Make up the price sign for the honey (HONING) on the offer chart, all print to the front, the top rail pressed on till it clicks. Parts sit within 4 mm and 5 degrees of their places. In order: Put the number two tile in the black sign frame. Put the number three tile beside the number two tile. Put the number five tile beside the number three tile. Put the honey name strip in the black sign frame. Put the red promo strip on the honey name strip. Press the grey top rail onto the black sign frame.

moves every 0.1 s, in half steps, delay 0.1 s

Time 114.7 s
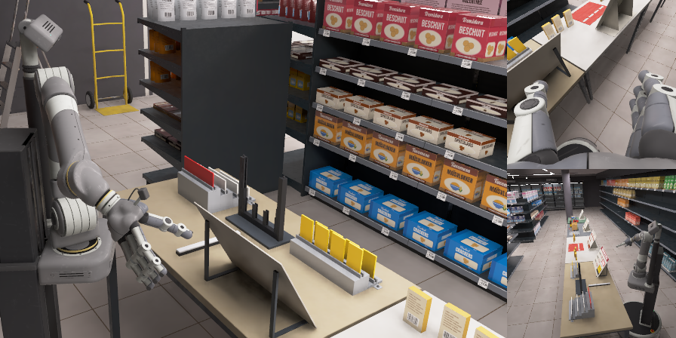C521 R457672551579558482470511405152t500408676i530590678m500590678r470590678e362597647

hold
R500498500
R500492500e500492500
R500484500e500482500
R500476500e500474500
R500470500e500468500
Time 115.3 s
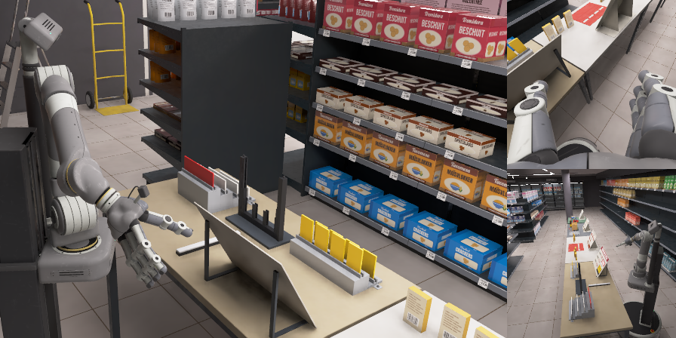C521 R457670551579558481470511405152t500408676i530590678m500590678r470590678e362595647

R500462500e500462500
R500456500e499460502
R500450500e498460503
R500452500e499460502
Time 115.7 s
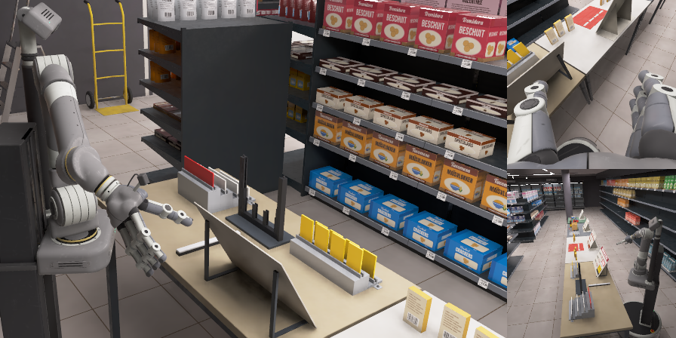C521 R457662551579559481470511405152t500408676i530590678m500590678r470590678e362587647

R500456500e499460502
R500460500e500460500
R500460500e500460500
R500462500e501460498
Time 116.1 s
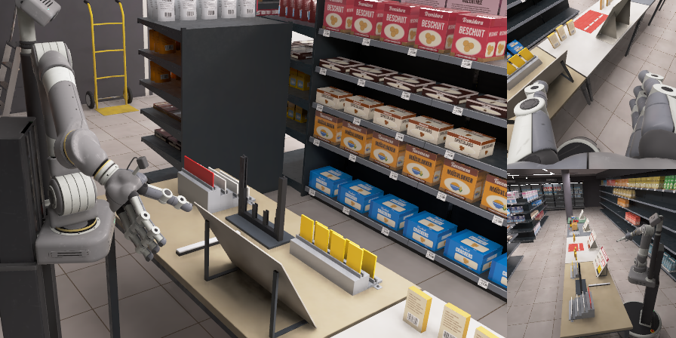C521 R457652551579559482470511405152t500408676i530590678m500590678r470590678e362578648

R500460500e500460500
R500458500e500460500
R500460500e500460500
R500462500e501460498
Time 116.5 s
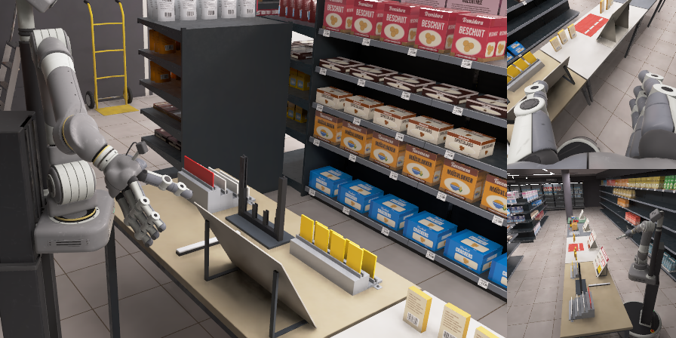C521 R457642551579559482470511405152t500408676i530590678m500590678r470590678e362569648

R500460500e500460500
R500460500e500460500
R500462500e501460498
R500460500e500460500
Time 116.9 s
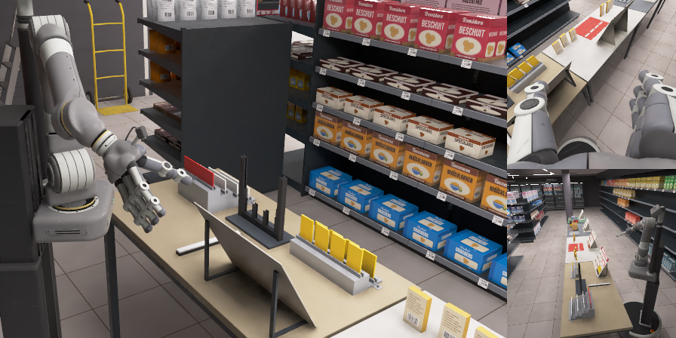C521 R457633551579559482470511405152t500408676i530590678m500590678r470590678e362560648

R500460500e500460500
R500458500e500460500
R500462500e500460500
R500462500e500460500
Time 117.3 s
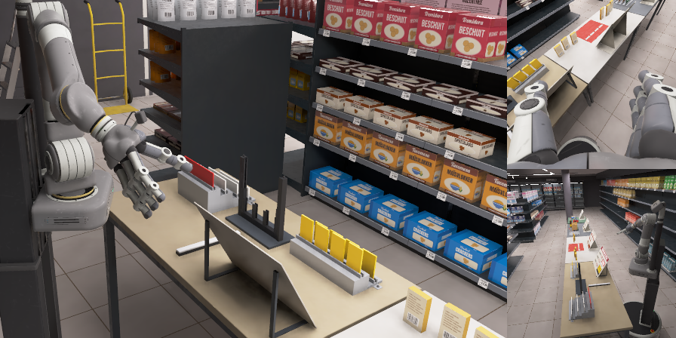C521 R457624551579559482470511405152t500408676i530590678m500590678r470590678e362551648

R500460500e500460500
R500458500e500460500
R500460500e500460500
R500462500e500460500
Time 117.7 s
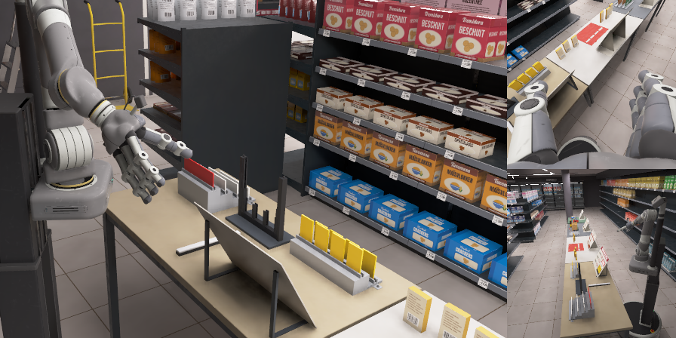C521 R457615551579559482470511405152t500408676i530590678m500590678r470590678e362542648

R500460500e500460500
R500460500e500460500
R500460500e500460500
R500460500e500460500
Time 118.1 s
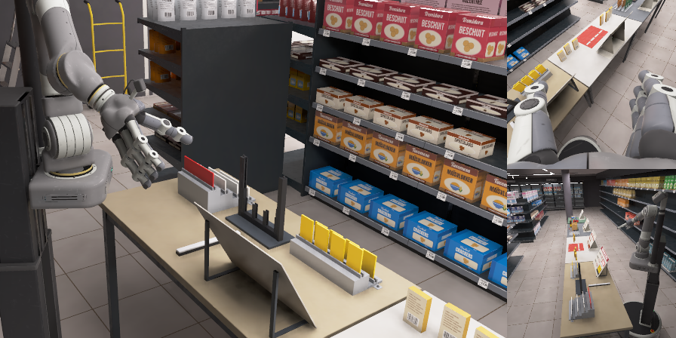C521 R457607551579559482470511405152t500408676i530590678m500590678r470590678e362533648

R500460500e500460500
R500464500e501460498
R500472500e502460497
R502480501e502468497
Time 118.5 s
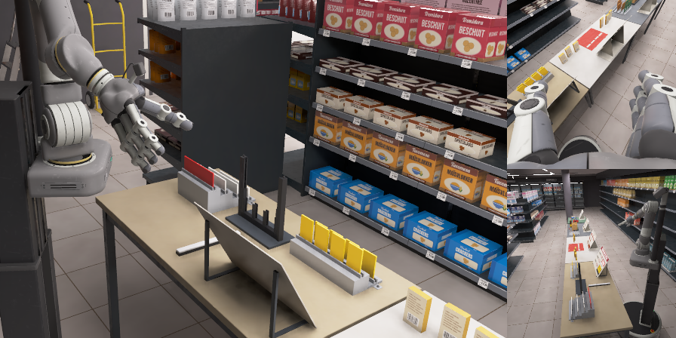C521 R457598551579559482470511405152t500408676i530590678m500590678r470590678e362524648

R502488501e501482498
hold
R500498500
hold
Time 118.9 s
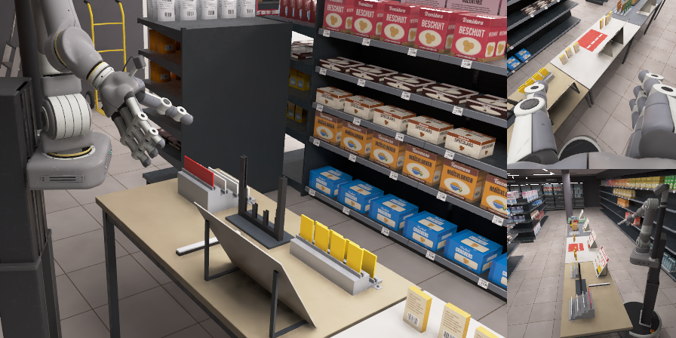C521 R457595551579559482470511405152t500408676i530590678m500590678r470590678e363520647

hold
hold
B501500497
B503500489
B506500477
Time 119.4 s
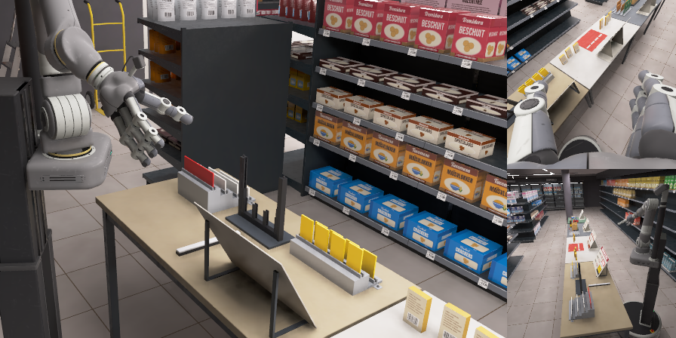C521 R457595550579558481469511405152t500408676i530590678m500590678r470590678e363520647

R501500498 B510500464
R500500497 B513499453
B516499444
B518499438
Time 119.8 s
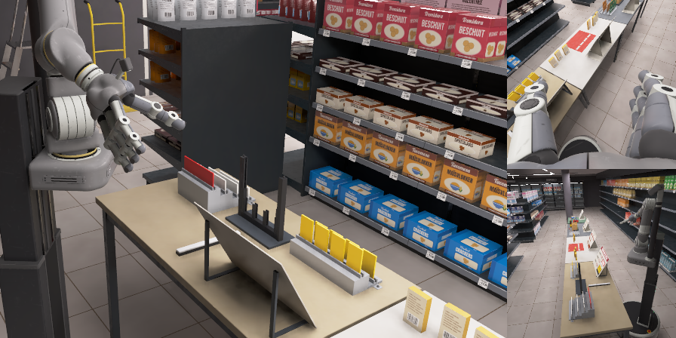C521 R450595539576559471458511410152t500408676i530590678m500590678r470590678e368520647

R500500500 B519499432
B520499427
B521499425
B521498425
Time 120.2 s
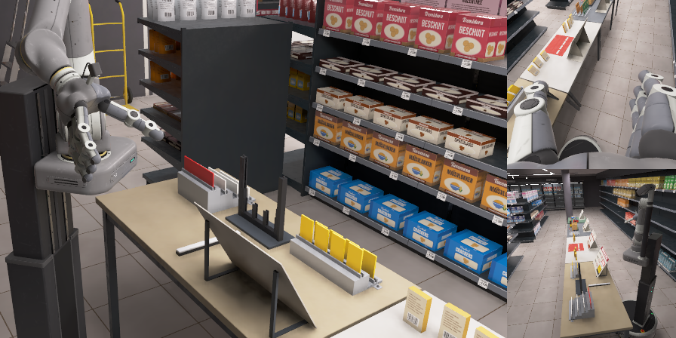C521 R436595521568558456440511421152t500408676i530590678m500590678r470590678e379520644

B521499427
B520499433
B517499438
B515499446
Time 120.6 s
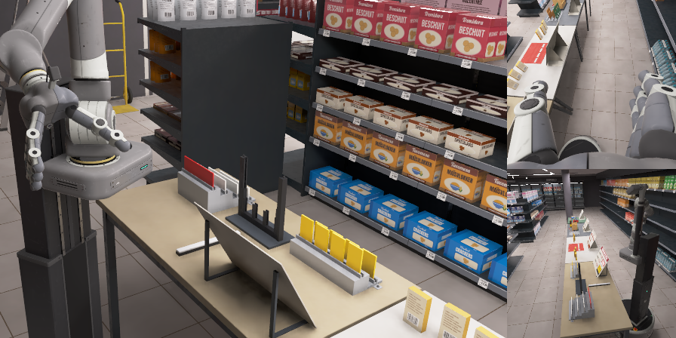C521 R418595507557559442424511436152t500408676i530590678m500590678r470590678e389520640

B513499456
B510499467
B506500478
hold
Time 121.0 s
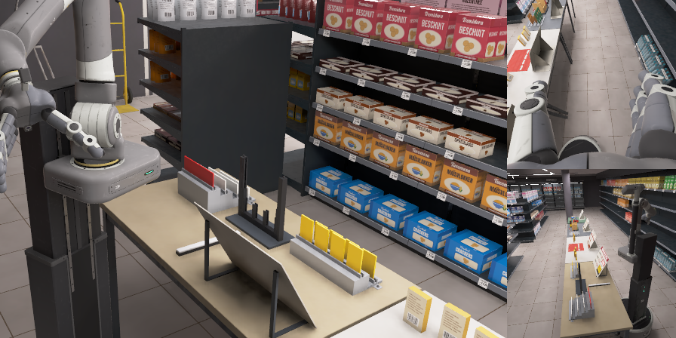C521 R407595501549559435416511446152t500408676i530590678m500590678r470590678e395520635

R500498503 B502500502
B506500513
B510500524
R507502498 B515500534
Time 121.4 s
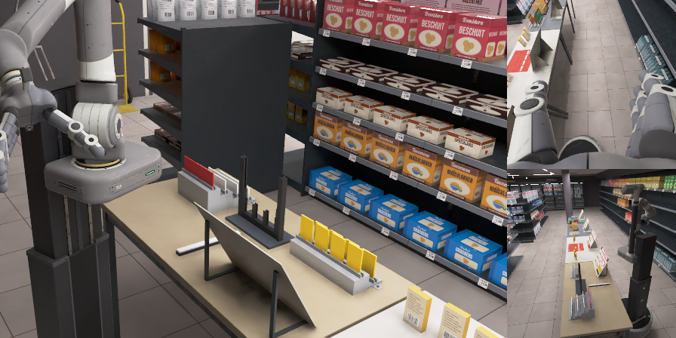C521 R410595501550558436417511445152t500408676i530590678m500590678r470590678e397520635

B519500543
B523501552
R503500500 B526501560
B529502565
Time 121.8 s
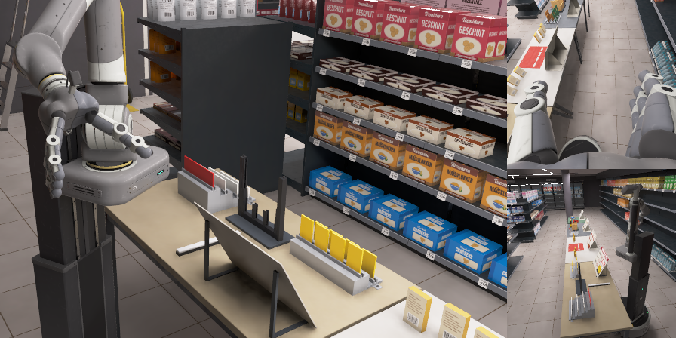C521 R437595501559558444426511434152t500408676i530590678m500590678r470590678e403520632

B531502571
R502500501 B533502574
B534502576
B535502578
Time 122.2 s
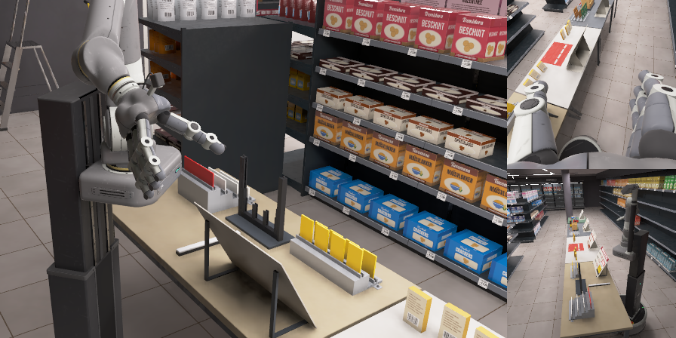C521 R477595509570559458442511419152t500408676i530590678m500590678r470590678e415520630

B534503577
B533503576
R499498502 B532502571
B530502565
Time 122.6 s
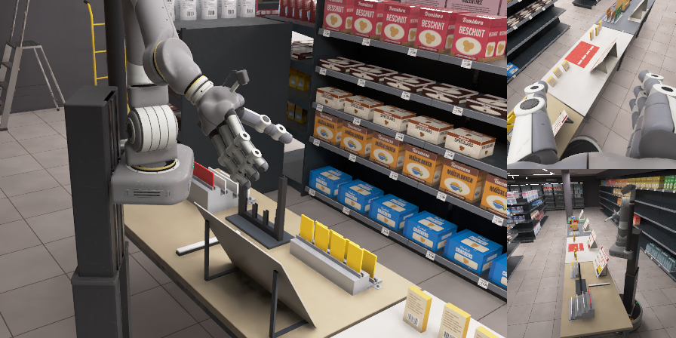C521 R516595528577559476463511408152t500408676i530590678m500590678r470590678e427520630

B527502561
B524502553
B521501545
B517501535
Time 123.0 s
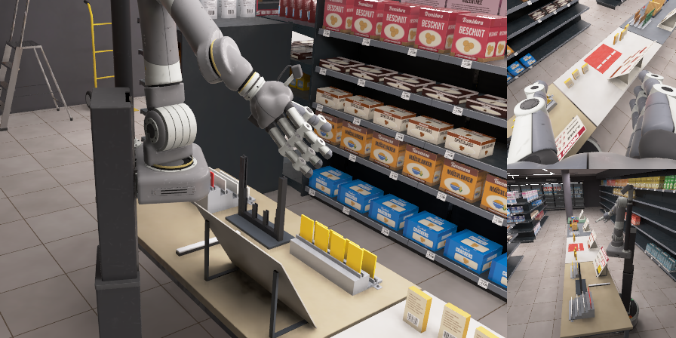C521 R543595548580559490480511403152t500408676i530590678m500590678r470590678e437520633

R497500498 B512501526
B507501516
R495498496 B503501507
hold
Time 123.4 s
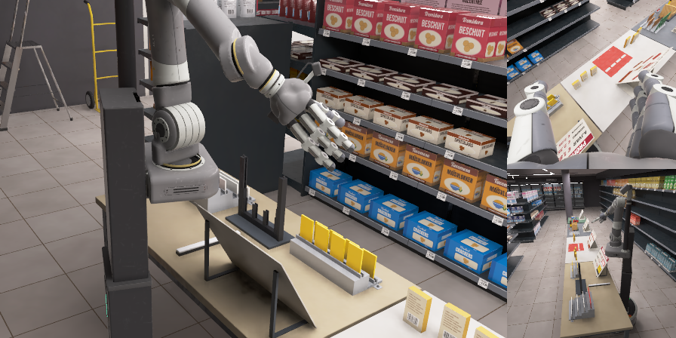C521 R552595557581559496487511401152t500408676i530590678m500590678r470590678e442520635

hold
hold
hold
R523504500500502500500t500508500i500492500m500492500r500492500 B500500500
R550510500501506498500t500512500i500488500m500488500r500488500
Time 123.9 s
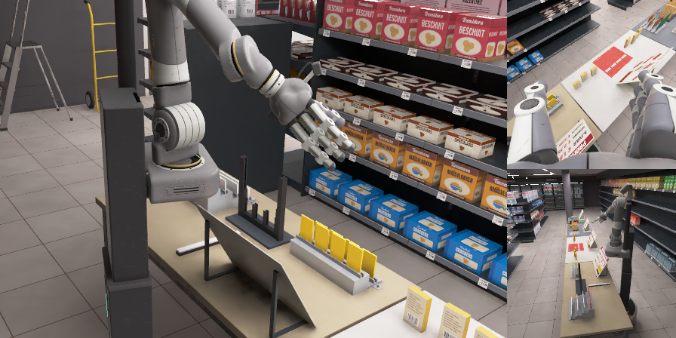C521 R552595557581559496487511401152t500408676i530590678m500590678r470590678e442520635

R578516499501510498500i500489500m500489500r500489500
R597518498501514498500t500509499i500490499m500490499r500490499
R606520502501516498500t500507499i500489499m500489499r500489499
R607522508502516497500t500507500i500489500m500489500r500489500
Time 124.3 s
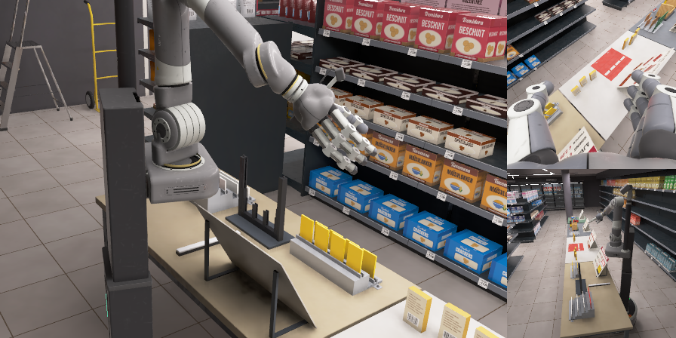C521 R568598556581558491481512403133t500420676i530577678m500577678r470577678e450519628

R605526514504516498500t500507500i500488500m500488500r500488500
R600532520504516498500t500507500i500487500m500487500r500487500
R597536531504516498500t500508500i500488500m500488500r500488500
R593540540503518500500t500508499i500488500m500488500r500488500
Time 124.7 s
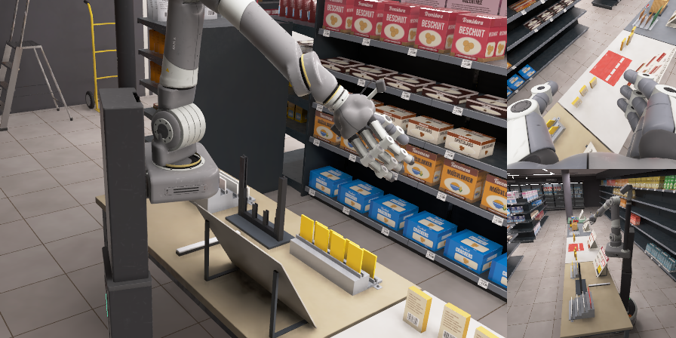C521 R591604558580558484470516406111t500428676i530562678m500562678r470562678e463520620

R588542546504518501500t500509499i500488500m500488500r500488500
R583546553506518502500t500510500i500488500m500488500r500488500
R575550559506518502500t500511500i500488500m500488500r500488500e568520483
R568554566505518504500t500511500i500488500m500488500r500488500e565522487
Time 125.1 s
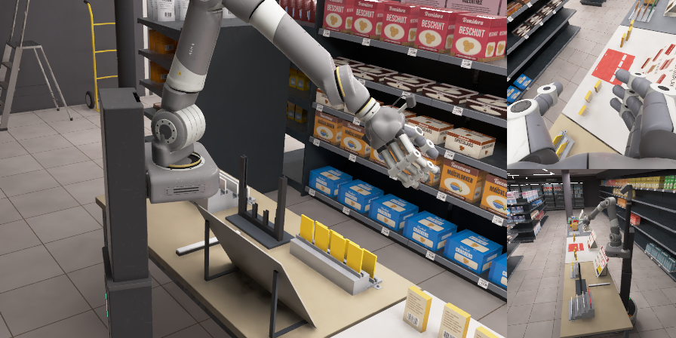C521 R611615568577560477458519411087t500437676i530548678m500548678r470548678e479523615

R555556569504518505500t500511500i500488500m500488500r500488500
R548560576505516506500t500511500i500490500m500490500r500490500
R538564579505516506500t500512500i500495500m500495500r500495500
R530568580504516508500t500512500i500496500m500496500r500496500
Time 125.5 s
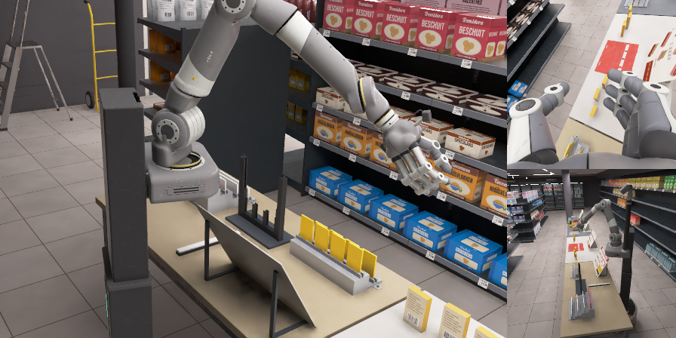C521 R624628583570564470446521419062t500449676i530534678m500534678r470534678e494529614

R520568583504516508500t500512500i500498500m500498500r500498500
R513568585503516510500t500508500i500499500m500499500r500499500
R505568584502514511500t500506499i500496499m500496499r500496499
R497568583502514511500t500503500i500499500m500499500r500499500
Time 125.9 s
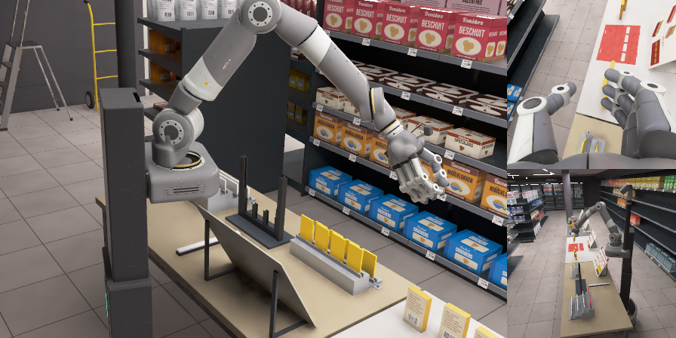C521 R629644601562570464435520427046t500462676i530531678m500531678r470531678e508536619

R489568582502514511500t500505499i500497500m500497500r500497500
R482566584500512513500t500513497i500495499m500495499r500495499
R476566582499512514500t500502500i500501500m500501500r500501500
R470566580499512514500e539540537
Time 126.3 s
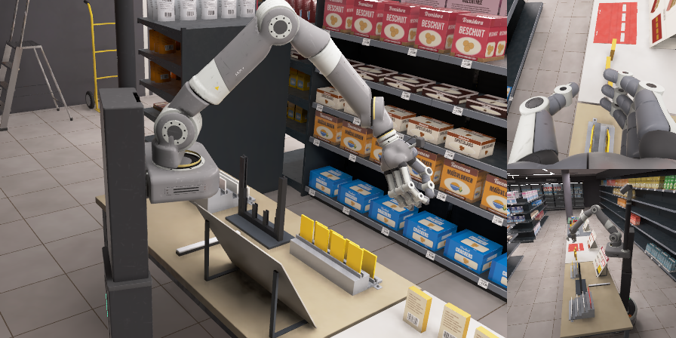C521 R627659620551575459426514434037t500467675i530528678m500528678r470528678e518544627

R465562579498512513500i500504501m500504501r500504501e534540538
R459560577496510515500t500498501
R453560579496510515500
R449558577495510516500
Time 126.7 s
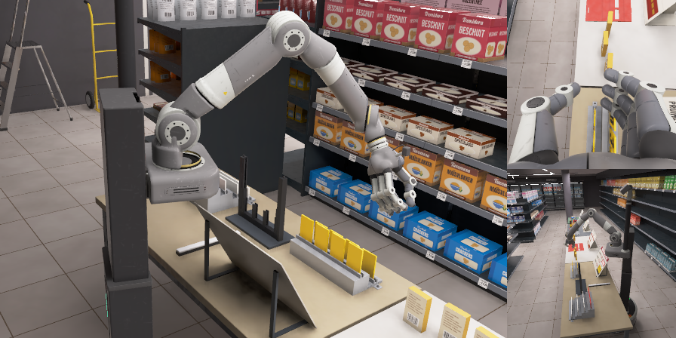C521 R618674637538580453419504441039t500467676i530530678m500530678r470530678e526553637

R443556572495508516500
R441554568495508516500
R438552569492508517500
R440554570492508517500
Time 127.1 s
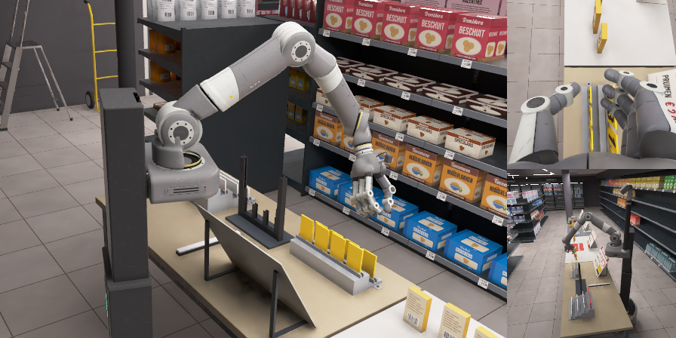C521 R606686654525582448416492447039t500467676i530530678m500530678r470530678e531561648

R449562561495508514500
R459570547496506512500
R476566525e524556515
R491552508e522542501
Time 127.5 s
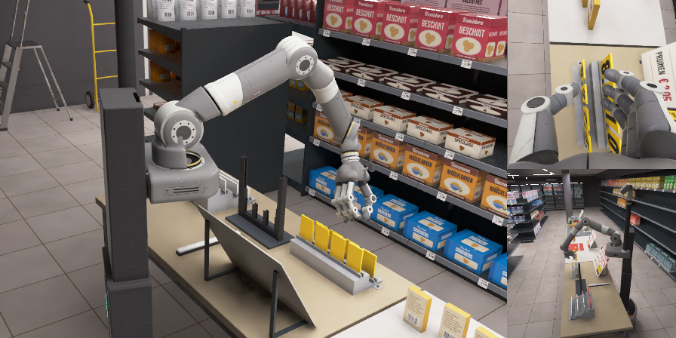C521 R594700667513581443414481452039t500467676i530530678m500530678r470530678e534573660

R498528499
hold
hold
R500500500
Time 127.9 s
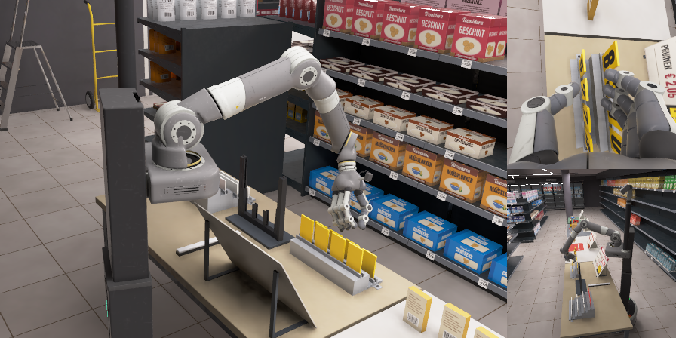C521 R593707669513581443414480452039t500467676i530530678m500530678r470530678e537579660

R500504500
R501516498
R502530497
R502540497
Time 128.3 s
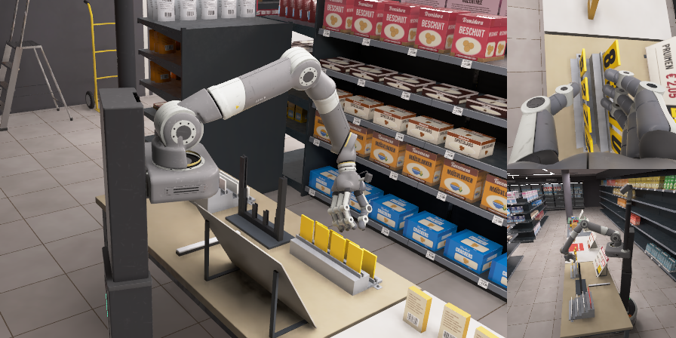C521 R593709668513581443414480452039t500467676i530530678m500530678r470530678e537580660

R502546497
R502548497500500500500
R501548498
R500542500
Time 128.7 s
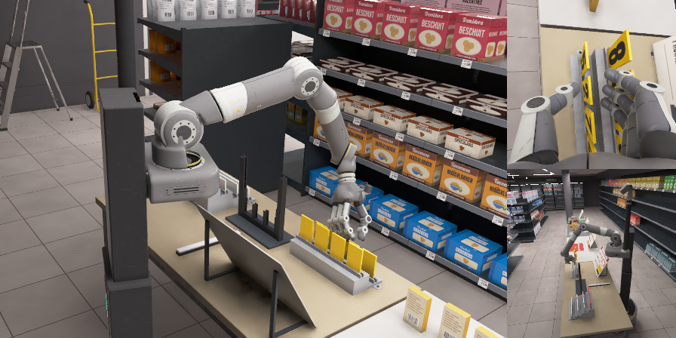C521 R594719668512581443414479453039t500467676i530530678m500530678r470530678e540588662

R500534500
R500518500
R500504500
R500500500502500501500
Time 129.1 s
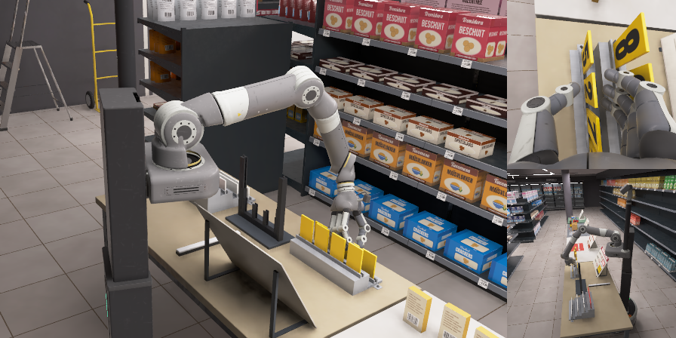C521 R594726668512581443414479453039t500467676i530530678m500530678r470530678e541594663

hold
hold
Rt500511500m500491500
Rt500515500m500493502
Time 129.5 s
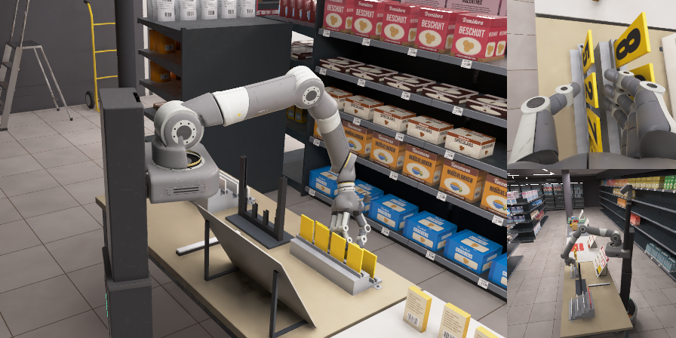C521 R594726668512582443414479452039t500467676i530530678m500530678r470530678e541594663

Rt500515500m500493502
Rt500516498m500491500
Rt500513498m500489499
Rm500491498
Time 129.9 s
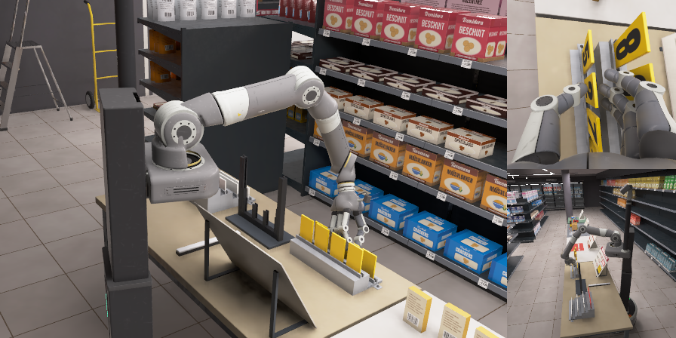C521 R594726668512582444415479452016t500482676i530530678m500522680r470530678e541594662

hold
Rt500504499m500495499
Rt500505498m500492498
Rt500507497m500490496
Rt500507497m500488495
Rt500508497m500486495
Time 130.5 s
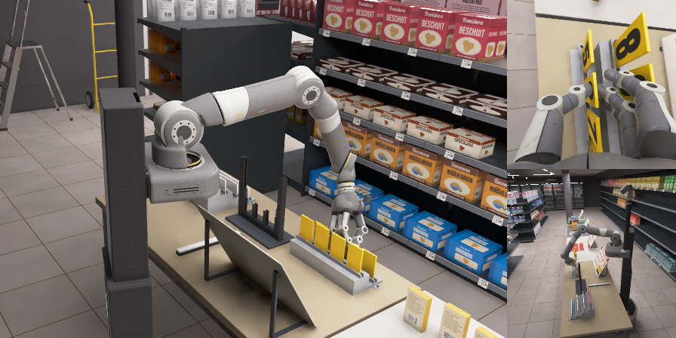C521 R594726668512582444415479452001t500490675i530530678m500515679r470530678e541594662

R500496500m500485494
R500480500
R498458499
R498432499
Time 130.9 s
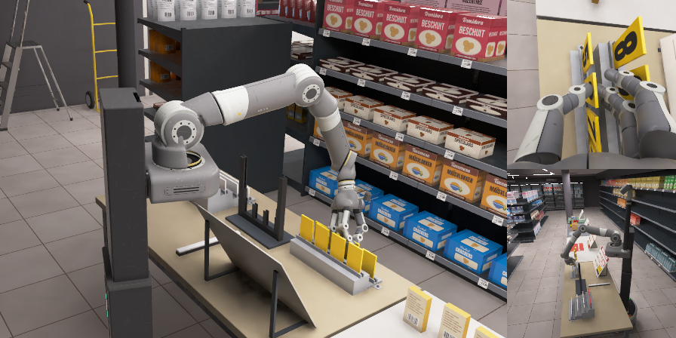C521 R594723668512582444415479452001t500490675i530530678m500514679r470530678e541592662

R500414500
R500402500
R496402505
R482418527
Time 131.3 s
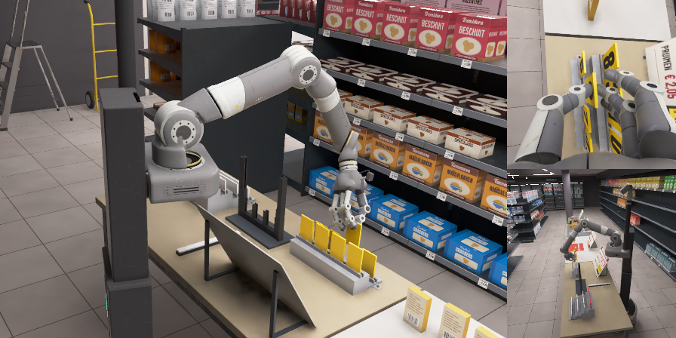C521 R594704668512582444415480452001t500490675i530530678m500514679r470530678e537578659

R463444552
R449474574e479490534
R442498584e483508545
R442508584e482516554
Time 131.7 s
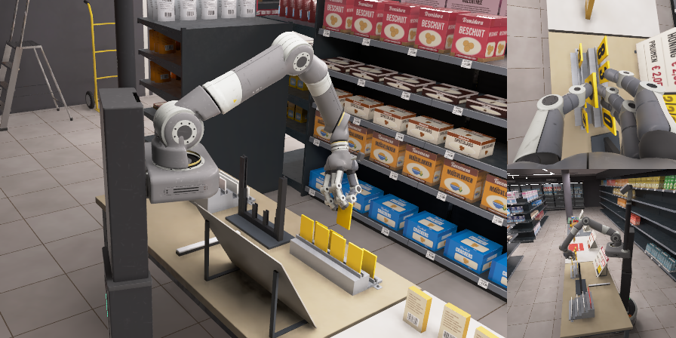C521 R585694681512582444415480452000t500490675i530530678m500514679r470530678e531569662

R441510585e481518556
R441510585e479520554
R441508585e486526545
R442508584e492532537
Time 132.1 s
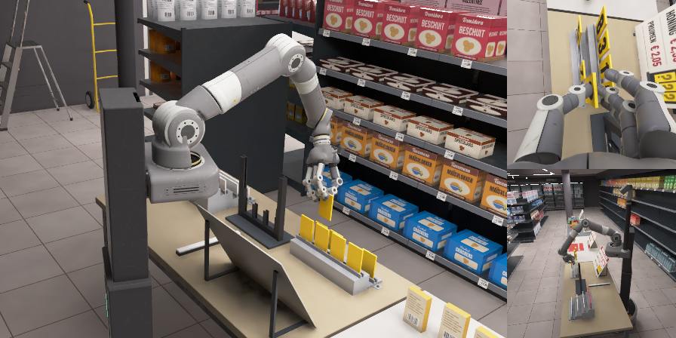C521 R572696700512582443415479452001t500490675i530530678m500514679r470530678e526573674

R442508584e493536535
R442508584e494542538
R441508585e494546538
R440508583e489546542
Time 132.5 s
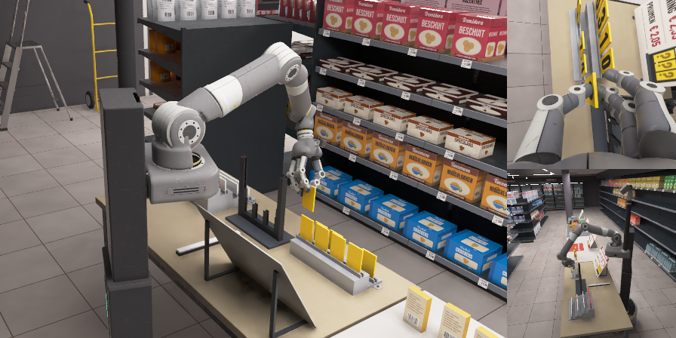C521 R558697719512582443414479452001t500490675i530530678m500514679r470530678e525581682

R438508576e486546542
R429506554e483526532
R421506525e480500523
R420502490500500500500e485474504
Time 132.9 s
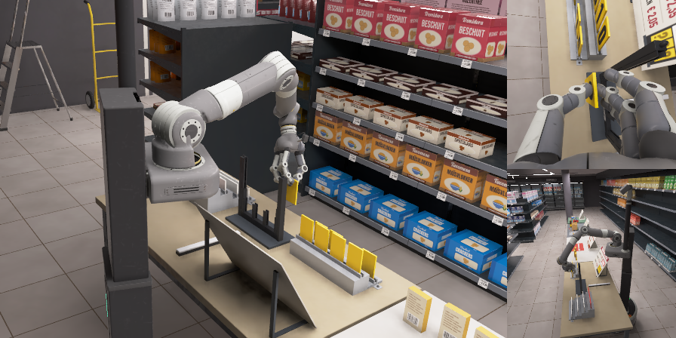C521 R543699734512581443414479453000t500490675i530530678m500514679r470530678e521589691

R426500462e494460488
R435500451e499458482
R444502448e500464480
R475510454e507480480
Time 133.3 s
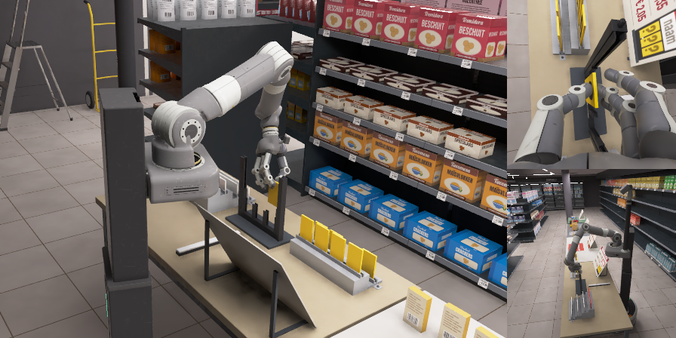C521 R527700726512582443415480452000t500490675i530530678m500514679r470530678e519582689

R505516464e515498484
R513510480
hold
hold
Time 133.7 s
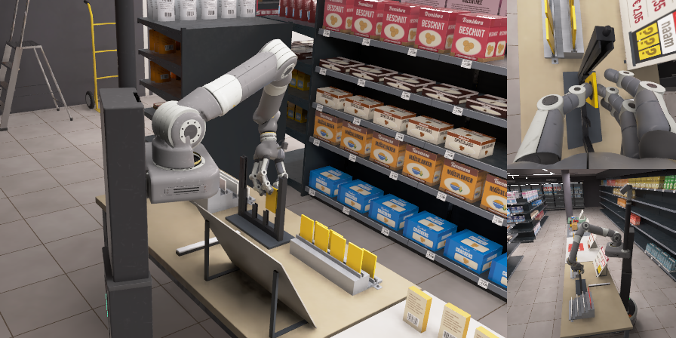C521 R527702720512582443414479453000t500490675i530530678m500514679r470530678e521579686

hold
R505508494501498498500
R507514488
R504516491503498500500
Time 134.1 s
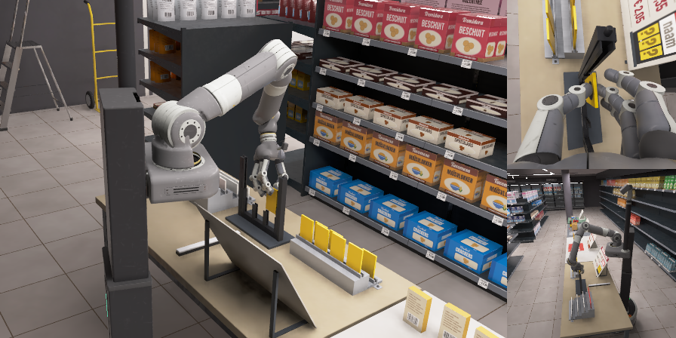C521 R527703719513582444415480452000t500490675i530530678m500514679r470530678e521579686

R502518497
R501520498500500500500
R500522500
R497528500
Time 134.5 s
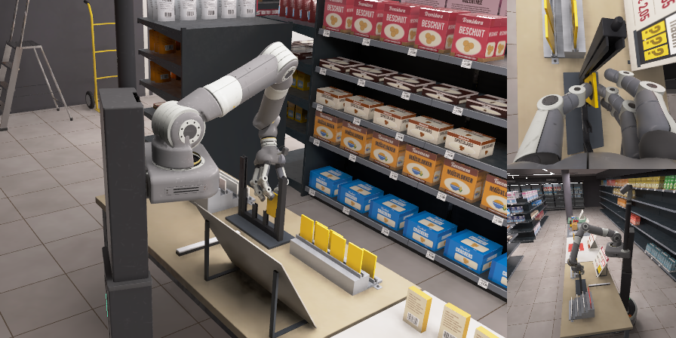C521 R528707718513582444415480451000t500490675i530530678m500514679r470530678e522581686

R497534500
R500544500
R502550501e508540509
R500538500
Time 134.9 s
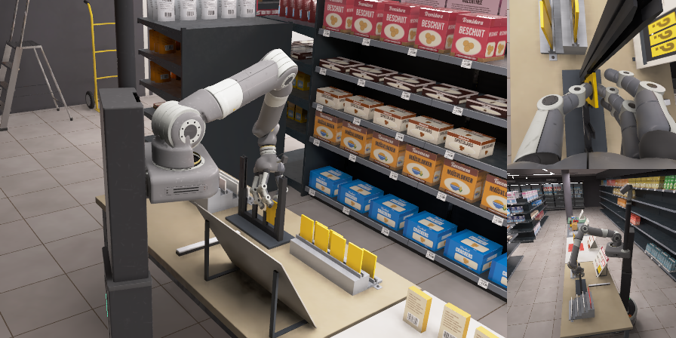C521 R528716718513582444415480451000t500490675i530530678m500514679r470530678e523587688

R498518499
R498506499
hold
hold
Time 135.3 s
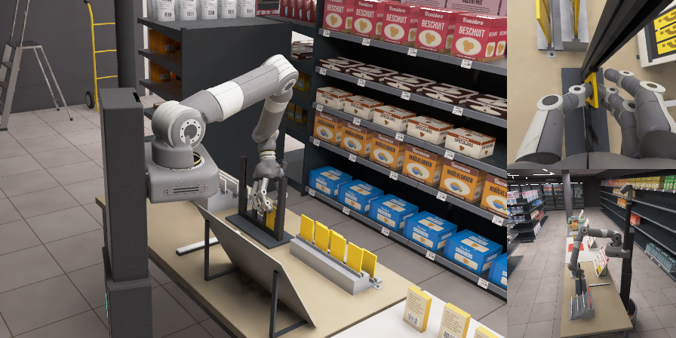C521 R527720718513582444415481451000t500490675i530530678m500514679r470530678e524592689

Rt500501500m500499500
R501500498t500499500m500499500
Rt500498500i500502500m500501500r500502500
R500496497t500497500i500503500m500502499r500503500
R498478499t500496500i500505500m500503499r500505500
R499454502t500487500i500508500m500512499r500508500
R492430507t500480501i500509500m500515500r500509500
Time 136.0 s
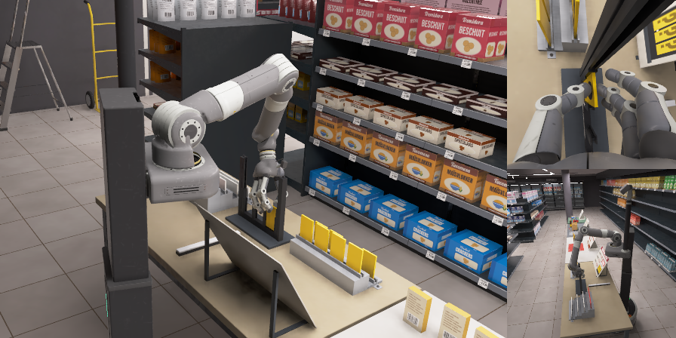C521 R527718718513582444415480451006t500487675i530533678m500517679r470533678e523590689

R488418516i500505500m500512500r500505500e484450491
R503426540i500500499r500500499e484470501
R527446558i500496500r500496500e485498516
R556472565i500494500r500494500e490524523
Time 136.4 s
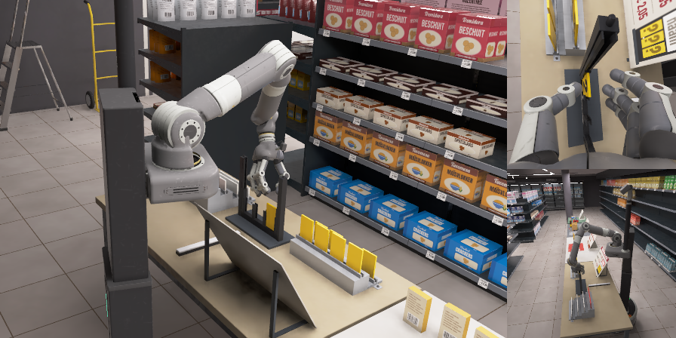C521 R527702723513582445415481451037t500469676i530540678m500531679r470540678e520580687

R577492558i500493500r500493500e502546521
R590500527502500501500i500494500r500494500
R596502492505500504500
R588500453509500504500
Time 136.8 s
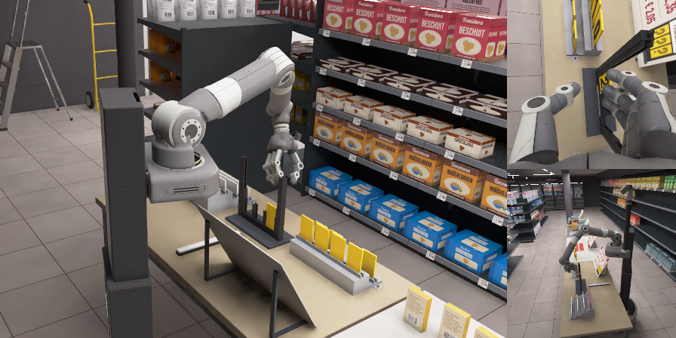C521 R542698734512582445415480451040t500467676i530533678m500531679r470533678e521587690

R573500427511500506500
R565498417511500508500e552474411
R565498414511500508500m500499500e549478409
R565500414510500507500e539480412
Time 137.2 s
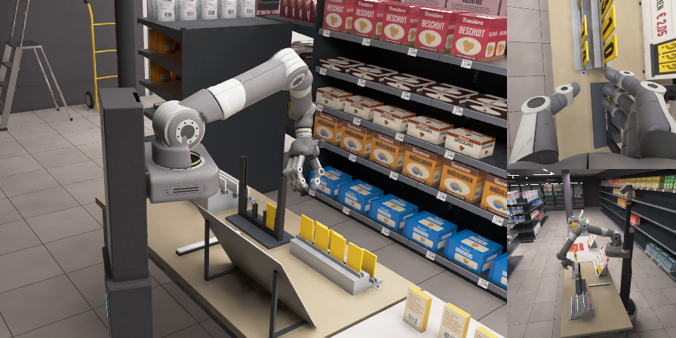C521 R559698720507587450416479450040t500467676i530531678m500531679r470531678e531584675

R561500413510500507500e532482414
R552496411508500506500e526480412
R544494405506502505500e521478413
R532492401505502504500e512474414
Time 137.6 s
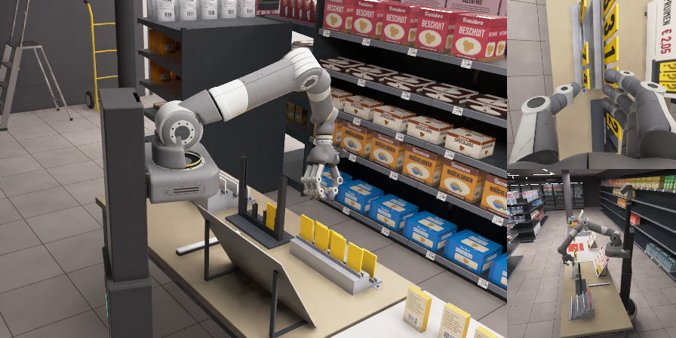C521 R572698700503590457417478448039t500467676i530531678m500530678r470531678e539579655

R522490398503500502500
R514490395502500504500
R514490395502500504500
R514492398503500502500e493476420
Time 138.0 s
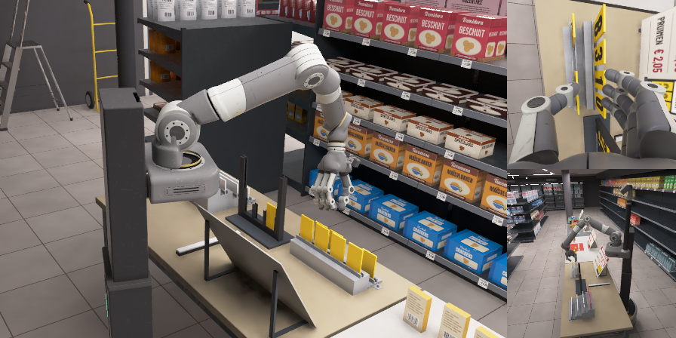C521 R577696678500592460418478448039t500467676i530531678m500530678r470531678e540573637

R512500404e494486425
R509530434502500501500
R503562470
R500570493
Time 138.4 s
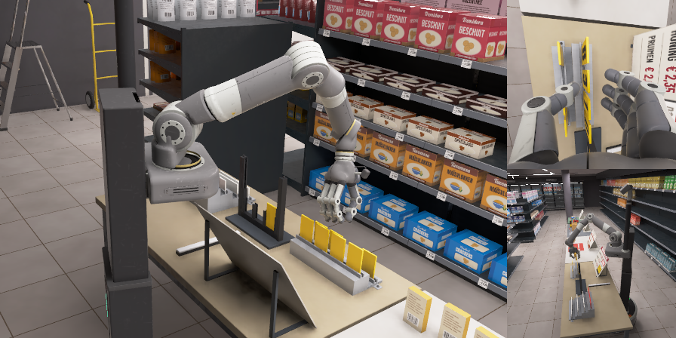C521 R580698658499593462418478447039t500467676i530531678m500530678r470531678e539570622

R500562500
R500552500e518540506
R501542498
R500524500
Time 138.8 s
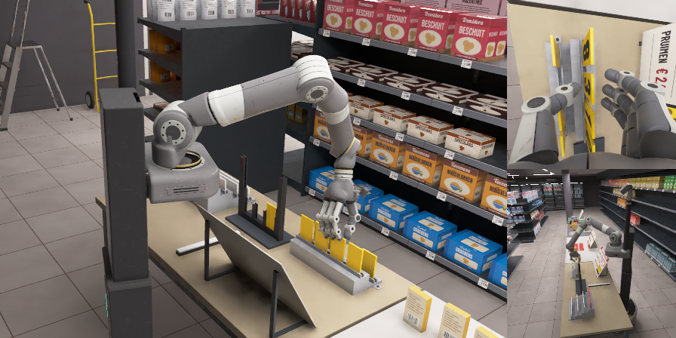C521 R580712657499592462418477447039t500467676i530531678m500530678r470531678e543580623

R499508502500500500500
hold
hold
Rt500511500m500491500
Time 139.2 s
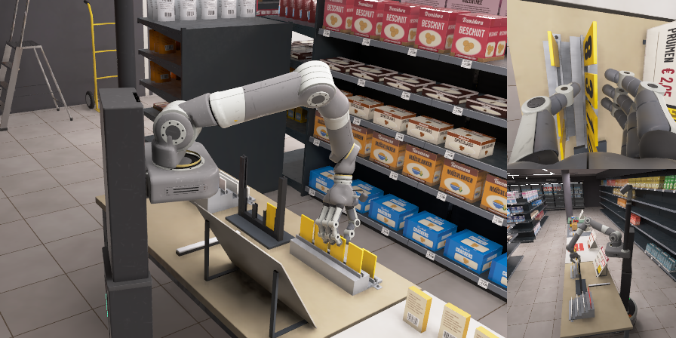C521 R580715657499592462418477448039t500467676i530531678m500530678r470531678e544582624

Rt500515499m500493501
Rt500516499m500492501
Rt500516498m500491500
Rt500512498m500490499
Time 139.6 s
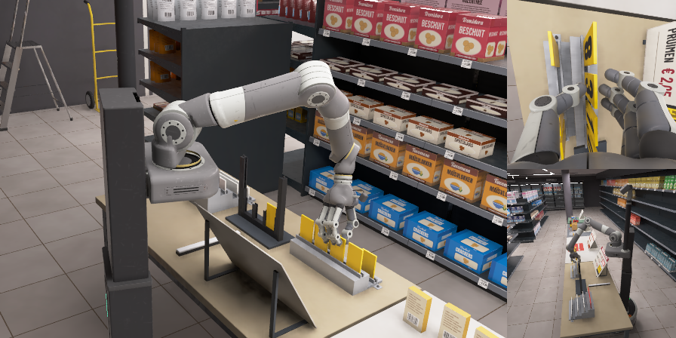C521 R580715657499592462418477448018t500481675i530531678m500523679r470531678e544582623

Rm500491499
hold
Rt500504499m500495499
Rt500506499m500493498
Rt500508498m500491496
Rt500509498m500489495
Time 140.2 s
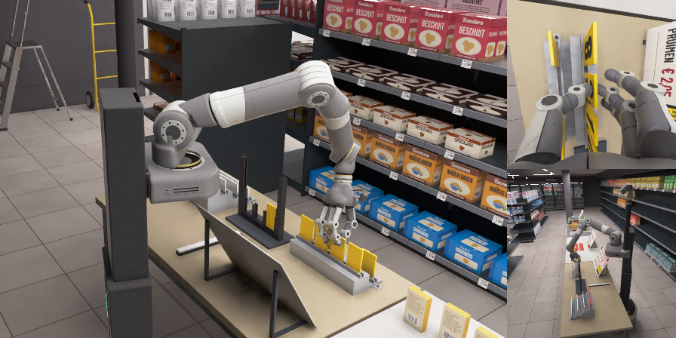C521 R580715657499592462418477448001t500490675i530531678m500515679r470531678e544582623

Rm500487494
R500496500m500485494
R500478500
R500456500
R498428499
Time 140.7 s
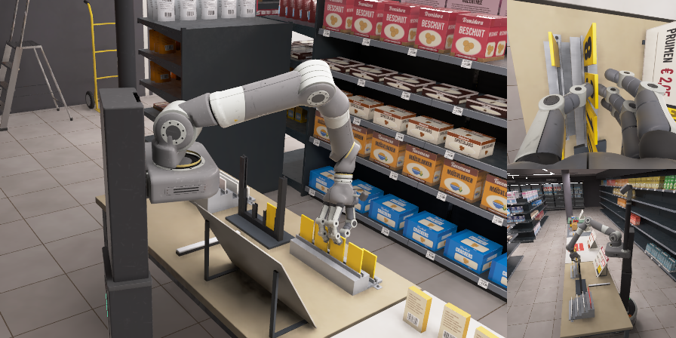C521 R580713657499592462418477448001t500492675i530531678m500515679r470531678e544580623

R498408499e471440486
R500396500e466438482
R501398506e466442492
R505426536e481468518
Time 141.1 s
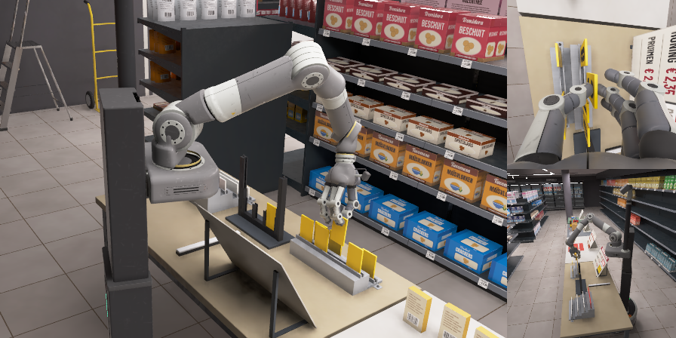C521 R580694657499592462418478447001t500491675i530531678m500515679r470531678e537567620

R509462572500500503500e502500544
R512498597e519530562
R510522603500502503500
R498528602503500502500
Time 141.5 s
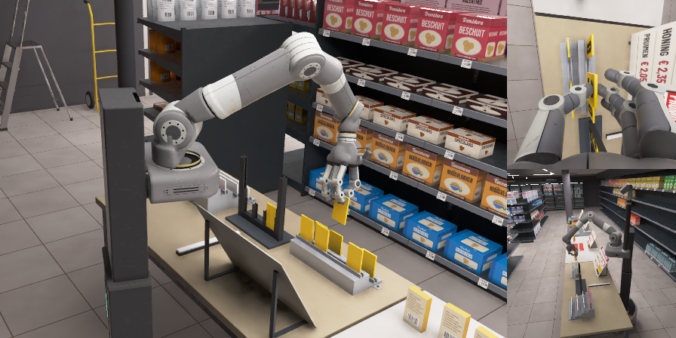C521 R582684671498593463418477447001t500491675i530531678m500515679r470531678e537566628

R483524602
R464518598503500500500
R450512593503500500500e498518556
R440510590504500501500
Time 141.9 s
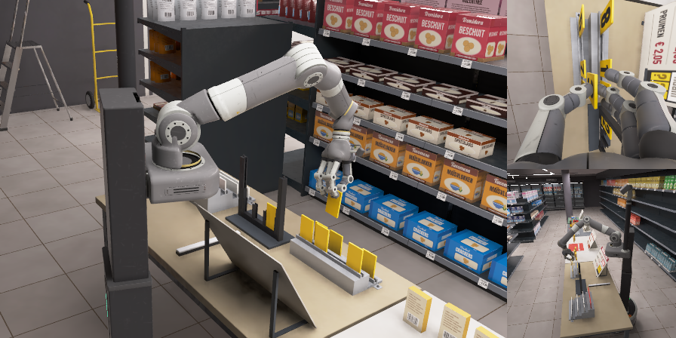C521 R578690693497593464418477447001t500491675i530531678m500515679r470531678e539574645

R435510586
R435508586503500502500
R435508586
R435510583503500502500e485520556
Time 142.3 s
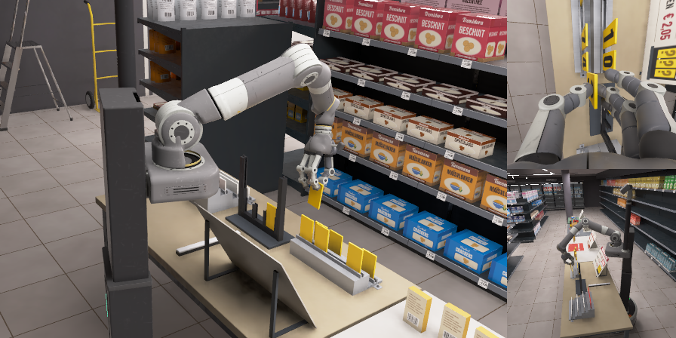C521 R564692713496594466419477447001t500491675i530531678m500515679r470531678e537577658

R433510585e483524555
R433508585e486532552
R431508581504500501500e489534547
R425508559e486516535
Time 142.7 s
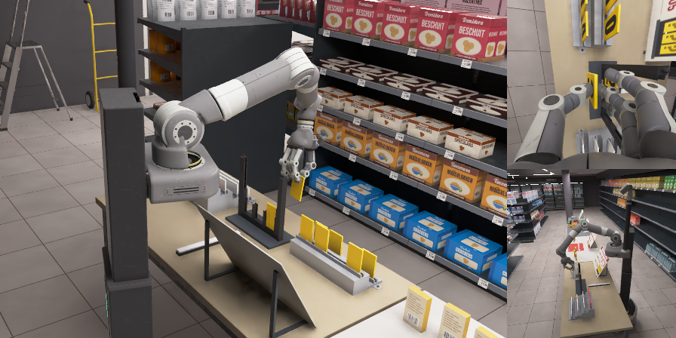C521 R550694733495594467419476447001t500491675i530531678m500515679r470531678e533583671

R416506532503500502500
R415502496
R424502465
R430502450
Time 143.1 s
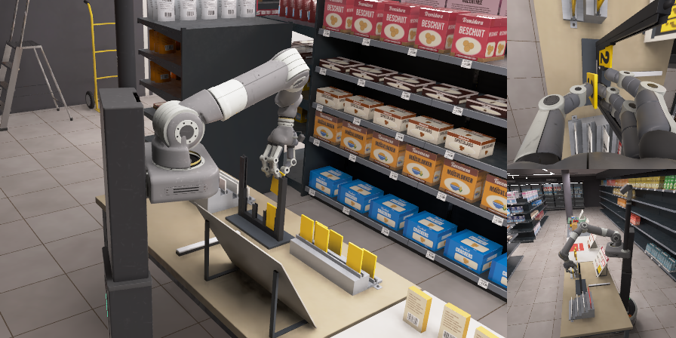C521 R532695741494595468419477446001t500491675i530531678m500515679r470531678e530583676

R439508449e502474474
R463524467e508500486
R488536483
R499526494
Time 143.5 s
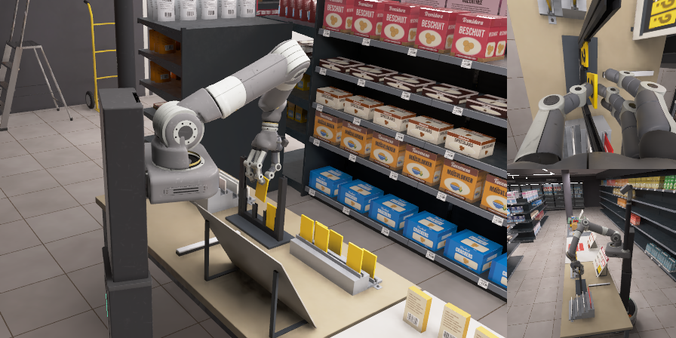C521 R519698731494595469419477446001t500491675i530531678m500515679r470531678e530577671

hold
hold
hold
R501506498505496494500
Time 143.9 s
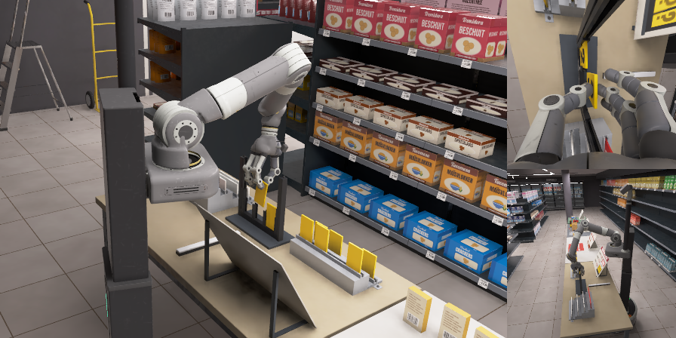C521 R519701730493595469419477446001t500491675i530531678m500515679r470531678e531579672

R501510498507494490500
R500508497505496494500
R500510500
R500516500
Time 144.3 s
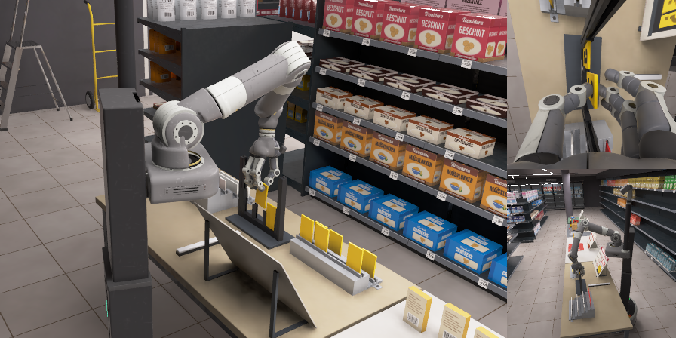C521 R519703730499596472420482443001t500491675i530531678m500515679r470531678e530578671

R500518500
R502510497
R502506497
R499508502496500495500
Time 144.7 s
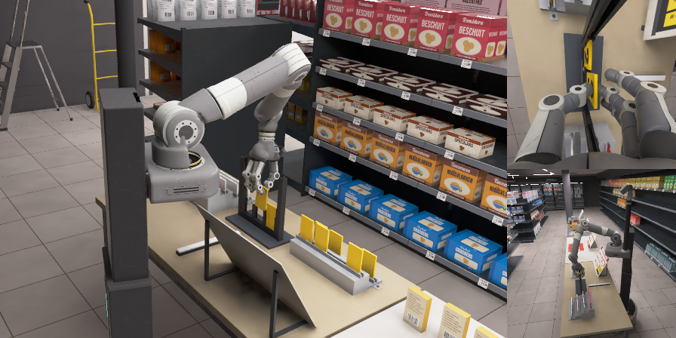C521 R519706730499596472420482443001t500491675i530531678m500515679r470531678e531579672

R492516507490500490500
R490524510489500492500
R494532508492500494500
R499544502e499534522
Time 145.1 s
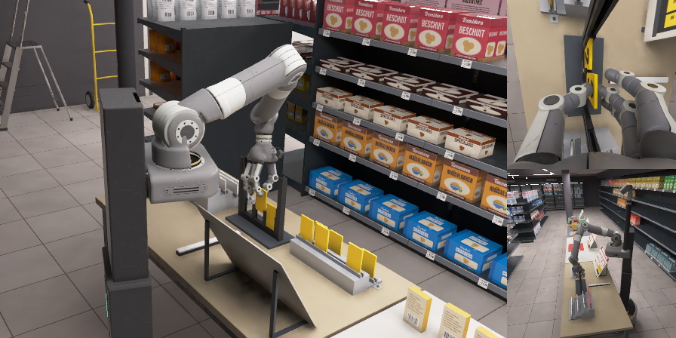C521 R518710731503594467419483444001t500491675i530531678m500515679r470531678e528582679

R498550499e508542513
R500536500
R500518500
R500506500
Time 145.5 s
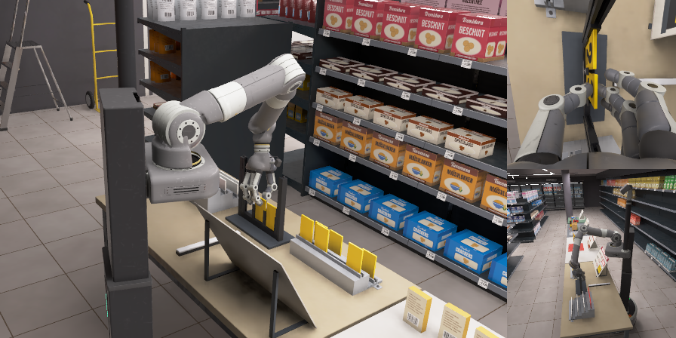C521 R518719732504593465419483445001t500491675i530531678m500515679r470531678e528590683

hold
hold
Rt500500499m500498499
Rt500499500m500499500
Rt500498500i500502500m500501500r500502500
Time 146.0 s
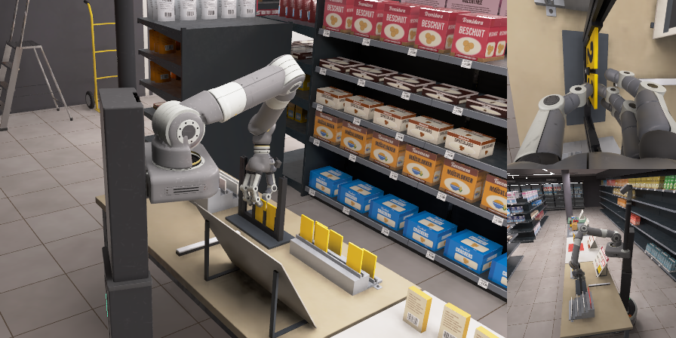C521 R518720732505594465419483444002t500491675i530531678m500516679r470531678e528590683

R500496500t500498500i500503500m500502500r500503500
R500478500t500496500i500505500m500504500r500505500
R501454498t500487500i500508500m500511499r500508500
R499428494t500479500i500511500m500513499r500511500
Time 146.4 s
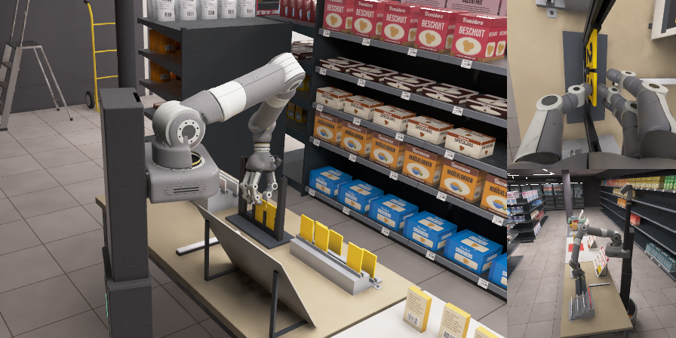C521 R518717732505594465419483444008t500488675i530534678m500519679r470534678e528588682

R502416497i500506500r500506500
R524426515t500487500i500501500r500501500e495466484
R549446535i500496500m500502500r500496500e501496496
R573474550i500494500r500494500e503524512
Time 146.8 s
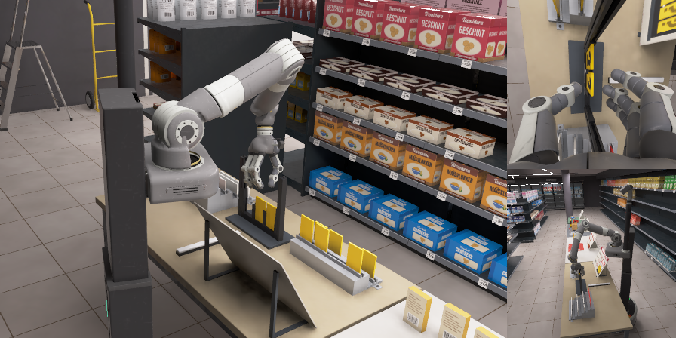C521 R521700733505594466419484444038t500469675i530541678m500531678r470541678e526578678

R583494553499500502500i500493500r500493500e506542519
R588504523502500504500i500493500r500493500
R591504486508500506500i500494500r500494500
R584504445511500508500
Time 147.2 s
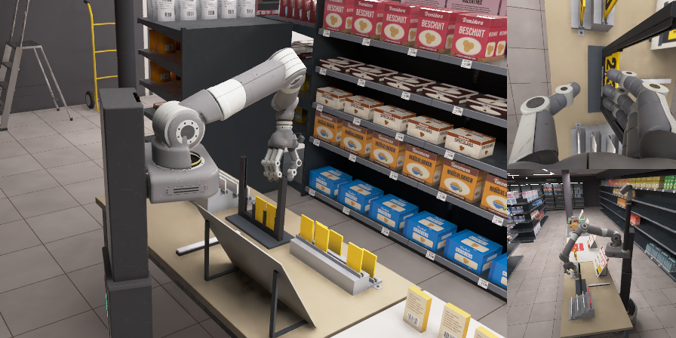C521 R540699741502594466419482444040t500467675i530534678m500531678r470534678e528584679

R570506420513500510500
R562506414514500511500e548494396
R562504414513500512500e544500393
R563506413512500511500e534504398
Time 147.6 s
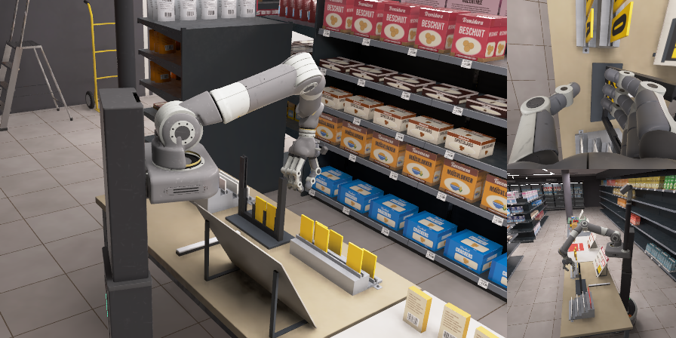C521 R555700724494597476421481442040t500467675i530531678m500531678r470531678e538583660

R562508414512502511500e528508403
R561508413512502511500e522512404
R562506414512500511500e518518406
R563506413512500511500e515524411
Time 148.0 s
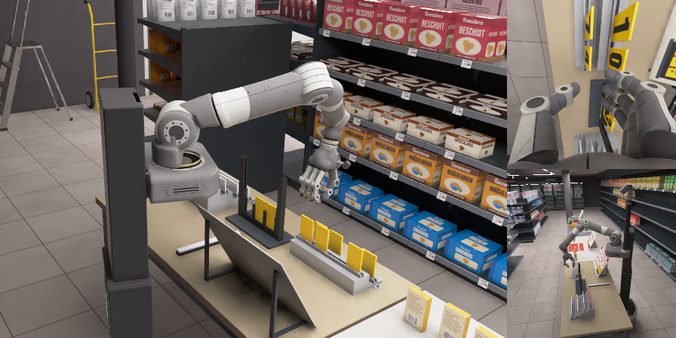C521 R569701704486598485422480441040t500467675i530531678m500531678r470531678e545585638

R562506414512500511500
R561508413512500511500
R562506414512502511500
R562508414512502511500
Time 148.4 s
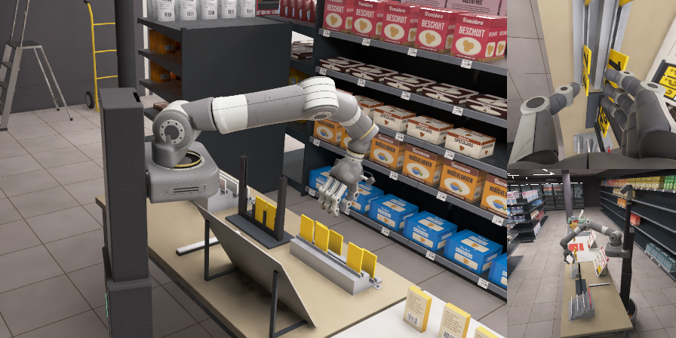C521 R583703685477597494424478439040t500467675i530531678m500531678r470531678e547591619

R562508414512500511500e501542446
R561506416512500511500e501558446
R561508416512500511500e500574450
R562512414510500510500e501586463
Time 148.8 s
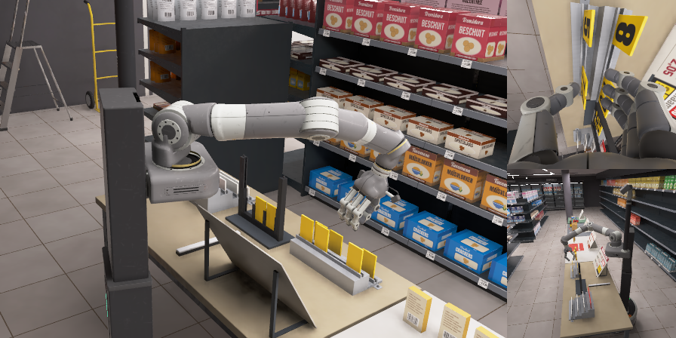C521 R596704666469595503426478437040t500467675i530531678m500531678r470531678e547601606

R557518421510500510500e500586480
R537544448505500506500e500576500
R515570476500500503500e502562517
R505572496500500500500
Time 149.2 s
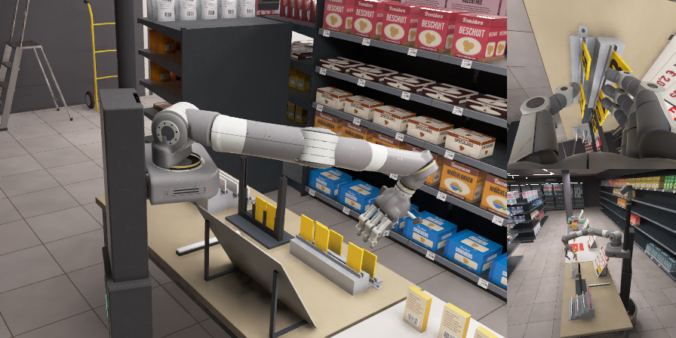C521 R606712651462592510427477435040t500467675i530531678m500531678r470531678e547619601

R500562503
R499554502
R500542503
R499524502
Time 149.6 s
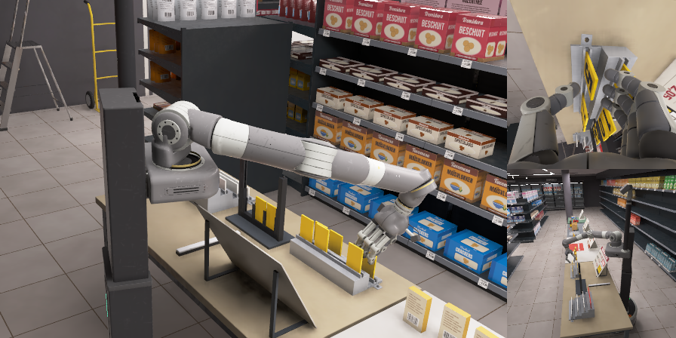C521 R606725651462592510427477435040t500467675i530531678m500531678r470531678e547628606

hold
R500500500
hold
Rt500511501m500490500
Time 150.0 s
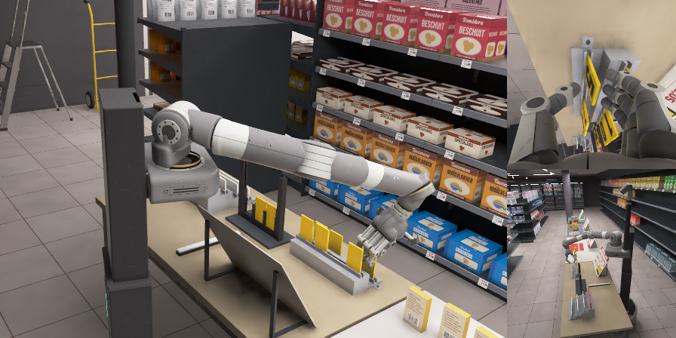C521 R606727651463592510427477435040t500467675i530531678m500531678r470531678e547630606

Rt500514501m500493502
Rt500515500m500493501
Rt500517498m500491500
Rt500513498m500489499
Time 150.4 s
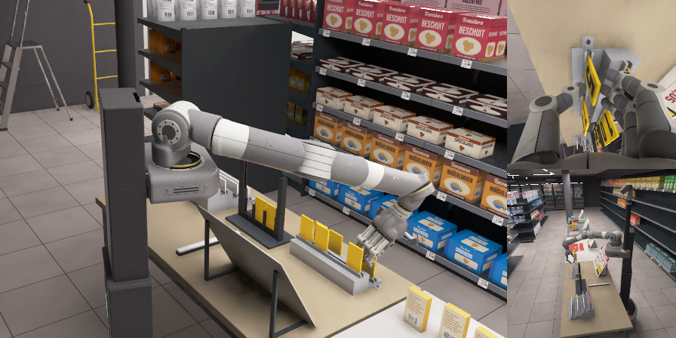C521 R606727651463592510427477435020t500480676i530531678m500524680r470531678e547630606

Rt500509498m500490499
Rm500494499
Rt500504498m500495498
Rt500506498m500493497
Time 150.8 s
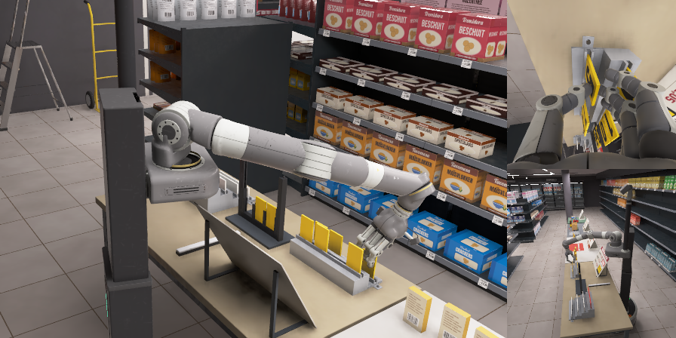C521 R606727651463592510427477435003t500489675i530531678m500515679r470531678e547630606

Rt500508497m500491496
Rt500509497m500489496
Rt500509497m500487495
Rm500486494
R500496500
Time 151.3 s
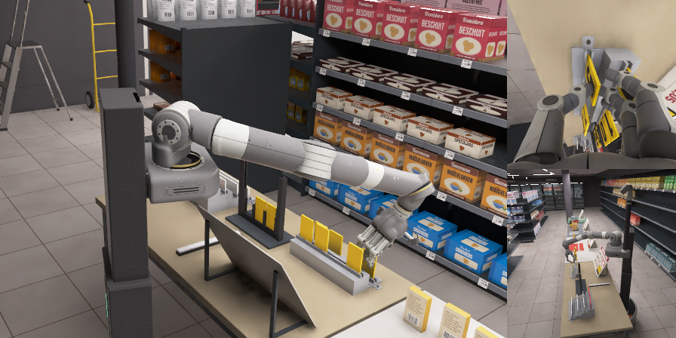C521 R606727651463592510427477435001t500491675i530531678m500515679r470531678e547630606

R500480500
R501458498
R501430498
R499412502
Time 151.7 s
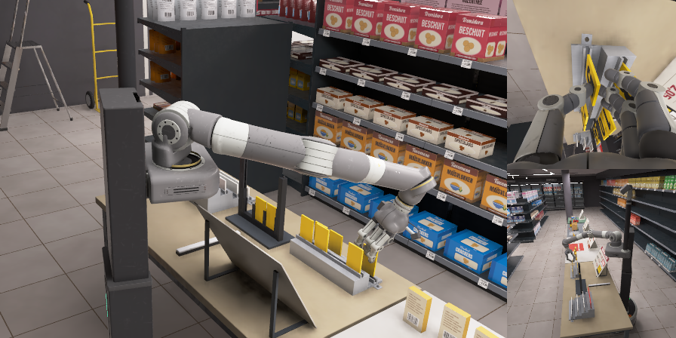C521 R606720651463592510427477436000t500491675i530531678m500515679r470531678e547627605

R496402505e498458479
R490404513e497466478
R473430540
R452458567
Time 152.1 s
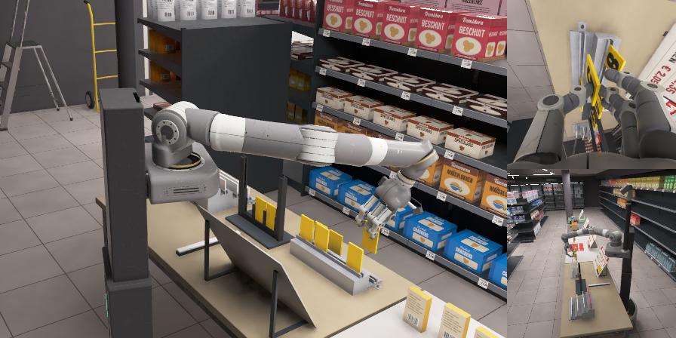C521 R605699654464593510427478436000t500491675i530531678m500515679r470531678e547616599

R440482583e502482507
R441492585e505492514
R439496584e504492515
R438496586e506492522
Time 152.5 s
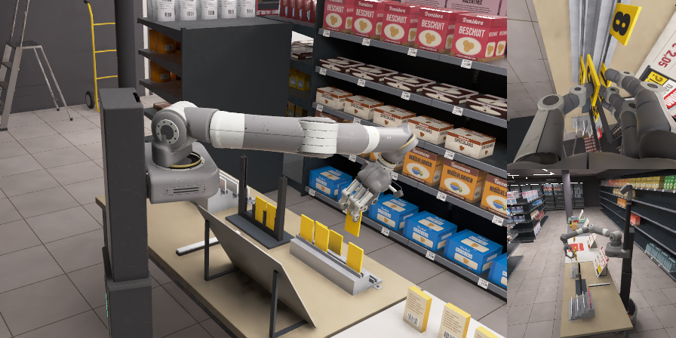C521 R592696672463592509427477436000t500491675i530531678m500515679r470531678e547611600

R438496586e507490528
R441494585e507490533
R439494584e508494536
R439496584e509498542
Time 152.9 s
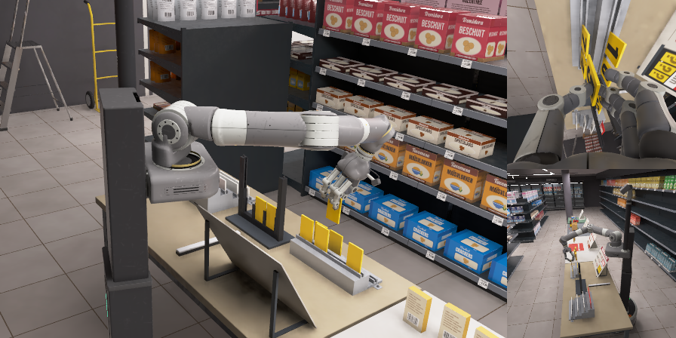C521 R578695691463592509427477436000t500491675i530531678m500515679r470531678e548608606

R439496584e508496546
R438496586e507496550
R439496584e506498552
R439494584e505500556
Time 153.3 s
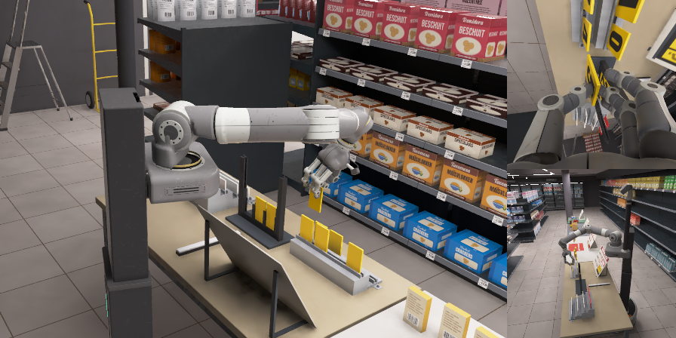C521 R565694711463592509427477435000t500491675i530531678m500515679r470531678e550607616

R439496584
R439496584
R439496584
R439494584e495502566
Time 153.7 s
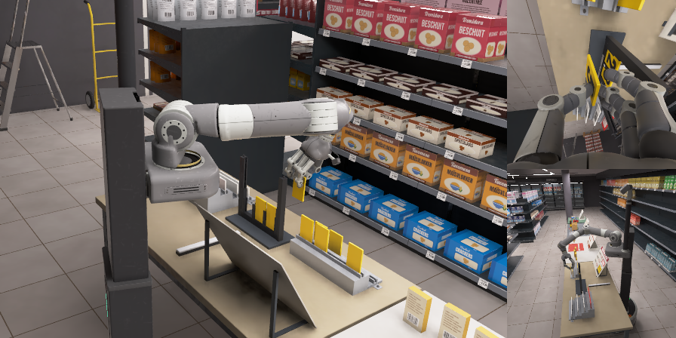C521 R551693730463592509427477435000t500491675i530531678m500515679r470531678e550606629

R439494584e492506567
R437496580e489500567
R428496559e491496548
R419496531e495494524
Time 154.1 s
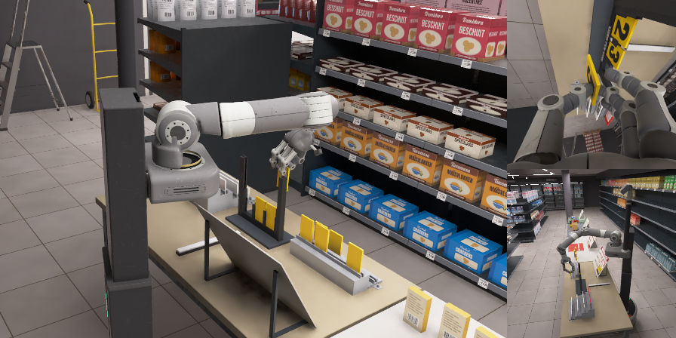C521 R537692748462592509427477435000t500491675i530531678m500515679r470531678e548606645

R418496496
R425498466
R429500451
R435500453e505488464
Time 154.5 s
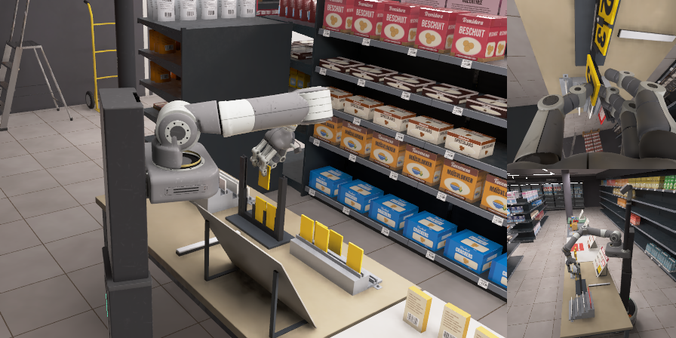C521 R519692746463593510427478436000t500491675i530531678m500515679r470531678e548603645

R449504481
R464510511
R482508514
R495502506499500502500
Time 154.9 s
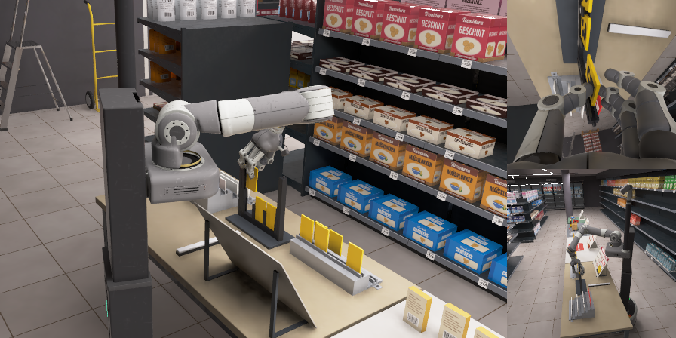C521 R509694743463592510427478435000t500491675i530531678m500515679r470531678e548601642

hold
hold
R500522500504500498500
R497542500505500496500
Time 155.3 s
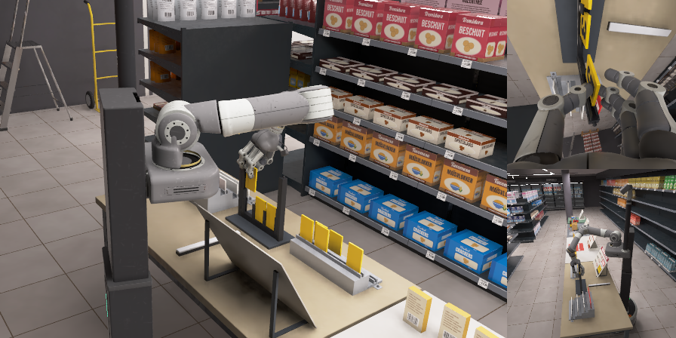C521 R509694744463592510427478435000t500491675i530531678m500515679r470531678e548601643

R496548499
R496542502501500498500e502532507
R496532505e502526504
R499522502
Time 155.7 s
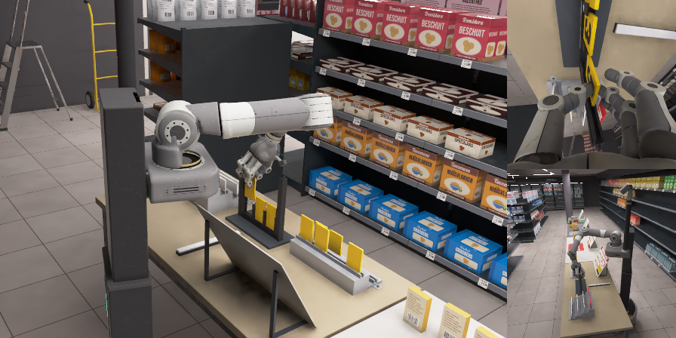C521 R508704744464593511427480435000t500491675i530531678m500515679r470531678e549607644

R500520500
R500522500
R501526498
R501534498
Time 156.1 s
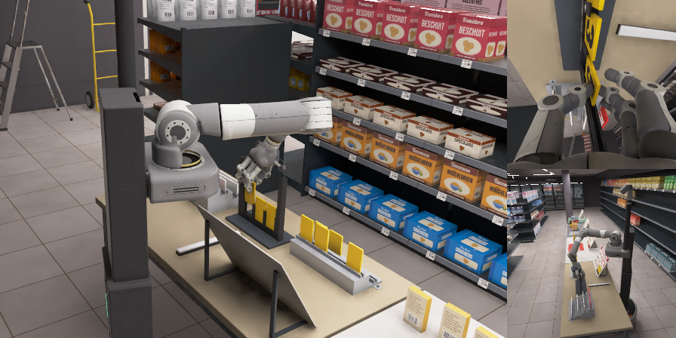C521 R508709744464593512427480435000t500491675i530531678m500515679r470531678e549610645

R501544498
R500550500e500534503
R500538500
R498520499
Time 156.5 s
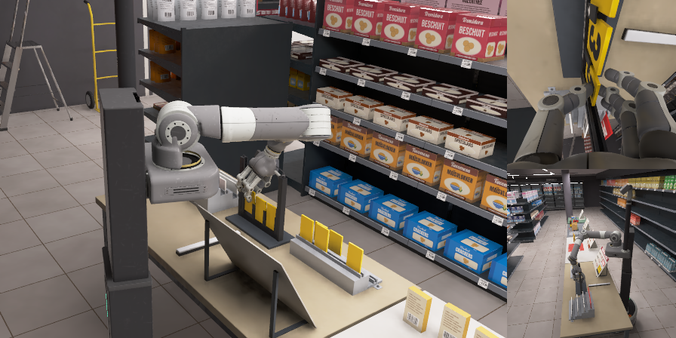C521 R508719744464593511427480435000t500491675i530531678m500515679r470531678e549616646

hold
hold
R500500500
hold
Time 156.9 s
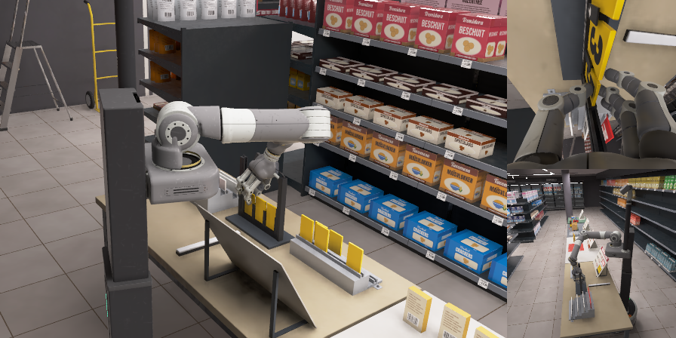C521 R508720744464593512427480435000t500491675i530531678m500515679r470531678e548618647

Rt500489501i500494500m500505500r500494500
Rt500486501m500508500
Rt500488499m500508499
Rt500489500m500506500
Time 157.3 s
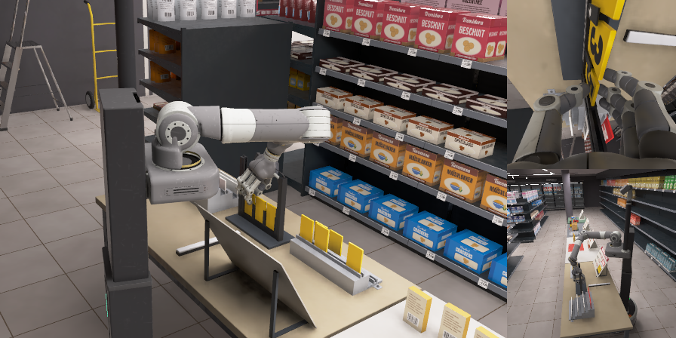C521 R508720744464593512427480435013t500483675i530526678m500519678r470526678e548618647

Rt500497501m500501500
Rt500500501m500498500
hold
hold
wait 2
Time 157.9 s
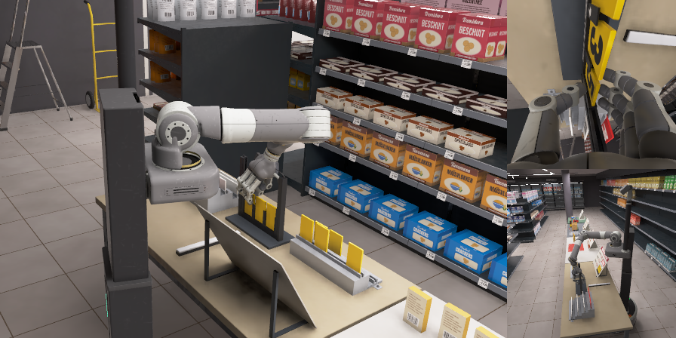C521 R508720744464593512427480435018t500479676i530525678m500521678r470525678e548618647

R501478496t500499500i500495500m500499500r500495500
R503452490
R509430482i500499500m500501500r500499500e504458471
R517420478t500503499i500500499m500498499r500500499e504454465
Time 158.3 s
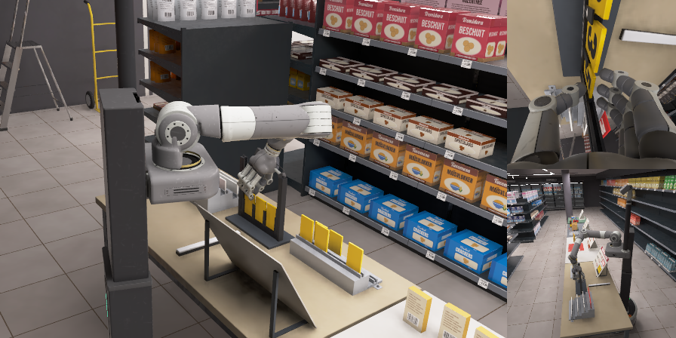C521 R509713743465593512427480435018t500478676i530521678m500520678r470521678e549614645

R541428496t500500501i500498500m500499500r500498500e500460480
R562446521i500498500m500499500r500498500e498482503
R572470547t500499501e496504529
R569488565e491512556
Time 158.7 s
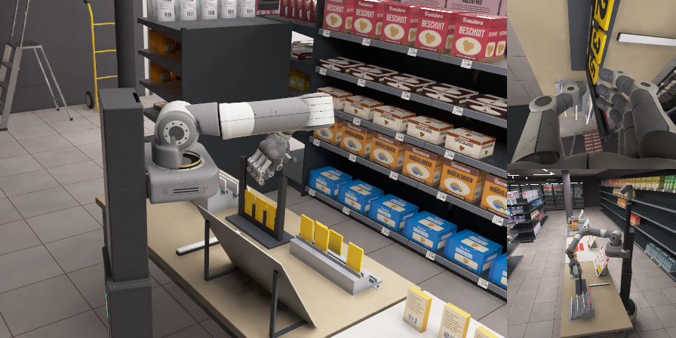C521 R519699744465593512426480435017t500478676i530520678m500519678r470520678e549606641

R543496580495500496500e481510581
R507498590493500492500
R468500591493500490500
R443500585492502487500
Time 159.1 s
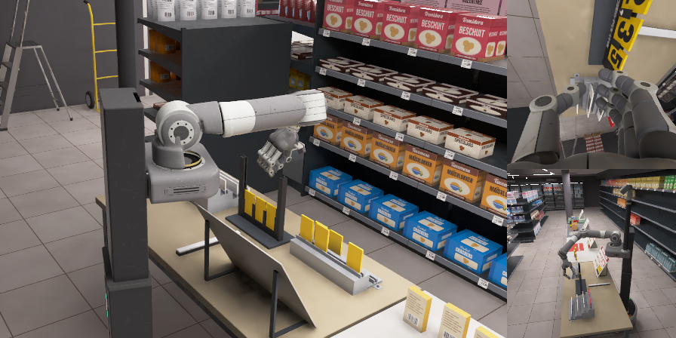C521 R526698762466594508426479436017t500478676i530520678m500519678r470520678e545608658

R435500583492502487500e448492599
R433500582491502488500e440500600
R430504580491502488500e432500597
R426508572493500490500e428504591
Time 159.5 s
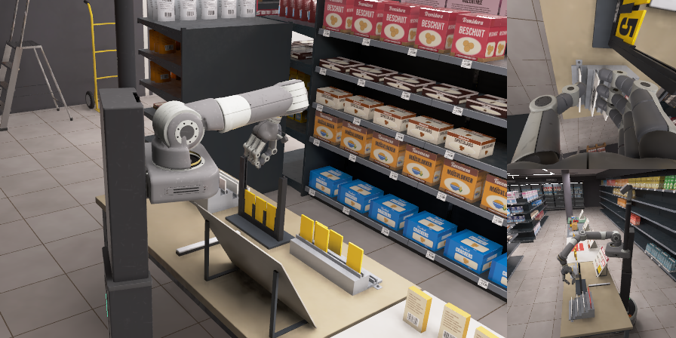C521 R512698780474597501424481438017t500478676i530520678m500519678r470520678e533607681

R419518557494500491500e432508577
R413528545494502491500e436516565
R411540531494502491500e441520555
R419548521495500494500
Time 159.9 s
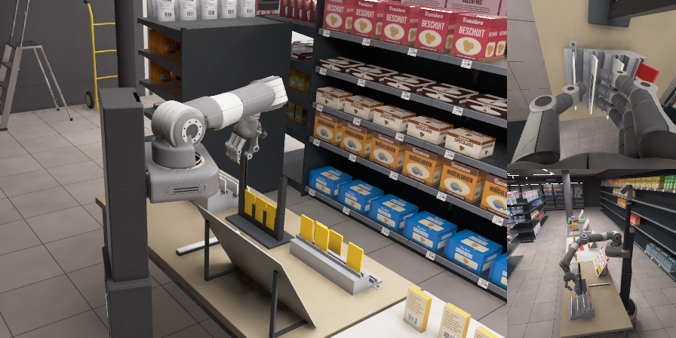C521 R494703793481598495423482439017t500478676i530520678m500519678r470520678e518609699

R446562512
R476574505501500498500
R494572501
R500562500
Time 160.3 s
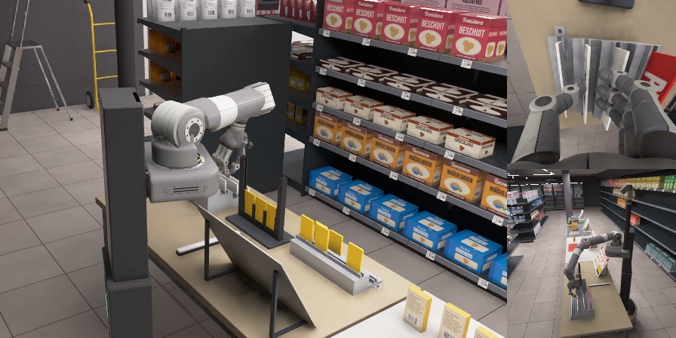C521 R484718795483598493422482440017t500478676i530520678m500519678r470520678e508617707

R500552500
R500542500
R500524497
R501506498
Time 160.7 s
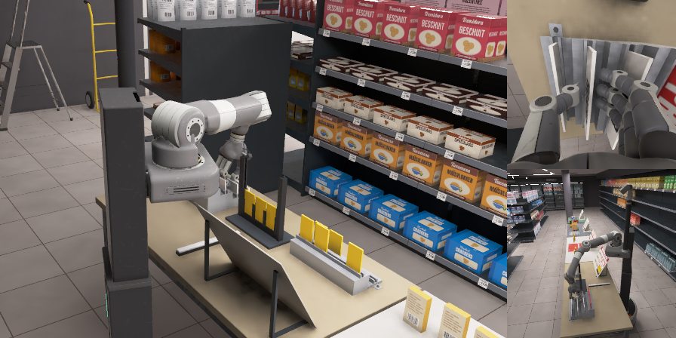C521 R484729795483598494422483440017t500478676i530520678m500519678r470520678e506624708

hold
hold
Rt500506499i500496500m500496500r500496500
hold
Ri500496500m500496500r500496500
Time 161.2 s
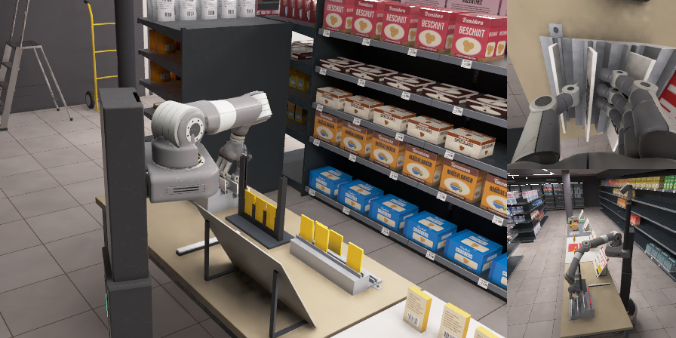C521 R484729795483598494422483440016t500479676i530519678m500519678r470519678e506625708

Rt500505500i500495500m500496500r500495500
Rt500504500m500496500
Rt500504500i500495500m500496500r500495500
Rt500502500i500495500m500495500r500495500
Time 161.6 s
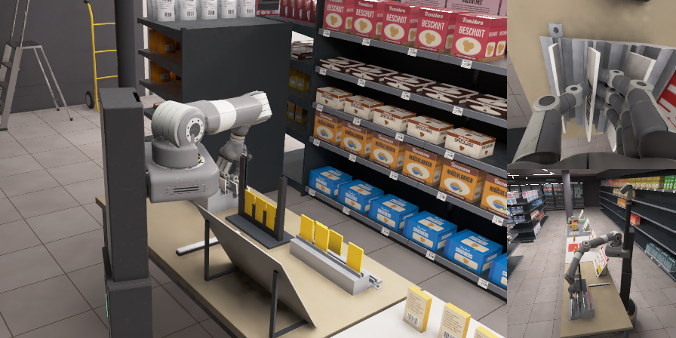C521 R484729795483598494422483440005t500485676i530514678m500514678r470514678e506625708

Rt500499500i500499500m500501500r500495500
Rt500509496i500496498m500496498r500496498
Rt500520491i500492496m500492496r500493496
Rt500527485i500488494m500487494r500489494
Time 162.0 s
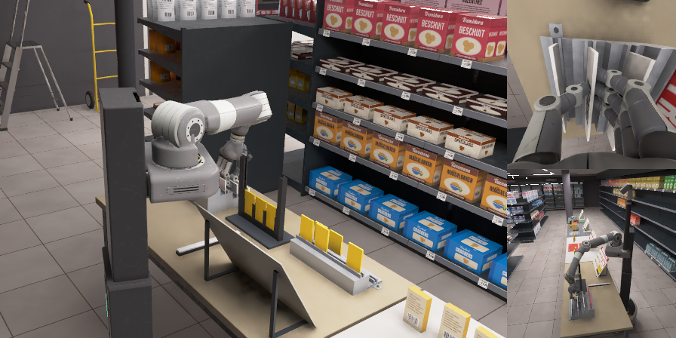C521 R484729795483598494422483440004t500485676i530512678m500512678r470511678e506625708

Rt500525487
R498488499i500488495m500487495r500488495
R498468499
R500444500
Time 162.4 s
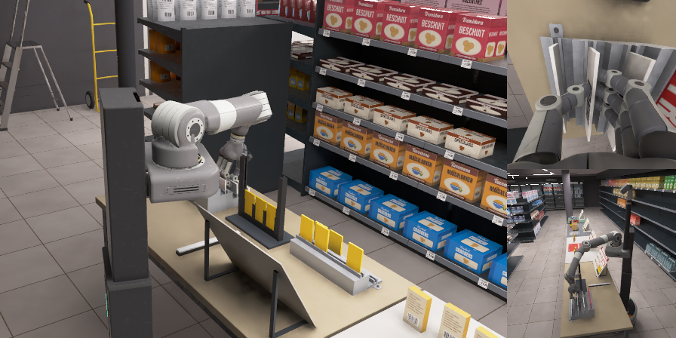C521 R484728795483598494422483440000t500488675i530511677m500511677r470511677e506624708

R500422500
R501408498
R500400500e510446493
R500396500e508446489
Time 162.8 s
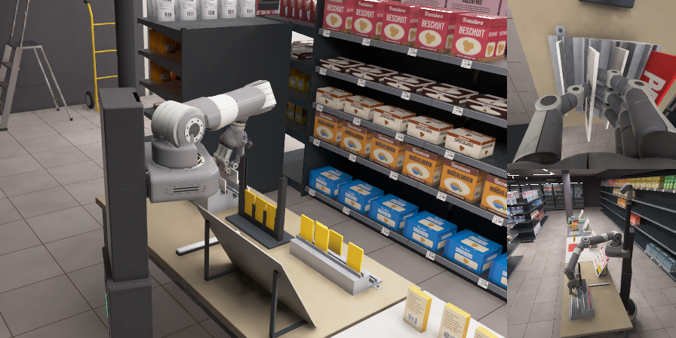C521 R484712795483598495422484440000t500488675i530511677m500511677r470511677e509613706

R501396498e504446491
R506398489e509444484
R512402477
R522408461
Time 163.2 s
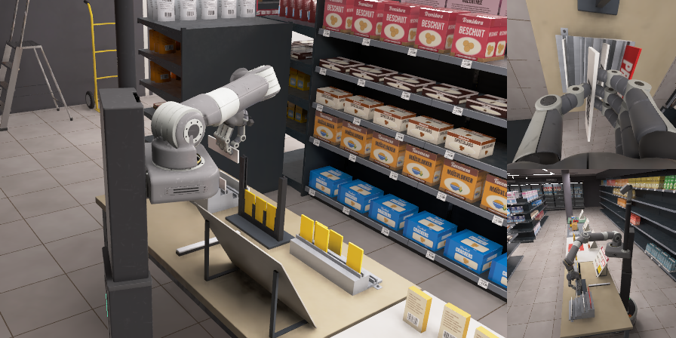C521 R484689794483598495422484440000t500488675i530511677m500511677r470511677e512601703

R531418446
R538430433500500503500
R542440424e552452424
R545458417e550462420
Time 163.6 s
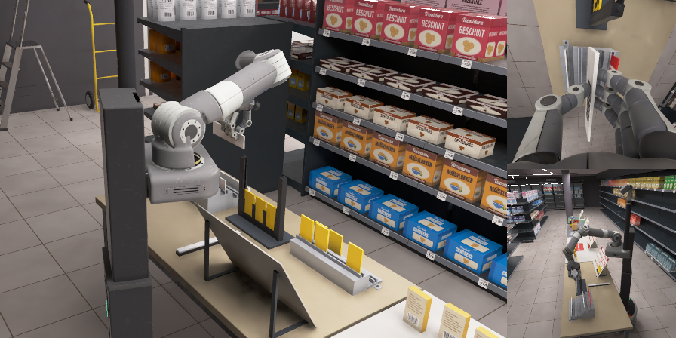C521 R490671783483598496422484440000t500488675i530511677m500511677r470511677e520586690

R549476412e547468418
R550490410e545476414
R552496409499500502500e541482416
R552498409500500503500
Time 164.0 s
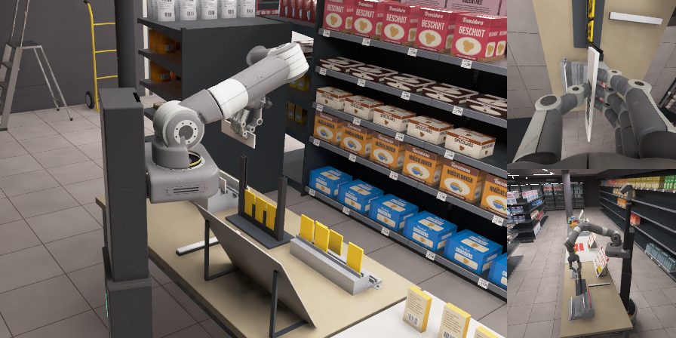C521 R500665764483598496422484439000t500488675i530511677m500511677r470511677e531578671

R552500409
R552500409e526492412
R550500410e523496410
R550500410e517494410
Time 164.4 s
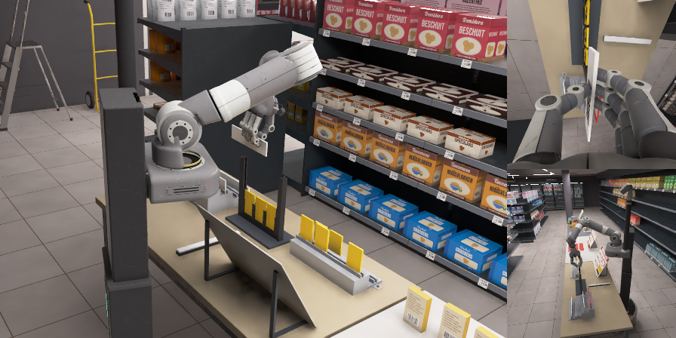C521 R511664743482598497422484439000t500488675i530511677m500511677r470511677e538574650

R552500409499500502500e513496410
R541508426
R524524455
R512526481499498502500
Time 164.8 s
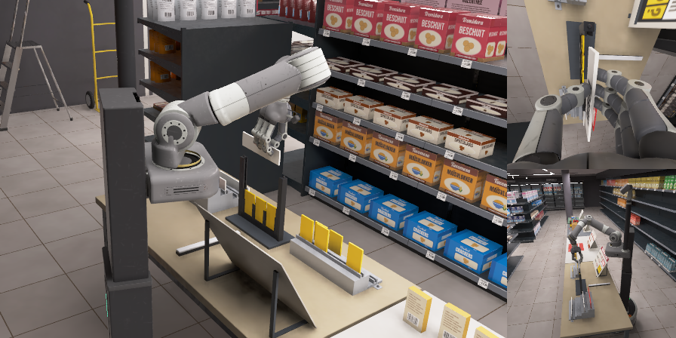C521 R522665724482598497422484440000t500488675i530511677m500511677r470511677e541574631

hold
R501502498
hold
hold
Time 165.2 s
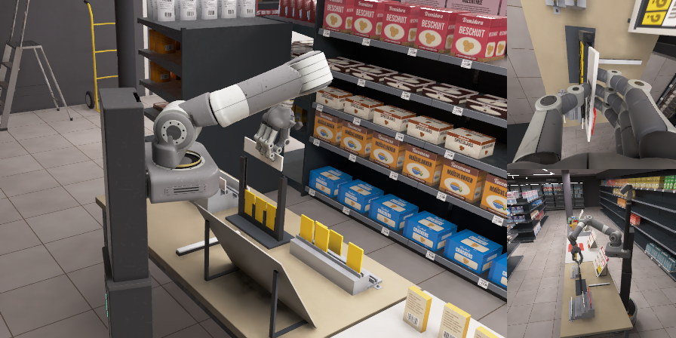C521 R523669722481598497423483439000t500488675i530511677m500511677r470511677e542575629

R502510501499502502500
R503522502498502503500
R502526501498500503500
R500522500
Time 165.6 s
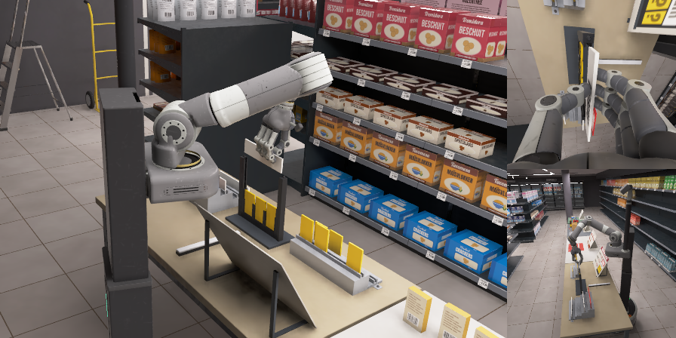C521 R523671722480598496422482440000t500488675i530511677m500511677r470511677e542577630

R501512498
R504506495
R502510497498500499500e503508502
R500516500495500496500e502508514
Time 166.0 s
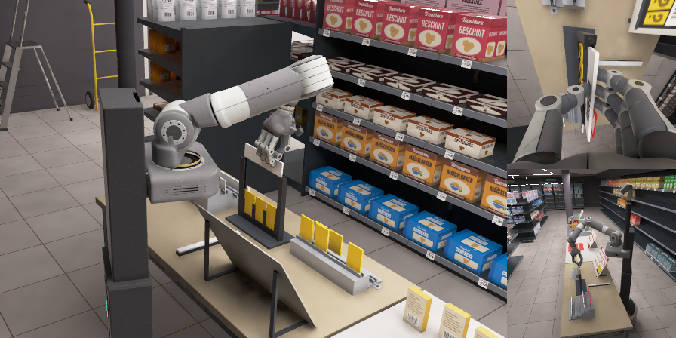C521 R524674722479598495423481440000t500488675i530511677m500511677r470511677e543579630

R498524503
R498534503498500496500
R497550500
R498564499500500500500e514542511
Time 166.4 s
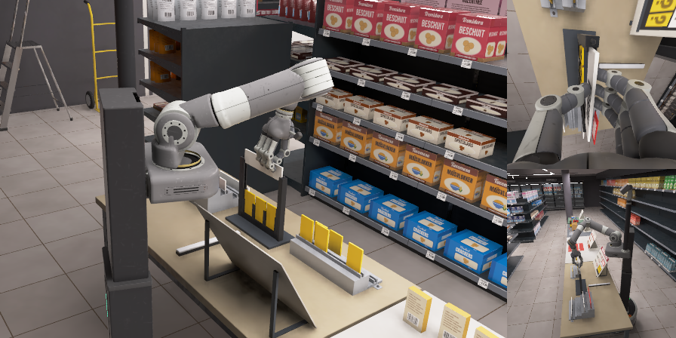C521 R524680722482598493422481440000t500488675i530511677m500511677r470511677e544581634

R500568500e516550509
R500570500e513546510
R498570499e511546508
R500564500e510542507
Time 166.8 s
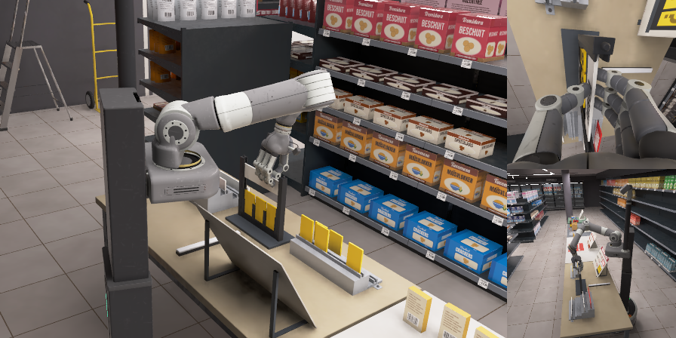C521 R524695722481598492422480440000t500488675i530511677m500511677r470511677e547591636

R501544498e505528506
R501522498e502514504
R498506499e501506498
hold
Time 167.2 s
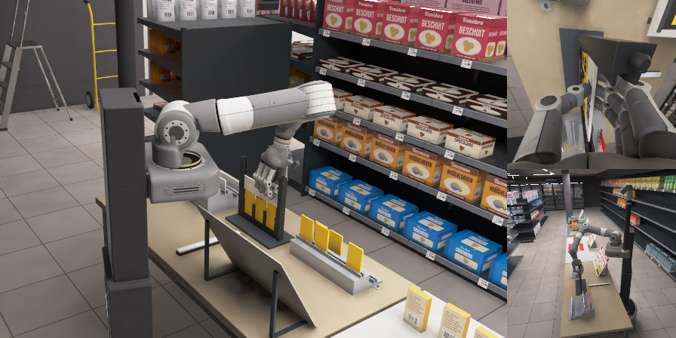C521 R524706722481598492422480440000t500488675i530511677m500511677r470511677e548597638

R500500500
R500500500
Rt500518491i500491496m500490496r500490496
Rt500506498i500497499m500497499r500497499
Rt500499500i500501500m500501500r500501500
Rt500498500i500502500m500502500r500502500
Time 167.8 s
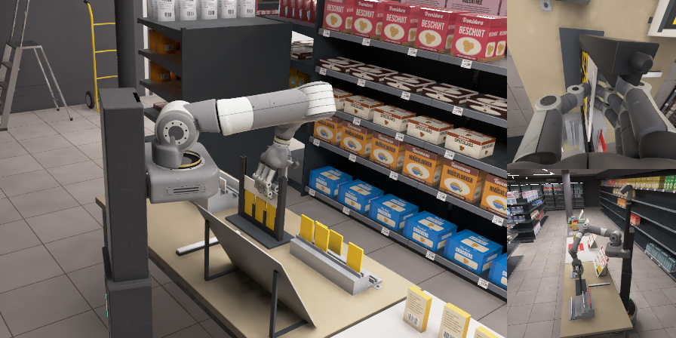C521 R524706722482598493422481440002t500486676i530512678m500512678r470512678e548598638

Rt500497500i500503500m500503500r500503500
Rt500496500i500504500m500504500r500504500
Rt500493500i500506500m500506500r500506500
hold
Rt500496500
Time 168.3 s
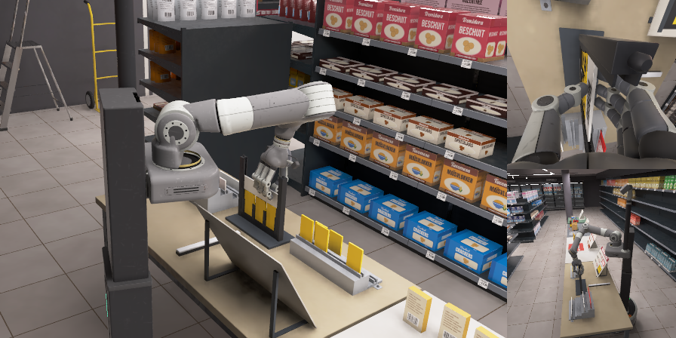C521 R524706722482598493422481440012t500481676i530517678m500517678r470517678e548598638

hold
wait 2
R500494500
R500474500
R500450500
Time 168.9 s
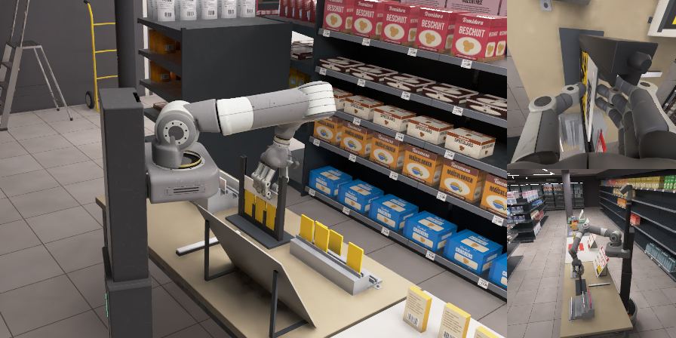C521 R524705722482598493422481440017t500478676i530519678m500519678r470519678e548597638

R498422499e490452487
R500402500e485442484
R495396504e480436490
R485400514e480442497
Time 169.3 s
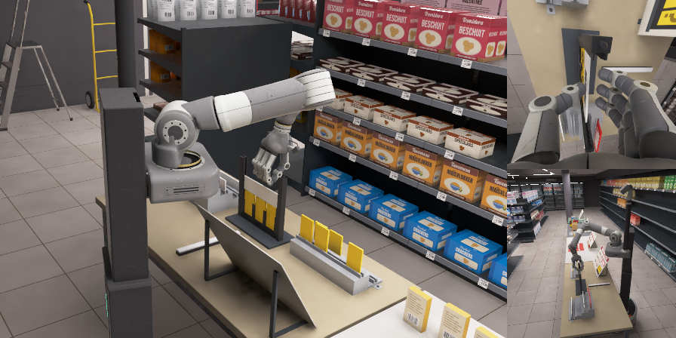C521 R524689722482598493422481440017t500478676i530519678m500519678r470519678e546587635

R461428535502500504500
R437460557504500505500
R424484571505500504500e490498563
R420496573506500505500e491510566
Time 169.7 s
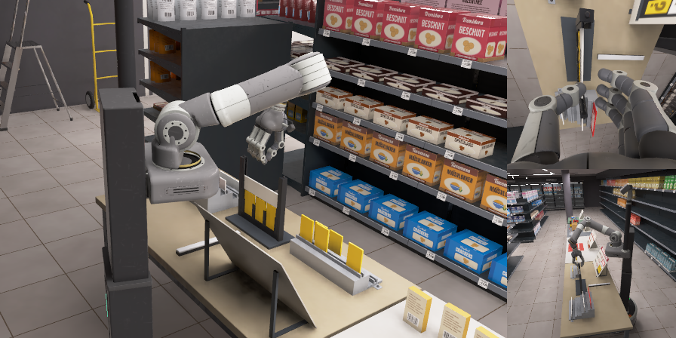C521 R515673729480598495422481440017t500478676i530519678m500519678r470519678e542577639

R421500571506500505500e488510566
R421500571506500505500e487514568
R420502573508500506500e485516566
R420506570509500504500e481514566
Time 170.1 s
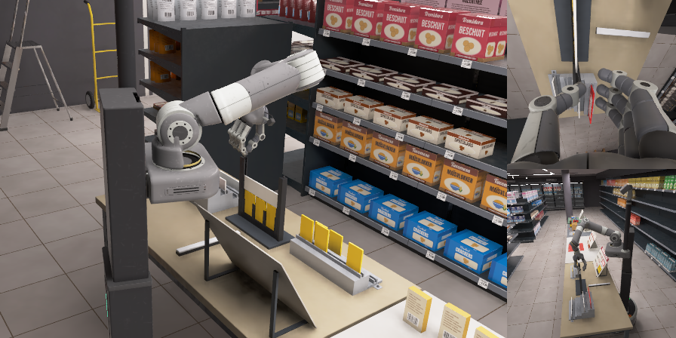C521 R498672746477597499423481439017t500478676i530519678m500519678r470519678e539579655

R421512568509502504500e479518564
R421524565509500504500e478526566
R424538561508500503500e476532565
R427548557508500503500e476538562
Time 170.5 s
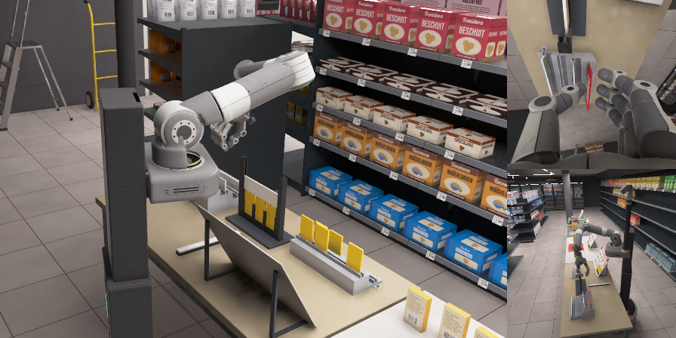C521 R480675762474596504424482438017t500478676i530519678m500519678r470519678e534584671

R430558553508500503500e475544559
R435564546508502503500e476548555
R456574532506502502500
R477582518506500502500
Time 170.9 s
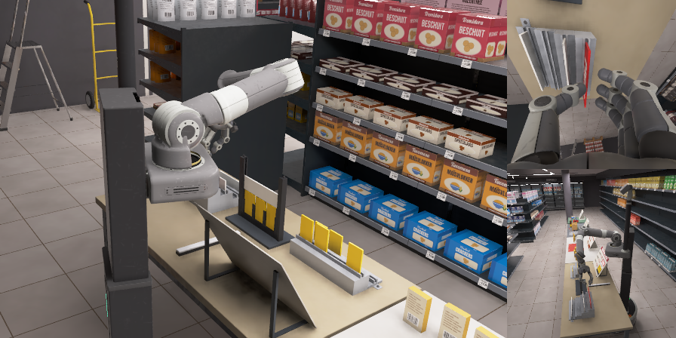C521 R464688774472596508424483438017t500478676i530519678m500519678r470519678e528593685

R494578505
R501568498e502544507
R501558498e502542507
R501548498
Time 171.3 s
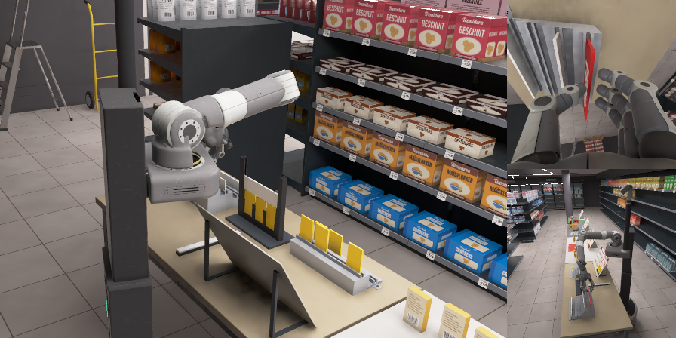C521 R461705776471595509424483437017t500478676i530519678m500519678r470519678e526603690

R501526498
R501508498
hold
hold
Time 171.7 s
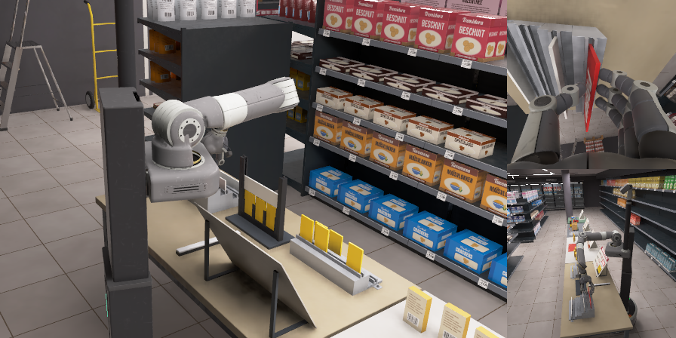C521 R461711776471595510424483437017t500478676i530519678m500519678r470519678e526608690

Rt500504500i500497500m500497500r500496500
Ri500496500m500496500
Rt500504500r500496500
Rt500504500i500496500m500496500r500495500
Rt500504500i500496500m500496500
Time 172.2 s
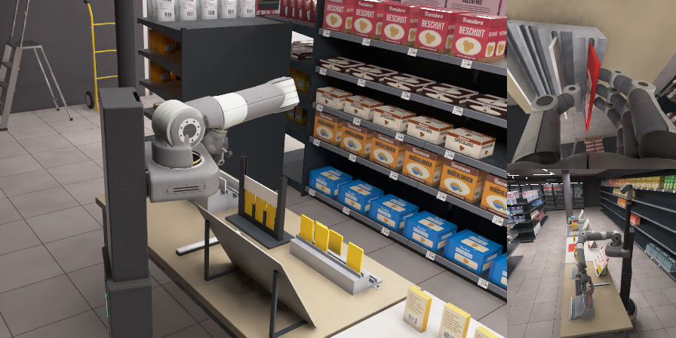C521 R461711776471595510424483437011t500482676i530516678m500516678r470516678e526608690

Rt500504500i500496500m500496500r500495500
Rt500504500i500496500m500496500r500495500
Rt500499500i500496500m500496500r500495500
Rt500499500i500499500m500496500r500501500
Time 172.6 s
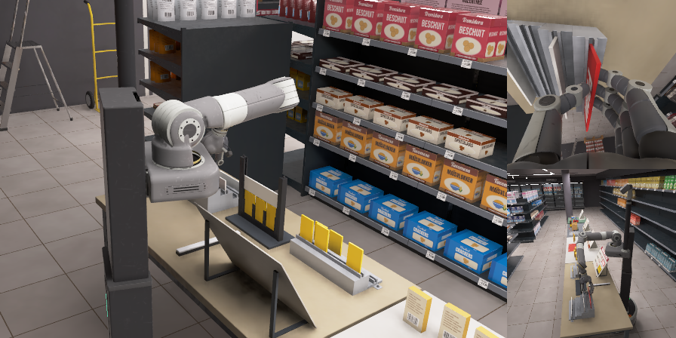C521 R461711776471595510424483437004t500485676i530512678m500512678r470512678e526608690

Rt500510496i500496498m500497498r500496498
Rt500521491i500493497m500493497r500492496
Rt500528486i500488495m500489495r500486494
R500496500t500525487i500488495m500488495
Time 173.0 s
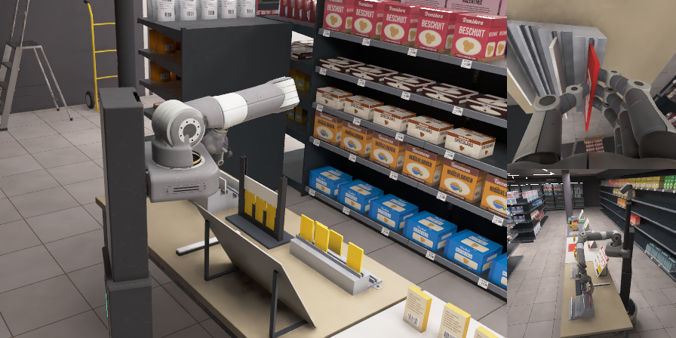C521 R461711776471595510424483437001t500486676i530511678m500511678r470510678e526608690

R500480500i500487495r500485494
R498458499m500487494
R498434499
R501418498e502458487
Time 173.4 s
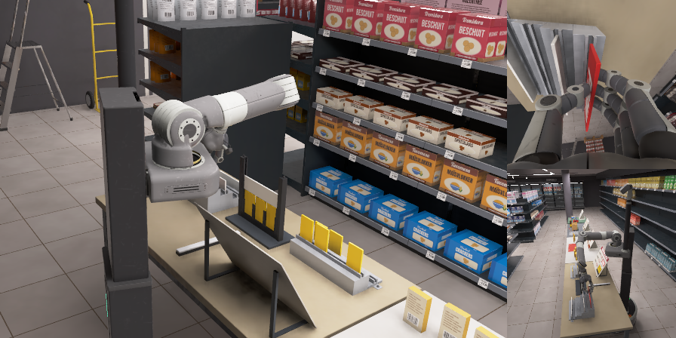C521 R461707776471595510424484437000t500487675i530511678m500511678r470510678e527604690

R504406498
R508402493
R519404484
R533410473499500502500e519452452
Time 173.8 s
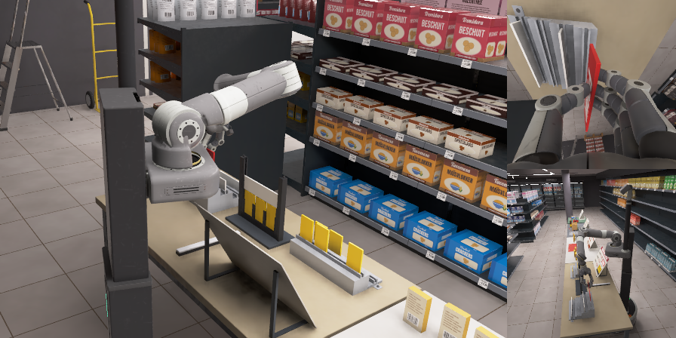C521 R462687776471595511424484437000t500487675i530511678m500510677r470510678e527592685

R547420461e529462439
R556430452e530466430
R562444444500500503500
R569458439
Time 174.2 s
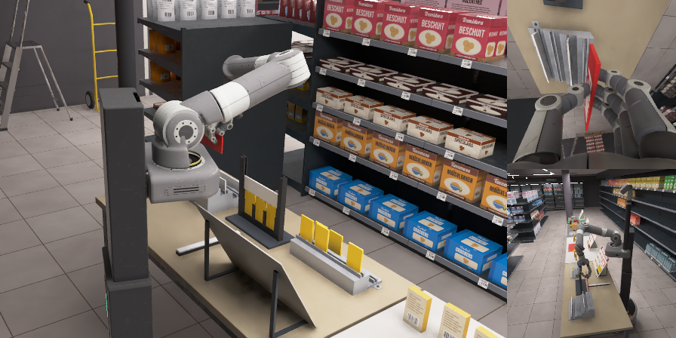C521 R471668768471595511424484437000t500487675i530511678m500510677r470510678e532582672

R575474437
R577488435e533502417
R578496433e531508416
R579500432500498500500e527510415
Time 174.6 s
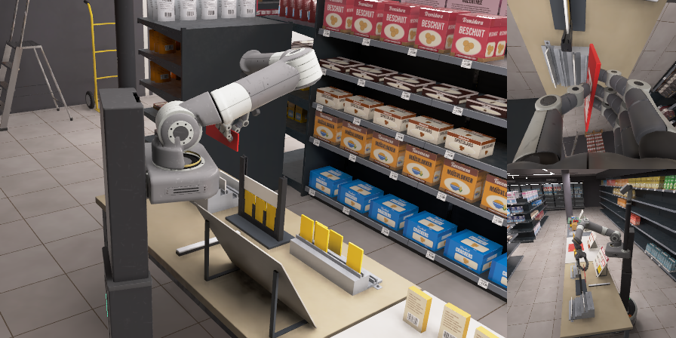C521 R487662753470595512424484438000t500487675i530511678m500510677r470510678e539579653

R579502432
R578500433500500503500
R578500433e511512418
R578500433e508514423
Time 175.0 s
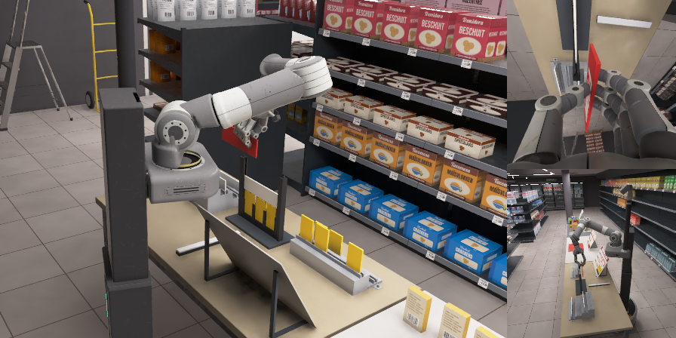C521 R504662738469594513424484437000t500487675i530511678m500510677r470510678e544581634

R577500435e504512425
R571504439e501512433
R550516457
R527526478500500500500
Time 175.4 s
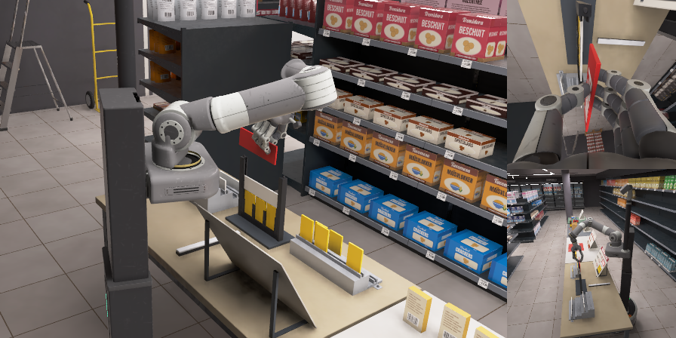C521 R521662724469594513424483437000t500487675i530511678m500510677r470510678e545584617

R509520494
hold
hold
hold
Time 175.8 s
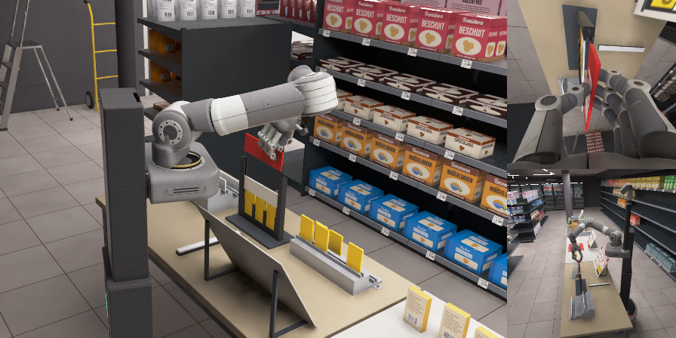C521 R524666721469594513424483437000t500487675i530511678m500510677r470510678e545586614

R501512498501498498500
R501522498504498495500
R501524498
R500522497
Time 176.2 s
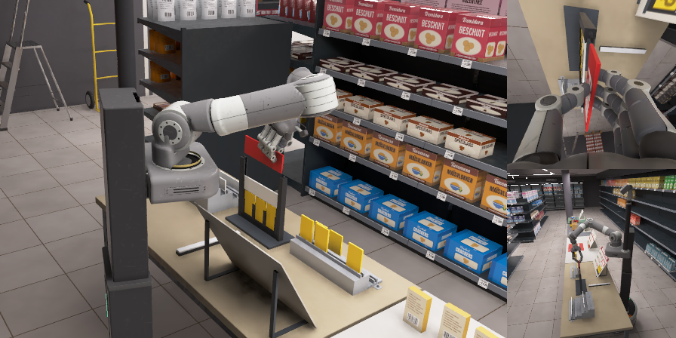C521 R524668721470595513424485436000t500487675i530511678m500510677r470510678e545587614

R502514497e504514498
R504506495e502510497
R502508497498500499500e502504504
R499516502497500498500e502500514
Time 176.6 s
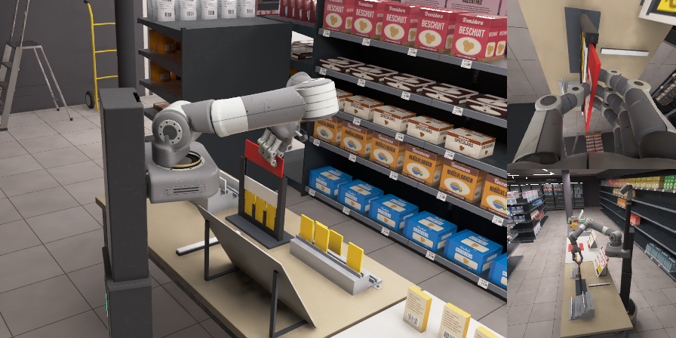C521 R525672720471595514424486436000t500487675i530511678m500510677r470510678e546590613

R498526503495500496500e502502517
R499532502e504510515
R499538502e507522508
R500542500e508528503
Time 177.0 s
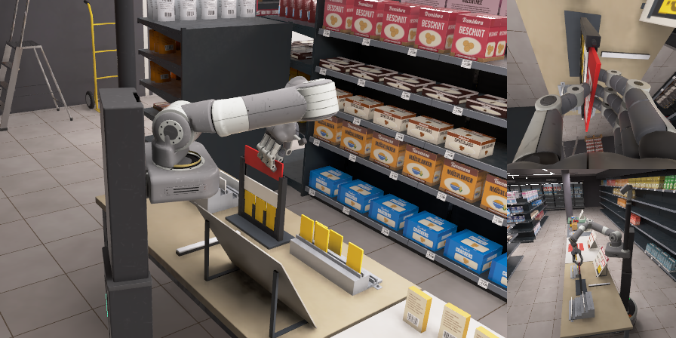C521 R524677720472595511424485436000t500487675i530511678m500510677r470510678e547591616

R498544499e506528502
R498542499e505526506
R500528500e504520501
R500516500e502510504
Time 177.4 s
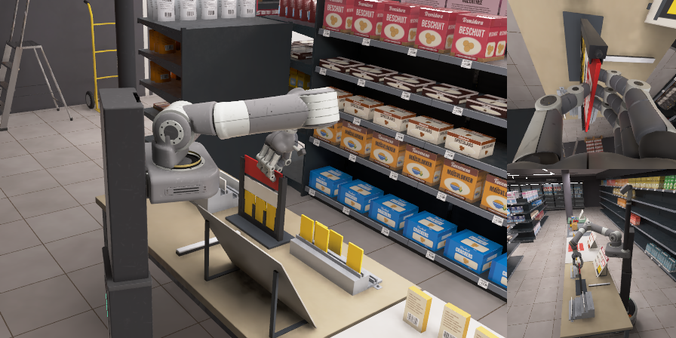C521 R524687720472595511424485436000t500487675i530511678m500510677r470510678e548597617

Re500504503
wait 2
Rt500518491i500490495m500491496r500489495
Rt500506498i500496499m500497499r500496499
Rt500499500i500501500m500501500r500501500
Rt500498500i500502500m500502500r500502500
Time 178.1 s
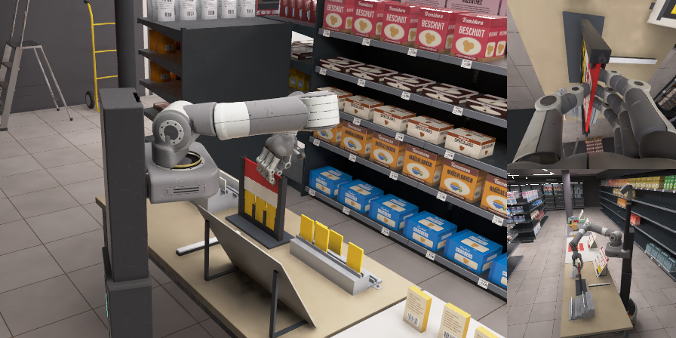C521 R524689721472595511424486436001t500486676i530511678m500511678r470510678e548598617

Rt500497500i500503500m500503500r500503500
Rt500496500i500504500m500504500r500504500
Rt500487500i500512500m500512500r500513500
Rt500485500i500515500m500515500r500516500
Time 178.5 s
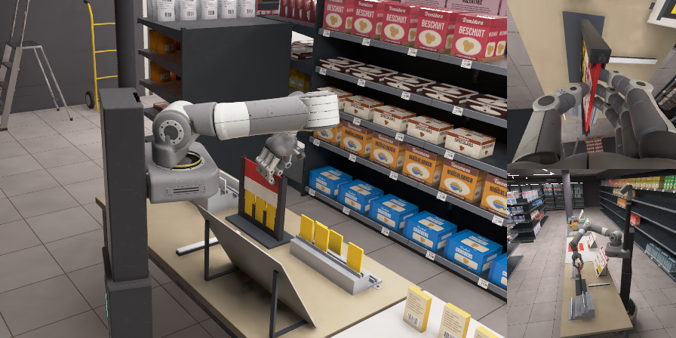C521 R524689720472595511424486436009t500482676i530515678m500515678r470514678e548598617

Rt500488500
hold
hold
hold
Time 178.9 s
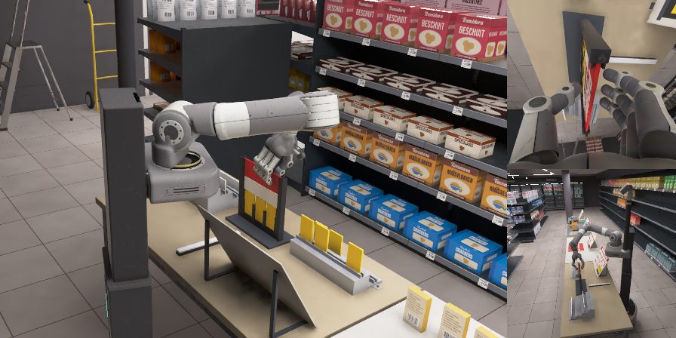C521 R524689720472595511424486436036t500469676i530529678m500528678r470529678e548598617

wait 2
R500496500
R498476499
R498454499
R491432496498494499500e490456497
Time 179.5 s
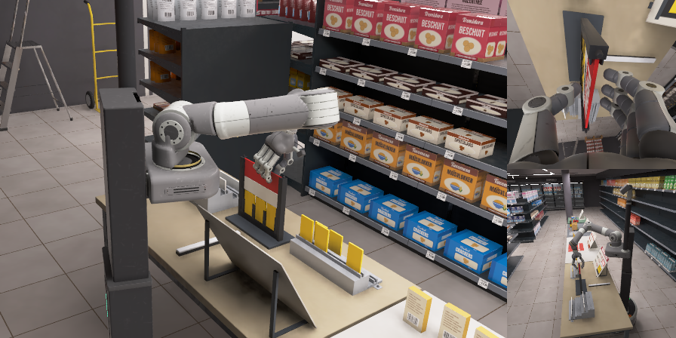C521 R524685720472595511424486436036t500469676i530529678m500529678r470529678e548597617

R479422492500488497500e488456496
R462452484498478496500e491468498
R445488476499468494500e497488508
R437504477499464494500e500498513
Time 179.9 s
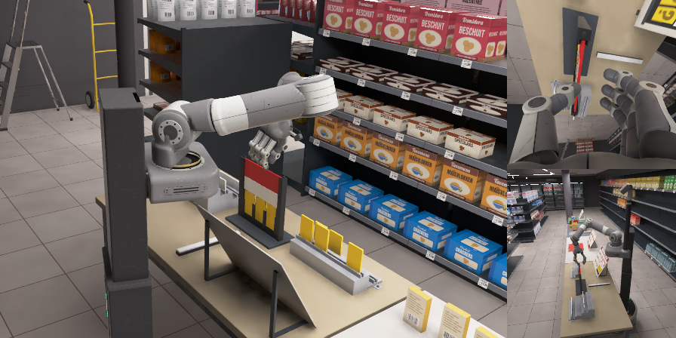C521 R518673718474596508433488427036t500469676i530529678m500529678r470529678e546588616

R438506476498464493500e501498516
R438508476498464493500e501498518
R438506476496466495500e500496523
R438506476496466495500e501496526
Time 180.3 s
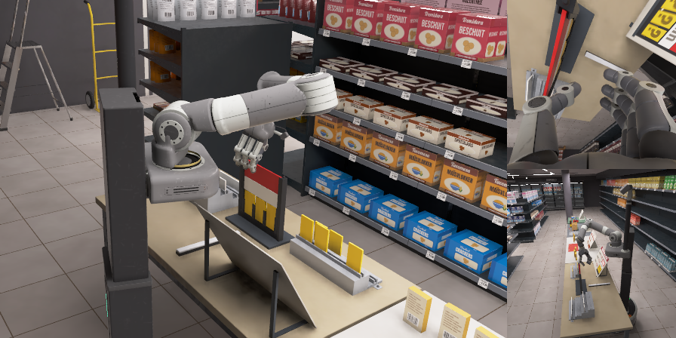C521 R504675712478598500455490411036t500469676i530529678m500529678r470529678e546587619

R438506476499464494500e500496527
R436506475499464494500e500496530
R438508476498466493500e501496536
R441510478498466493500e500496540
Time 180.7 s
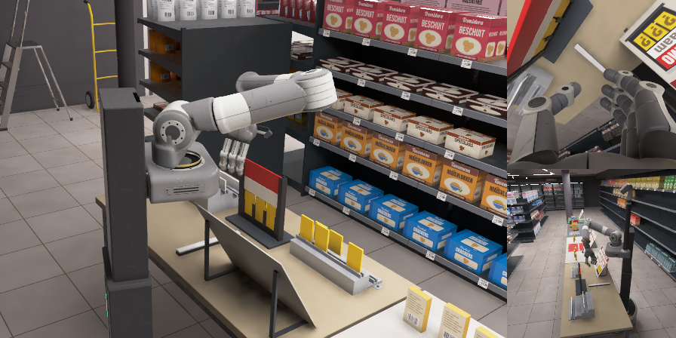C521 R490676707484599494480490403036t500469676i530529678m500529678r470529678e546586625

R446514479499464494500e497500543
R458524483498464496500e499512547
R471534488498466496500e501524548
R482546494499466494500e503532545
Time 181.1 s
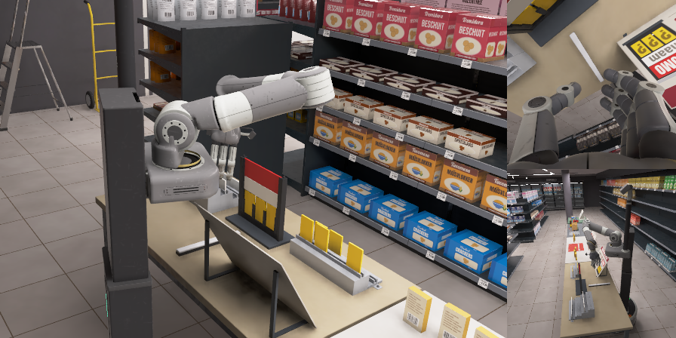C521 R479681703492599489507490401036t500469676i530529678m500529678r470529678e546587635

R492556497499466494500e502540544
R497560498498464493500e503542542
R498560499500464493500e501548541
R499560502500466493500e501548538
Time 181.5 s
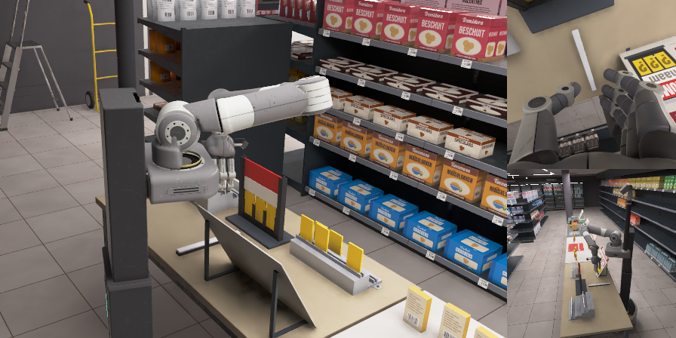C521 R478694702500599486533487407036t500469676i530529678m500529678r470529678e546595645

R498562499500466493500e498550536
R498574499499470494500e497558533
R498582499499476494500e500566527
R500586500501486496500e497572520
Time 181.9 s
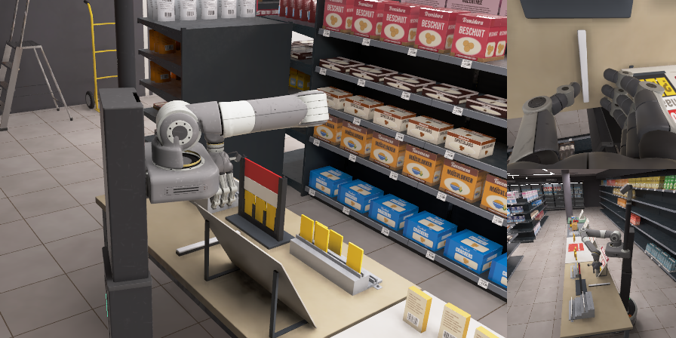C521 R478709702508599486555484418036t500469676i530529678m500529678r470529678e546607653

R500584500501494498500
R500568500e499554502
R500550500e497546498
R498528499
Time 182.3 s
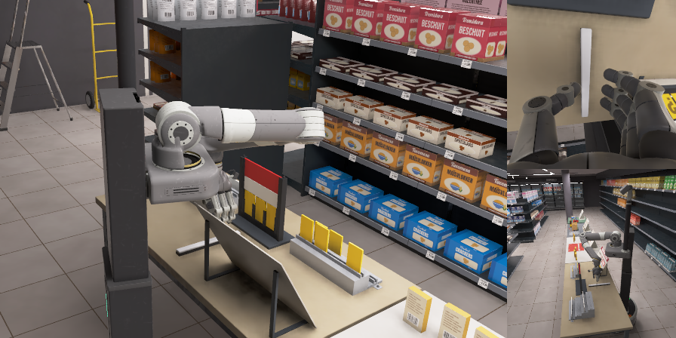C521 R478726702509599486558483421036t500469676i530529678m500529678r470529678e546622657

hold
hold
hold
R502518501
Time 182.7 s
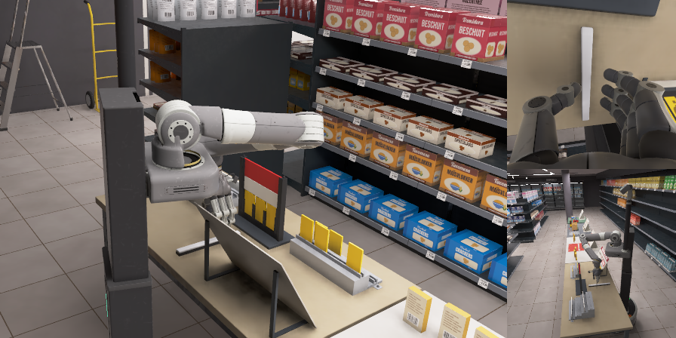C521 R478729702509599487558484420036t500469676i530529678m500529678r470529678e545625656

R502538501503498500500
R502552501e496542495
R502556501e495548494
R500550500e494542495
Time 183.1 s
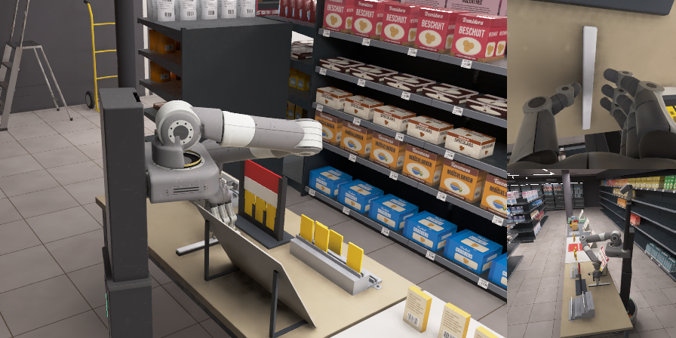C521 R478738702510599488559484421036t500469676i530529678m500529678r470529678e545631656

R500538500e495530496
R500520500
R501506498
hold
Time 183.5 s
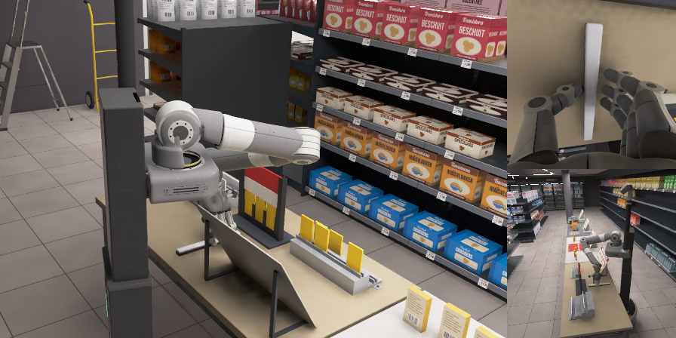C521 R478744703509599489559485421035t500470675i530529678m500529678r470529678e544637656

Rt500498501
R501502498
R501488498
R501470498t500498501
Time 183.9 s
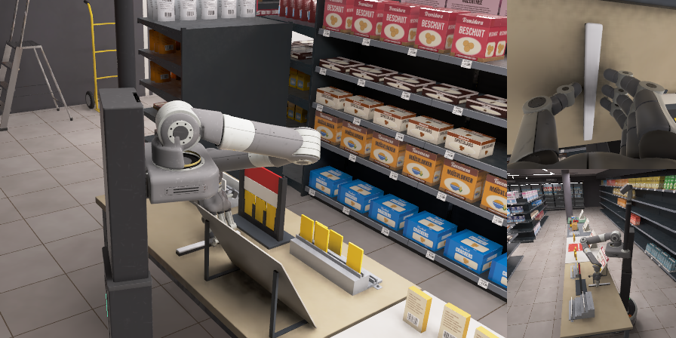C521 R478744702509599489559485421036t500469676i530529678m500529678r470529678e544637655

R500450500e506466502
R500440500t500500499e507458500
R500448500e506460502
R500462500t500501500
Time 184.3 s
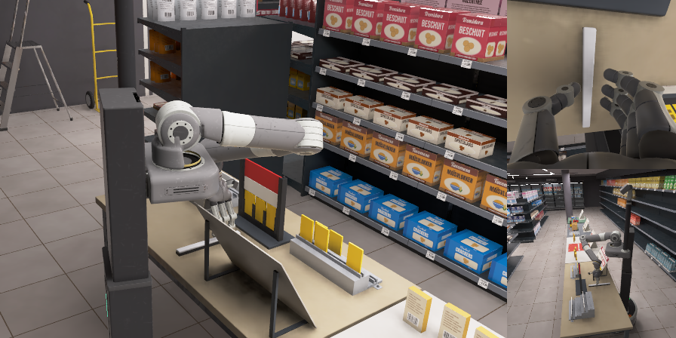C521 R478733702510599489559485421037t500468676i530529678m500529678r470529678e545630655

R500480500
hold
hold
hold
R498518499
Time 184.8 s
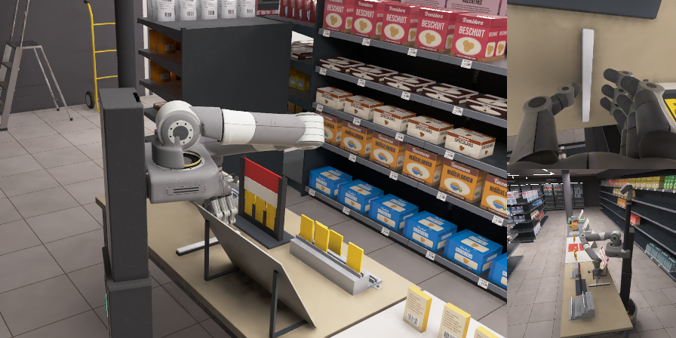C521 R478729702510599488559485421036t500469676i530529678m500529678r470529678e546626656

R498538499499500502500e496532499
R498550499e494542498
R500556500e493542500
R501550498e491540498
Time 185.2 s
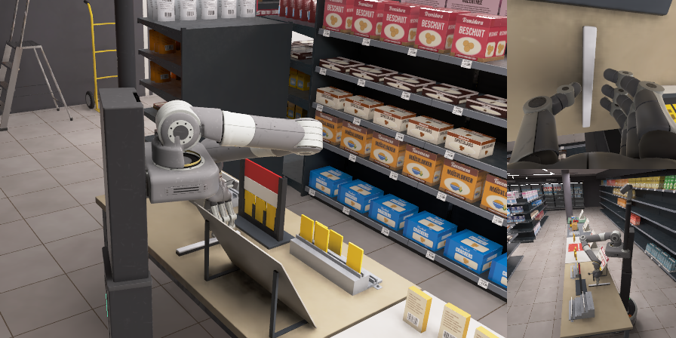C521 R478736702509599487559484421036t500469676i530529678m500529678r470529678e545631656

R500536500e494534495
R498520499e497516498
Rt500499500e499502502
Rt500498500
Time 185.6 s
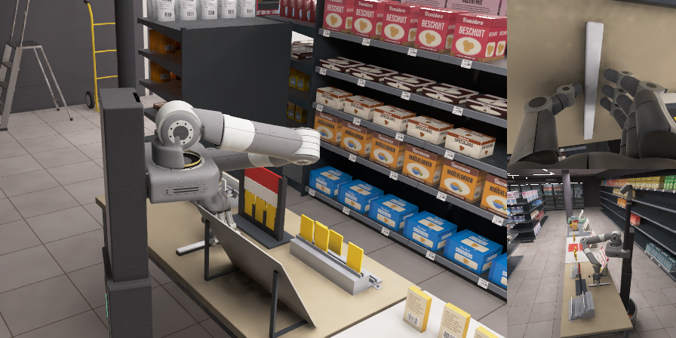C521 R477744702509599488559485421034t500471676i530529678m500529678r470529678e544637655

hold
R502502497t500497501
R502488497t500497501
R501470498t500497501e501480506
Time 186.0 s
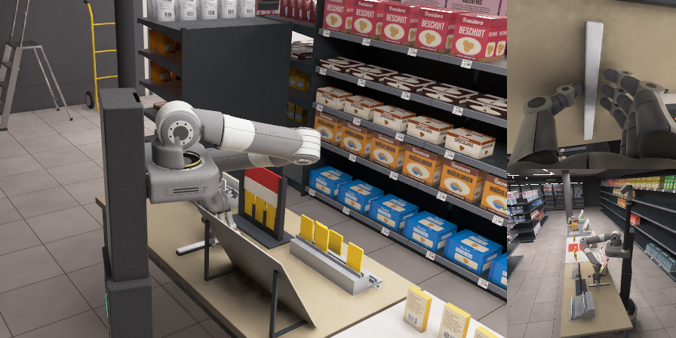C521 R478744702509599488559486421035t500470675i530529678m500529678r470529678e544637655

R499450502498500499500t500499500e505464506
R499440502e505456506
R500446500t500501500e504458505
R500462500e502470504
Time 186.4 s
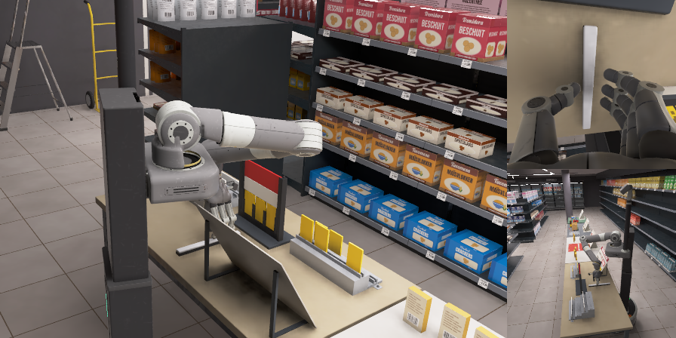C521 R478734702509599488559485421037t500468676i530529678m500529678r470529678e545630656

R500480500
hold
hold
hold
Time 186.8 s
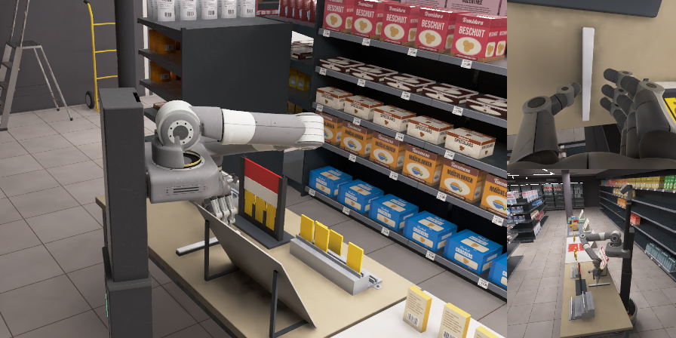C521 R478729702509599488559485421036t500469676i530529678m500529678r470529678e546626656

R500520500
R502540501
R503550500e494542498
R500556500e494548495
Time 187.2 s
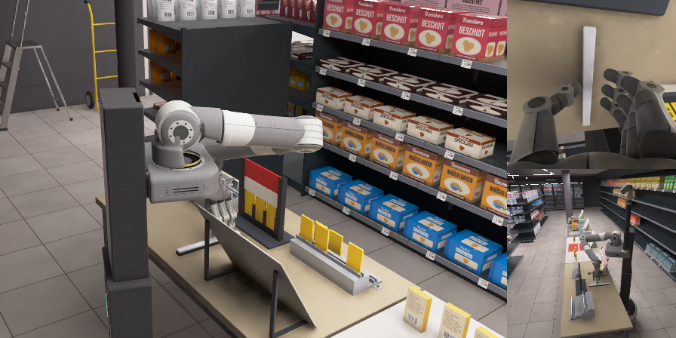C521 R478735702509599487559484421036t500469676i530529678m500529678r470529678e545629657

R500550497e492540497
R500536500e494528498
R500520500e497516498
Re498506499
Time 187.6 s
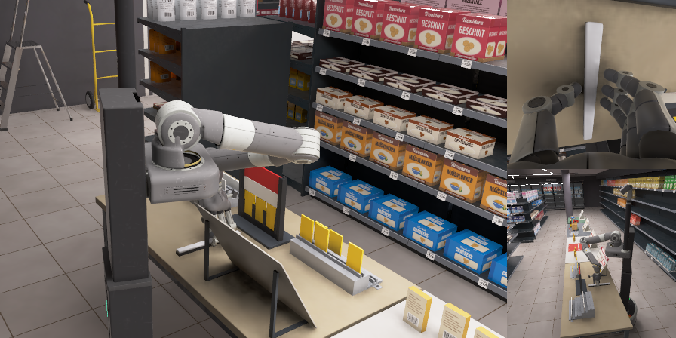C521 R477744702509599488559485421035t500470675i530529678m500529678r470529678e544637656

Rt500498501
hold
R503504500t500497501
R503490500
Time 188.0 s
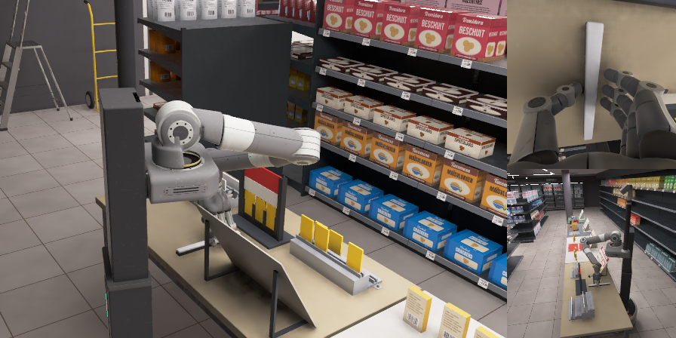C521 R477744702509599488559485421035t500471675i530529678m500529678r470529678e544638655

R503472500
R500450500e505462506
R498438499t500500501e505458504
R500446500t500501500e505458504
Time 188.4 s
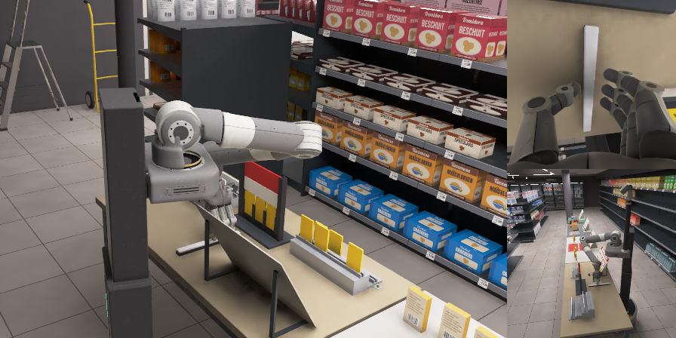C521 R478736702509599488559485421037t500468676i530529678m500529678r470529678e545633656

R500462500t500501500e502470504
R500480500
hold
hold
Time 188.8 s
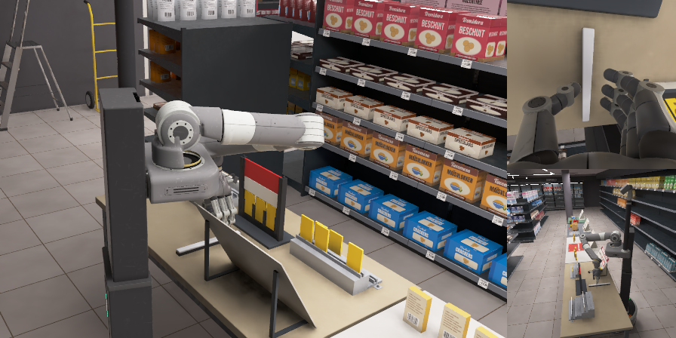C521 R478729702509599488559485421037t500469676i530529678m500529678r470529678e546626656

hold
R500520500
R500538500e495528504
R500550497e493542500
R501556498e491546498
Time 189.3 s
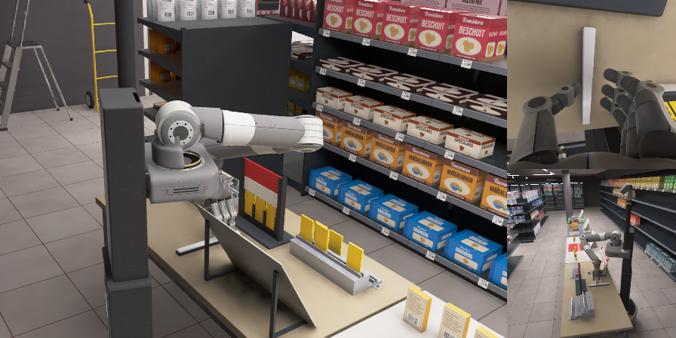C521 R478733702509599487559484421037t500469676i530529678m500529678r470529678e545629656

R501550498e491540498
R500536500e494528498
R498520499e496516499
Re497506500
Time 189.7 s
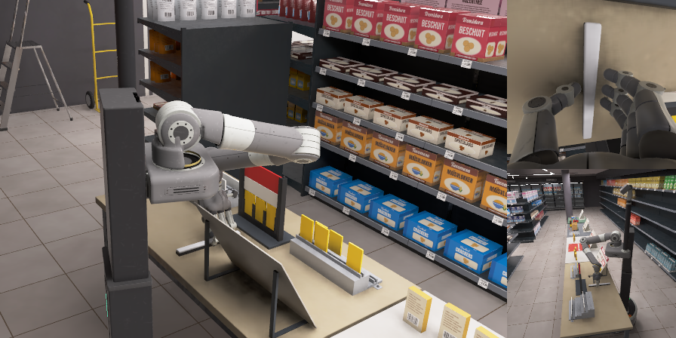C521 R478744702509599487559484421035t500470676i530529678m500529678r470529678e544637656

R502508497498502499500t500498501
hold
Rt500497501
Rt500502501i500496500m500497500r500495500
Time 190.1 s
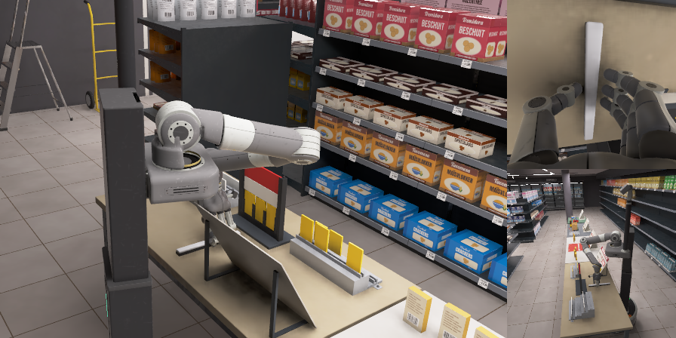C521 R477744702509599488559485420034t500471675i530529678m500529678r470529678e544637655

Rt500503501i500495500m500496500r500494500
Ri500495500m500496500
Rt500504500i500495500m500496500r500494499
Rt500504500i500495500m500496500r500494500
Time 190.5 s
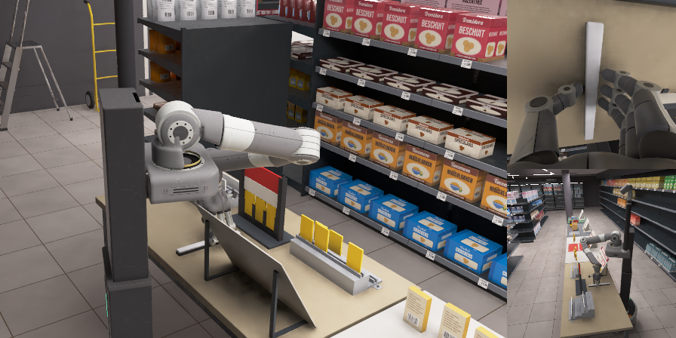C521 R477744703509599488559486420029t500473676i530524678m500525678r470524678e544637655

Rt500504500i500495500m500496500
Ri500495500m500496500r500495500
Rt500499501i500495500m500496500r500500499
Ri500500499m500496501
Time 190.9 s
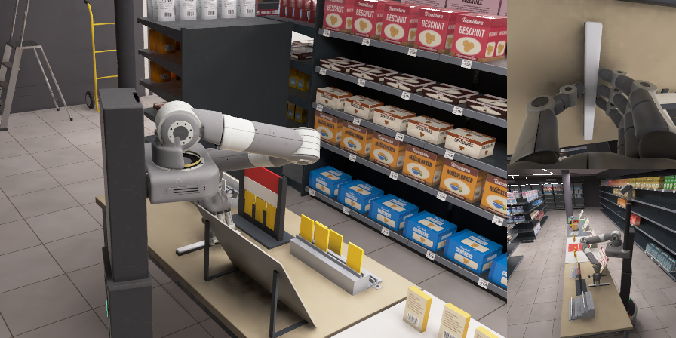C521 R477744702509599488559485420022t500475675i530519678m500520678r470520679e544638655

Ri500501499m500496500
Rt500508497i500495498m500497498r500494498
Rt500518494i500488497m500492496r500488497
R504502498t500526489i500484495m500488494r500485495
R502484497
R501462498t500524490i500487495m500488496e504472505
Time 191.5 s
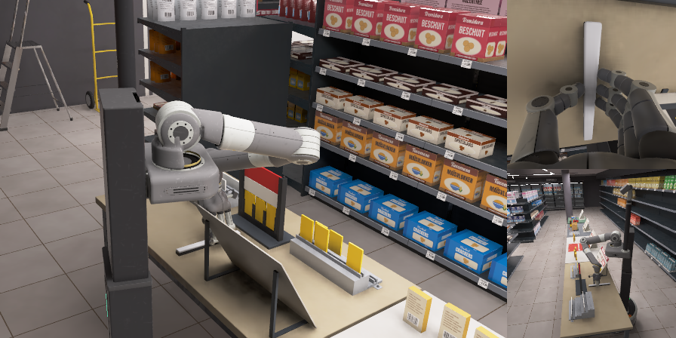C521 R478744702509599488558485420018t500476675i530518678m500518677r470518678e544637656

R504434505498506499500e509452502
R507416508500514500500e510432500
R512406511500518500500e508420499
R513398510498522499500
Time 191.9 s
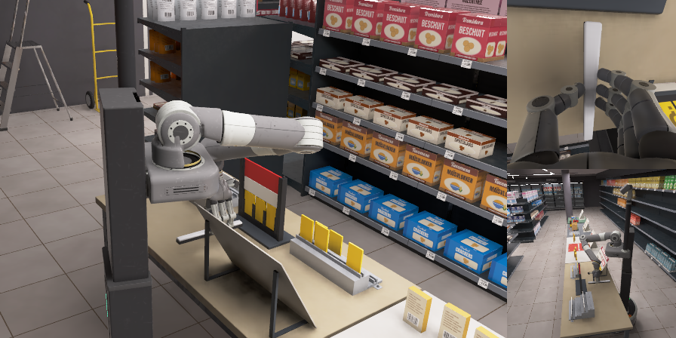C521 R479731703509599487554485417018t500477675i530518678m500518677r470518677e545627656

R513394510498526499500
R510396510500530500500e503418480
R505402506499532502500e500430477
R504408501499534502500e493424480
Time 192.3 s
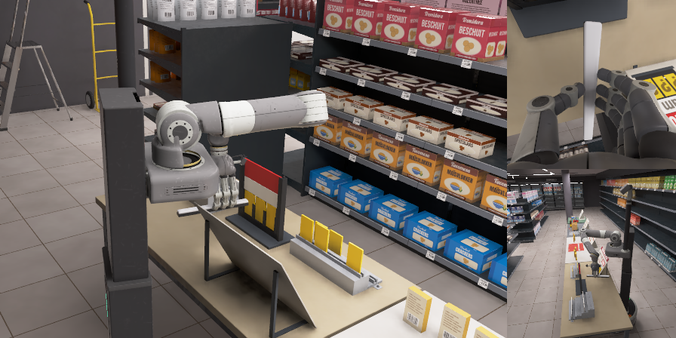C521 R481708705507599486537485408018t500477675i530518678m500518677r470518677e546607653

R502410501498536499500e490418477
R500412500498538499500e485420476
R500412500499538502500e482418471
R503414500499536502500e480422467
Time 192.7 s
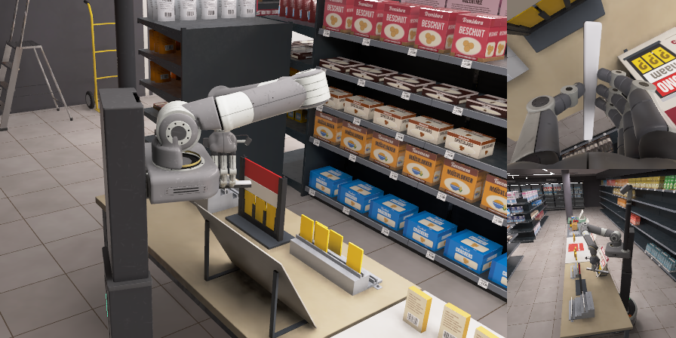C521 R482688705503599485511485402018t500477675i530518678m500518677r470518677e544589648

R512428504499536502500e480438467
R525446514500536500500e486454469
R543470523500538500500e491474476
R557490528499538502500e496488482
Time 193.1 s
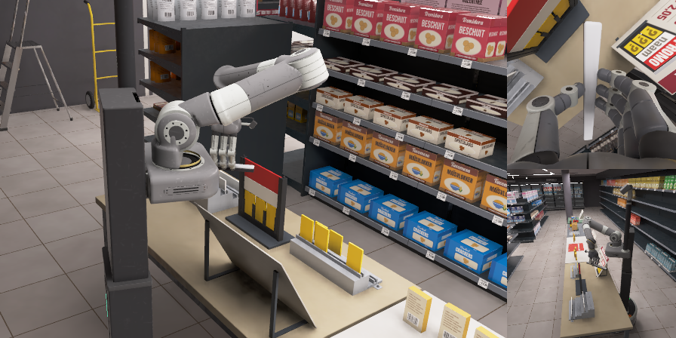C521 R484672707499599485483485403018t500477675i530518678m500518677r470518677e540575640

R563500530499536502500e500498487
R566500532500536500500e502500491
R564500531501536498500e502504494
R564500531501536498500
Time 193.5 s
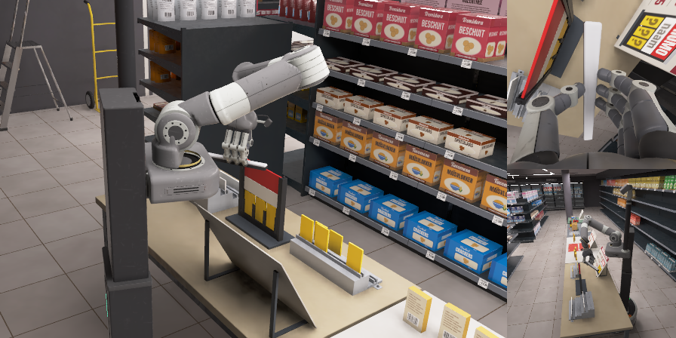C521 R498671713494599486456484412018t500477675i530518678m500518677r470518677e540573637

R563502533501534498500
R563502533501534498500e500500503
R561500531501536498500e502504504
R557502528501534498500e501504506
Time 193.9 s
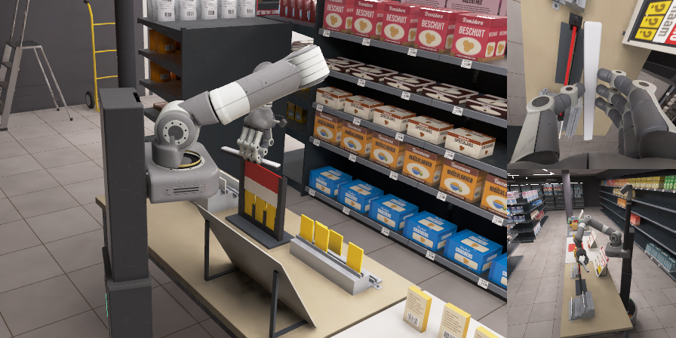C521 R512671720491599488433485427018t500477675i530518678m500518677r470518677e540574637

R538516519501522498500
R520526510501510498500
R508520503
hold
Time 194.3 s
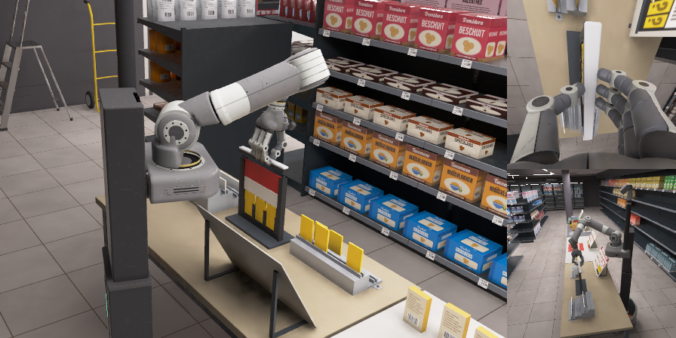C521 R521674725489599490421485440018t500477675i530518678m500518677r470518677e541576639

hold
hold
R501502498502502501500
R501506496503504502500
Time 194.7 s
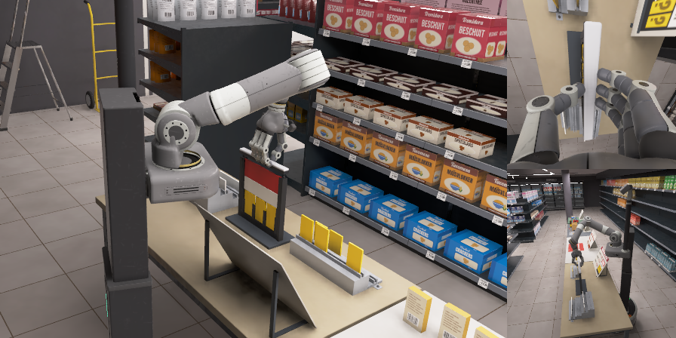C521 R521675725489599490421486440018t500477675i530518678m500518677r470518677e541576639

R500508497
R498508499
R500508500
R500508500
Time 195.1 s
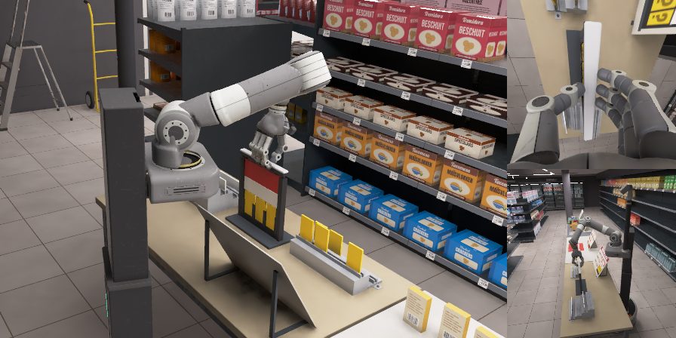C521 R521677724488599492420486441018t500477675i530518678m500518677r470518677e542577637

R500510500
R500510500
R500506500
Ri500486495r500486495
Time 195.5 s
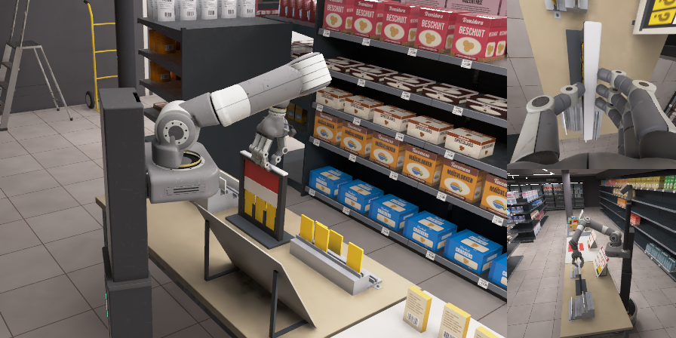C521 R521679724488599492420486441018t500477675i530518678m500518677r470518677e542578638

hold
hold
R500512500e506514499
R498520499
R498524499
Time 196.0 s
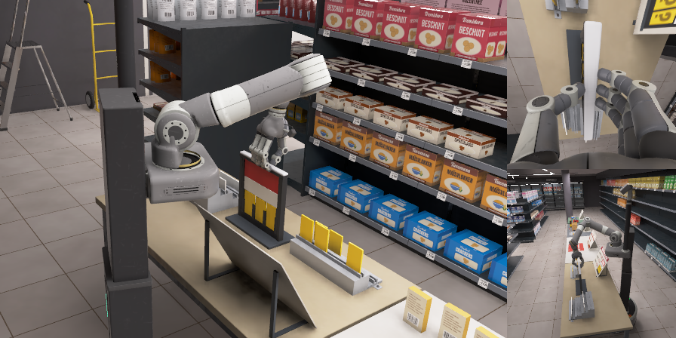C521 R521679724488599492420486441018t500477675i530518678m500518677r470518677e543579638

R500528500
R500530500
R500532500
hold
R498530499
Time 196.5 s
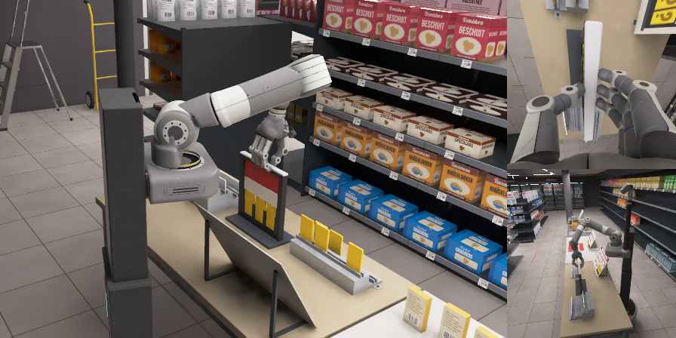C521 R521680724488599492420486441017t500478674i530518677m500519677r470519677e543580638

R498520499
R498510499
R498502499
R498496499
R498494499e501502498
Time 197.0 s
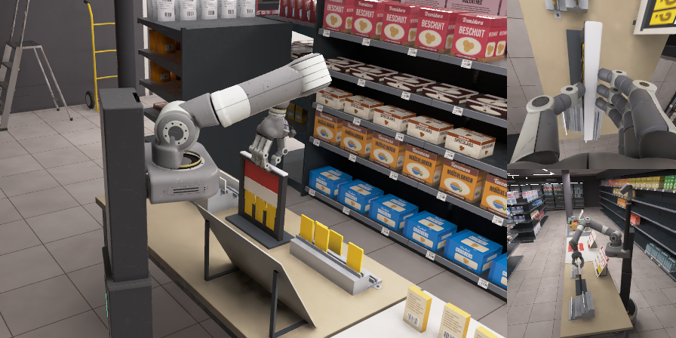C521 R521679724488599492420486441018t500477674i530518678m500519677r470519677e542579638

R500492500
hold
hold
R500498500t500518493i500490497m500491497r500489497
R500500500t500506498i500496499m500497499r500496499
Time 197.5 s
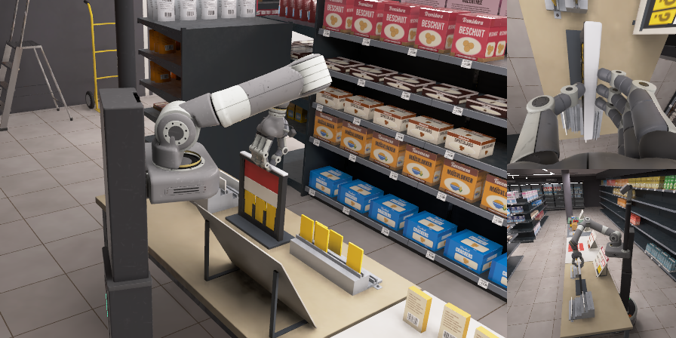C521 R521679724488599492420486441018t500477675i530518678m500519678r470519678e543579637

R500500500t500499500i500501500m500501500r500501500
Rt500498500i500502500m500502500r500502500
Rt500497500i500503500m500503500r500503500
R498498499t500496500i500504500m500504500r500504500
R498480499t500486501i500515500m500514500r500514500
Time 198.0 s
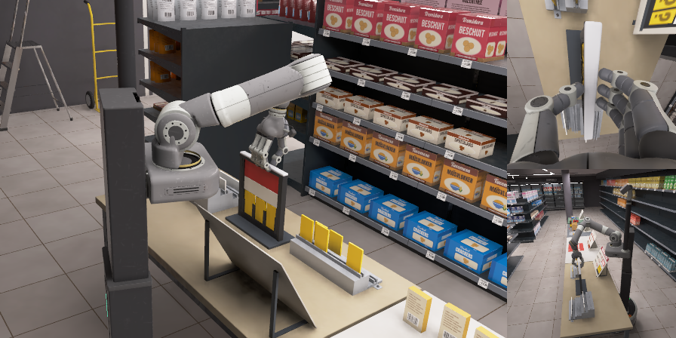C521 R521679724488599492420486441024t500474675i530521678m500521678r470521678e543579637

R498460499
R494440495501500498500t500492501e486464485
R484430488504500495500t500497500m500505500e482456474
R461440468508498489500e473444457
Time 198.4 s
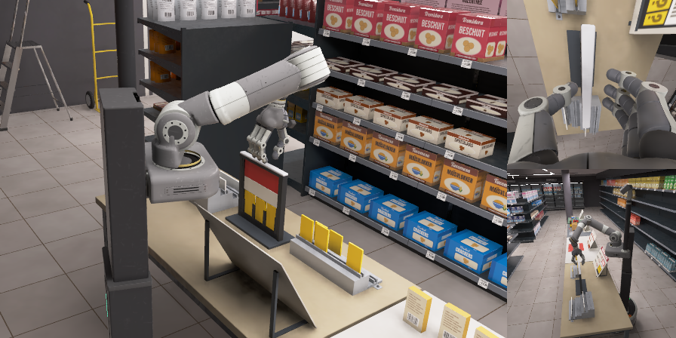C521 R520669724489599493420487441048t500463676i530535678m500534678r470534678e540574635

R439458451512498484500e465438443
R428472446513500482500e461440443
R433478449513500482500e459446451
R449486461510498487500e468460466
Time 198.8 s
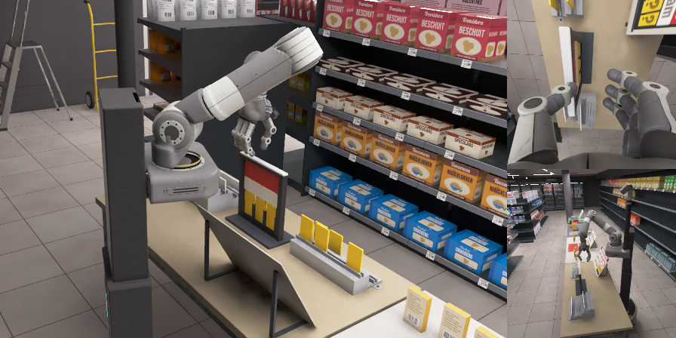C521 R507660714502600502420503440049t500463676i530535678m500535678r470535678e533560624

R469492474506498492500e480476480
R486496489e492490491
Re498500499
R500500500
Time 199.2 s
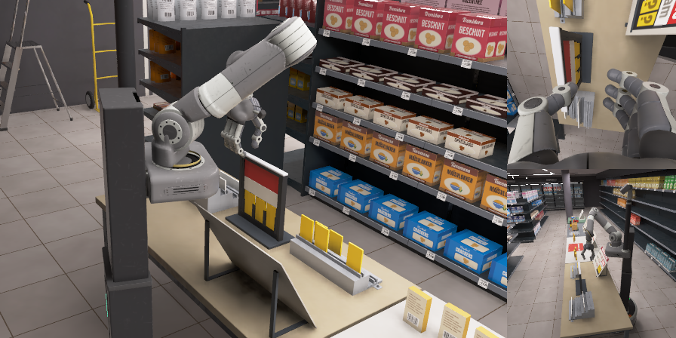C521 R501658709508599507421511440049t500463676i530535678m500535678r470535678e527553618

hold
hold
hold
hold
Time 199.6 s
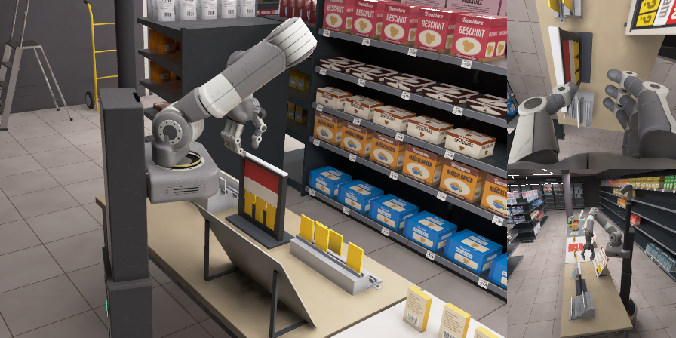C521 R501658709508599507421510440049t500463676i530535678m500535678r470535678e528554618

hold
hold
hold
hold
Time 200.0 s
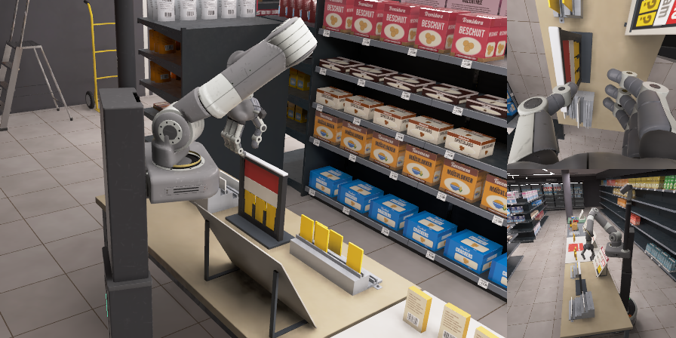C521 R501658709508599507421510440049t500463676i530535678m500535678r470535678e528554618

done
